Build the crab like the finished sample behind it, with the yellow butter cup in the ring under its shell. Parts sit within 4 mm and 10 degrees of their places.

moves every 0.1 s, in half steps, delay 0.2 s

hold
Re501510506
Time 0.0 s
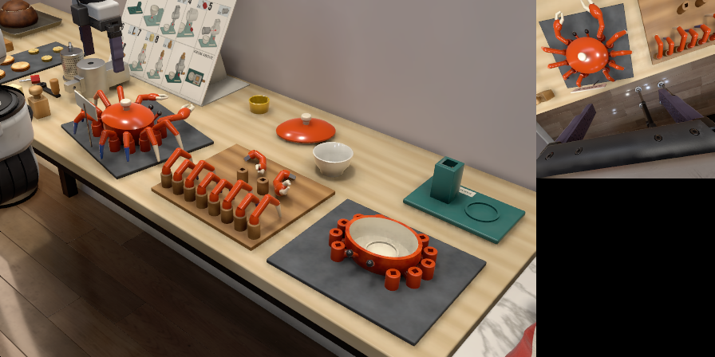C533 R417625553500600500566500425110e340590511

Re500526516
hold
hold
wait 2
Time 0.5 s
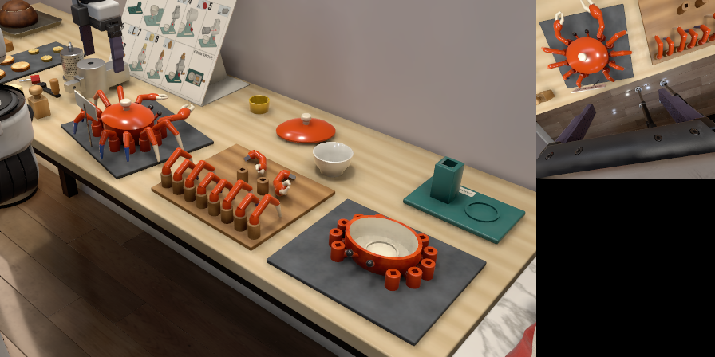C533 R417625553500600500566500425110e340593513

B504496503
B513488510
B523478519
B530471524
B533468526
B531470525
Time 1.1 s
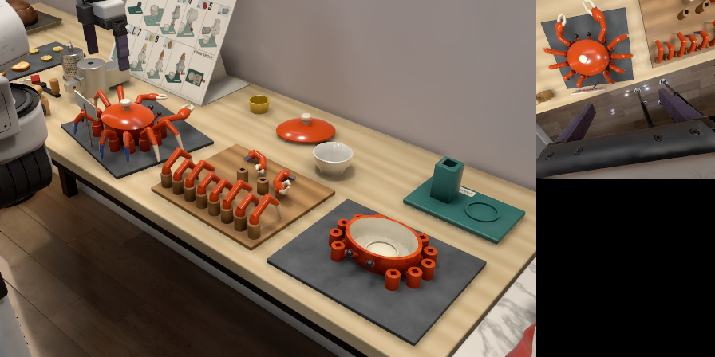C533 R420625555500600500569500427110e344593512

B525476520
B515486512
hold
hold
hold
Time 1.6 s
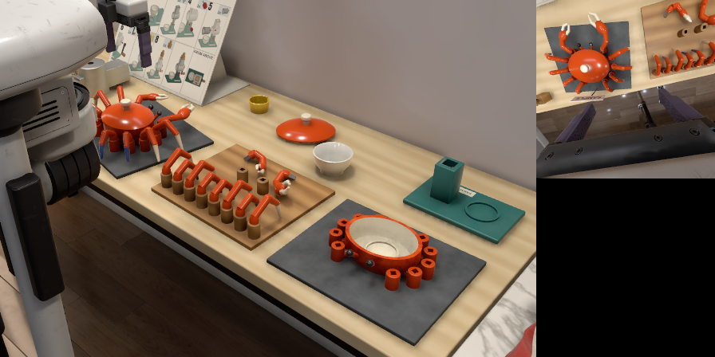C533 R428625559500600500574500432110e356593510

hold
hold
hold
hold
R517512483500500500494
R538524462500500500481
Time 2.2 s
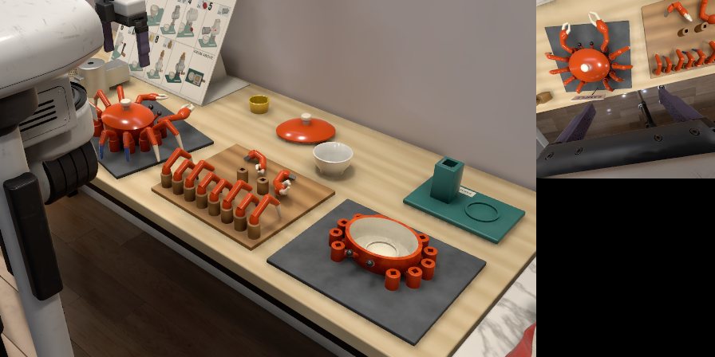C533 R427625559500600500574500432110e355593511

R564538439e513498513
R581550421499500502468e522492520
R590556410e533490529
R591556409497500500477e541490535
R591556409e554502548
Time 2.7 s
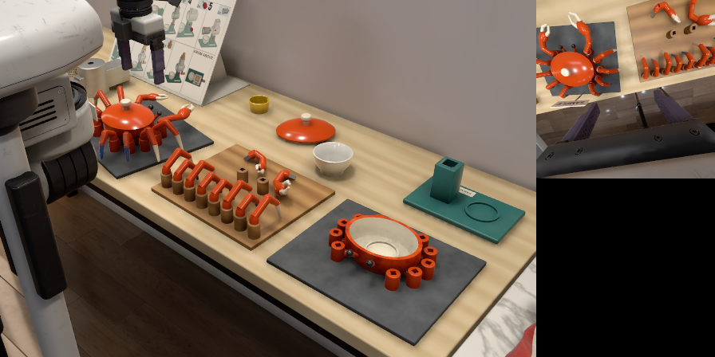C533 R439633547499600500574501432087e358593513

R591556409497500500487e567522564
R593556410
R591556412498500499487e592514564
R591554412498500499500e606508559
R590556410497500500489e618508554
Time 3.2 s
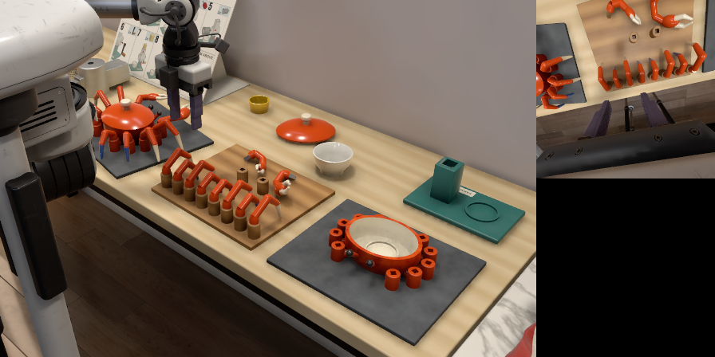C533 R463648524498600499574501432051e374594526

R584552418e624528550
R573546428e614534540
R551542449498500499497
R529538470
R513524487
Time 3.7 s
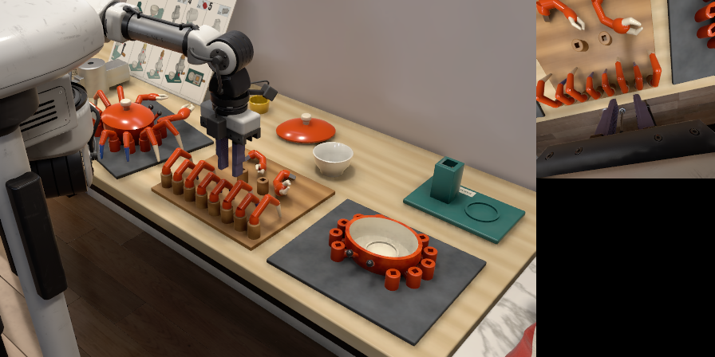C533 R485661502498600498574500432028e403598540

hold
hold
hold
hold
R502526501
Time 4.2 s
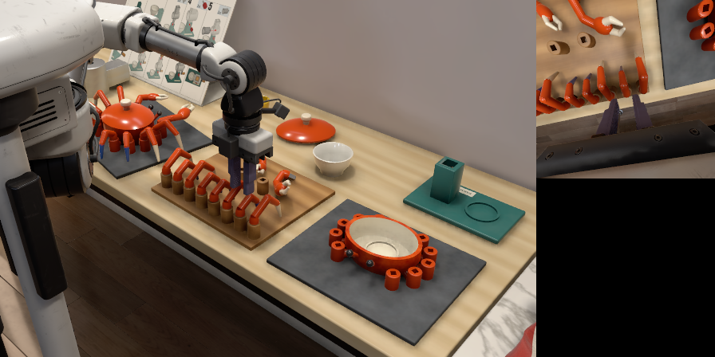C533 R489667498498600498574500432025e410600541

R502550501
R501558498
R498548499
R498528499e503508503
Re504496498
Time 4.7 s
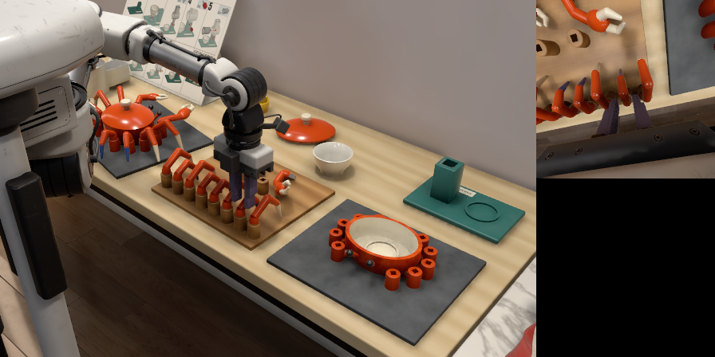C533 R489676498498600498574500432025e411605543

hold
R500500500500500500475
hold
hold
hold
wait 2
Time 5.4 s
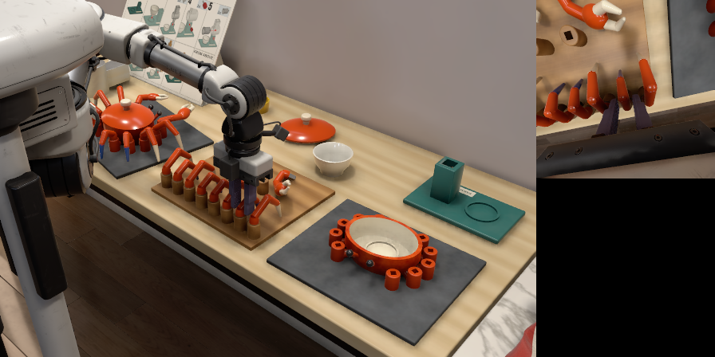C533 R489678498498600498574500432025e412605543

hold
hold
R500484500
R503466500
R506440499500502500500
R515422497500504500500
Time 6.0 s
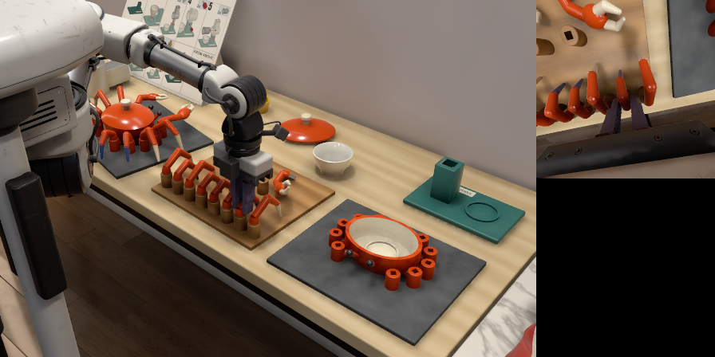C533 R489677498498600498574500432017e412605543

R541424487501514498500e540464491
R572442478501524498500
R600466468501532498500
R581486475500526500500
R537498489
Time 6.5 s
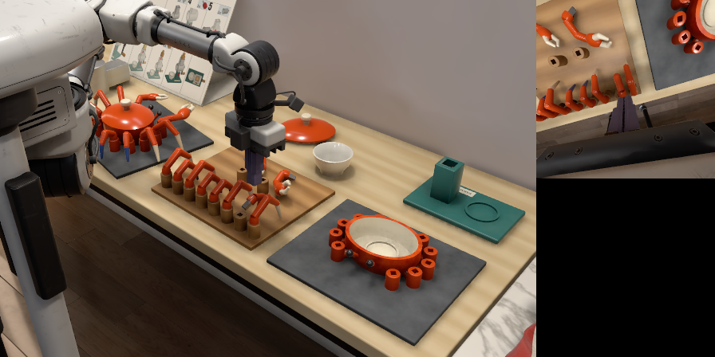C533 R497660496499600498567500426000e419598541

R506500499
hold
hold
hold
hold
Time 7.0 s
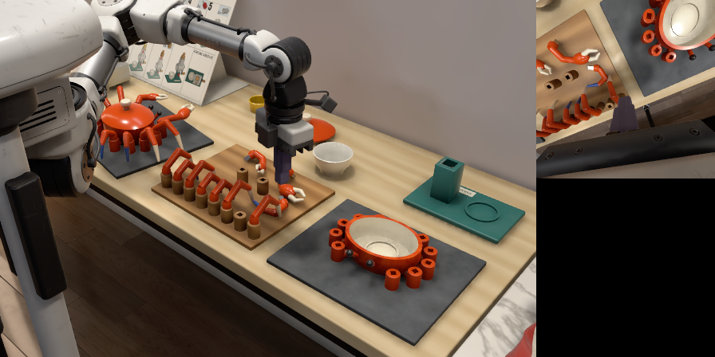C533 R507658492498600498558500418000e431598540

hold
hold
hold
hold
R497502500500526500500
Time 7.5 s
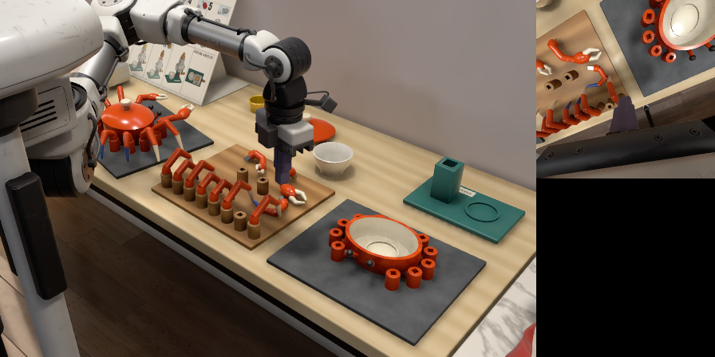C533 R507658492499600498558500418000e431598540

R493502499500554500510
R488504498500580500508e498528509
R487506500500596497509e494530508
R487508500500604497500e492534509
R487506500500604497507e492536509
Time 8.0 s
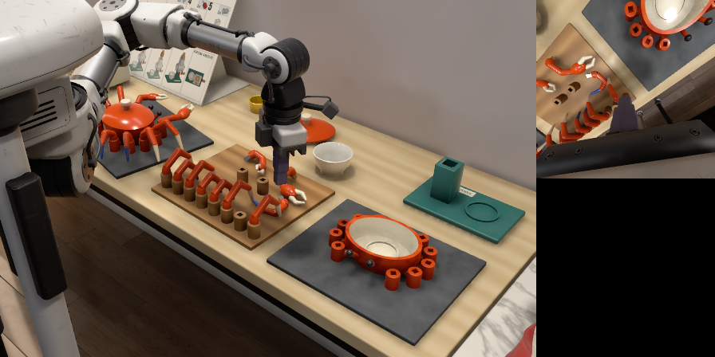C533 R506659492498600499528500404000e431602542

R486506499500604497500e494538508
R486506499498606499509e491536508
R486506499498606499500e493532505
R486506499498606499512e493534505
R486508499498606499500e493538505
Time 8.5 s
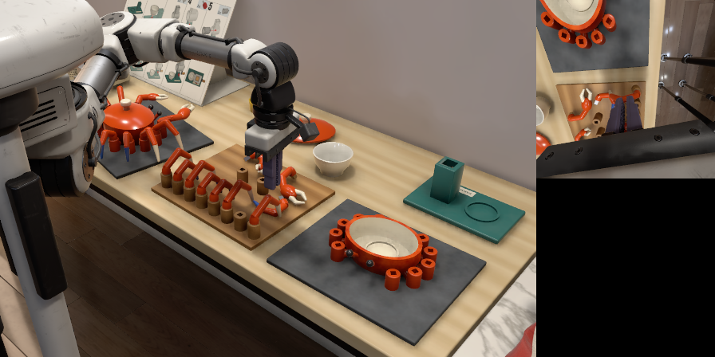C533 R503661492500600499439500420006e429611544

R486506499498604499503e495536503
R486506499498604499500e490518502
R486506499498604499503e484490500
R486506499497602500500e486494502
R488508498497594500500e493514502
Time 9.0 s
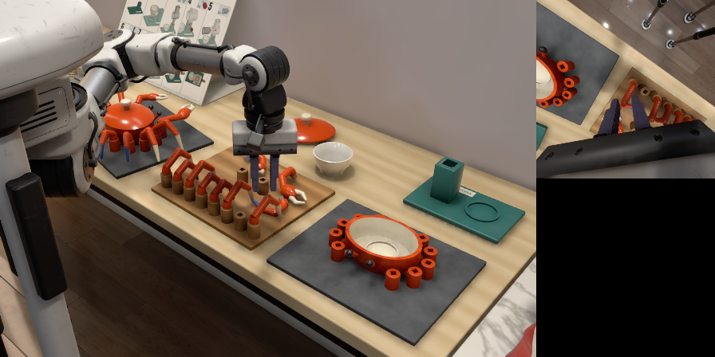C533 R499662492500600498400500502021e427619545

R491514498497570500500
R494522501500542500500
R497516500500518500500
R497508500
R500502500
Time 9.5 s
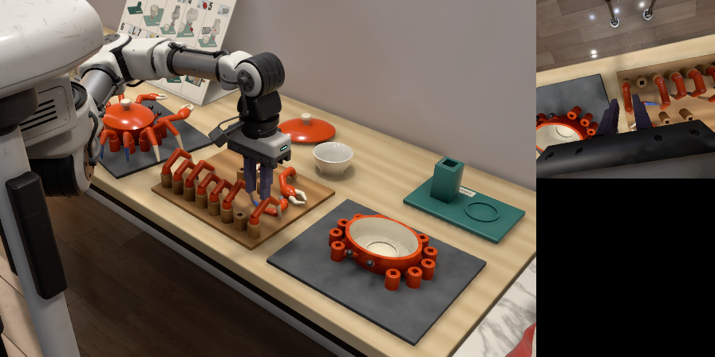C533 R496665492498600498425500566024e425622545

hold
hold
hold
R498526499
R498550499
R498558499
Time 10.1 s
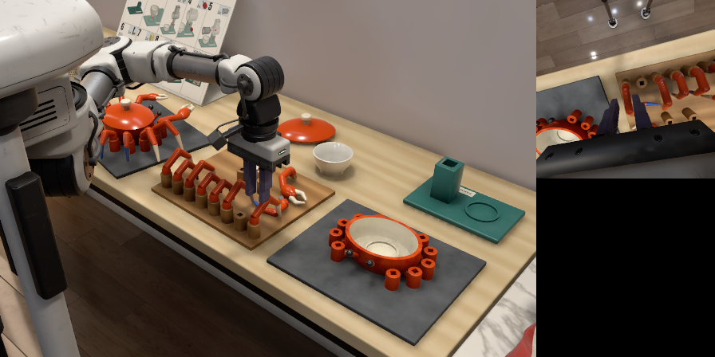C533 R496666492498600498426500568024e425623545

R498548499e496520499
R498530499
hold
hold
R500498500500500500476
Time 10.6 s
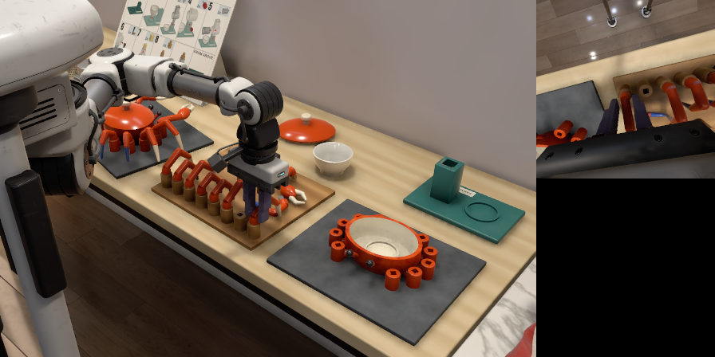C533 R496678492498600498426500568024e424629545

hold
R500500500
hold
hold
hold
hold
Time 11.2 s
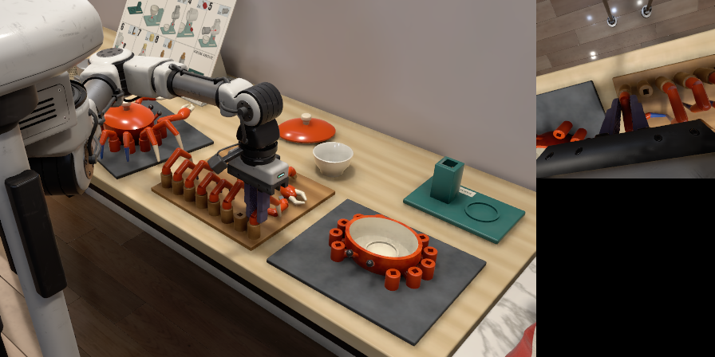C533 R496678492498600498426500568017e424629545

hold
R500486500
R502468501500498500500
R504440501500494500500
R508420499500486500500
R522422495503468500500e525444497
R536440493503446500500e536444493
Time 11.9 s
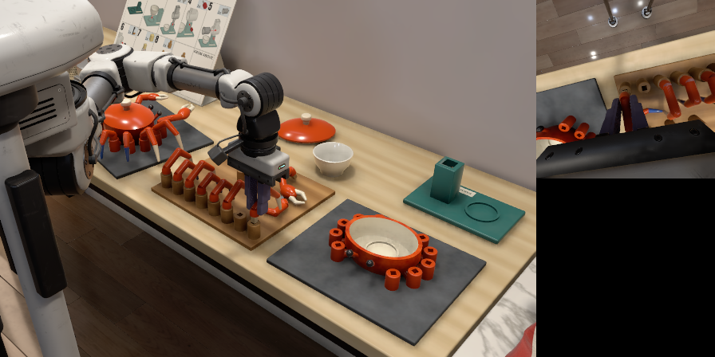C533 R496672492498600498425500566017e424626545

R549464490503422500500e544448489
R557484489501408498500e550456486
R563496489503400500500e552462486
R566500489503398500500e555464483
R566500489503398500500e558468479
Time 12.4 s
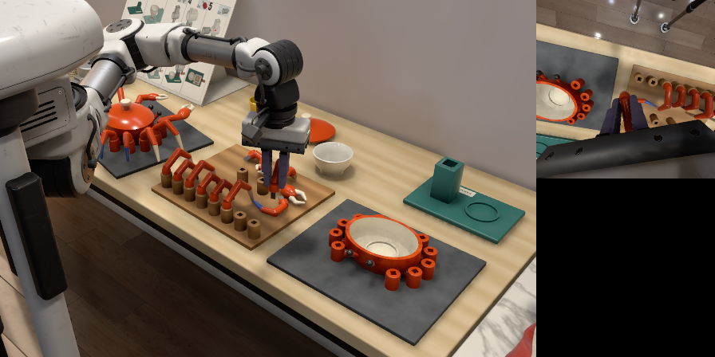C533 R506658490500600499402500519017e434613543

R563500489503400500500e553468479
R560504489502400501500e553470476
R560510489502404501500e554476474
R552526490502418501500e548492479
R539540493503436500500e537504486
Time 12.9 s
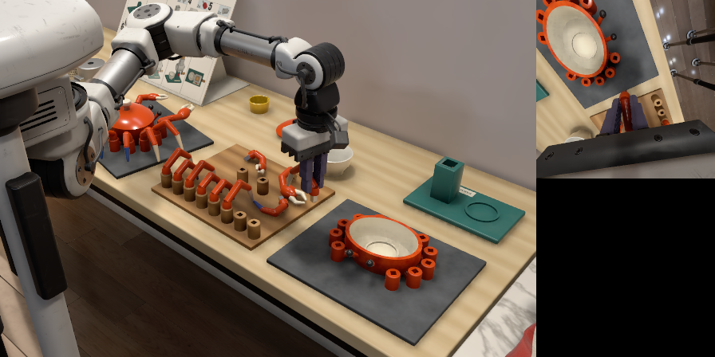C533 R522659486499600500425500434017e448604538

R524548496500458500500e523516493
R512548497500478500500
R504538498500490500500
R501526498
R500516500
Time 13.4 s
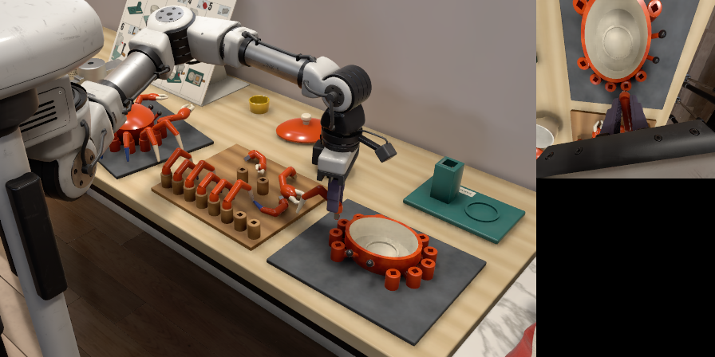C533 R531668485498600500466500406017e457605534

R500510500
R500504500
R500502500
hold
hold
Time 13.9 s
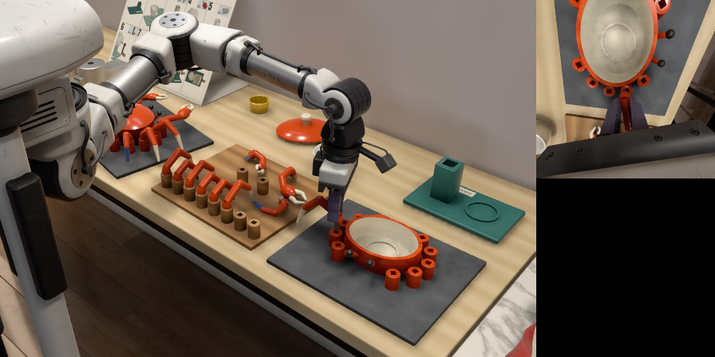C533 R532673485498600500468500405017e458608535

hold
R498504496503500497500
R497508495505500497500
R498510496
R501510498501500498500
R500512500
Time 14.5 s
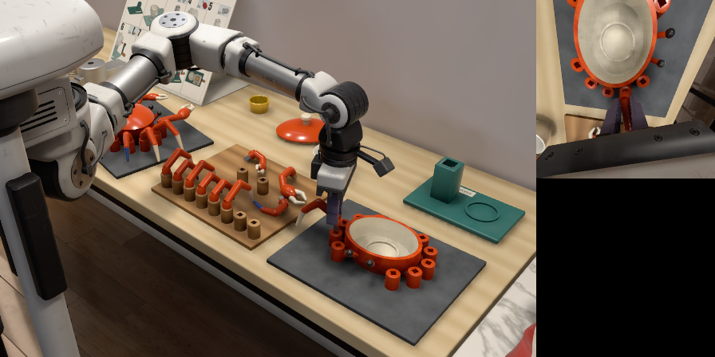C533 R531674484500600503467502405017e458608535

R500510500
R500506500
hold
hold
R500512500
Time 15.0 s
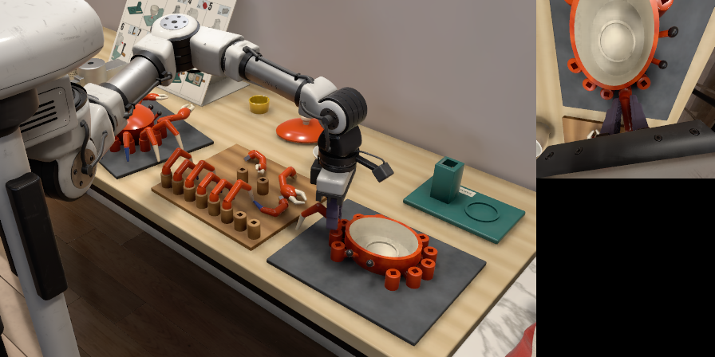C533 R531676484500600503467503405017e458609535

R500520500e503504500
R500518500
R500510500500500500510
R500506500500500500508
hold
hold
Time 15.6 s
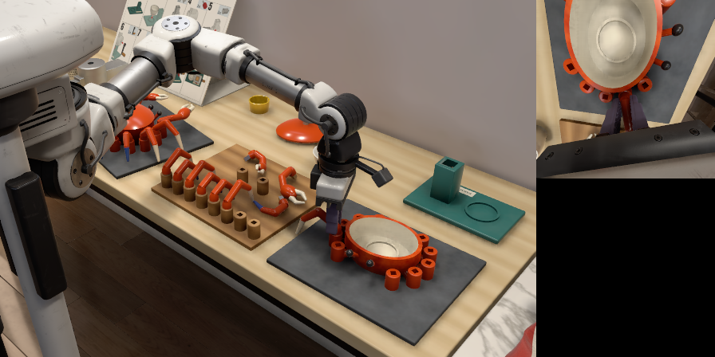C533 R531679484501600503467503405017e458609535

R500494500
R498470499
R498444499500502500500
R490426500501516506500e494466495
R479424504501536511500e492462494
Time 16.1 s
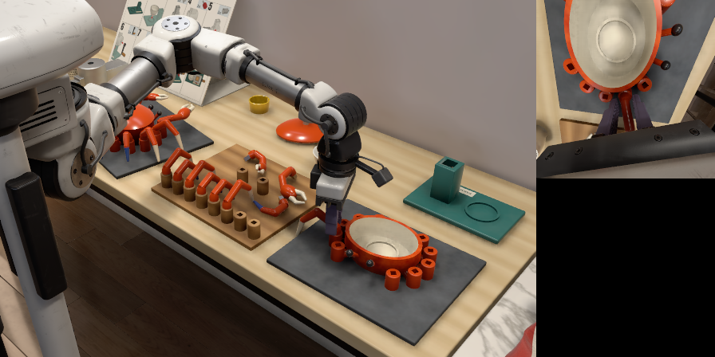C533 R531677484500600503467503405025e458609535

R461450510502562520500e497476495
R448480514507584526500e500490497
R441498519512598530500e501494498
R441500522516600528500e497486497
R444498522520600523500e491482498
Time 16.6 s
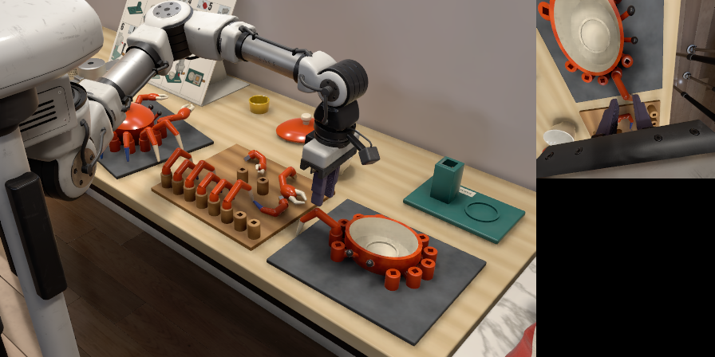C533 R524663485490599507432498427025e457602534

R447498524523600519500e486480499
R450498524527600514500e476476501
R453498524531598509500e461470507
R459504526530594504500e446472510
R467514528526586500500
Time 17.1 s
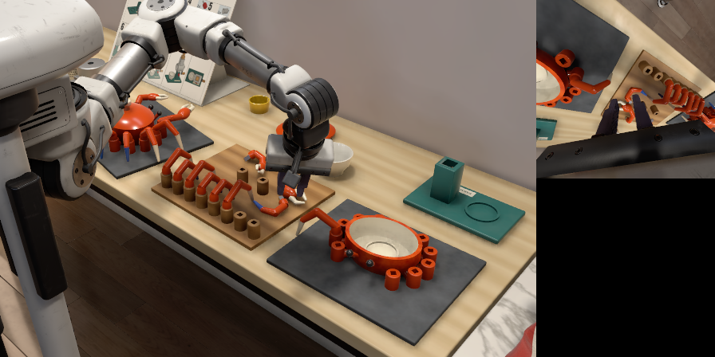C533 R510663491491592538401488506025e453598534

R484538536517562498500
R502558542510538498500
R511560540506516499500
R511548532
R506526518500500500500
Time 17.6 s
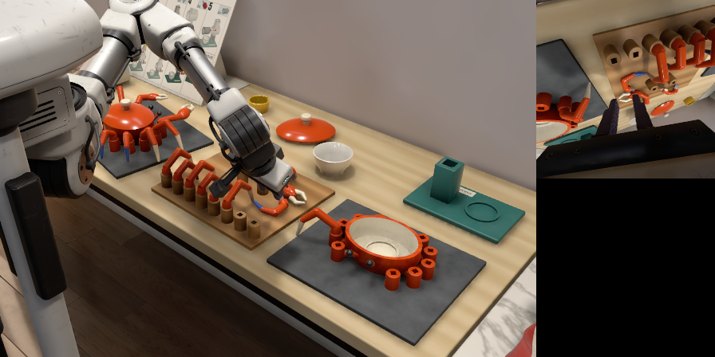C533 R504670500521582553423481561025e439597538

R502510507
hold
hold
hold
R507520511497500500500
R512540523496500499500
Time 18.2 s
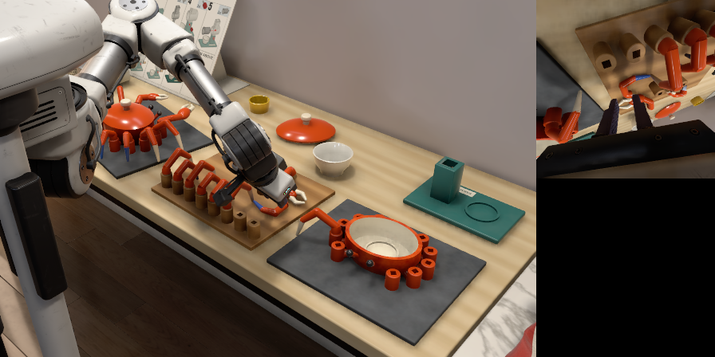C533 R505676504522582553425480563025e438600540

R513546528
R510538523e500516503
R507522513
hold
hold
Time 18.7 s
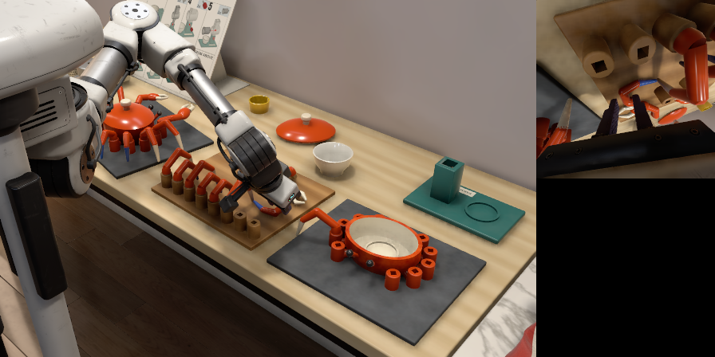C533 R508684509522583552424481563025e437605541

R498500499500500500475
hold
hold
hold
hold
hold
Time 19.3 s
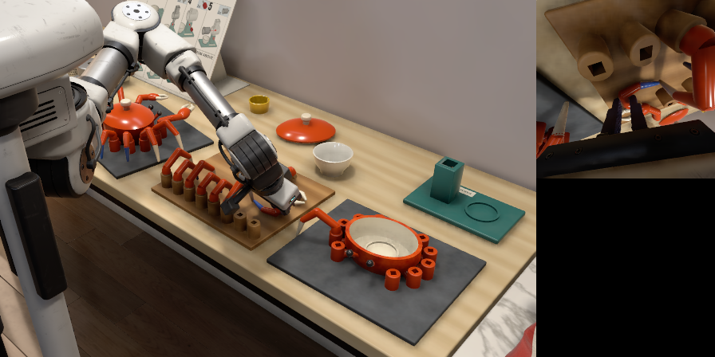C533 R508685510522583552425481563014e437605541

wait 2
R503486500
R504468501
R506436502
R507410501500498500500
R511396493494490501500
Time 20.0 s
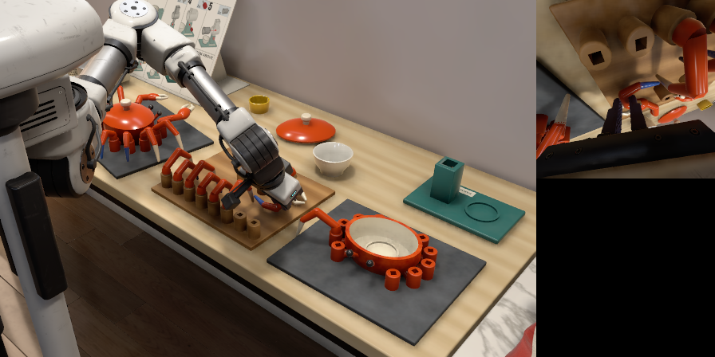C533 R509681510522583551425481563014e437603541

R518398487488480498500e499476492
R534420476479462494500
R548450466470444489500
R562478455464430481500
R568494450462422474500e567528490
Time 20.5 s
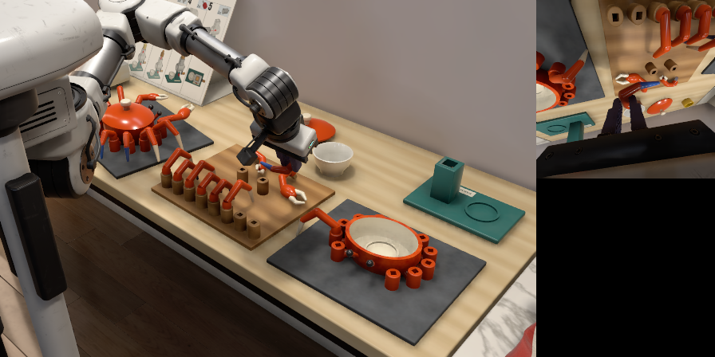C533 R514657506515588545413490548014e436596539

R574502449467420468500e560524489
R576502450472420462500e551518487
R578502455478420457500
R578500457485420455500
R579498459493420451500
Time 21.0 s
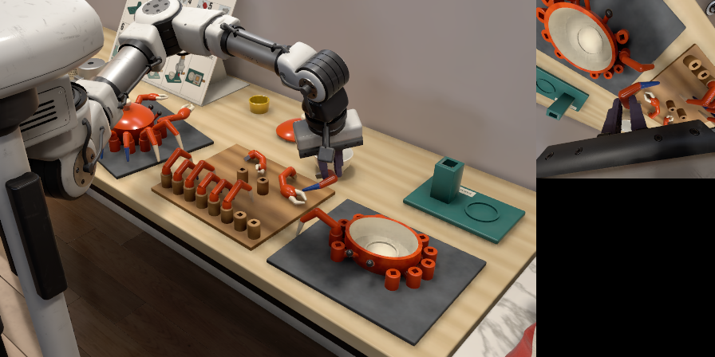C533 R532656493516595527404521480014e452601536

R578496460500418452500e573492456
R576494463508418452500e587486439
R573494466515420453500e599488421
R572494468525420456500e607490401
R569492468530420460500e615502379
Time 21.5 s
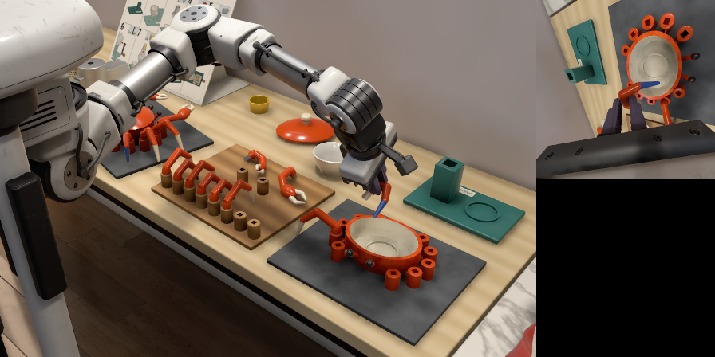C533 R552655483531585543457552426014e470602526

R565492467536418468500e610492350
R561492469540420473500e599486326
R552492470539430480500e579498325
R543500473534442486500e560518333
R533518478527452491500e544536343
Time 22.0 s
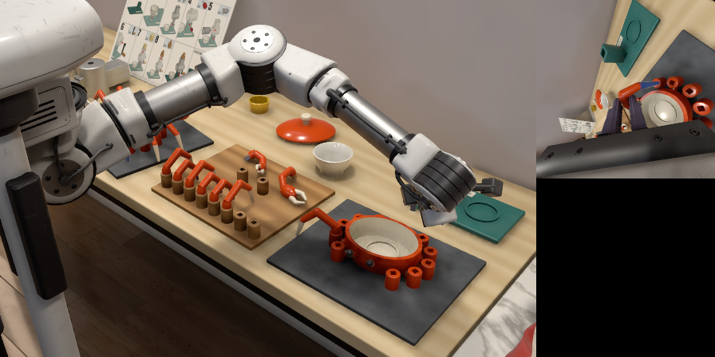C533 R569654474508559581528577442014e498600492

R527538483522462495500e534560358
R518552487515474497500e521574397
R511558493508486499500e512570438
R503552500504494501500
R500536500
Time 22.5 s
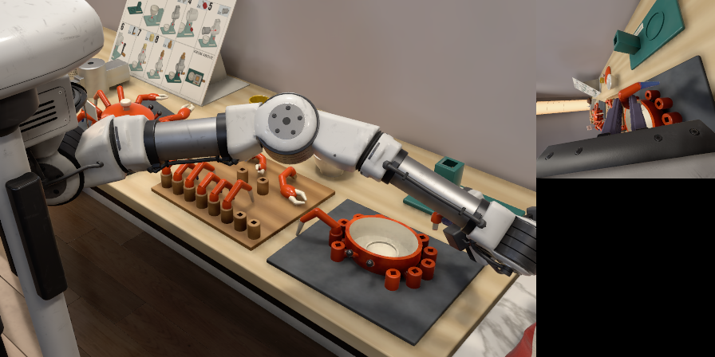C533 R576662469480541589548583473014e508611454

R500522500
R500514500
hold
R500504500
hold
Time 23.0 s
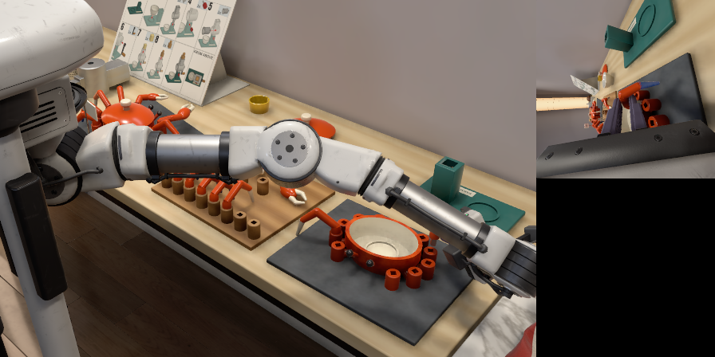C533 R576670469478540589548584474014e509620450

R500502500
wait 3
R497504497498500499500
R494510498
R494512498
R498514499
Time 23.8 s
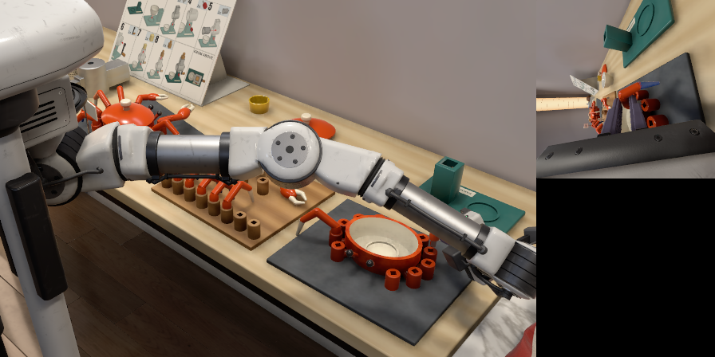C533 R576670469478540589548584474014e509620450

R501514498
R501512498
R500506500
hold
hold
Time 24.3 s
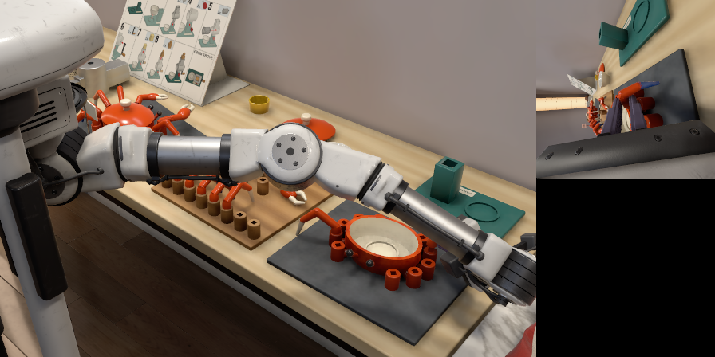C533 R576674468479540589548584474014e509621450

R500512500
R500520500
R500520500
R500508500500500500510
R500504500500500500506
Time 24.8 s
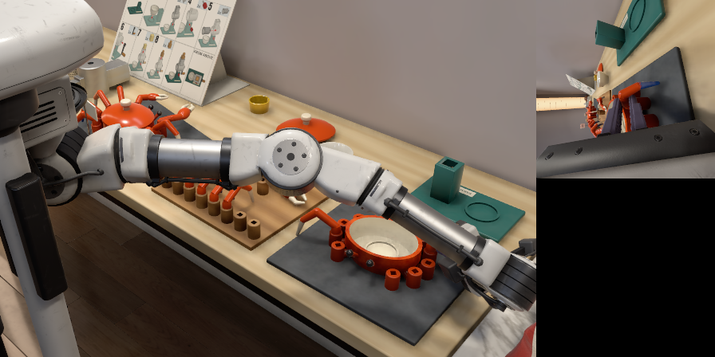C533 R575676468478540589548584474014e509623450

hold
hold
R500498497
R504488483
R509474466
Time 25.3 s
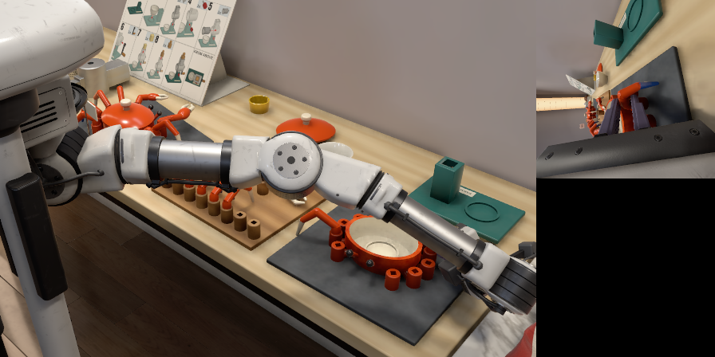C533 R576677468479540589548584474020e509624450

R511446458e497484456
R507420459498500499500e492456463
R483424479493498497500e495414509
R458454502485498496500e493392563
R434474531478496495500e485384614
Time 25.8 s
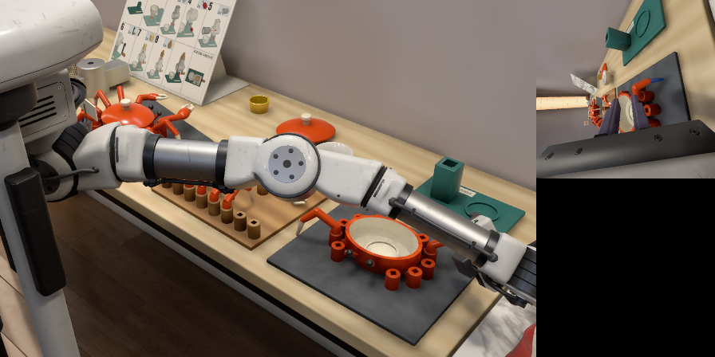C533 R577665460479541589549583473020e509620442

R415496542474494494500e475404634
R404504549469494493503e459412641
R391508553465494492500e441422650
R381510559462492493500e425438660
R376510562461492492500e410462666
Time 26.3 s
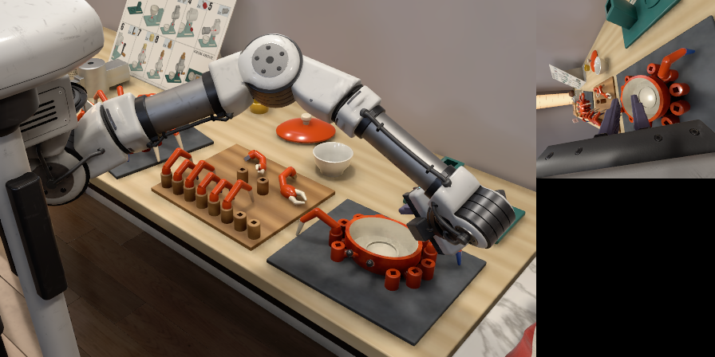C533 R558661468479560577554573458021e503595468

R377508560462492490500e398490669
R378508559462492490500e383518668
R381506559462492490500e368528655
R383506560460492489500
R381504559460492489500e331528615
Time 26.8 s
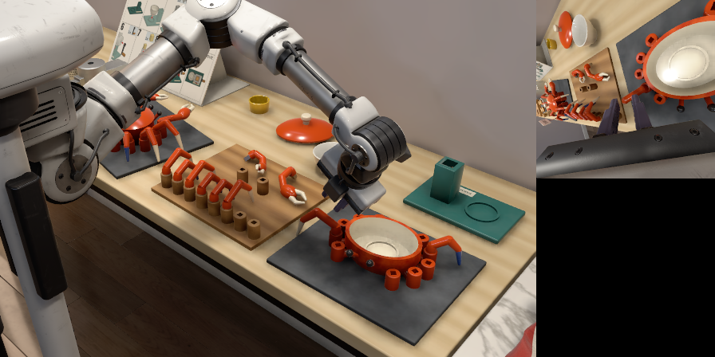C533 R527663484482583552562551440023e479587510

R380504557463492488500e318556605
R381502559463492488500
R384502558462494487500
R388500556464494487500
R402500549469494488500
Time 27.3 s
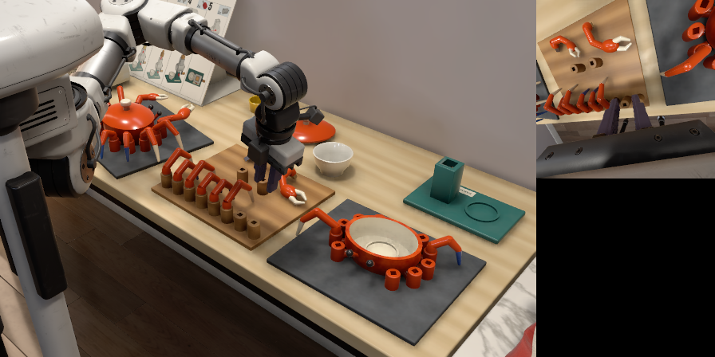C533 R497664500490597521570522432023e436597539

R422504540476494491500
R450514524484496495500
R473520514
R489516507497500500500
hold
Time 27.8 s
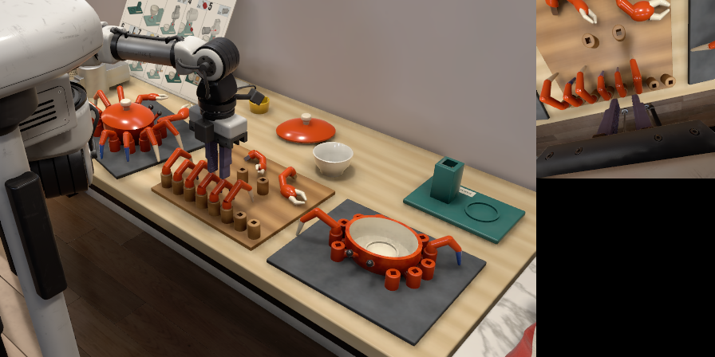C533 R476665510498600498574500432023e394613541

hold
hold
hold
R499524502e497508500
R497548503e492516501
R497556503
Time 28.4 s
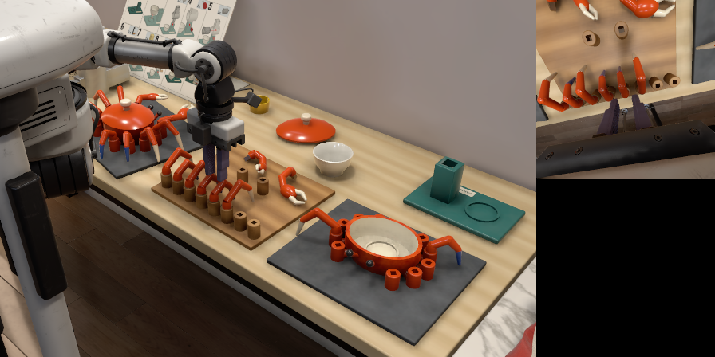C533 R476667510498600498574500432023e391615540

R498548499
R498528499
R500510500
hold
R500500500500500500477
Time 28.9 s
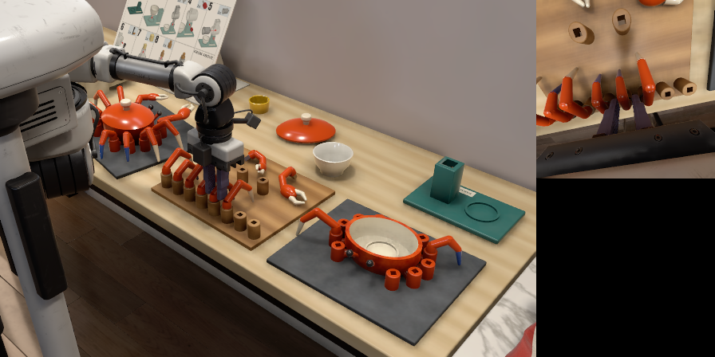C533 R475678511498600498574500432023e391619541

hold
hold
hold
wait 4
R500486500
R503468500
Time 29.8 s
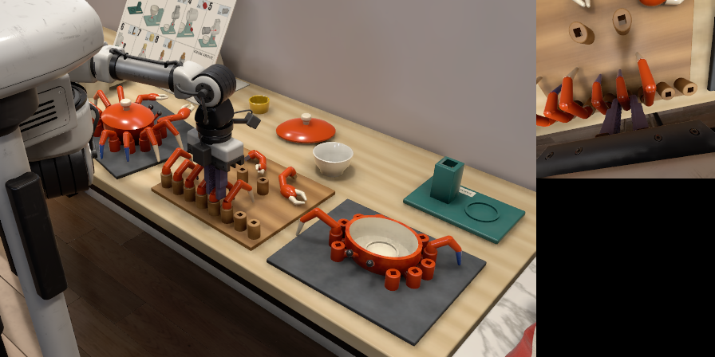C533 R475678511498600498574500432017e391619541

R507442498
R517422495
R540424489501506498500e546452506
R567440480501510498500
R598466471500514500500
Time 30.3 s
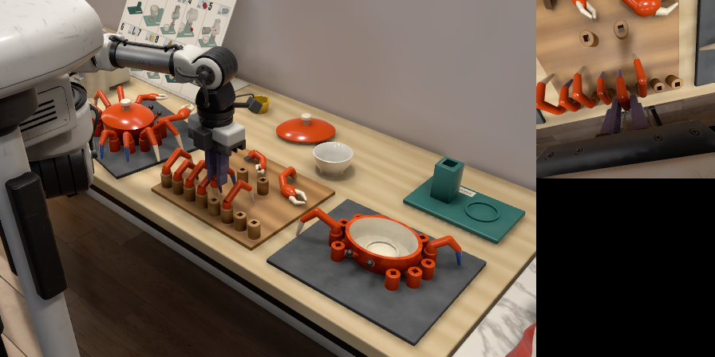C533 R477667510498600498574500432017e392615541

R617486466501518498500
R628496462501520498500e647486502
R629500460503520497500e640488492
R631500459501520496500e636492481
R632502460501520496500
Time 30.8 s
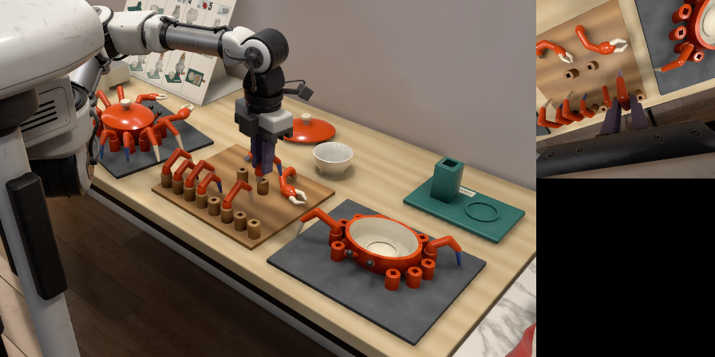C533 R502659503498600499564500423017e422607544

R631502461503520497500
R631502461503520497500e626504452
R631500461503520497500e616502445
R631500461501520496500e613506436
R628504462501518496500e605508430
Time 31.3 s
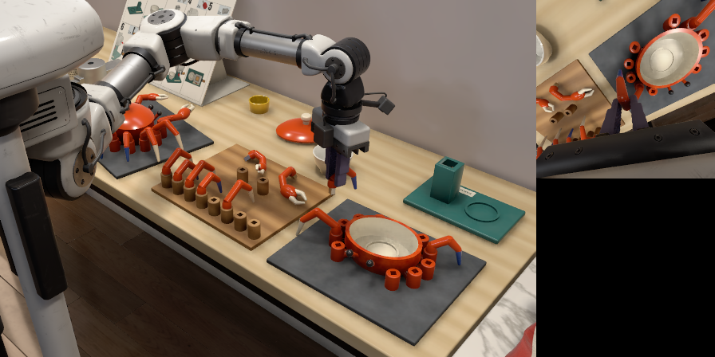C533 R535659492499600500549500413017e457607535

R620512466501518496500e597512427
R602526472503516497500e579520433
R579540479503512497500e558526447
R551548487e539526464
R529550495501504498500
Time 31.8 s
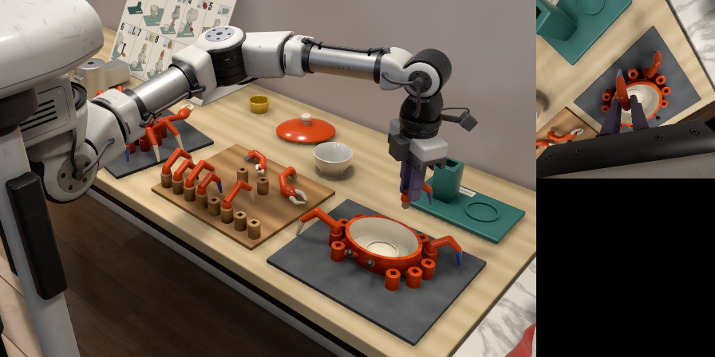C533 R566661482501600500534500406017e483610517

R513540500
R503528503
R499516502
R499510502
hold
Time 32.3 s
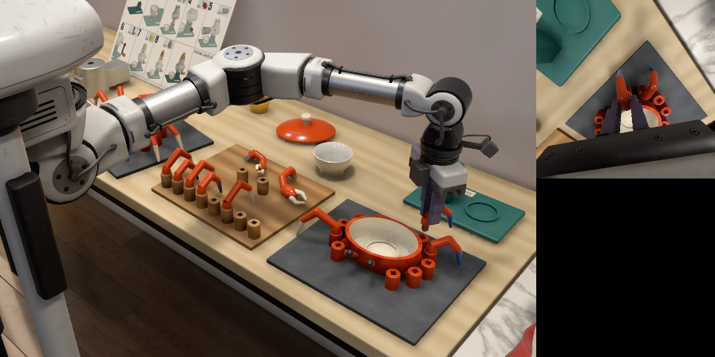C533 R574671480501600501531500405017e489615512

R500502500
R500502500
hold
hold
hold
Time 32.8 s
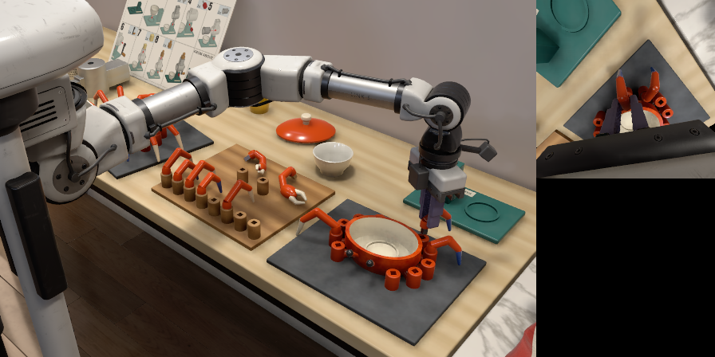C533 R574673480502600501531500405017e488616512

R498502499
R498506499499500502500
R498510499
R498512499
R500512500
R500510500
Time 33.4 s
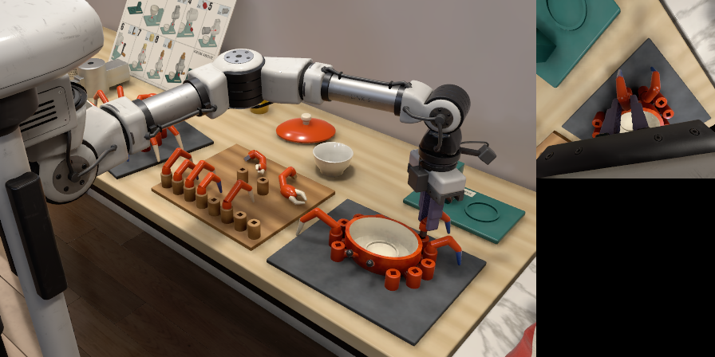C533 R573674479501600500531500405017e489617512

R500506500
hold
hold
R500510500
R500520500
R500520500
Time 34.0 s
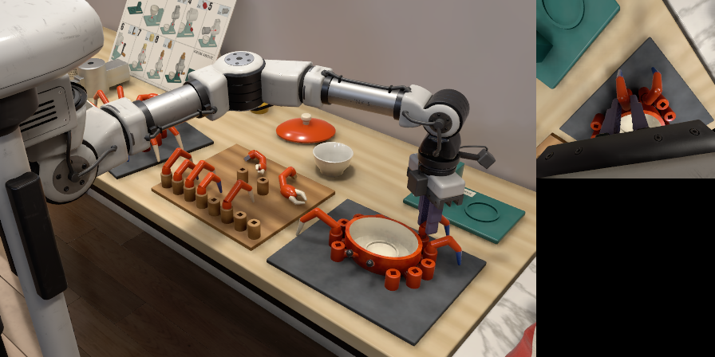C533 R573676480501600500531500405017e489618512

R500510500500500500510
R500504500500500500508
hold
hold
hold
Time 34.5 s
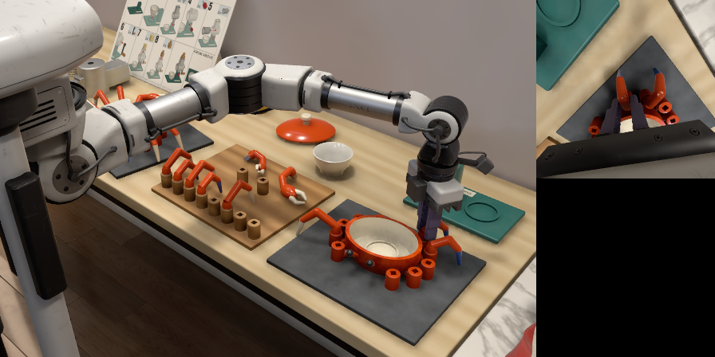C533 R573679479501600500531500405017e489620513

R500500500
R500494500
R500474500e498478499
R497452500
R486430504500498500500
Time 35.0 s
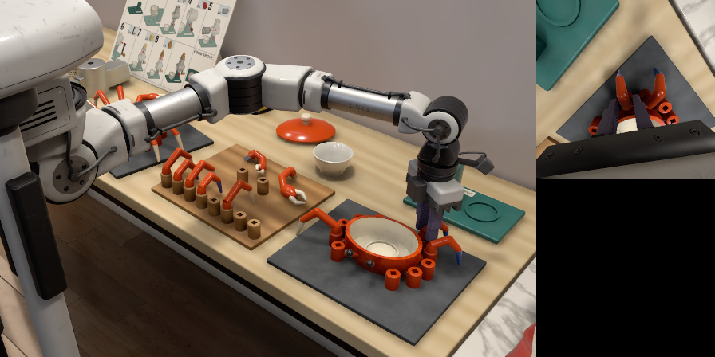C533 R573679479501600500531500405025e489620513

R468426511500494500500
R433448523500490500500e447468550
R397478535500486503500e418478573
R378496543499484502500e401488582
R374500545497482503500e392494577
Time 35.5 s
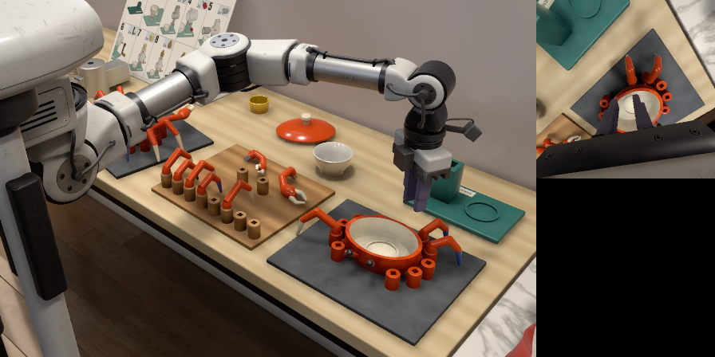C533 R563664483501600501536500407025e483611518

R374502545497482503500e391494566
R374502545497482503500e384496558
R372502544497482503500e382496549
R372500544499482504500
R374500545500484503500
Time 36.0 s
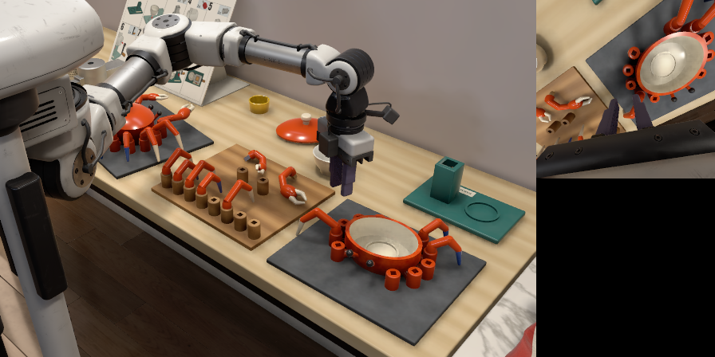C533 R531664495500600500550500413025e455609536

R375500544499484502500e363502524
R375500544497482503500e362502512
R374500545497482503500e359502500
R374502545497482503500
R378502543499482502500
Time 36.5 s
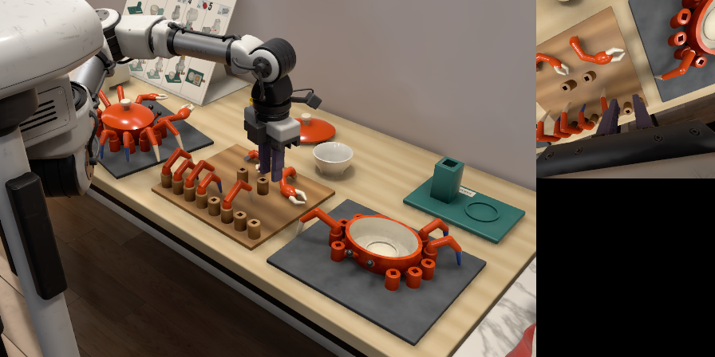C533 R499663506499600499563500422025e421609544

R392500539499484502500
R410502533499488502500
R438510522499492502500
R466520511
R486516504e485502493
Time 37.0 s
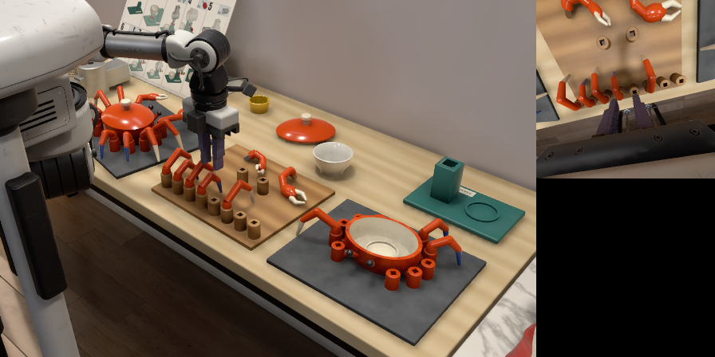C533 R472664516499600498573500431025e387613538

R496508502
hold
hold
hold
R500526500500498500500
R497550500
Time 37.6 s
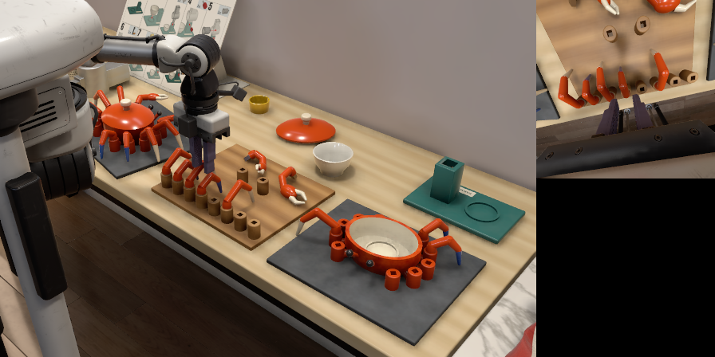C533 R469667517498600498573500432025e381614536

R497558500
R498548499
R498528499
R500510500
hold
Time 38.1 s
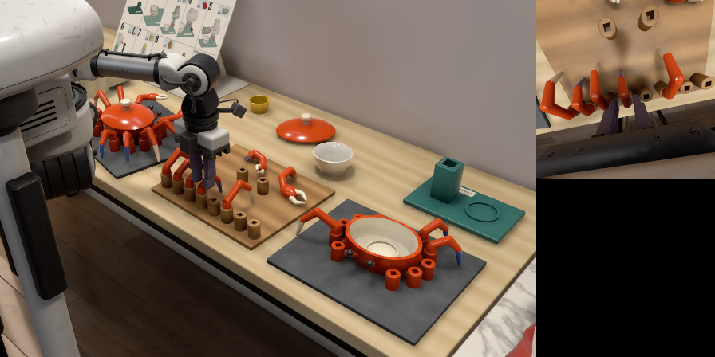C533 R468677517498600498574500433025e381620537

R500500500500500500475
hold
hold
hold
hold
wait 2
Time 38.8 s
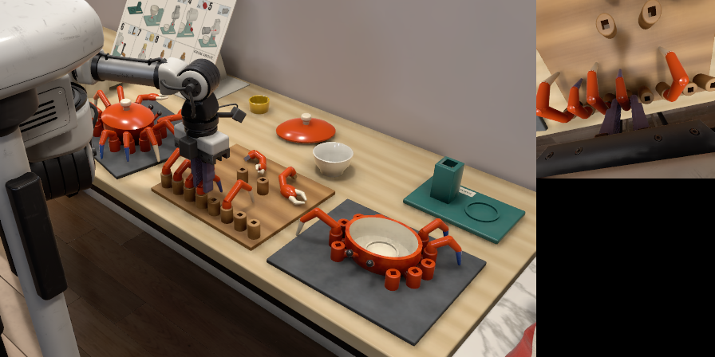C533 R468678517498600498574500433017e381621537

hold
R502484501
R503464500
R508438499500498500500e510460500
R519422495500492500500
R546424488502482501500
R576442479503470500500
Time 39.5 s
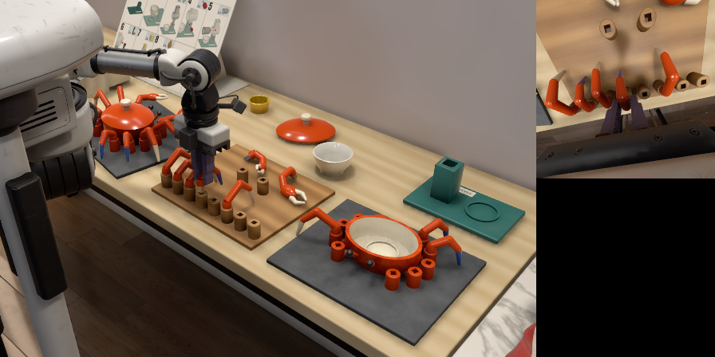C533 R469671517498600498574500433017e381617537

R608468471501460498500e618450525
R626486465501452498500
R635498462503446500500
R638500462504446498500
R640502463504446498500e644472487
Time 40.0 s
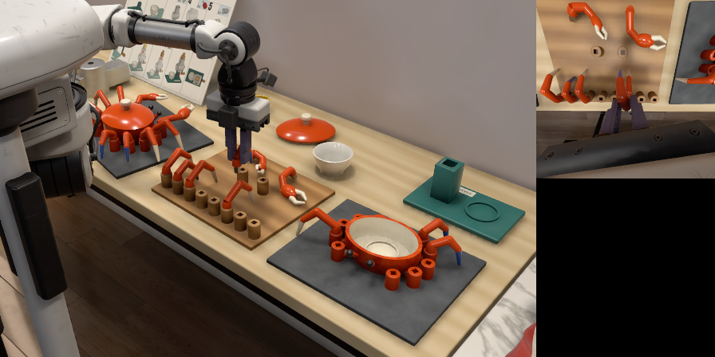C533 R490659511499600499590501457017e405604542

R637502464504446498500e641476475
R634504464504448498500e634484467
R626510468504450498500e622496462
R607526473503458497500e600508465
R582542478503468497500
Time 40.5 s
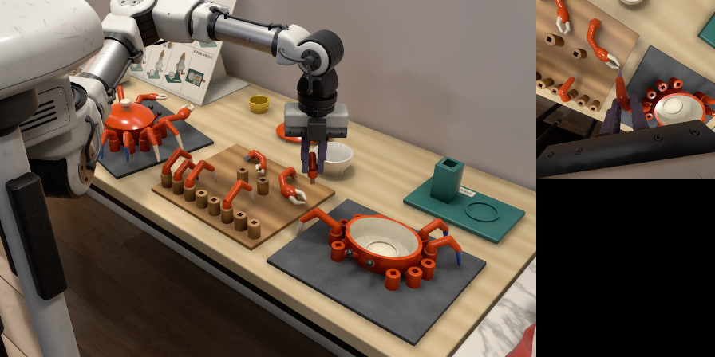C533 R525659501499600501600501503017e443597537

R551552487501480498500
R527552496501488498500
R511542499
R503530500
R500518500
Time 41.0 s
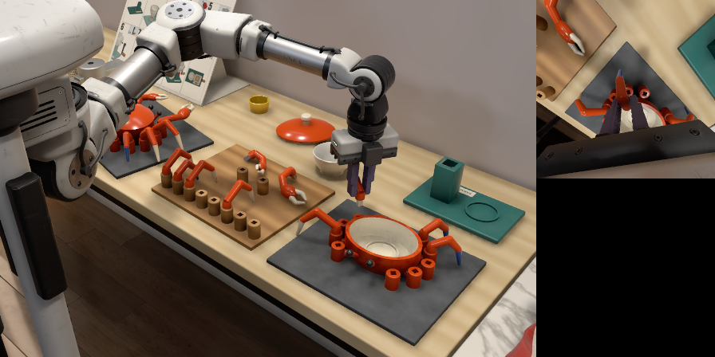C533 R544668496499600502596500529017e462602531

R499510502
R500506500
hold
hold
hold
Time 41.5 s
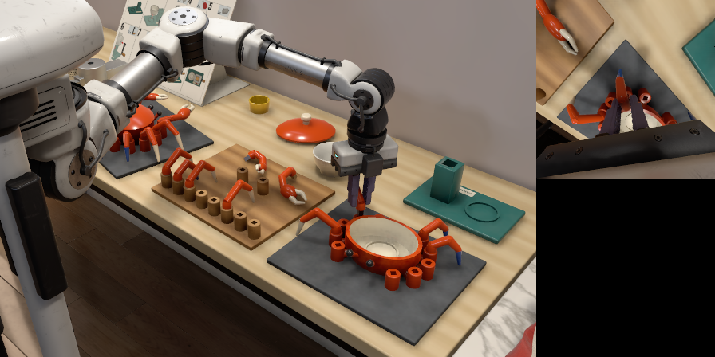C533 R544673496500600502596500529017e463605531

hold
R499500502496498505500
R500502503494498508500
R500506503e508502496
R500508503
R499508502
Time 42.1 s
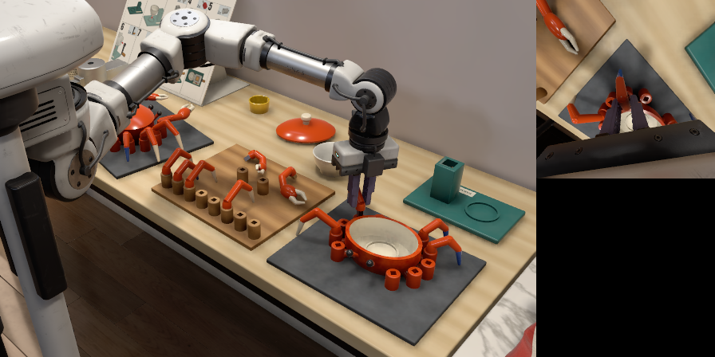C533 R544673496497600500595503530017e463606531

R500510500
R500508500
hold
hold
R500510500
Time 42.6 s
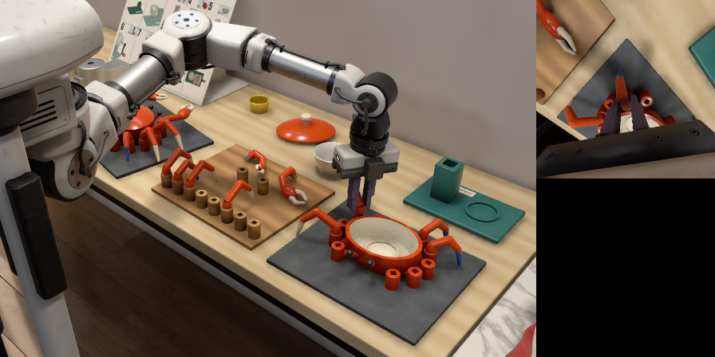C533 R544676496496600499595504530017e464606531

R500520500
R500520500
R500510500500500500510
R500502500500500500508
hold
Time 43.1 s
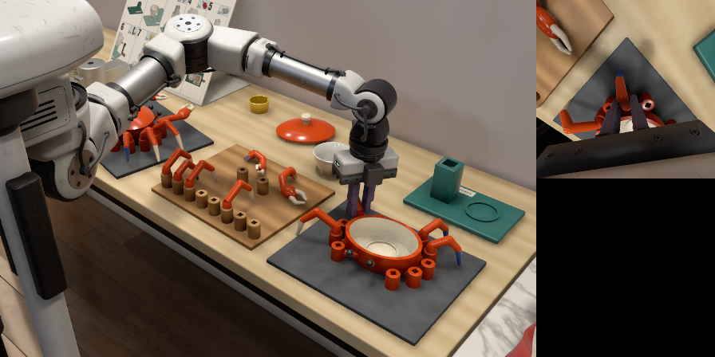C533 R544679496496600499595504530017e464608531

hold
R500496500
R500476500
R500452500
R491432505500504500500e487462497
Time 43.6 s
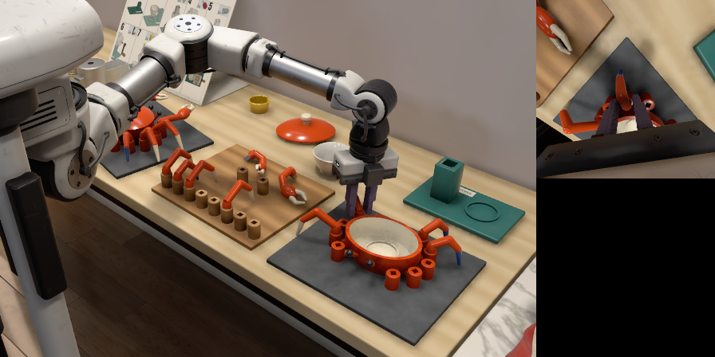C533 R544678496496600499595504530025e464608531

R474426513500510500500e469454503
R437448524500522500500
R402478536498532499500
R381498546497538500500
R376500546497542500500e373502537
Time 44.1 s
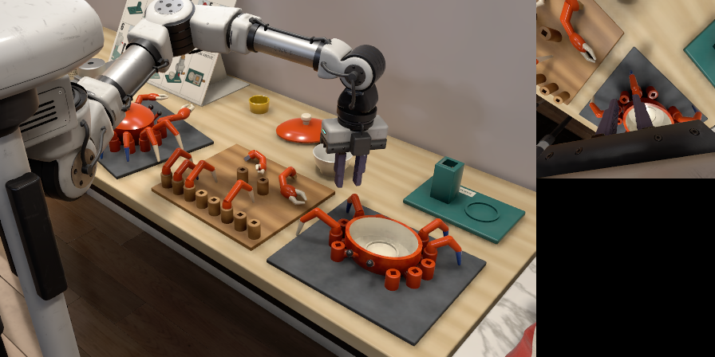C533 R536664499497600500598503519025e457600533

R375502544498542499500e368504527
R375502544498542499500e363508518
R376502546497542500500e362518509
R376500546497542500500e360522498
R377500545497542500500e359524487
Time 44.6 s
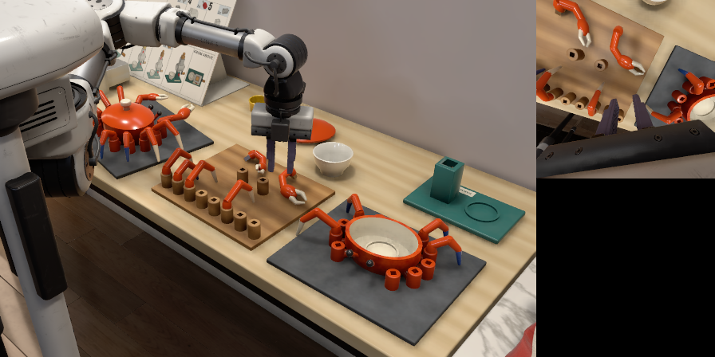C533 R504664512498600500599502483025e423601542

R375502544497542500500e359526474
R377502545497542500500e361528463
R380500544497540500500
R395500539497536500500
R412502532500530500500
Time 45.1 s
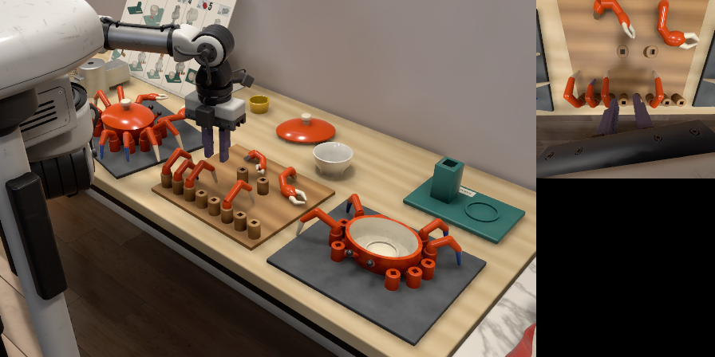C533 R472664524499600499585500448025e387607537

R441512522500520500500
R467520512499510502500
R486518504499504502500
hold
hold
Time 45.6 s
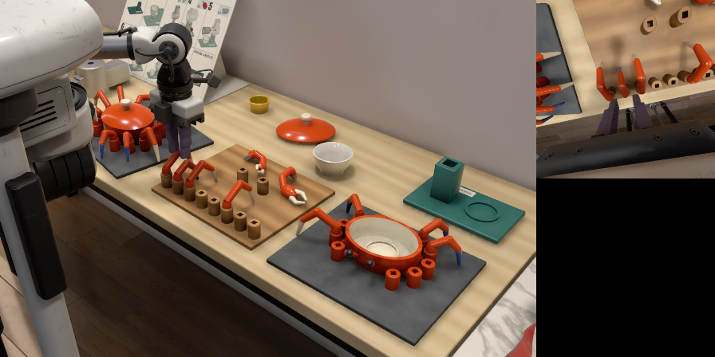C533 R455666530498600498574500432025e366615528

hold
hold
R502526501e502506501
R500550500e499520502
R498556499e497524500
R498546499
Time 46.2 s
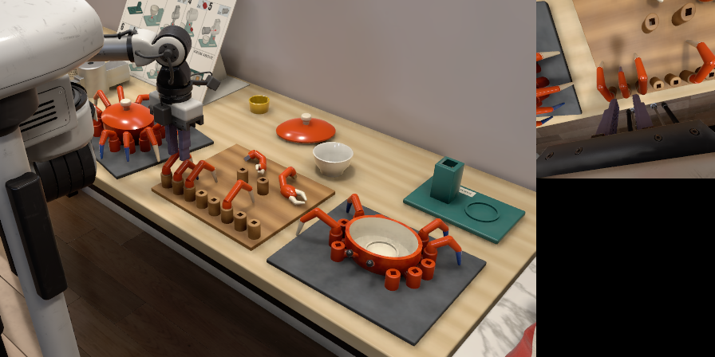C533 R455668530498600498574500432025e366616528

R498528499
R500510500
hold
R500500500500500500475
hold
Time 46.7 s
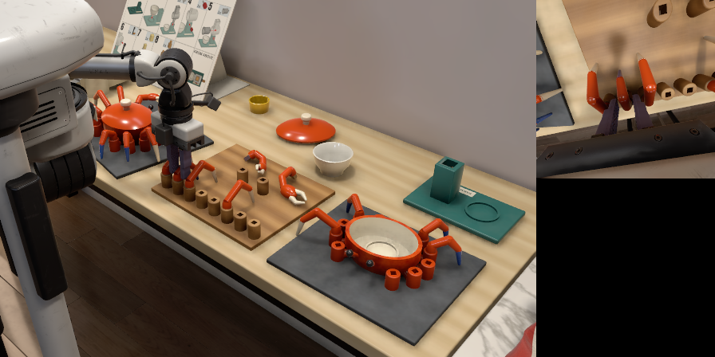C533 R455678530498600498574500432025e365620528

hold
hold
hold
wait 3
R500486500
R503466500
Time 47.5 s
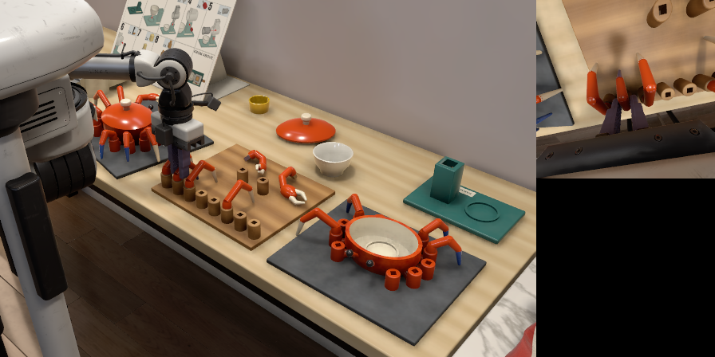C533 R455678530498600498574500432017e365620528

R507440498
R517424495500498500500
R541426487500492500500e542450521
R572442478500488500500e571448536
R600466468501484498500e603456547
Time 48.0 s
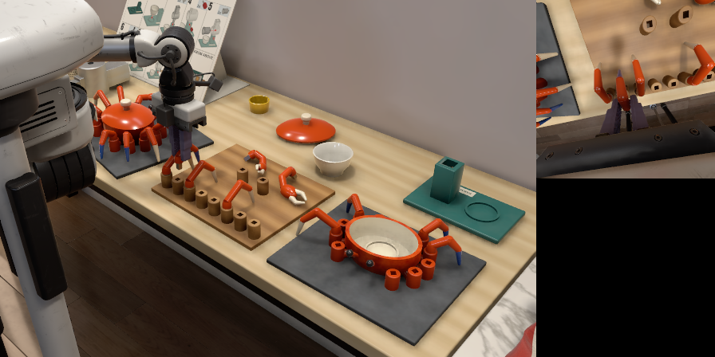C533 R457665529498600498575500433017e367615528

R618486461501480498500e622466549
R628496456501478498500e637470543
R630500456501478498500e643474533
R632500457503480497500e645478521
R632500457503480497500e643484510
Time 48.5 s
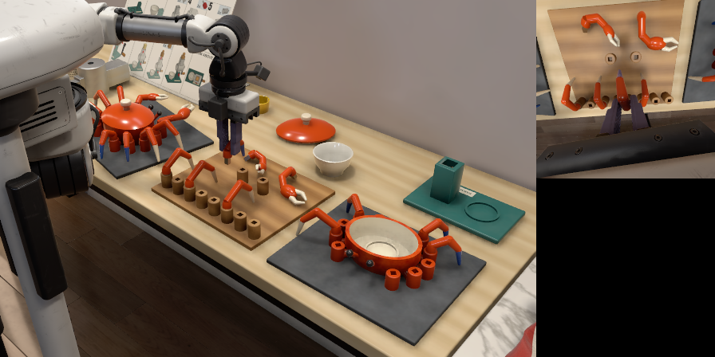C533 R485659519499600498584500446017e394604539

R631502459504478498500e642488499
R631502459503478500500e638490488
R632500457501478498500e634492477
R632500457503480497500e632498467
R628504459503480497500e625502459
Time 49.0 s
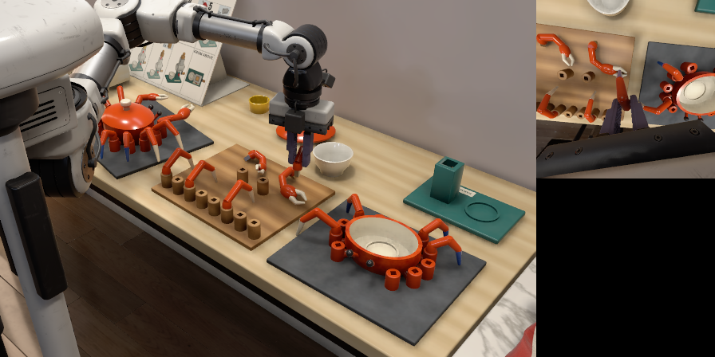C533 R519659508499600500593501463017e432600541

R622510462503480497500e614506453
R603524470503482497500
R580538477501488498500
R551548487501492498500
R528550494
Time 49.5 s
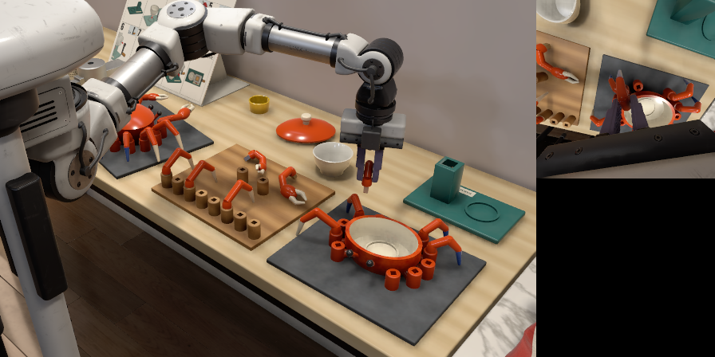C533 R549662497500600501598500480017e463601530

R511540499
R503528500e506508499
R500516500
R500510500
hold
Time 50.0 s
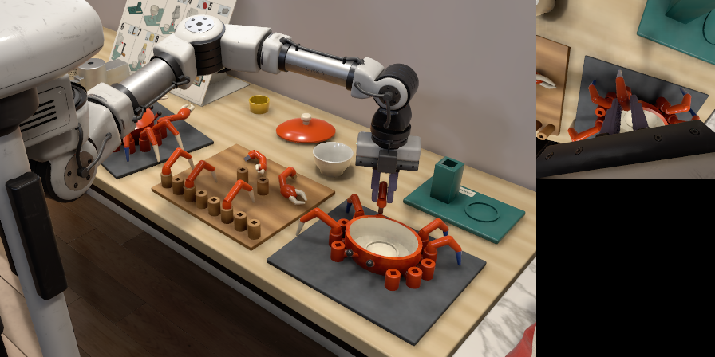C533 R555672496500600502598500482017e470607527

hold
R500502500
hold
hold
hold
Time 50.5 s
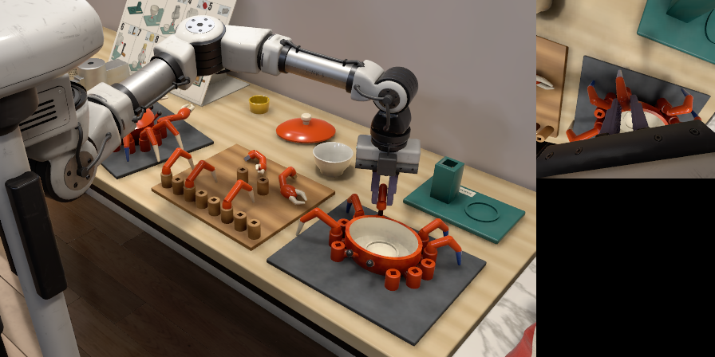C533 R555673496501600502598500482017e470607527

R499502502
R499504502498498499500
R497508500
R498510499500500500500
R500510500
R502510501
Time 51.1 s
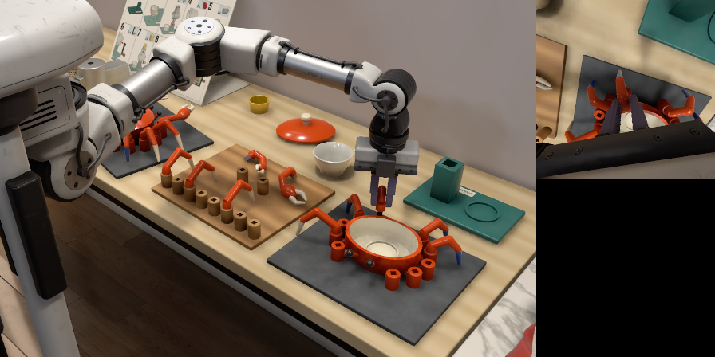C533 R555674496501600501599499483017e470608528

hold
hold
hold
R500510500
R498520499
R498520499
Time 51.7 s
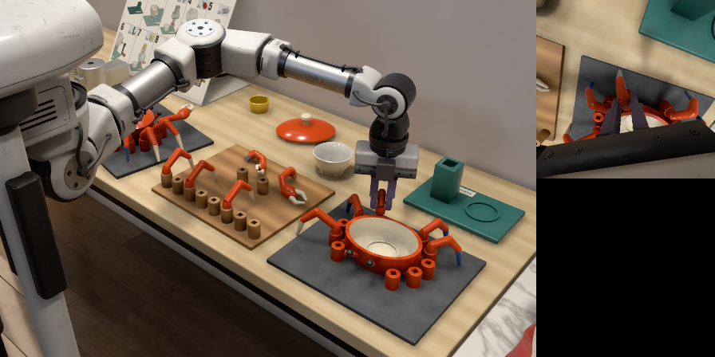C533 R555676496501600501598499483017e470609528

R500512500500500500510
R500504500500500500508
hold
hold
R500496500
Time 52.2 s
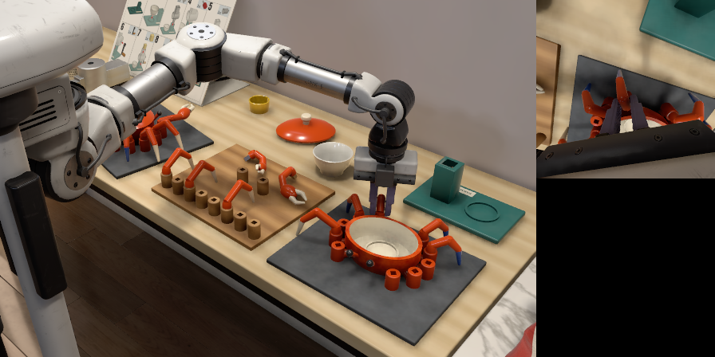C533 R555679496501600501598499483022e470611528

R500474500
R497448500e495470496
R483430502500504500500e480458502
R462426503500508500500e464458512
R423452510499516502500e434470531
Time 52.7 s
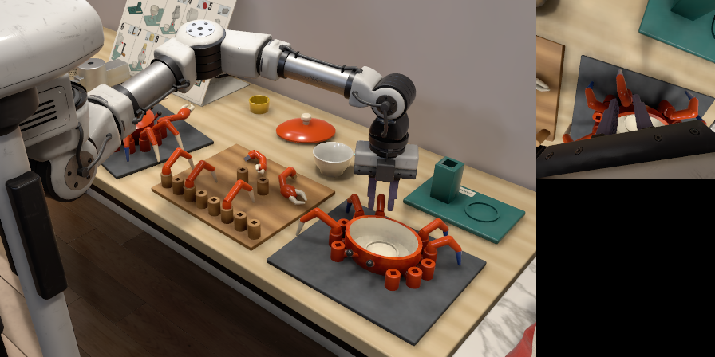C533 R555674496501600501598499483025e470608528

R388482512496526502500e403484548
R367500516496530502500e382494551
R364500516497530503500e378496543
R364500516497530503500e378500533
R364500516497532503500e371504527
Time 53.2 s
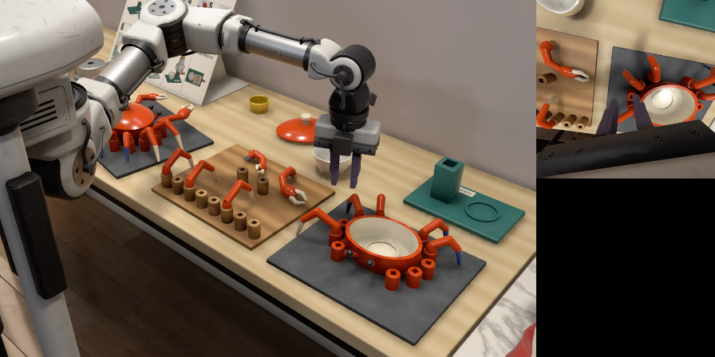C533 R533664498501600500594499466025e450601536

R362502515497532503500e367508519
R365502515497530503500e366510508
R379502513497526503500
R400502512497522503500
R433512507497516503500
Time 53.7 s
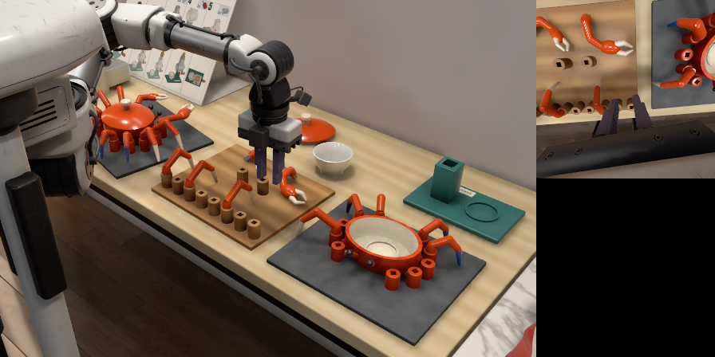C533 R498664503500600499581500442025e417602542

R461520504499510502500
R483518502
R494508501
hold
hold
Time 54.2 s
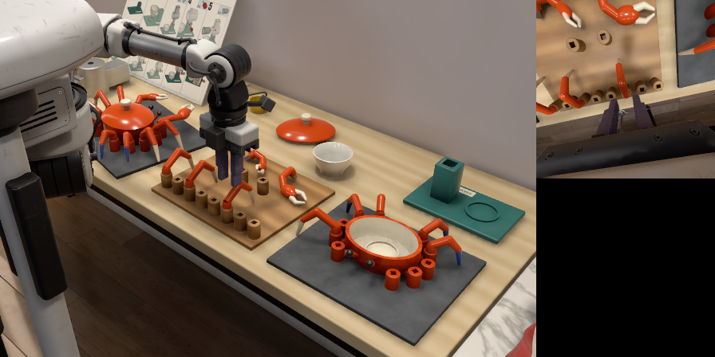C533 R482667505499600498574500432025e400606541

hold
R498524499
R498548499
R500558497
R500548497e507518503
R498528499e504508501
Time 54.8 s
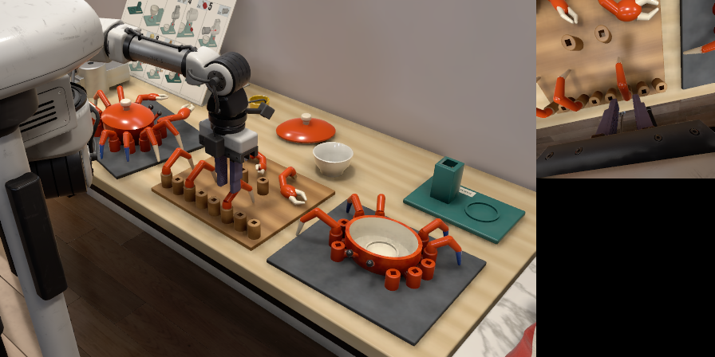C533 R482672505498600498574500432025e400609542

hold
hold
R500500500500500500475
hold
hold
hold
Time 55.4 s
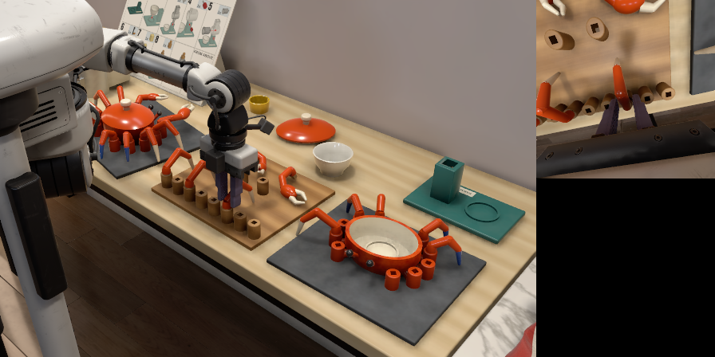C533 R482678505498600498574500432025e401612542

hold
hold
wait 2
R500486500
R503468500
R506442499500502500500
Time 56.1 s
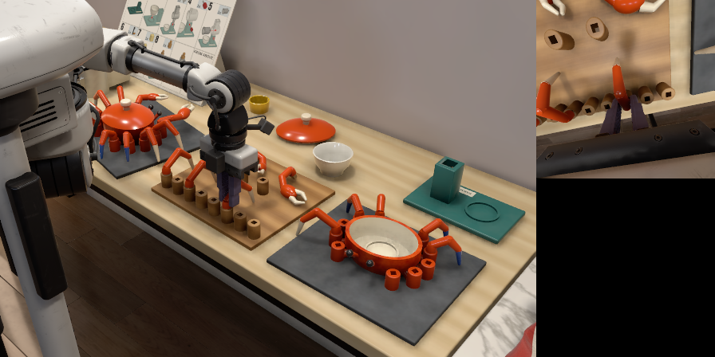C533 R482678505498600498574500432017e401612542

R513424493500506500500e512462494
R535424482500518500500e542458498
R562440470500528500500
R589464459500540500500
R608486448501550498500
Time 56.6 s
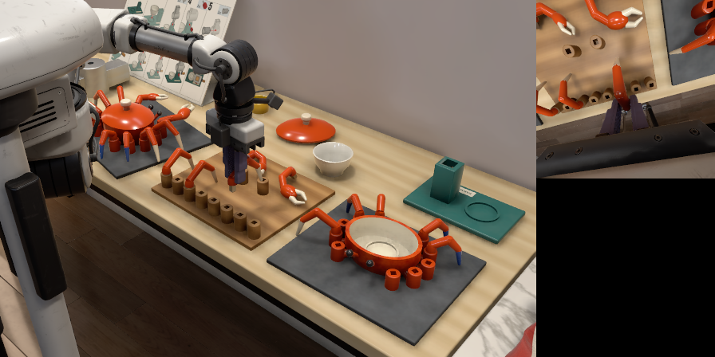C533 R487662502498600499568500426017e404604542

R618496443501556496500e647502490
R622500441501556496500e639502481
R623500442501556496500e639506468
R623502442501556496500e632514460
R623502442501556496500e624514451
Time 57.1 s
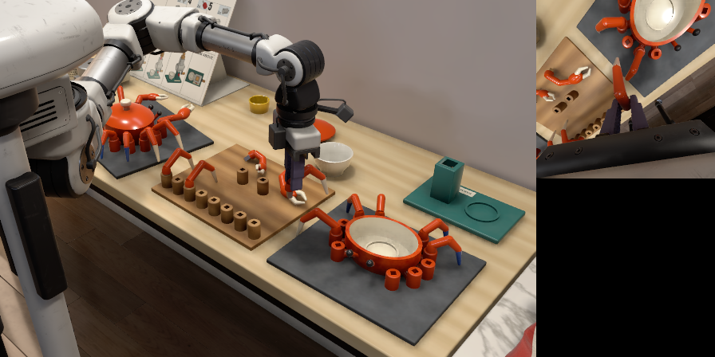C533 R516658488499600500528500404017e438603540

R623502442501556496500e619512441
R624500441501558496500e612514434
R623500442498556496500e604514427
R618506446498554496500e594516424
R610510450501550496500e583516423
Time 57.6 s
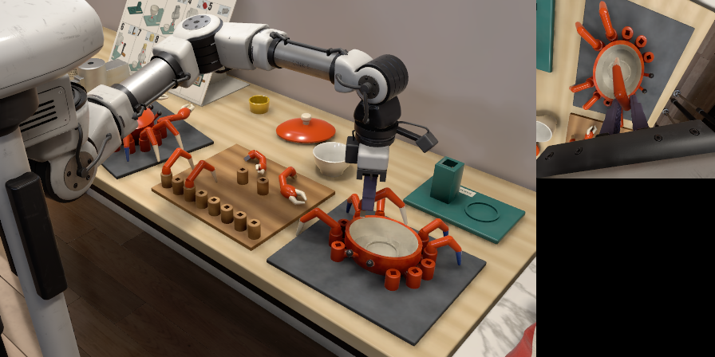C533 R547658472500600500477500403017e471606527

R589526459501542496500e567524433
R568542470500530497500e548532449
R544550484500518497500e529530470
R523550493500510497500e517526485
R508540499
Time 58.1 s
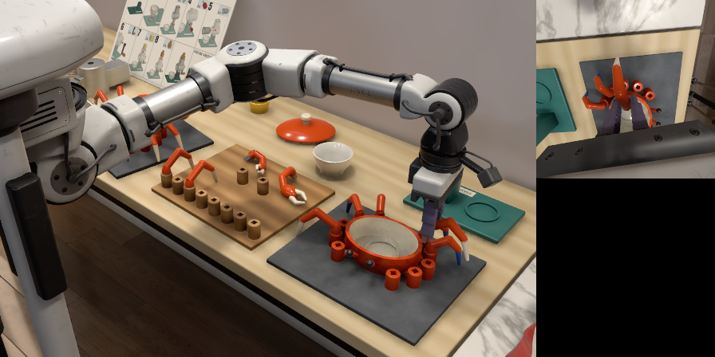C533 R570665461501600498444499417017e491612508

R503528500
R500516500500500500500
R500508500
R499504502
R499504502
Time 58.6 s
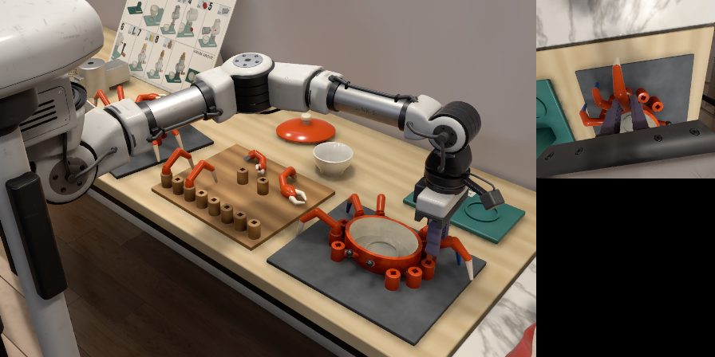C533 R572672460502600498441500419017e493617507

hold
hold
hold
R500502500503500500500
R499506502504500498500
R499508502504500498500
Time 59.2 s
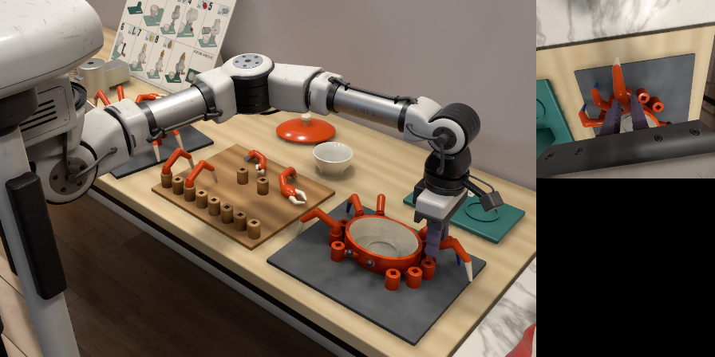C533 R572673460502600498441500419017e493617507

R500508500
R501510498
R500510500
R500506500
hold
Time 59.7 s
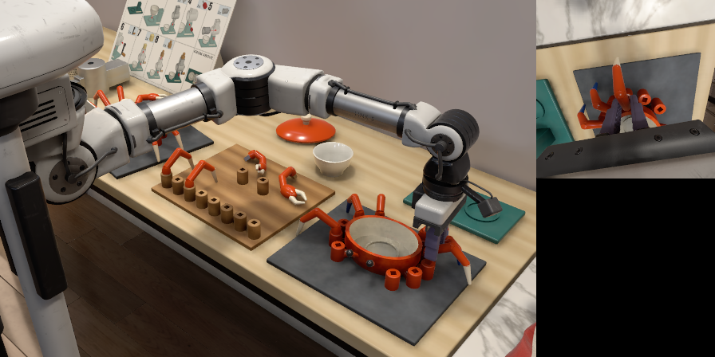C533 R572675460503600501442502419017e493617507

hold
R500510500
R500520500
R500520500
R500510500500500500510
R500502500500500500508
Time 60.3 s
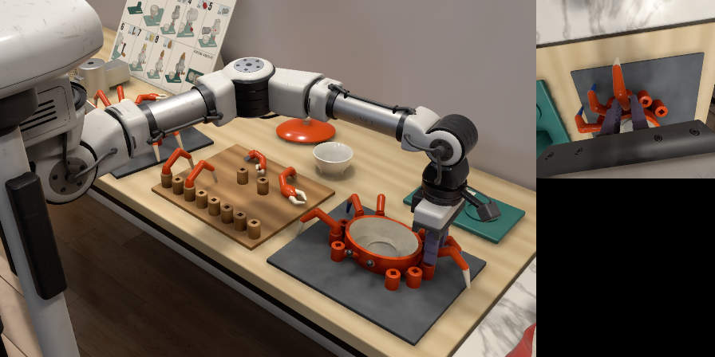C533 R572678460503600501442502419017e493619507

hold
hold
R500498500
R497476500e496480502
R496450502
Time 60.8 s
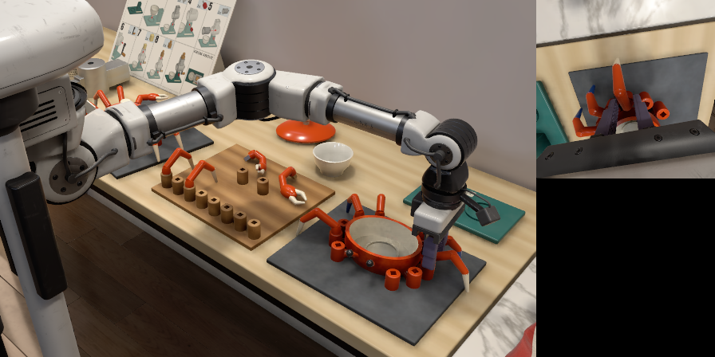C533 R572679460503600501442502419027e493620507

R487428507500496500500
R469424516500488500500
R434448537500476500500e452466554
R402480555499464502500e423474580
R386498565499458504500e406486589
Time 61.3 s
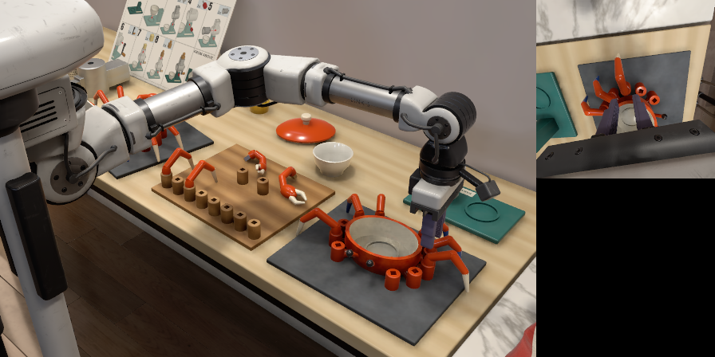C533 R569666462503600501444502417025e490613509

R382502567499456504500e401492582
R382502567500454503500e393490576
R381502569499454504500e385492569
R382500567497454503500e380492560
R382500567497456503500e375494551
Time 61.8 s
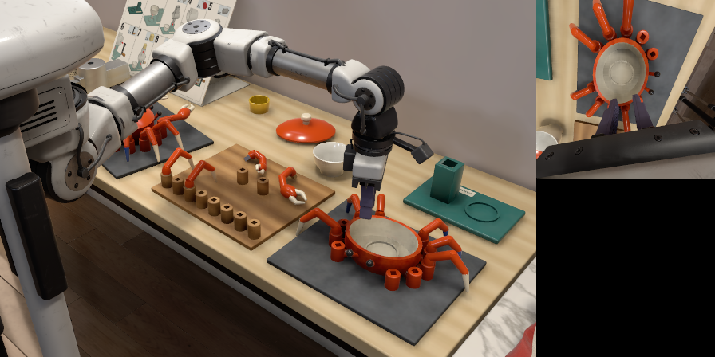C533 R541664478502600502477502403025e467608530

R381502566499456504500e369492541
R381502566499456504500
R382500567499454502500
R384500568499454502500e353502510
R382500567497454503500e352500496
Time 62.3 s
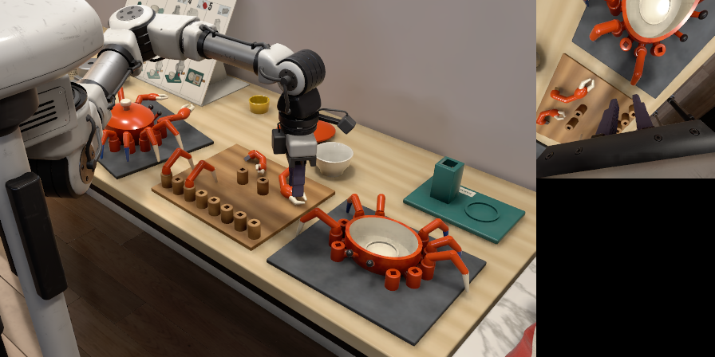C533 R511664495500600501517501401025e434607542

R383500565497456503500e352502484
R385502567497456503500e352504471
R387500564499456502500
R401500556499462502500
R418502547499470502500
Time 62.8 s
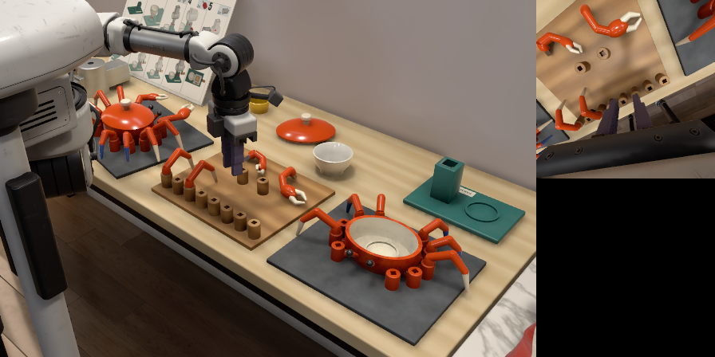C533 R481664513499600499554500416025e395608540

R445512533500480503500
R468518518500488503500
R488516506
R496508502500498500500
hold
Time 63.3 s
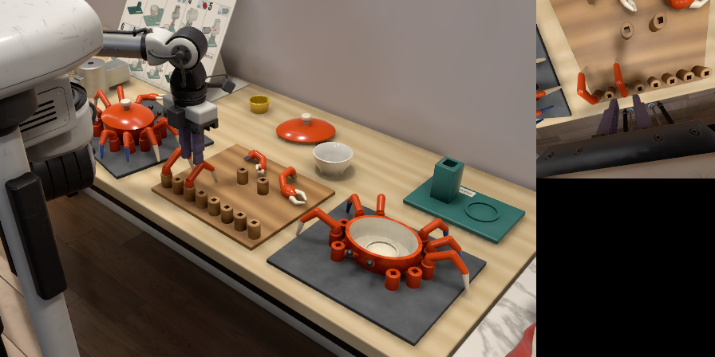C533 R462666523498600498573500432025e373611532

hold
hold
R502526501
R502550501e499520504
R500558500e502524504
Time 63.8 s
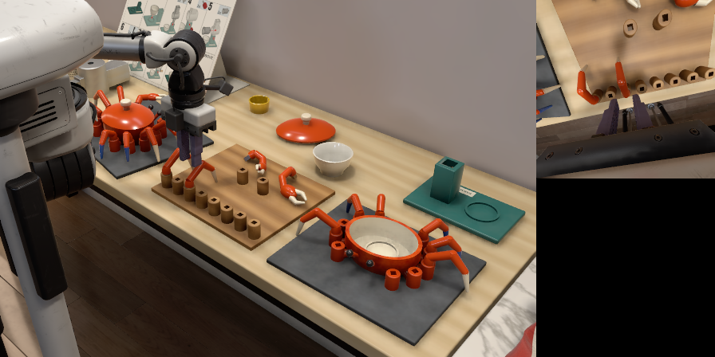C533 R462667523498600498574500432025e373612531

R498548499e496520502
R498530499
hold
hold
R500498500500498500475
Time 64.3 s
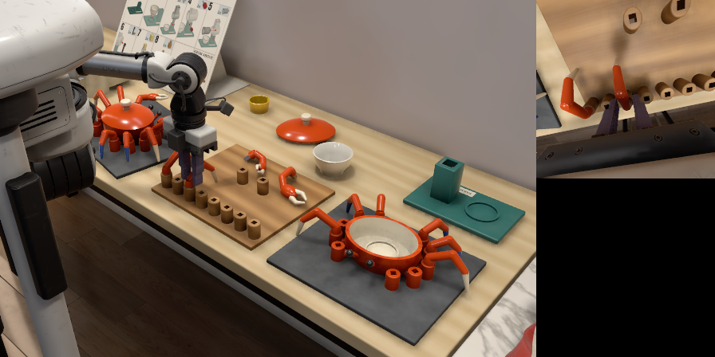C533 R462678524498600498574500432025e373617532

hold
R500500500500500500500
hold
hold
hold
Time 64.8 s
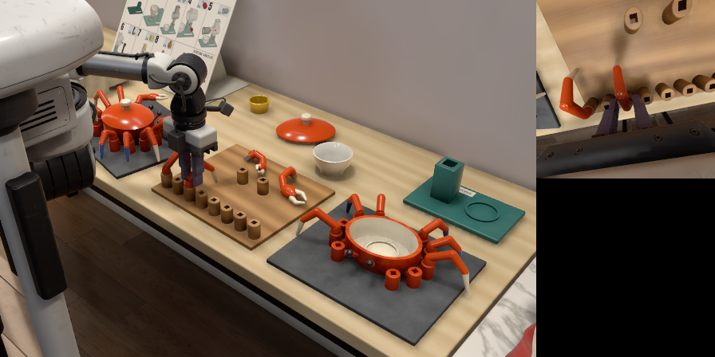C533 R462678524498600498574500433024e373617532

hold
hold
R500486500
R500470500
R504444498500502500500
R511424493500506500500
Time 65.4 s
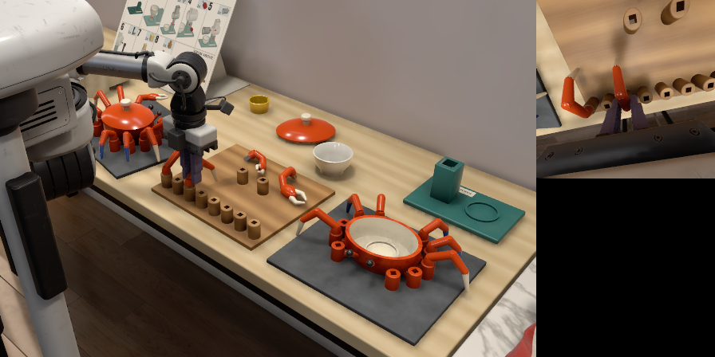C533 R462676524498600498574500433017e373616532

R531424481500516500500e534456512
R553440466500528500500
R578464447500542500500
R595482435501550498500
R605494430501556498500e635488539
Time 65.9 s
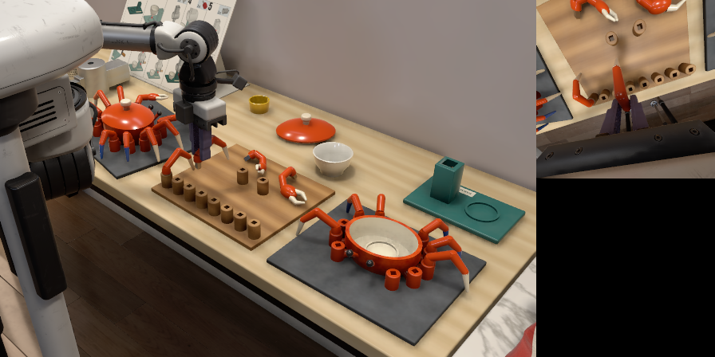C533 R470660518498600499563500422017e380608534

R609500428500558497500e645490527
R610502427500560497500e646496517
R610500427500560497500e647502505
R610500427500560497500e643504494
R610500427500558497500e639508483
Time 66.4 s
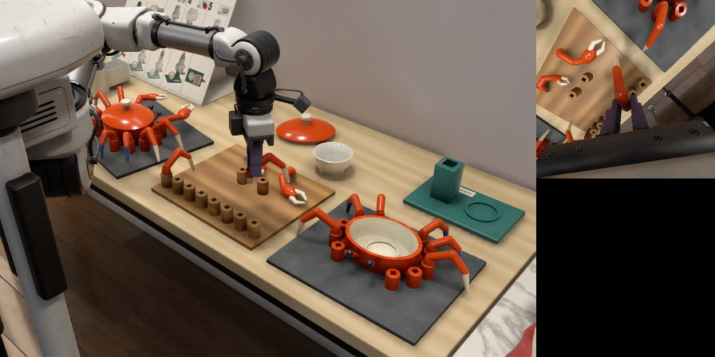C533 R497659500498600500516500401017e415605543

R610502427500558497500e632508473
R612500428500558497500e628508462
R612500428498560496500e623512452
R612500428498560496500e616512445
R610500427498558496500e611512435
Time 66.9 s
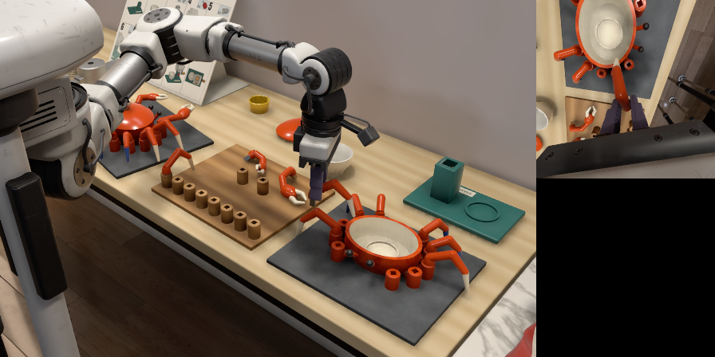C533 R526659480499600500464500407017e452606537

R609500428500558497500e603510429
R605506433500556497500e593512426
R596510438500550497500e578514429
R577526452500540497500e562522439
R559542465500530497500e545526454
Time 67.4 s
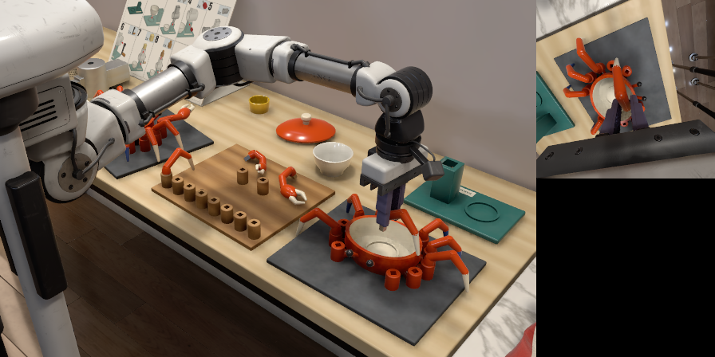C533 R553659461500600498422499437017e480609520

R536550480500520497500
R520548491500510497500
R508536499
R502526501
R500516503500500500500
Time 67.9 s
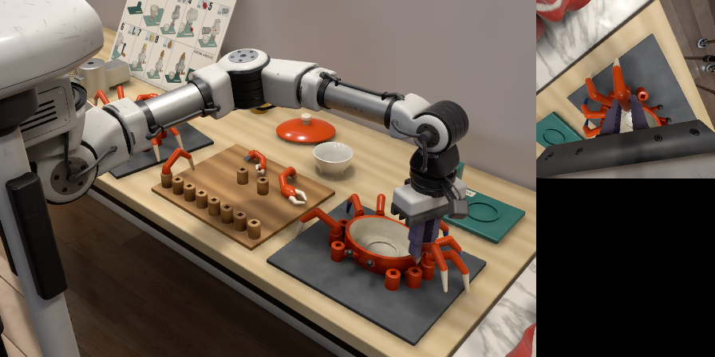C533 R565670454501600498411500454017e491615509

R500510500
R500504500
R500502500
hold
hold
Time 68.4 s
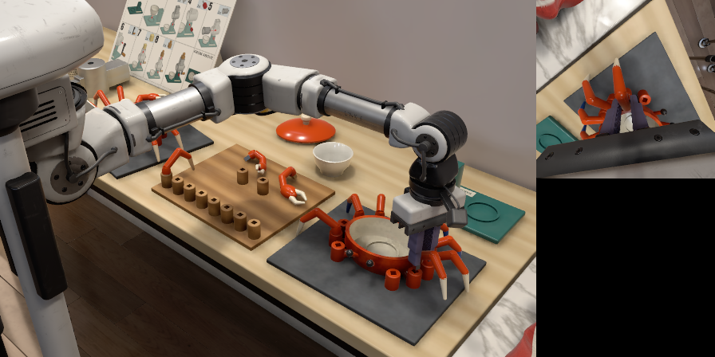C533 R565673454501600498411500454017e491618509

hold
R499502502499500502500
R499504502499500504500
R500508503
R500508500
R500510500
R500510500
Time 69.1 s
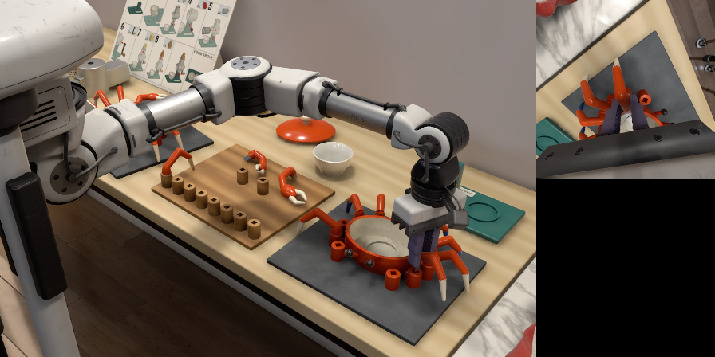C533 R565674454499600498411498454017e492619508

hold
hold
hold
R500510500
R500520500
R500520500e500502500
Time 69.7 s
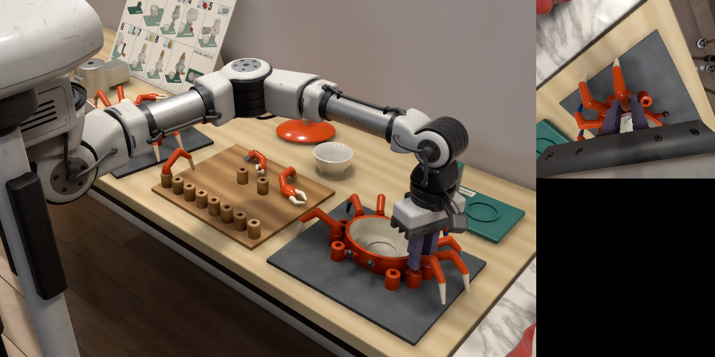C533 R565676454499600498411498454017e492620508

R500510500500502500510
R500502500500502500508
R500502500500500500500
hold
R500496500
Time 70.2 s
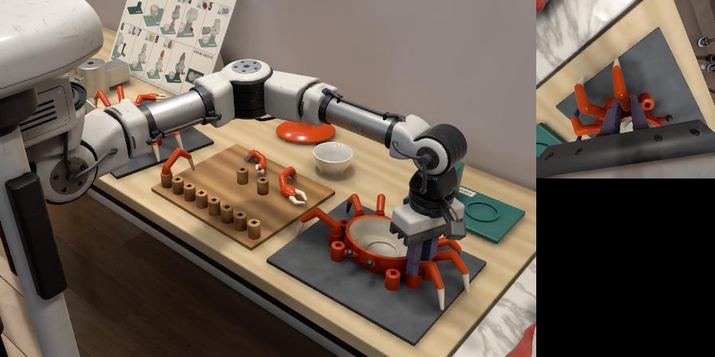C533 R565679454499600498411498455017e492620508

R500474500
R497450503
R487430510500504500500
R471426523500510500500e476460524
R438450545500518500500e448468556
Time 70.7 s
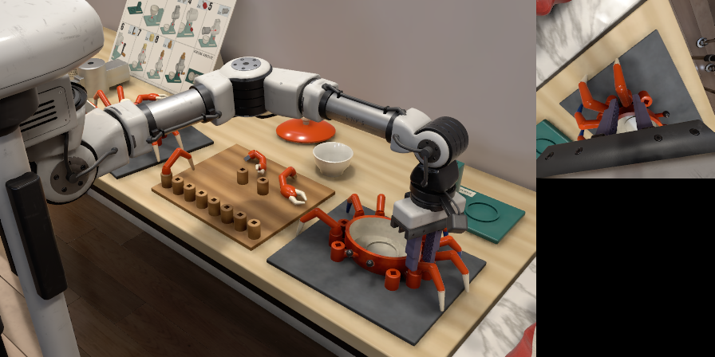C533 R565674454499600498411498455025e492618509

R409480565500526500500
R392498574500532500500
R387502576500534500500e396508585
R387502576499534502500e390506576
R387500576499534502500e384508568
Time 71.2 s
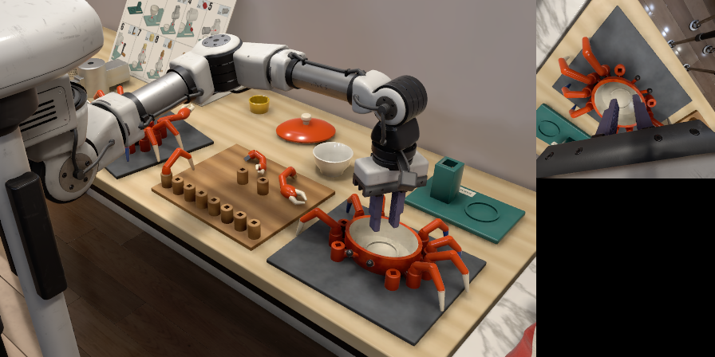C533 R547664467500600498404499471025e477614524

R387502576499534502500e377514560
R389500578499534502500e376516549
R389502578500534503500e369520541
R387500576499534502500e363520531
R387502576500534500500
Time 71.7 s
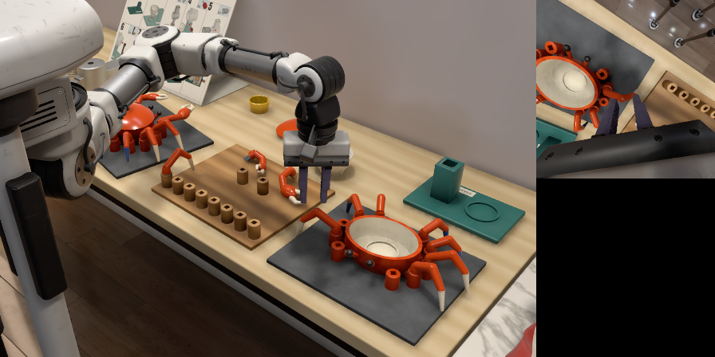C533 R519664487500600498400500501025e446616541

R388500579500534500500e353502505
R389500578499534502500e347490493
R389500578499532502500e350498479
R389502578500532500500e353504466
R391500579500534500500e355492453
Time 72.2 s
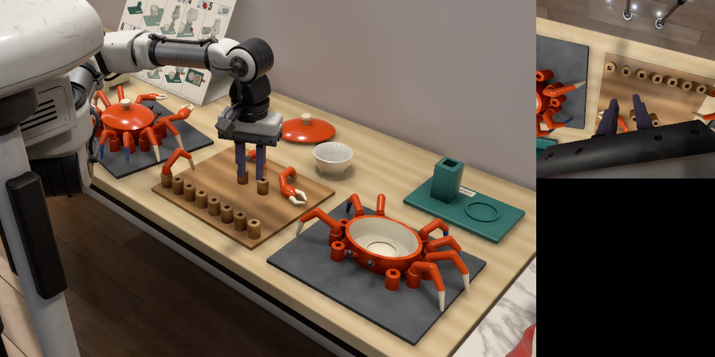C533 R490664507499600498405500531025e408618545

R392498577500534500500e367498445
R393500573500532500500e379494436
R403502566500528500500e398486436
R419502556499524502500e424492447
R446510539499518502500e457512468
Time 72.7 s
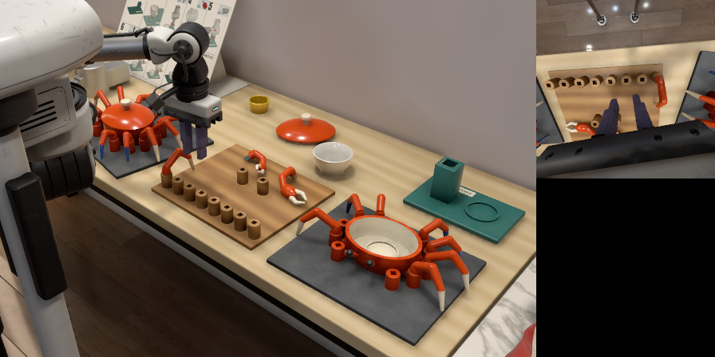C533 R461664527499600498418500557025e372619532

R470520522500510500500e477516481
R488518508
R496508502502502501500
hold
hold
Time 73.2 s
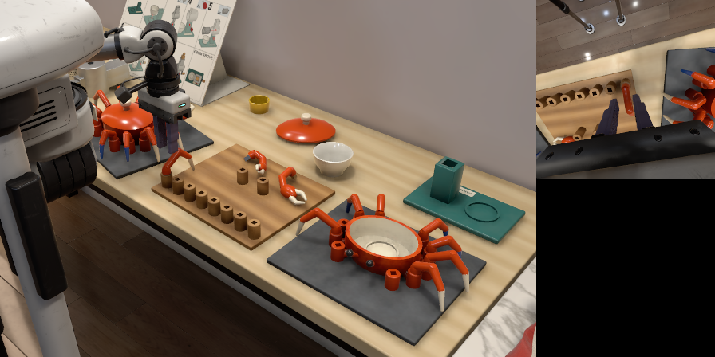C533 R448667536499600498426501567025e360620524

hold
R500524500
R500548500
R498558499
R498550499
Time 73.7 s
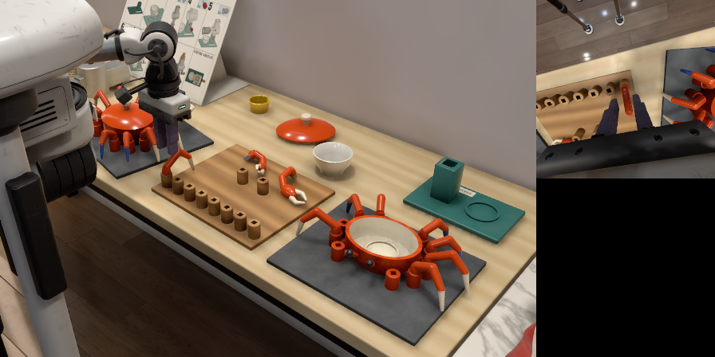C533 R448668536498600498427500568025e361621524

R500530497
hold
hold
R499498502500500500475
hold
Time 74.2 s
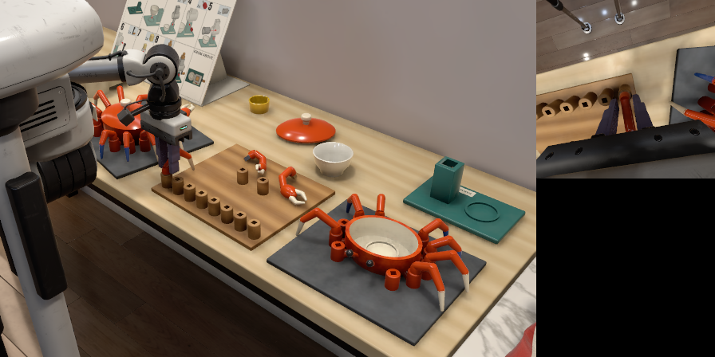C533 R448678536498600498427500568025e360627523

hold
hold
hold
hold
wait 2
R500486500
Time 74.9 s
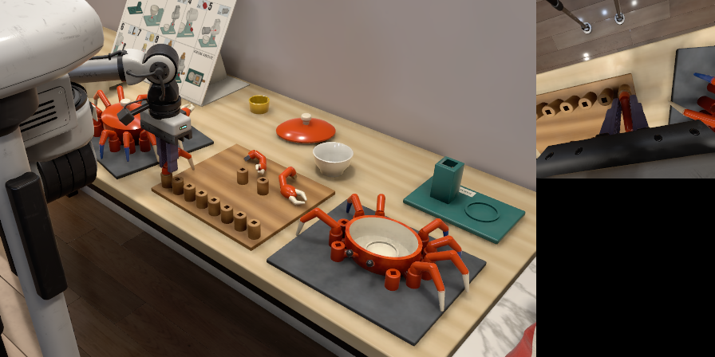C533 R448678536498600498427500568017e360627523

R500468500
R504442498500498500500e503462503
R512424494500494500500e514448508
R537426483500484500500
R559440471500472500500
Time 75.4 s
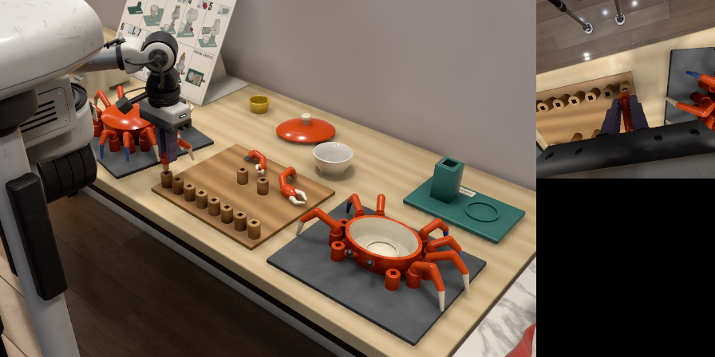C533 R448670536498600498426500567017e360623524

R585466458500458500500e578454547
R605482449501448498500e595450551
R616496442503442500500e615452551
R617500440503440500500e624452543
R619500441503440500500e631458535
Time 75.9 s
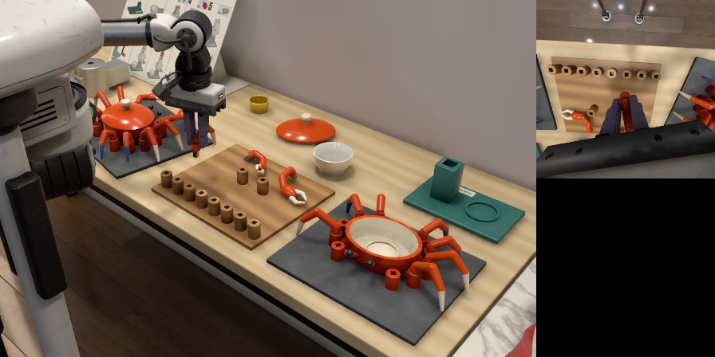C533 R468659526499600499408500539017e376610533

R619500441501440498500e633456522
R619500441501440498500e638460511
R619500441503440500500e638472503
R620500440503440500500e642504501
R619502441503440500500
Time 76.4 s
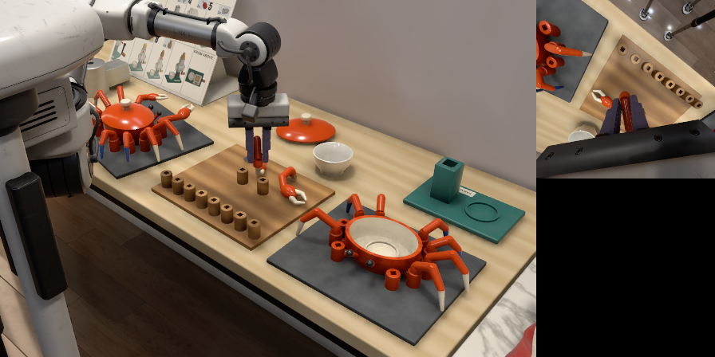C533 R499659510499600500401499487017e411598541

R613504445503442500500
R604508450503448500500
R585524458503458500500e591498470
R563540469501468498500
R539548483501478498500
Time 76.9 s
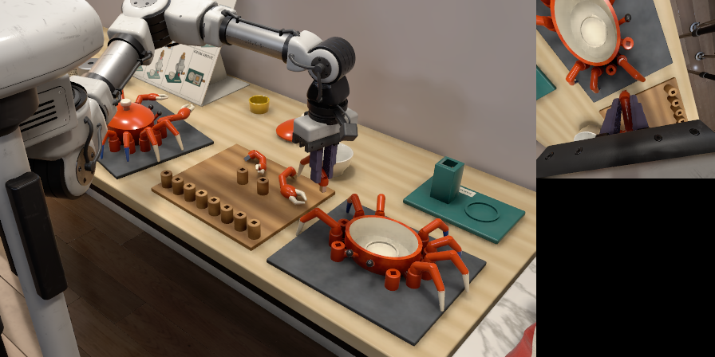C533 R528660495498600501419499441017e446598537

R520548491500488500500
R508538499
R503526500
R500514500
R498508499
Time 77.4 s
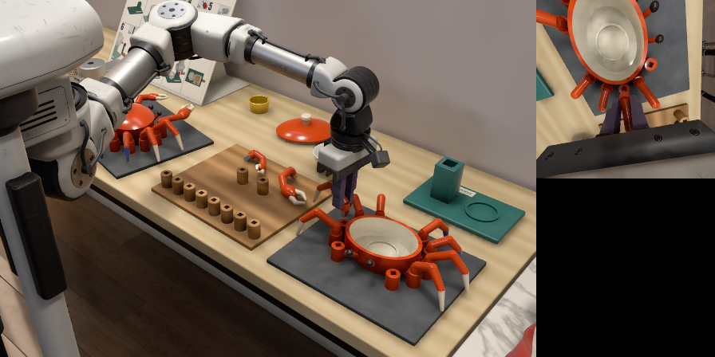C533 R536671492498600501428500430017e458602533

R500504500
R500504500
Re498492499
hold
hold
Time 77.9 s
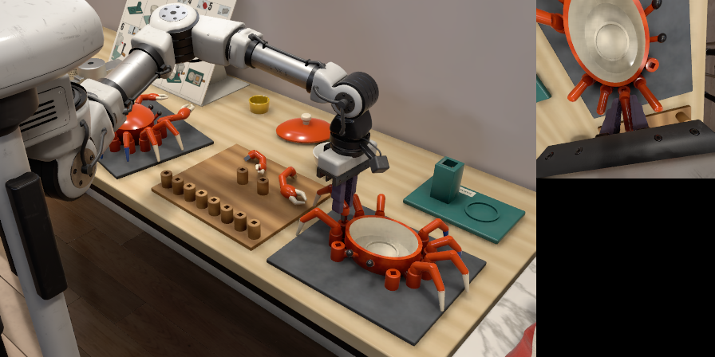C533 R536673491498600501428500431017e458604534

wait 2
R500500503500500497500
R499502504
R500506503
R502508501
R502510501
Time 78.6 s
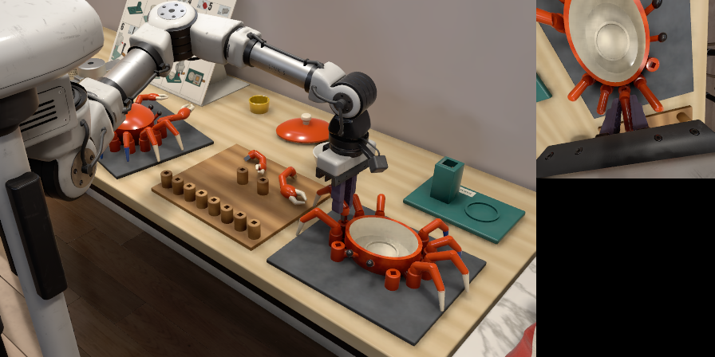C533 R536673492499600501428500431017e457603534

R500510500501500498500
hold
hold
hold
R500512500
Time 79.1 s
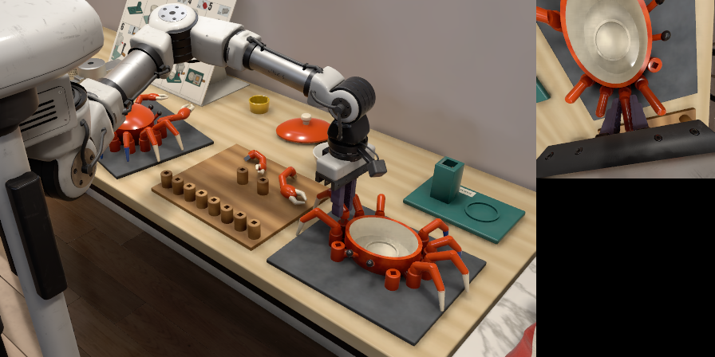C533 R536675492500600502428501431017e457604534

R500522500
R500522500
R500514500500500500510
R500506500500500500508
hold
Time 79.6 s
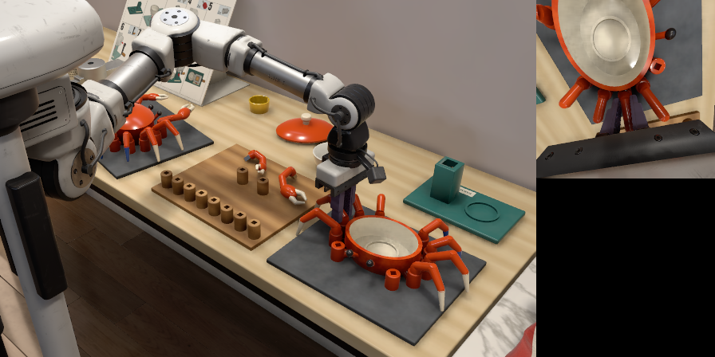C533 R536679492500600502428501431017e458606534

hold
R500506500
hold
R498496499
R500474500
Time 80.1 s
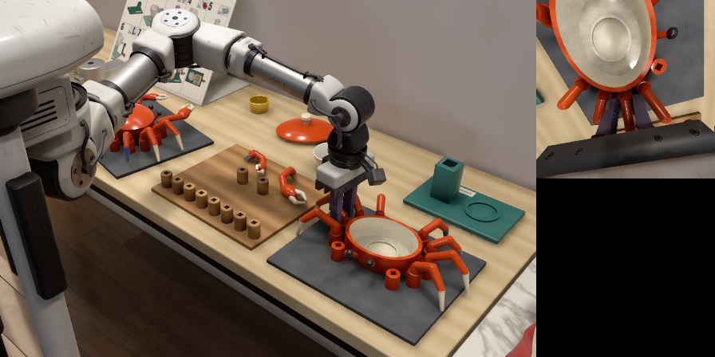C533 R536680492500600502428501431025e458606534

R499446502e490470497
R495426516500498503500e485460496
R485424534498494509500e477464500
R470450573496490515500e464482510
R456480606494486521500e456498516
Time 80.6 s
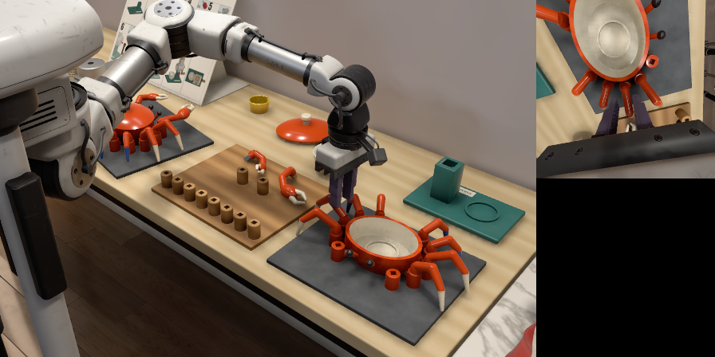C533 R535668494499600502429500430025e456601534

R447498627493482525500e457508519
R447500627493482525500e465508515
R445500625493482525500e474512513
R445498625493482525500e485512509
R447498627490482525500e495516506
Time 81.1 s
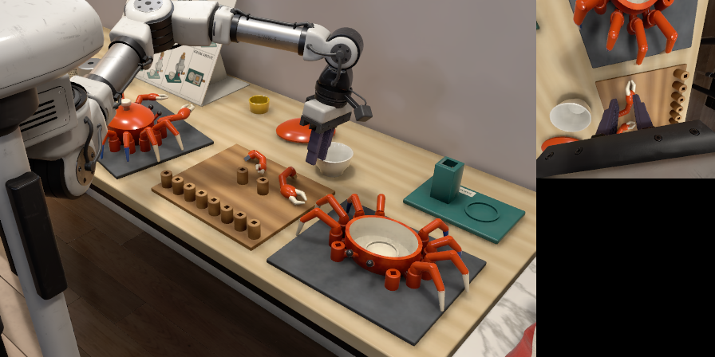C533 R523664522480598494440483421025e446600537

R448498625490482525500e503518503
R449502618490484522500e515510497
R450508604492486519500e522504495
R451528574495490516500e510516500
R453548542497492510500e492524509
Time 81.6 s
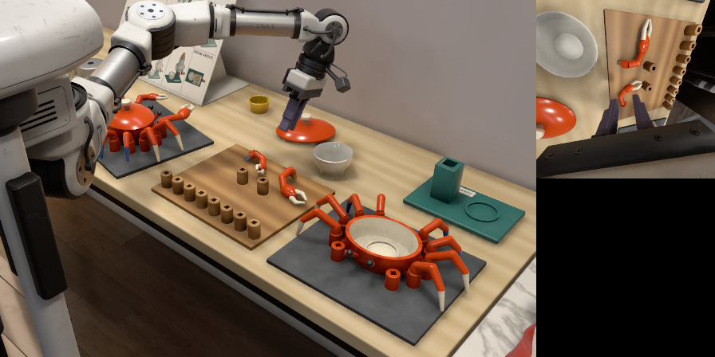C533 R509664554462590480459464416025e445604539

R463554514498496506500
R474544497
R486526492
R494512498
hold
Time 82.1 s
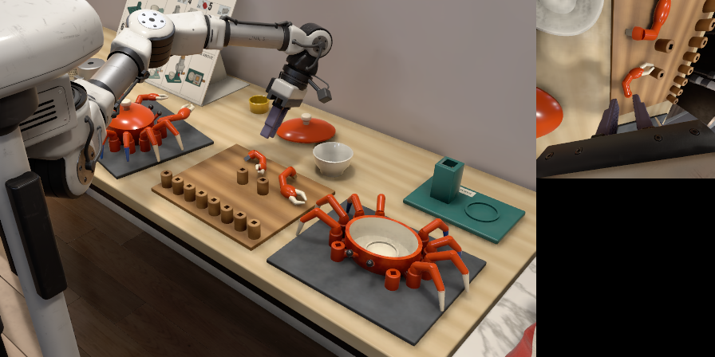C533 R500674561457587475466458416025e444609540

hold
R501500498
hold
hold
hold
R490520490498500499500
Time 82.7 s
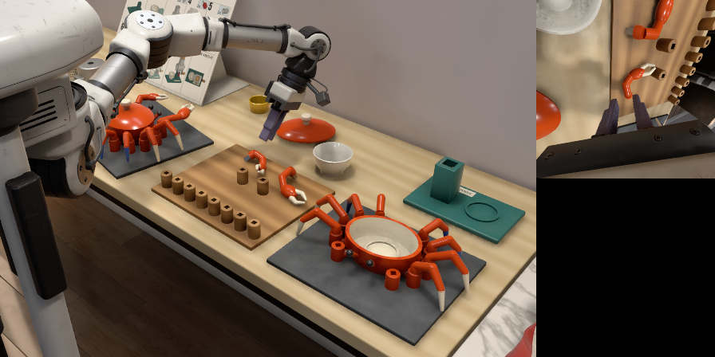C533 R500675561457587475466459416025e443609541

R481538479497500497500
R476548478497500497500e470512509
R480542484
R486526492
R497510497
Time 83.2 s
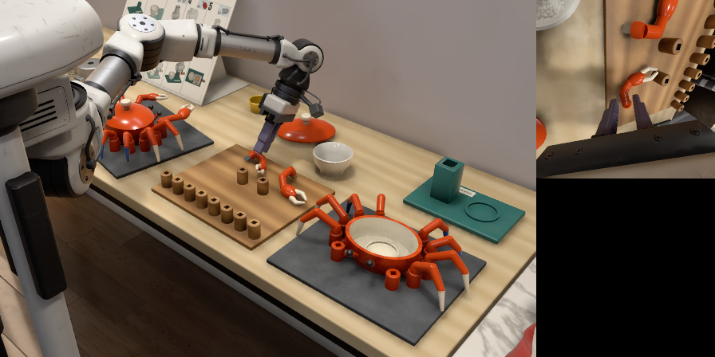C533 R496682557458587474465458416025e438611542

hold
R501500498500500500475
hold
hold
hold
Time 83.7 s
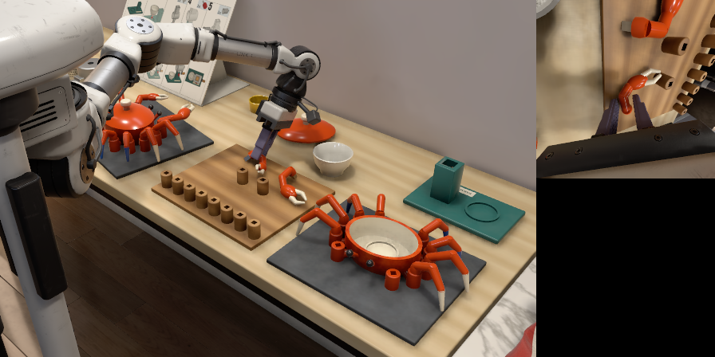C533 R495685556458587474465458416025e437612543

hold
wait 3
R499484502
R500464500
R501432498
R504410495500502497500e495448491
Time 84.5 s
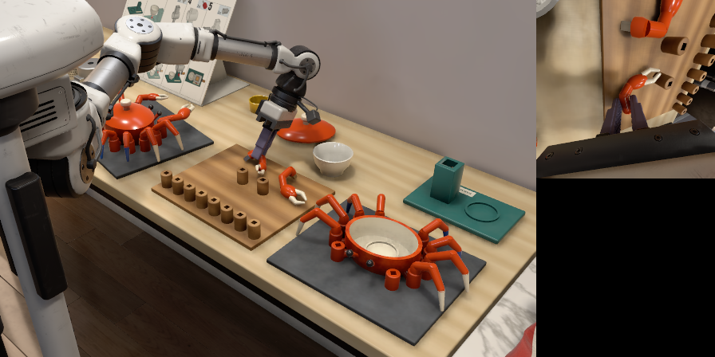C533 R495684557458587474465458416016e437612543

R516402477501508493500
R528414453502514488500
R546442424501522483500
R560470402498530478500e505476491
R569490386496534473500e513486493
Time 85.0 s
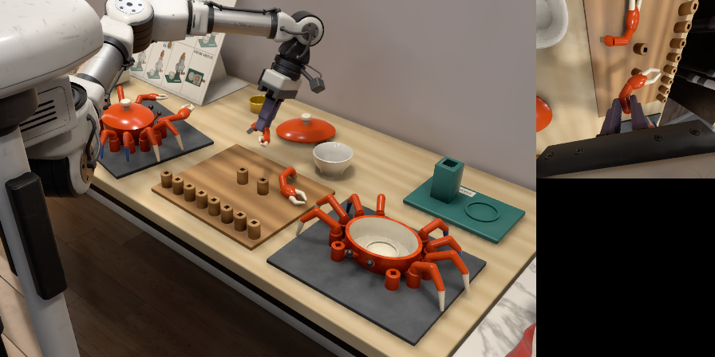C533 R498663552461589477458461418016e434600541

R572498378495536471500e519496495
R573500377493536471500e528506497
R575502375490536471500e537512496
R575502375488536473500e546518494
R574502372487536472500e550524492
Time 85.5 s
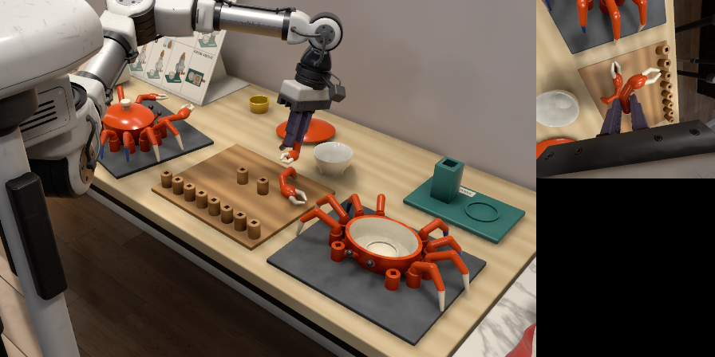C533 R515659523477596484428472436016e439597539

R574500372484536472500e557528489
R573500374483536473500e564530484
R571500373480536477500e570534479
R571500373479536478500e575536473
R570500374479534478500e576540469
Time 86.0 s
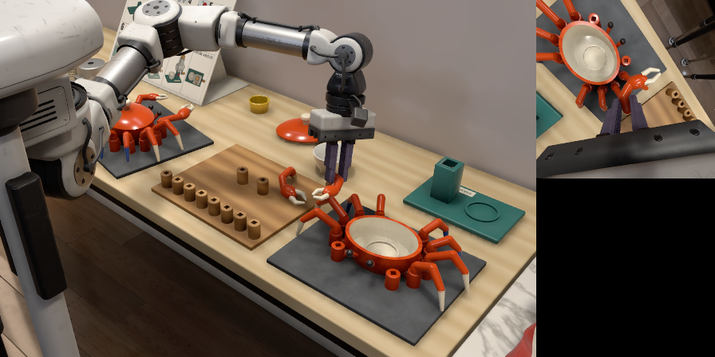C533 R534659490494597477407486466016e453603536

R565504380479532481500e576540463
R553520399481528485500e563542466
R543534421484522487500
R528544449489514491500
R515546471493508497500
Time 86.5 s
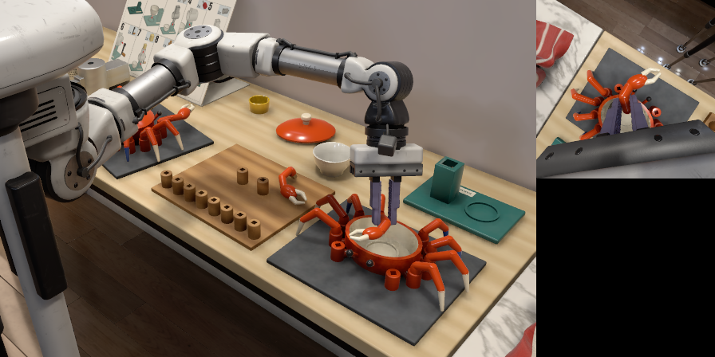C533 R550660459501592461400499496016e472613527

R506538489
R503528497
R500516500
R500510500
hold
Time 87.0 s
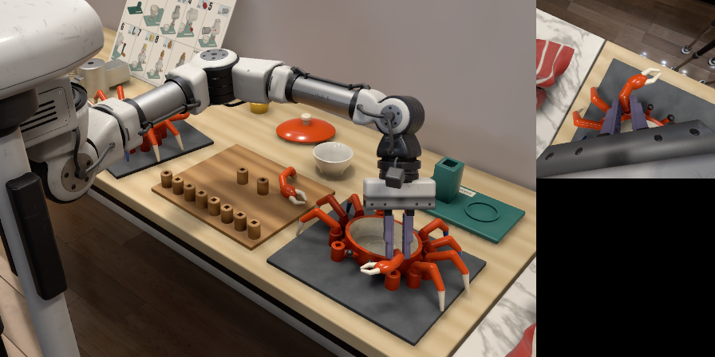C533 R555670451501590455400503503016e477622525

hold
hold
R500502500
hold
hold
hold
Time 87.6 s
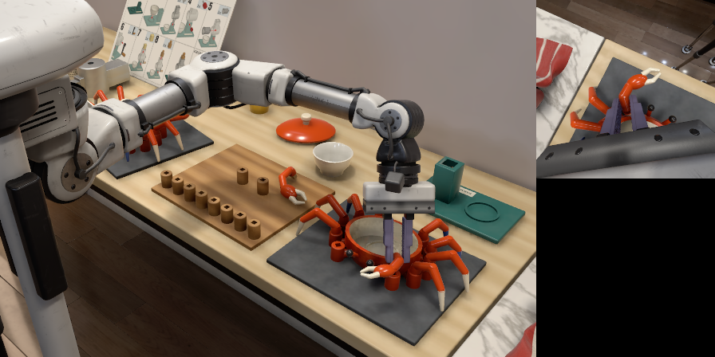C533 R555672451501590456400503503016e477623525

R499502502500502500500e500496500
R497504500e500496500
R497508500498502499500e499502502
R499510502
R500510500
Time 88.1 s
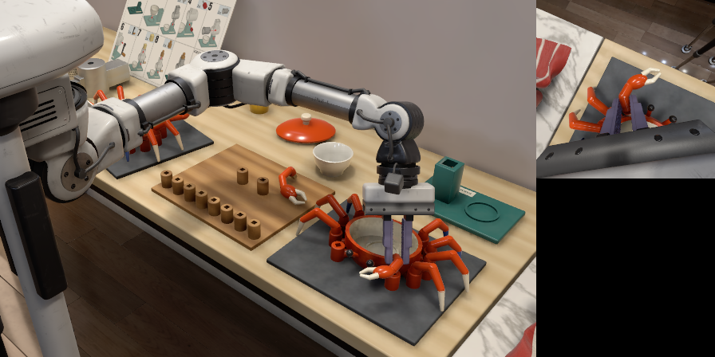C533 R554673451501590456400503504016e477622525

R500510500
hold
hold
hold
R500510500
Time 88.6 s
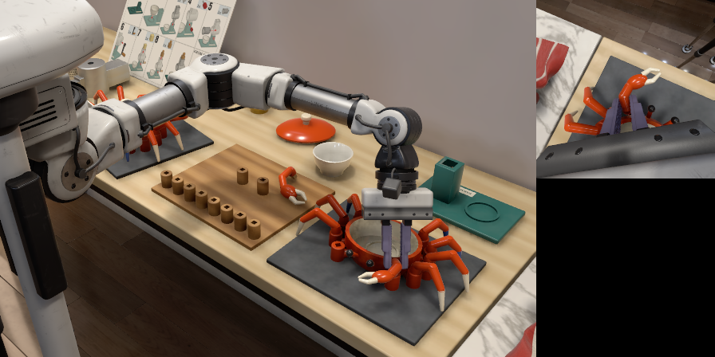C533 R554675451501589455400503505016e476624525

R500520500
R500518500
R500510500502500501510
R500504500502500501505
hold
hold
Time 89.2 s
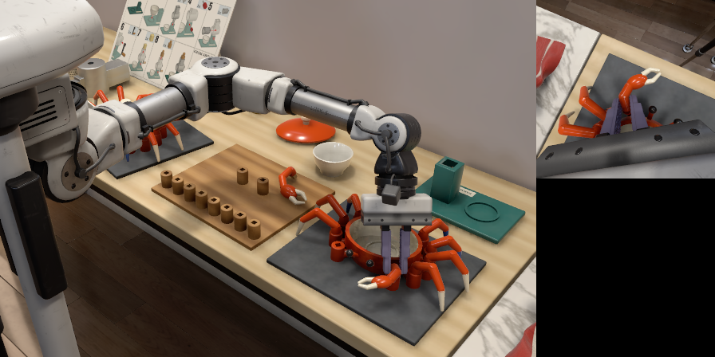C533 R554678451501589455400503505016e476625525

hold
hold
R500496503
R500478510
R498456522e488474508
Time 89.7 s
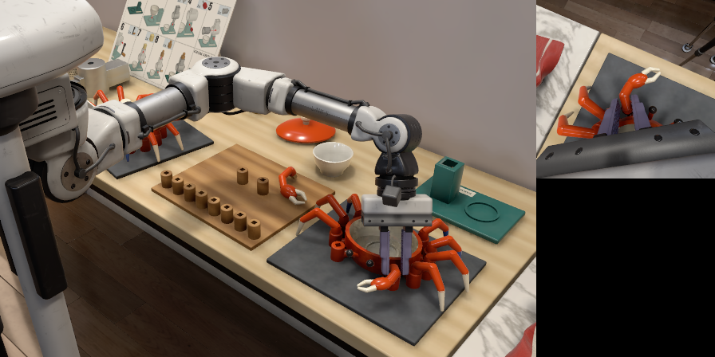C533 R554678451501590455400503505021e477625525

R492432539503502500500e483458512
R481424556506508499500e473454517
R458448584515516497500e453458529
R435482610524524496500e436466538
R421500624531528494500e418472545
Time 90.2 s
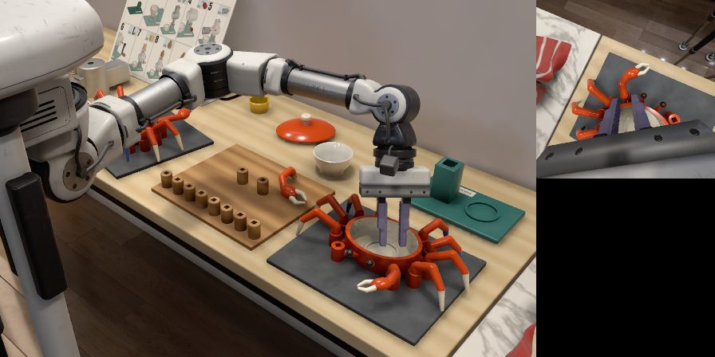C533 R552666459500590457400503507021e473618527

R419502627532530492503e413472541
R421504627530530491500e406472537
R423502628529530490500e398478534
R423502625528530487500e392482529
R423500625528530487500e383488524
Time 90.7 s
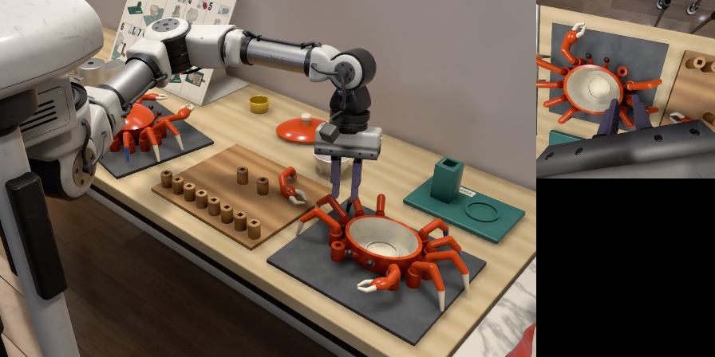C533 R534664490499598481405505531024e452610538

R425500625527530486500e378494518
R430502619525530484500e379504510
R443512603521526486500e394512505
R456524580517520488500e418520501
R479536552509512492500e453524501
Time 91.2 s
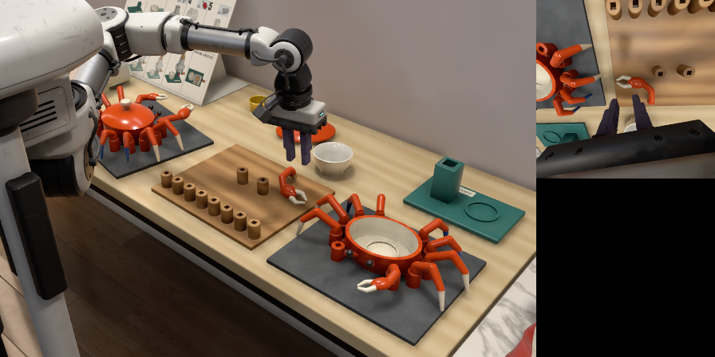C533 R515664522511599504418506557024e421608544

R496542527
R501532511501500498500
hold
R500502500
hold
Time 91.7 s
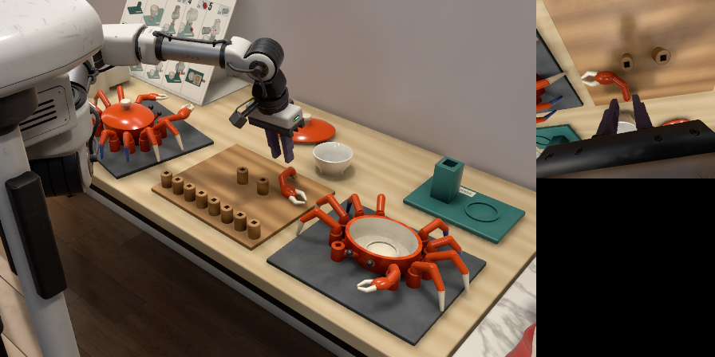C533 R509672535518598511424507565024e410614544

hold
R504524501502500501500
R509546502
R510554503
R509544505
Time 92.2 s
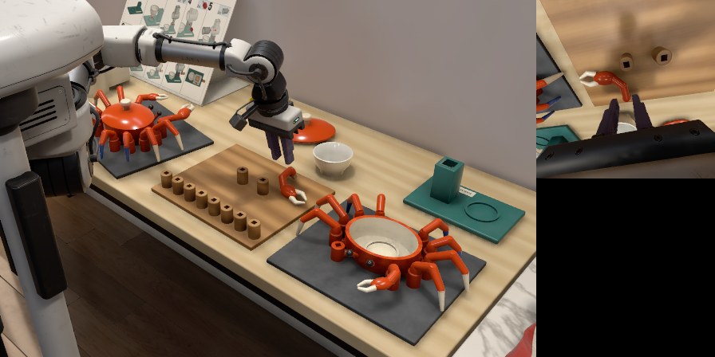C533 R509674535518598512424506565024e410615544

R503526503e504510501
R500510500e500498500
hold
R500500500500500500476
hold
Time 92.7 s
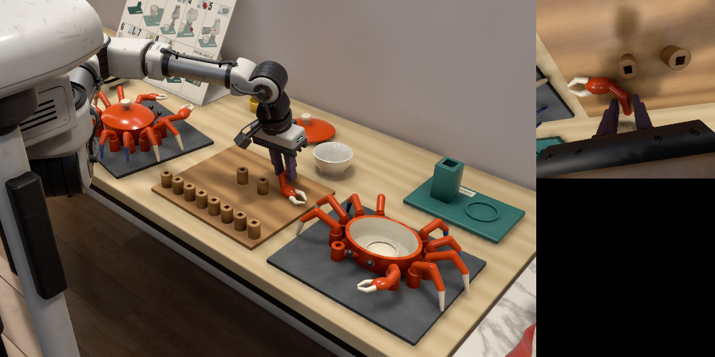C533 R511683536517598512424506565024e412619545

hold
hold
hold
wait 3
R500486500
R502468501
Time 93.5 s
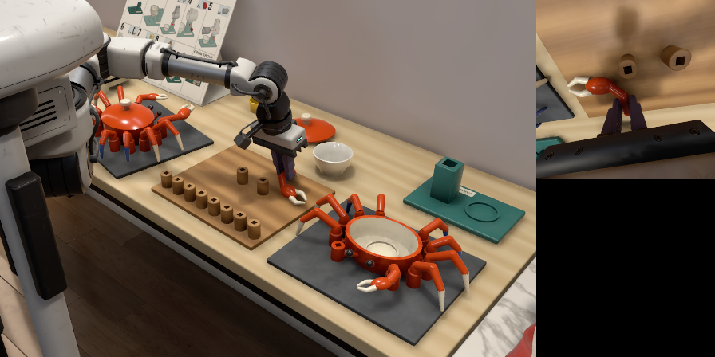C533 R511683536517598512424506565014e412619545

R501440498
R502418494
R508412473496508505500e517454495
R514420450492516509500e535452495
R523444421490526515500e561464495
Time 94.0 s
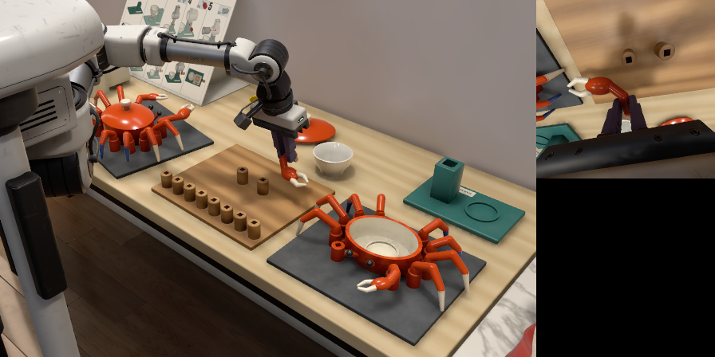C533 R511669535517598512424506565014e412614545

R529468397489532520500e582476494
R533488383488538524500e603486490
R535496377488540524500e612494485
R535500374490542525500e620498475
R533500375492542527500e626500465
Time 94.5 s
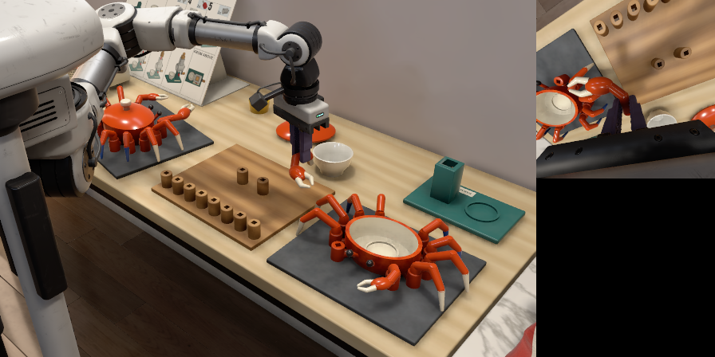C533 R518659511502600500444501583014e429606543

R531502384494538526500e623500455
R531508394497536523500e614506451
R525524415498530519500e594512453
R517538434499522514500e571520462
R511546460498514509500e544524477
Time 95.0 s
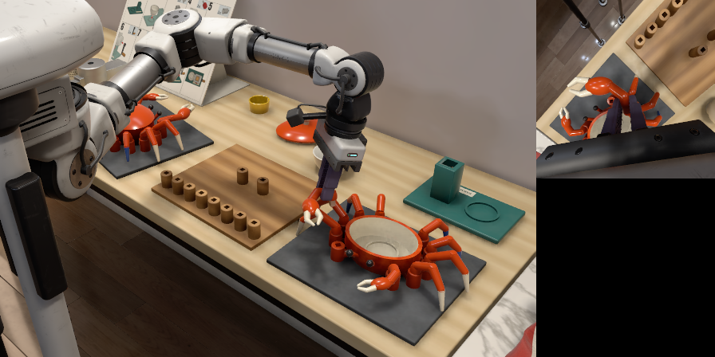C533 R526660481479598498476497597014e460606533

R508544478499508504500e526522487
R502534491
R500524497
R500514500
R500508500
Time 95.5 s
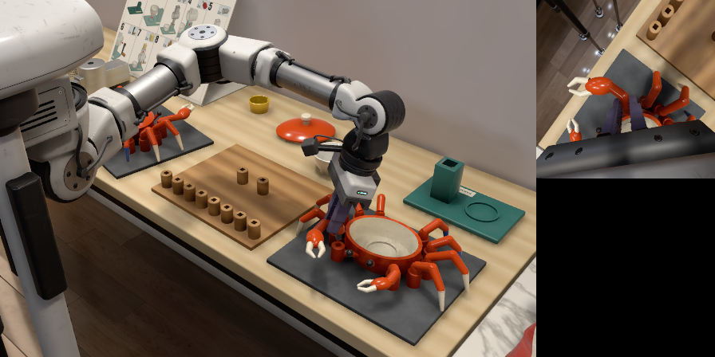C533 R528670473473596500486496599014e472611527

R500504500
hold
R500502500
hold
hold
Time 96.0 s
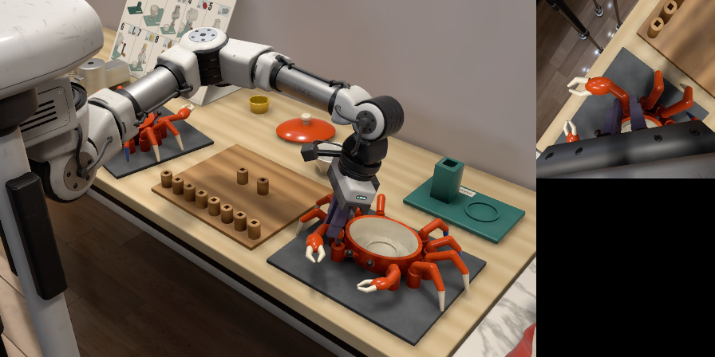C533 R528672473473596500485496599014e472612527

hold
R502502501
R500504503
R500508503
R500510500
R500510500
R500510500
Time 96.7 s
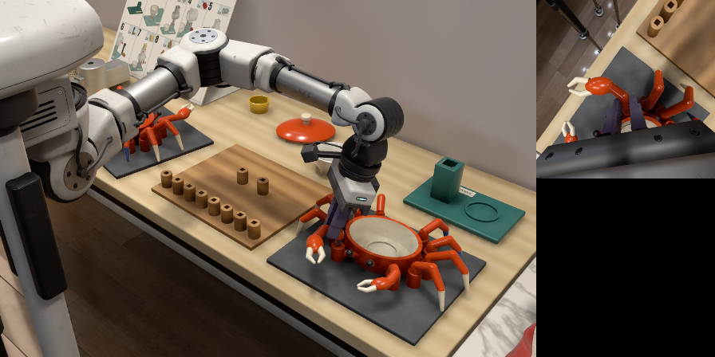C533 R529673473473596500485496599014e472613527

hold
hold
hold
R500510500
R500520500
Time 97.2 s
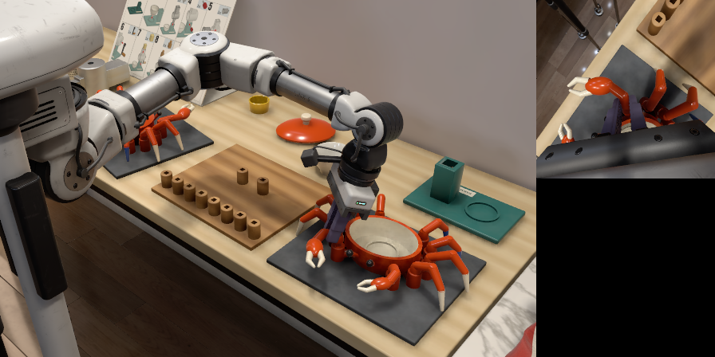C533 R529675473473596500485496599014e472614527

R500518500
R500510500500500500510
R500504500500500500506
hold
hold
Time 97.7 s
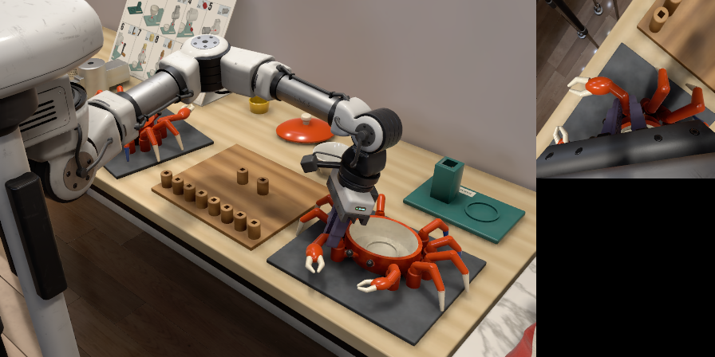C533 R529678473473596500485496599014e472616528

R502498501
R506476499e505482494
R512454502e503470493
R514432511501498498500e495460496
R509426527501492496507e483462505
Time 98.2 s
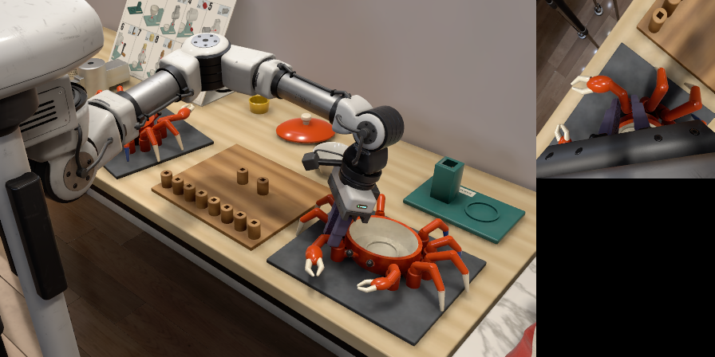C533 R529676473473596500485496599020e473615527

R493446566502482491500e449472528
R479480606503472487512e413488551
R470498630503468484500e392496557
R466502635505466484514e392496549
R465502636505464484500e393500540
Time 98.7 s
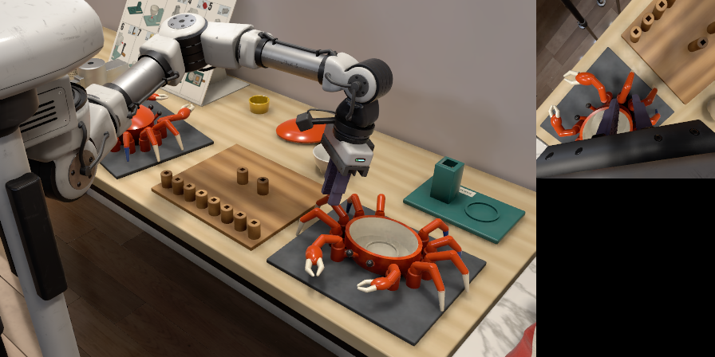C533 R528664489481598498471496596031e463607532

R467500637507464485506e398502531
R465500639508466483500e404504523
R465500639510466485505e413500515
R465500639511466486500e420500510
R465500639513464487506e431504506
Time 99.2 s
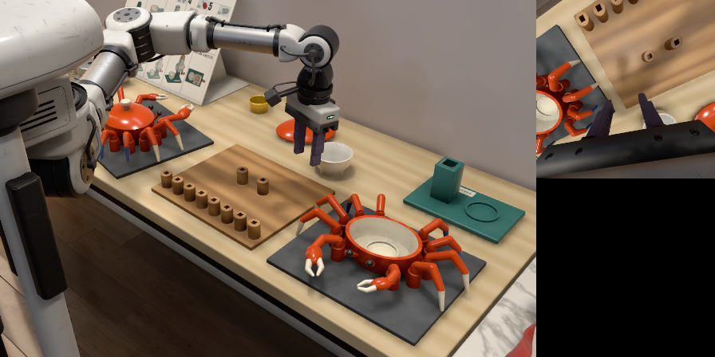C533 R519664525496600499442498581049e436608542

R465500639513464487500e441504504
R466500642513464487506e450502501
R464500641514466488500e459504500
R464500641516466490505e467506499
R464500641518466491500e482506501
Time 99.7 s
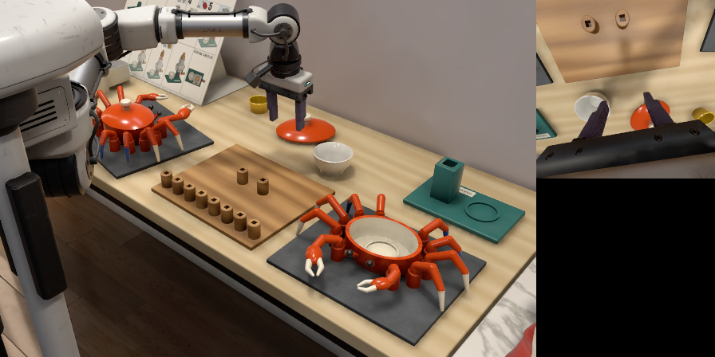C533 R510664562506599510419499558061e418608544

R463500642518464491506e492504501
R463498642518464491500e503506503
R463498642518466494505e510508500
R465506636517468495500e526512503
R470516627517472495500e533518503
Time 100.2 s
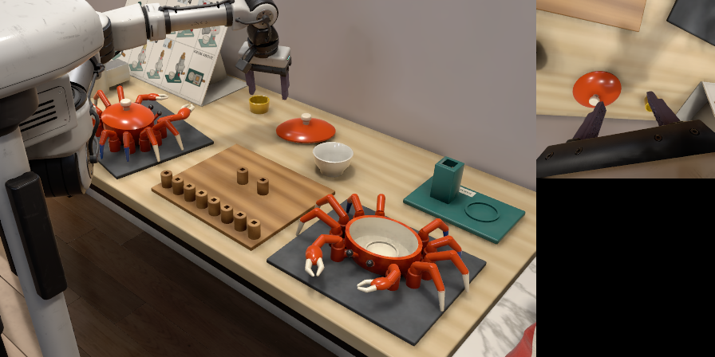C533 R501663598508596526405500530077e414610544

R480542602512480497500
R491564575508488499500
R501568547
R504554527
R507530511
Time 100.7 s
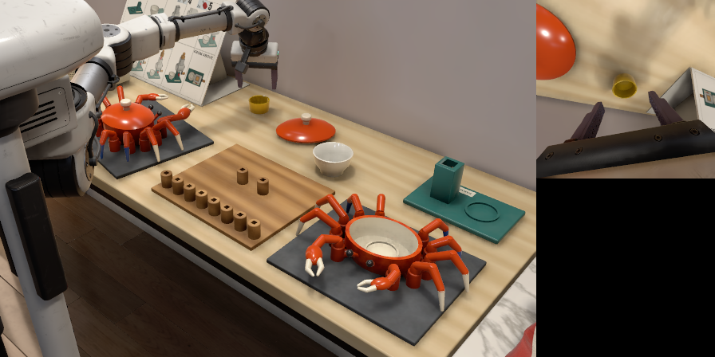C533 R494673625504593536401500511077e422617545

R503512503
hold
hold
R502500501
hold
hold
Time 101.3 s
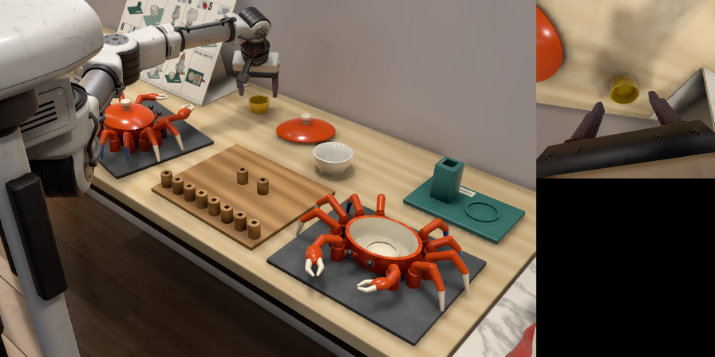C533 R495679628504593537401500511077e425622545

hold
R502518501
R503534505
R504542508
R502534510
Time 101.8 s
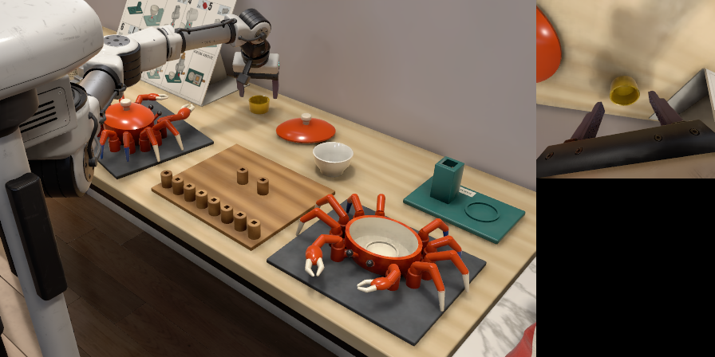C533 R495681628504593537401500511077e426622545

R499520507
R499506504e503496500
hold
R500498500500500500474
hold
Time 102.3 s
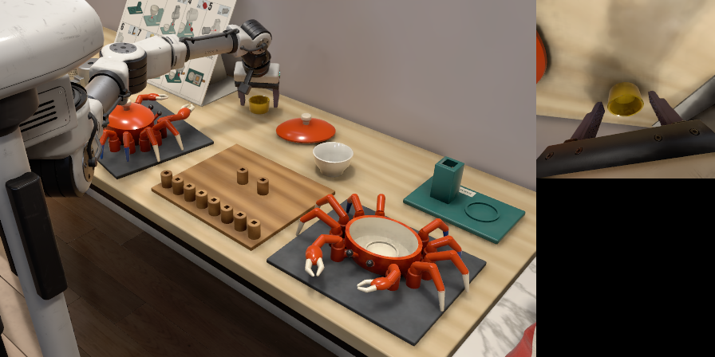C533 R495687630504593537401500511077e429626545

hold
hold
R500500500
hold
hold
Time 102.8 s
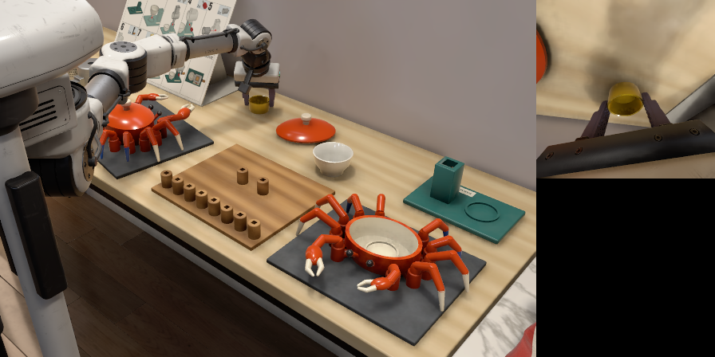C533 R495687630504593537401500511055e429625545

hold
R500486500
R501466498
R501434498
R503410493
R511408468500504500500e483446499
R522422441500510500500
R533448411500514500500
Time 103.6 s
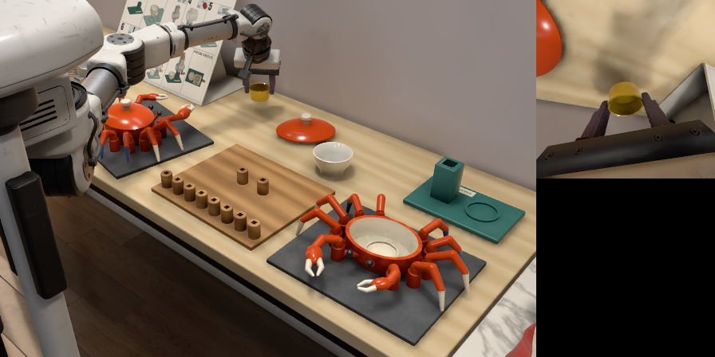C533 R496675629504593537401500511055e428620545

R542472390500518500500
R549492375499520502500e467478497
R551500369497520500500e475480496
R551502366497522500500e487486497
R551504366497522500500e497490497
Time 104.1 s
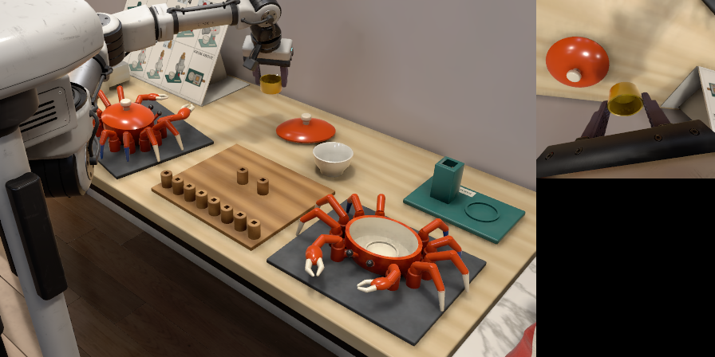C533 R505662606509592537403500524055e418610544

R550504368497522500500e507488498
R551502366498522499500e517488498
R551500366498522499500e527490498
R552500368497520500500e538490497
R551502369499520502500
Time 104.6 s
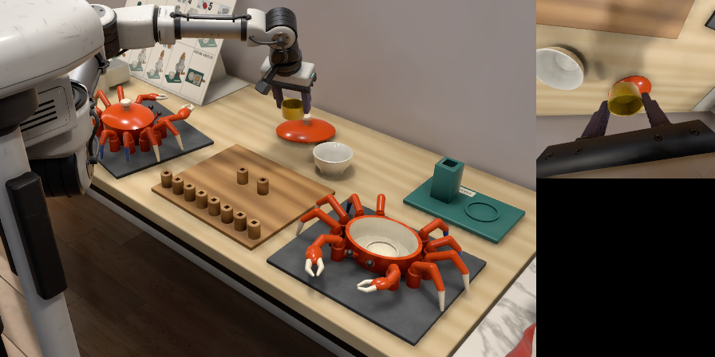C533 R517663572516593534409500542055e418607543

R550502368500522500500
R550500368500522500500e556496494
R551500369498522499500e566490489
R551500369500522500500e574490485
R548500370500522500500e580494480
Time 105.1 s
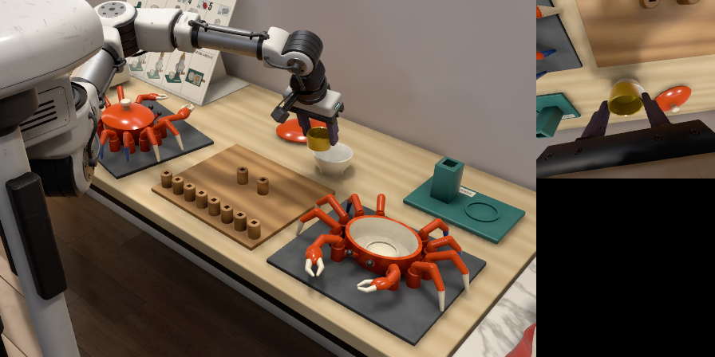C533 R530663538522593531419500559055e430605542

R548500370499520502500e583496477
R548500370497520500500e585496471
R550500371498520499500e587498465
R548500377500520500500e587500459
R542506390500518500500e578504460
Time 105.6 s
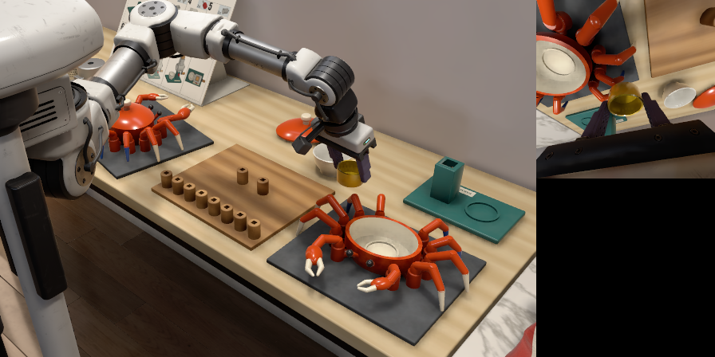C533 R543663504527593526431500573055e451603537

R534514409500516500500e564508464
R523522439498510499500e542510477
R513528464498506499500
R505528484
R502524491500502500500
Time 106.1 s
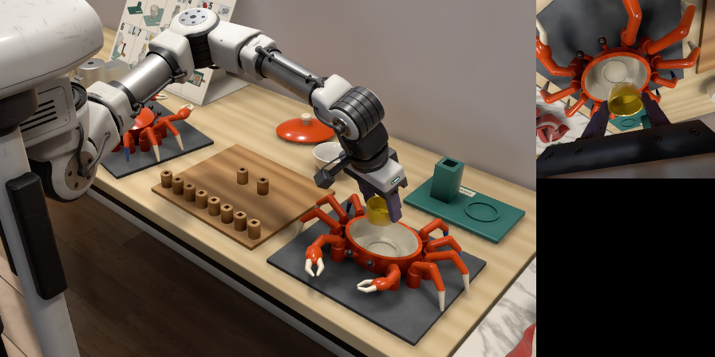C533 R553665478530593521443500582055e469604527

R501516498
R500508500
R499504502
hold
hold
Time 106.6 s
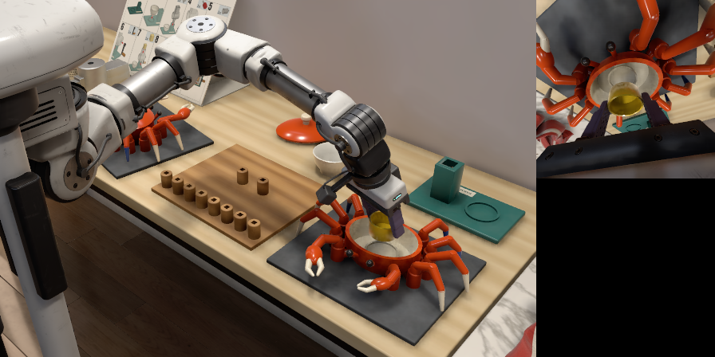C533 R554671475531593521444500583055e471607526

R500500500
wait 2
R503510500
R503522500
R503536500
R500542500
R498538499
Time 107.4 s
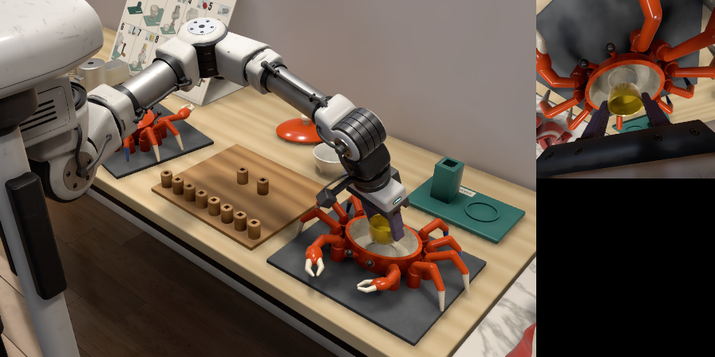C533 R554673475531593521444500583055e472608526

R498528499
R501518498
R500510500
R500506500
hold
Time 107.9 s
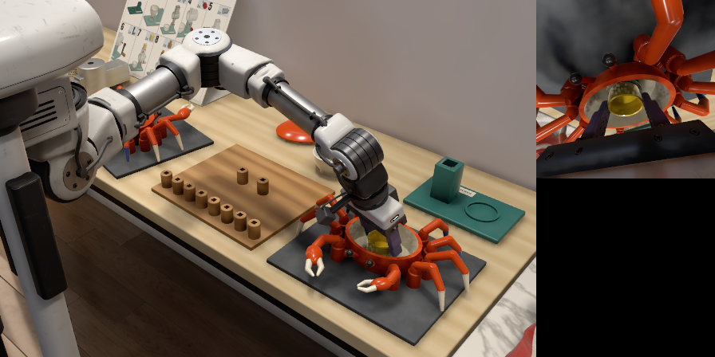C533 R554681475531593521444500583055e473613527

hold
R500504500500500500511
hold
hold
hold
hold
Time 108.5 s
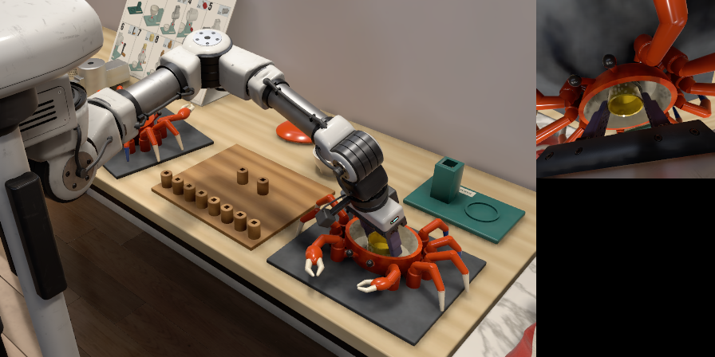C533 R554682475531593521444500583062e473613527

R500498500
R497488497e497488500
R489468494e492472501
R482438491
R475412490500498500500
R472414516499490502497
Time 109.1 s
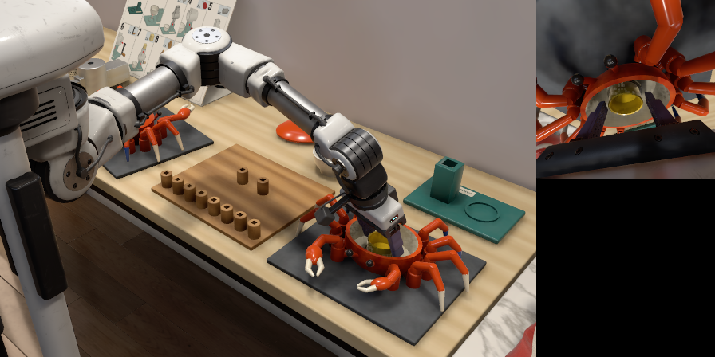C533 R553680475531593521444500583066e473611527

R470444563497478503500
R472476606497466503500e440486534
R474494628496460505500e433492536
R475500636496458505496e435498533
R473502640496456505500e439502528
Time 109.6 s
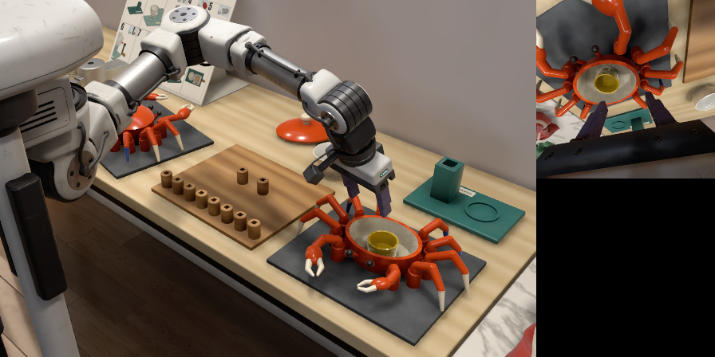C533 R546663485527593524433501574063e463603531

R473500640496456502497e444506525
R473500640496458502500e447508521
R474500638496458502500e459508516
R474502638495458503500e467508512
R474500638496456502495e475506508
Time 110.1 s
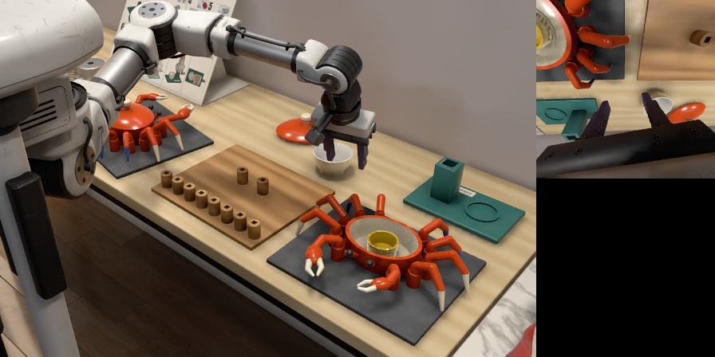C533 R539663521514595527410501544056e447604538

R474500638496456502500e482510506
R475498636497458500497e493514505
R475500636497458500500e500514503
R475500636496458499500e513512500
R475500636496458499500e527514496
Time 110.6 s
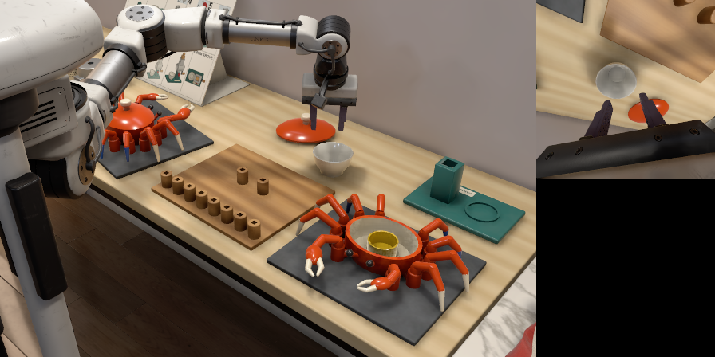C533 R533663557502597525400500506048e441607541

R478508623497462500496e535520492
R483528601498470499500e536528493
R488544572498480499500
R493550543501490498500
R498542519
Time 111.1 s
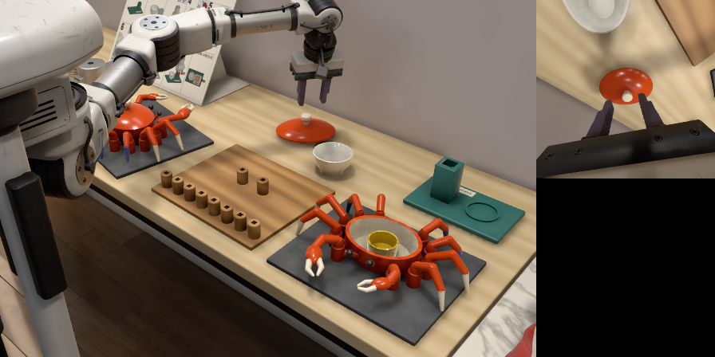C533 R526666589494598520404500472044e448612540

R501522506
hold
R500500500
hold
R500500500
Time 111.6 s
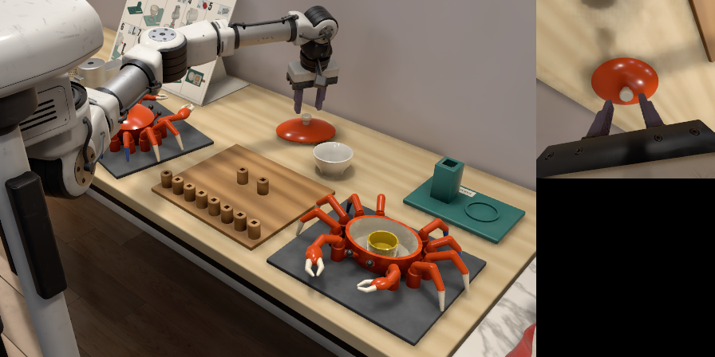C533 R525674595493598520406500467044e450617540

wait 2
R498518499
R497534500
R497542503
R498534506
R497520503
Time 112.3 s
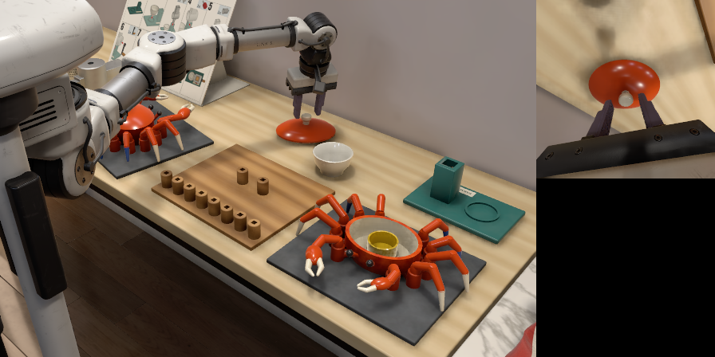C533 R525679595493598520405500467044e449618540

hold
R500500500
R500500500500500500460
R500500500500500500460
R500500500500500500460
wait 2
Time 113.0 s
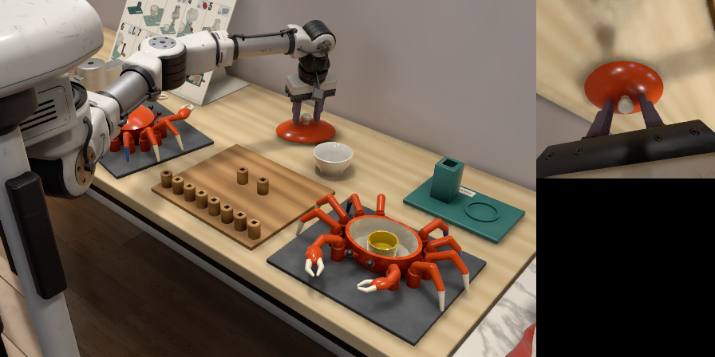C533 R524682596493598520405500467044e449621540

R501500498500500500470
hold
hold
R500500500
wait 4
R500486500
R500468500e501478498
R500436500e505460497
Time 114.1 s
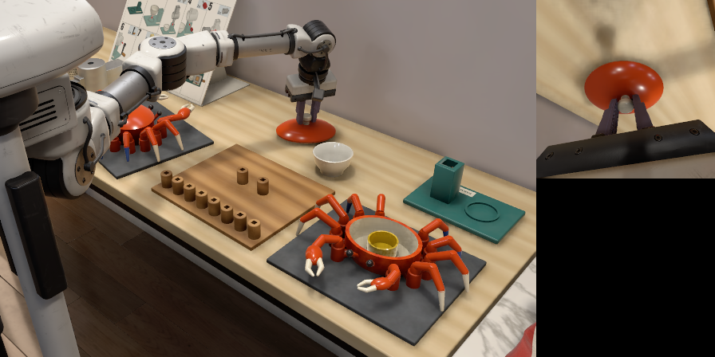C533 R524682596493598520406500467025e449621540

R501410496
R505400478500504500500
R511410455500508500500
R519436425500514500500
R525460402499518502500e480466499
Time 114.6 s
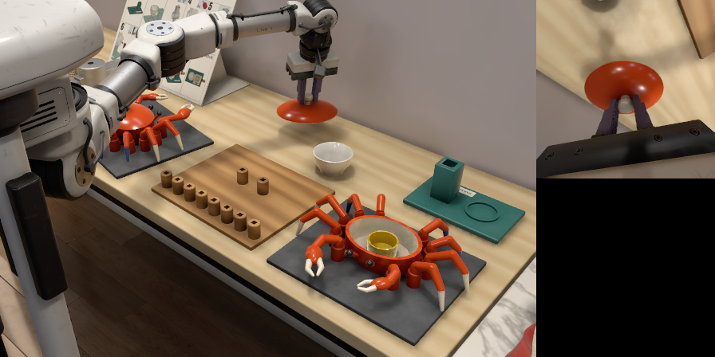C533 R525666594494598520405500468025e449612539

R529482384499520502500e480476499
R529494374499522502500e486482499
R531502369499524502500e497490497
R531500369498524499500e508490496
R533500370498524499500e516492493
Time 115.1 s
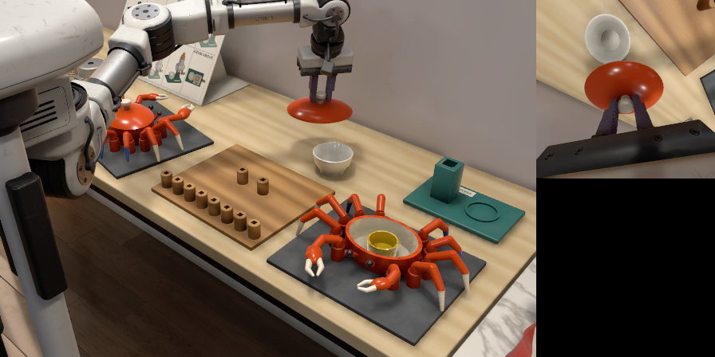C533 R531656569497598521401500484025e444605539

R531500371500522500500e526494490
R533500370499522502500e534494486
R530500370499524502500e539492483
R530500370500524500500e545492479
R531500371500524500500e550494476
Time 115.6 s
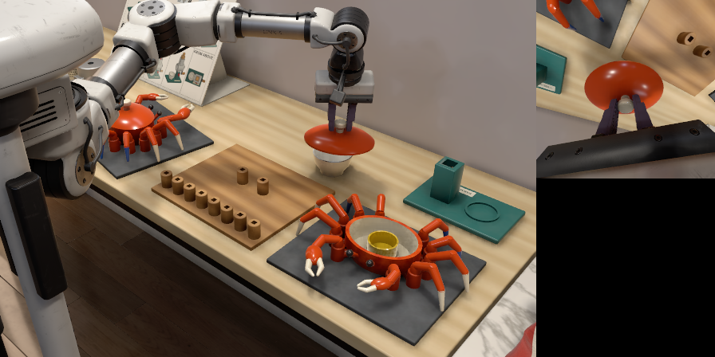C533 R539656535501598521400500505025e449602537

R531498371498524499500e555496473
R531498371497522500500e559498468
R532498374500522500500e565496460
R530500380500522500500e565498457
R524508396500520500500e554500461
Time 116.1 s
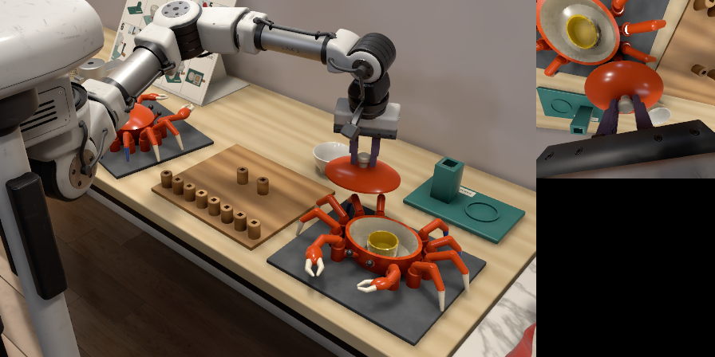C533 R547656502506598520403500526025e463601530

R519514415500514500500
R514522442500510500500
R508526465498506499500
R504526485
R501520496
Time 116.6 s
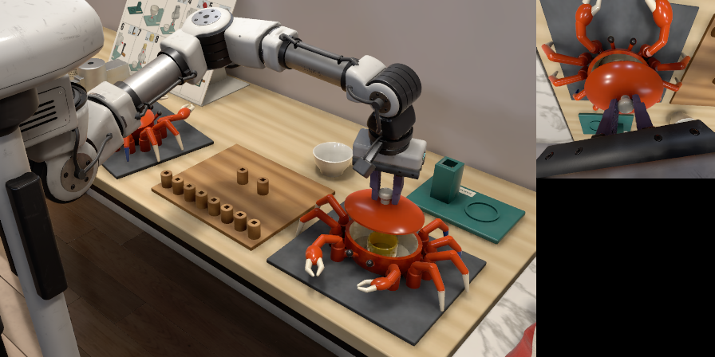C533 R553659477508598520408500540025e476602521

R500514500
R500508500
R500504500
hold
hold
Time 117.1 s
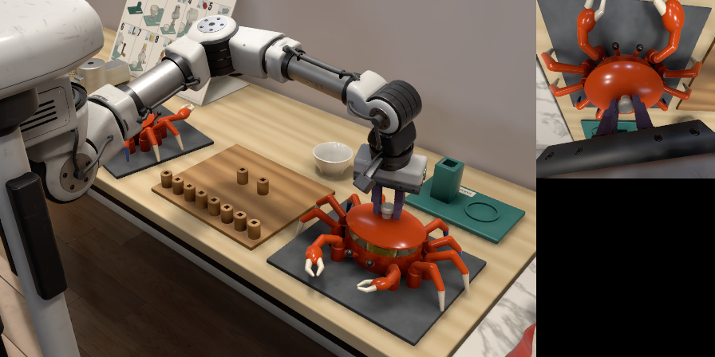C533 R553664475509598519409501541025e478605521

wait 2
R497508500502502501500
R497514500
R497518500
R498518499
R498516499e500500500
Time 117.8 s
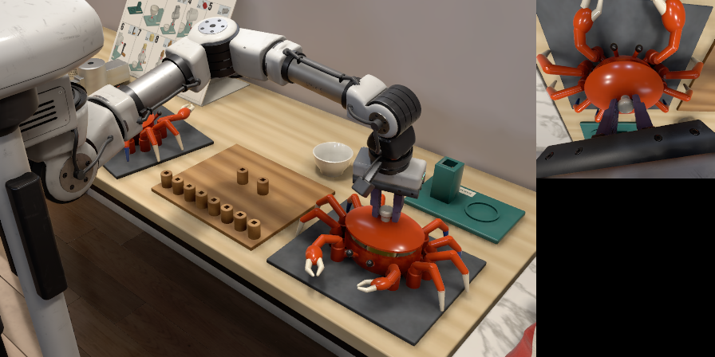C533 R553666475509598520409500542025e478606521

R500512500
hold
R500502500
hold
hold
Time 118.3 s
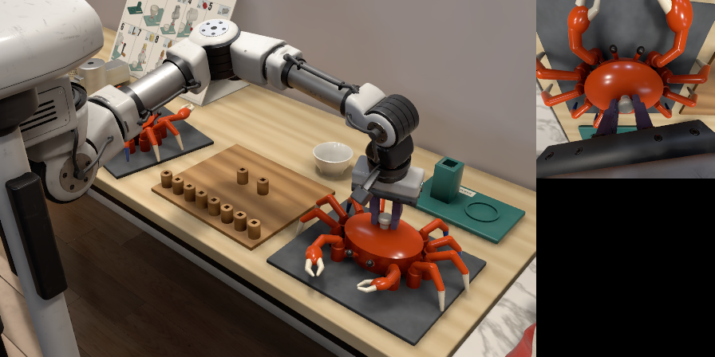C533 R553669475509598520409500542025e478607521

R500502500502500501517
hold
hold
hold
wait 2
R498488499
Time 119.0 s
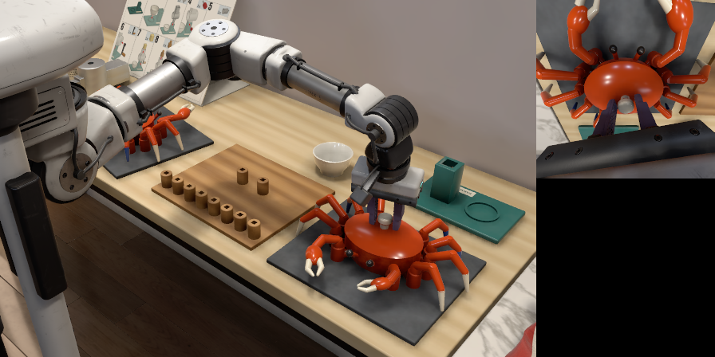C533 R553670475509598520409500542039e478607521

R497470495
R494442488500500500540
R492412481500500500540e496458489
R492406481500500500540e496452486
R494424485500500500540e497462488
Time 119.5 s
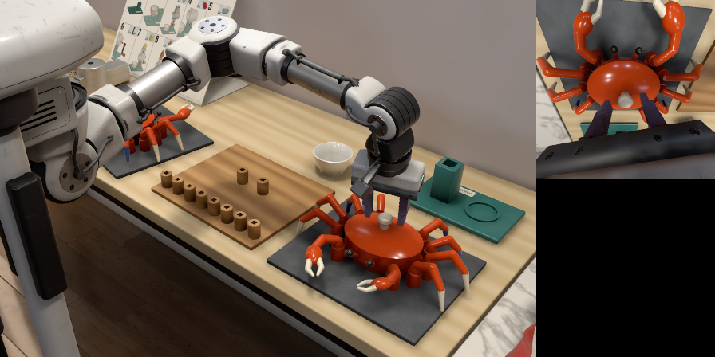C533 R552664474509598520409500542056e478604520

R498456490e499478492
R499482494
hold
R500500500
hold
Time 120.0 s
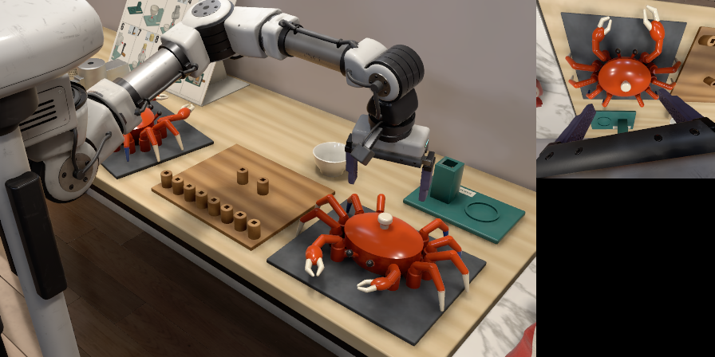C533 R551648470509598520409500542110e477596518

hold
hold
hold
hold
hold
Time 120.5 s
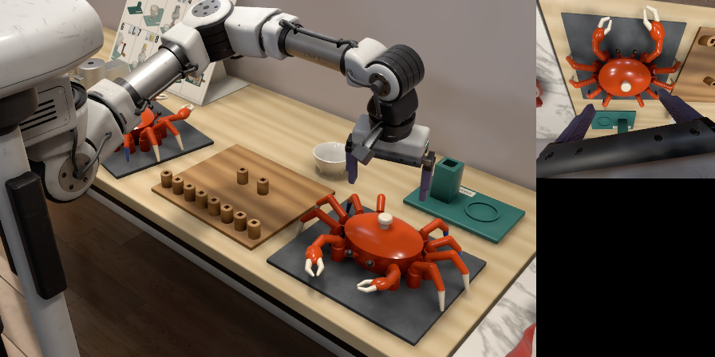C533 R551648470509598520409500542110e477596518

hold
hold
hold
hold
hold
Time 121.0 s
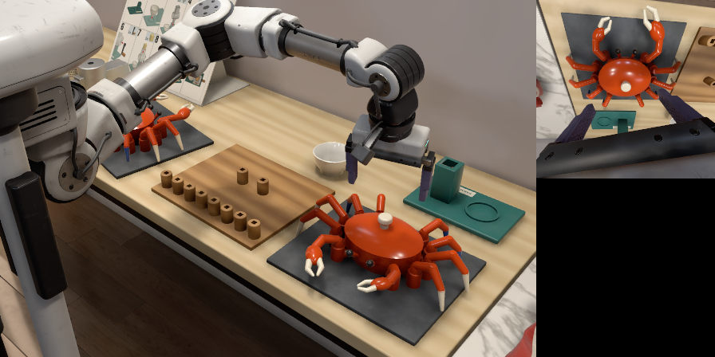C533 R551648470509598520409500542110e477596518

done
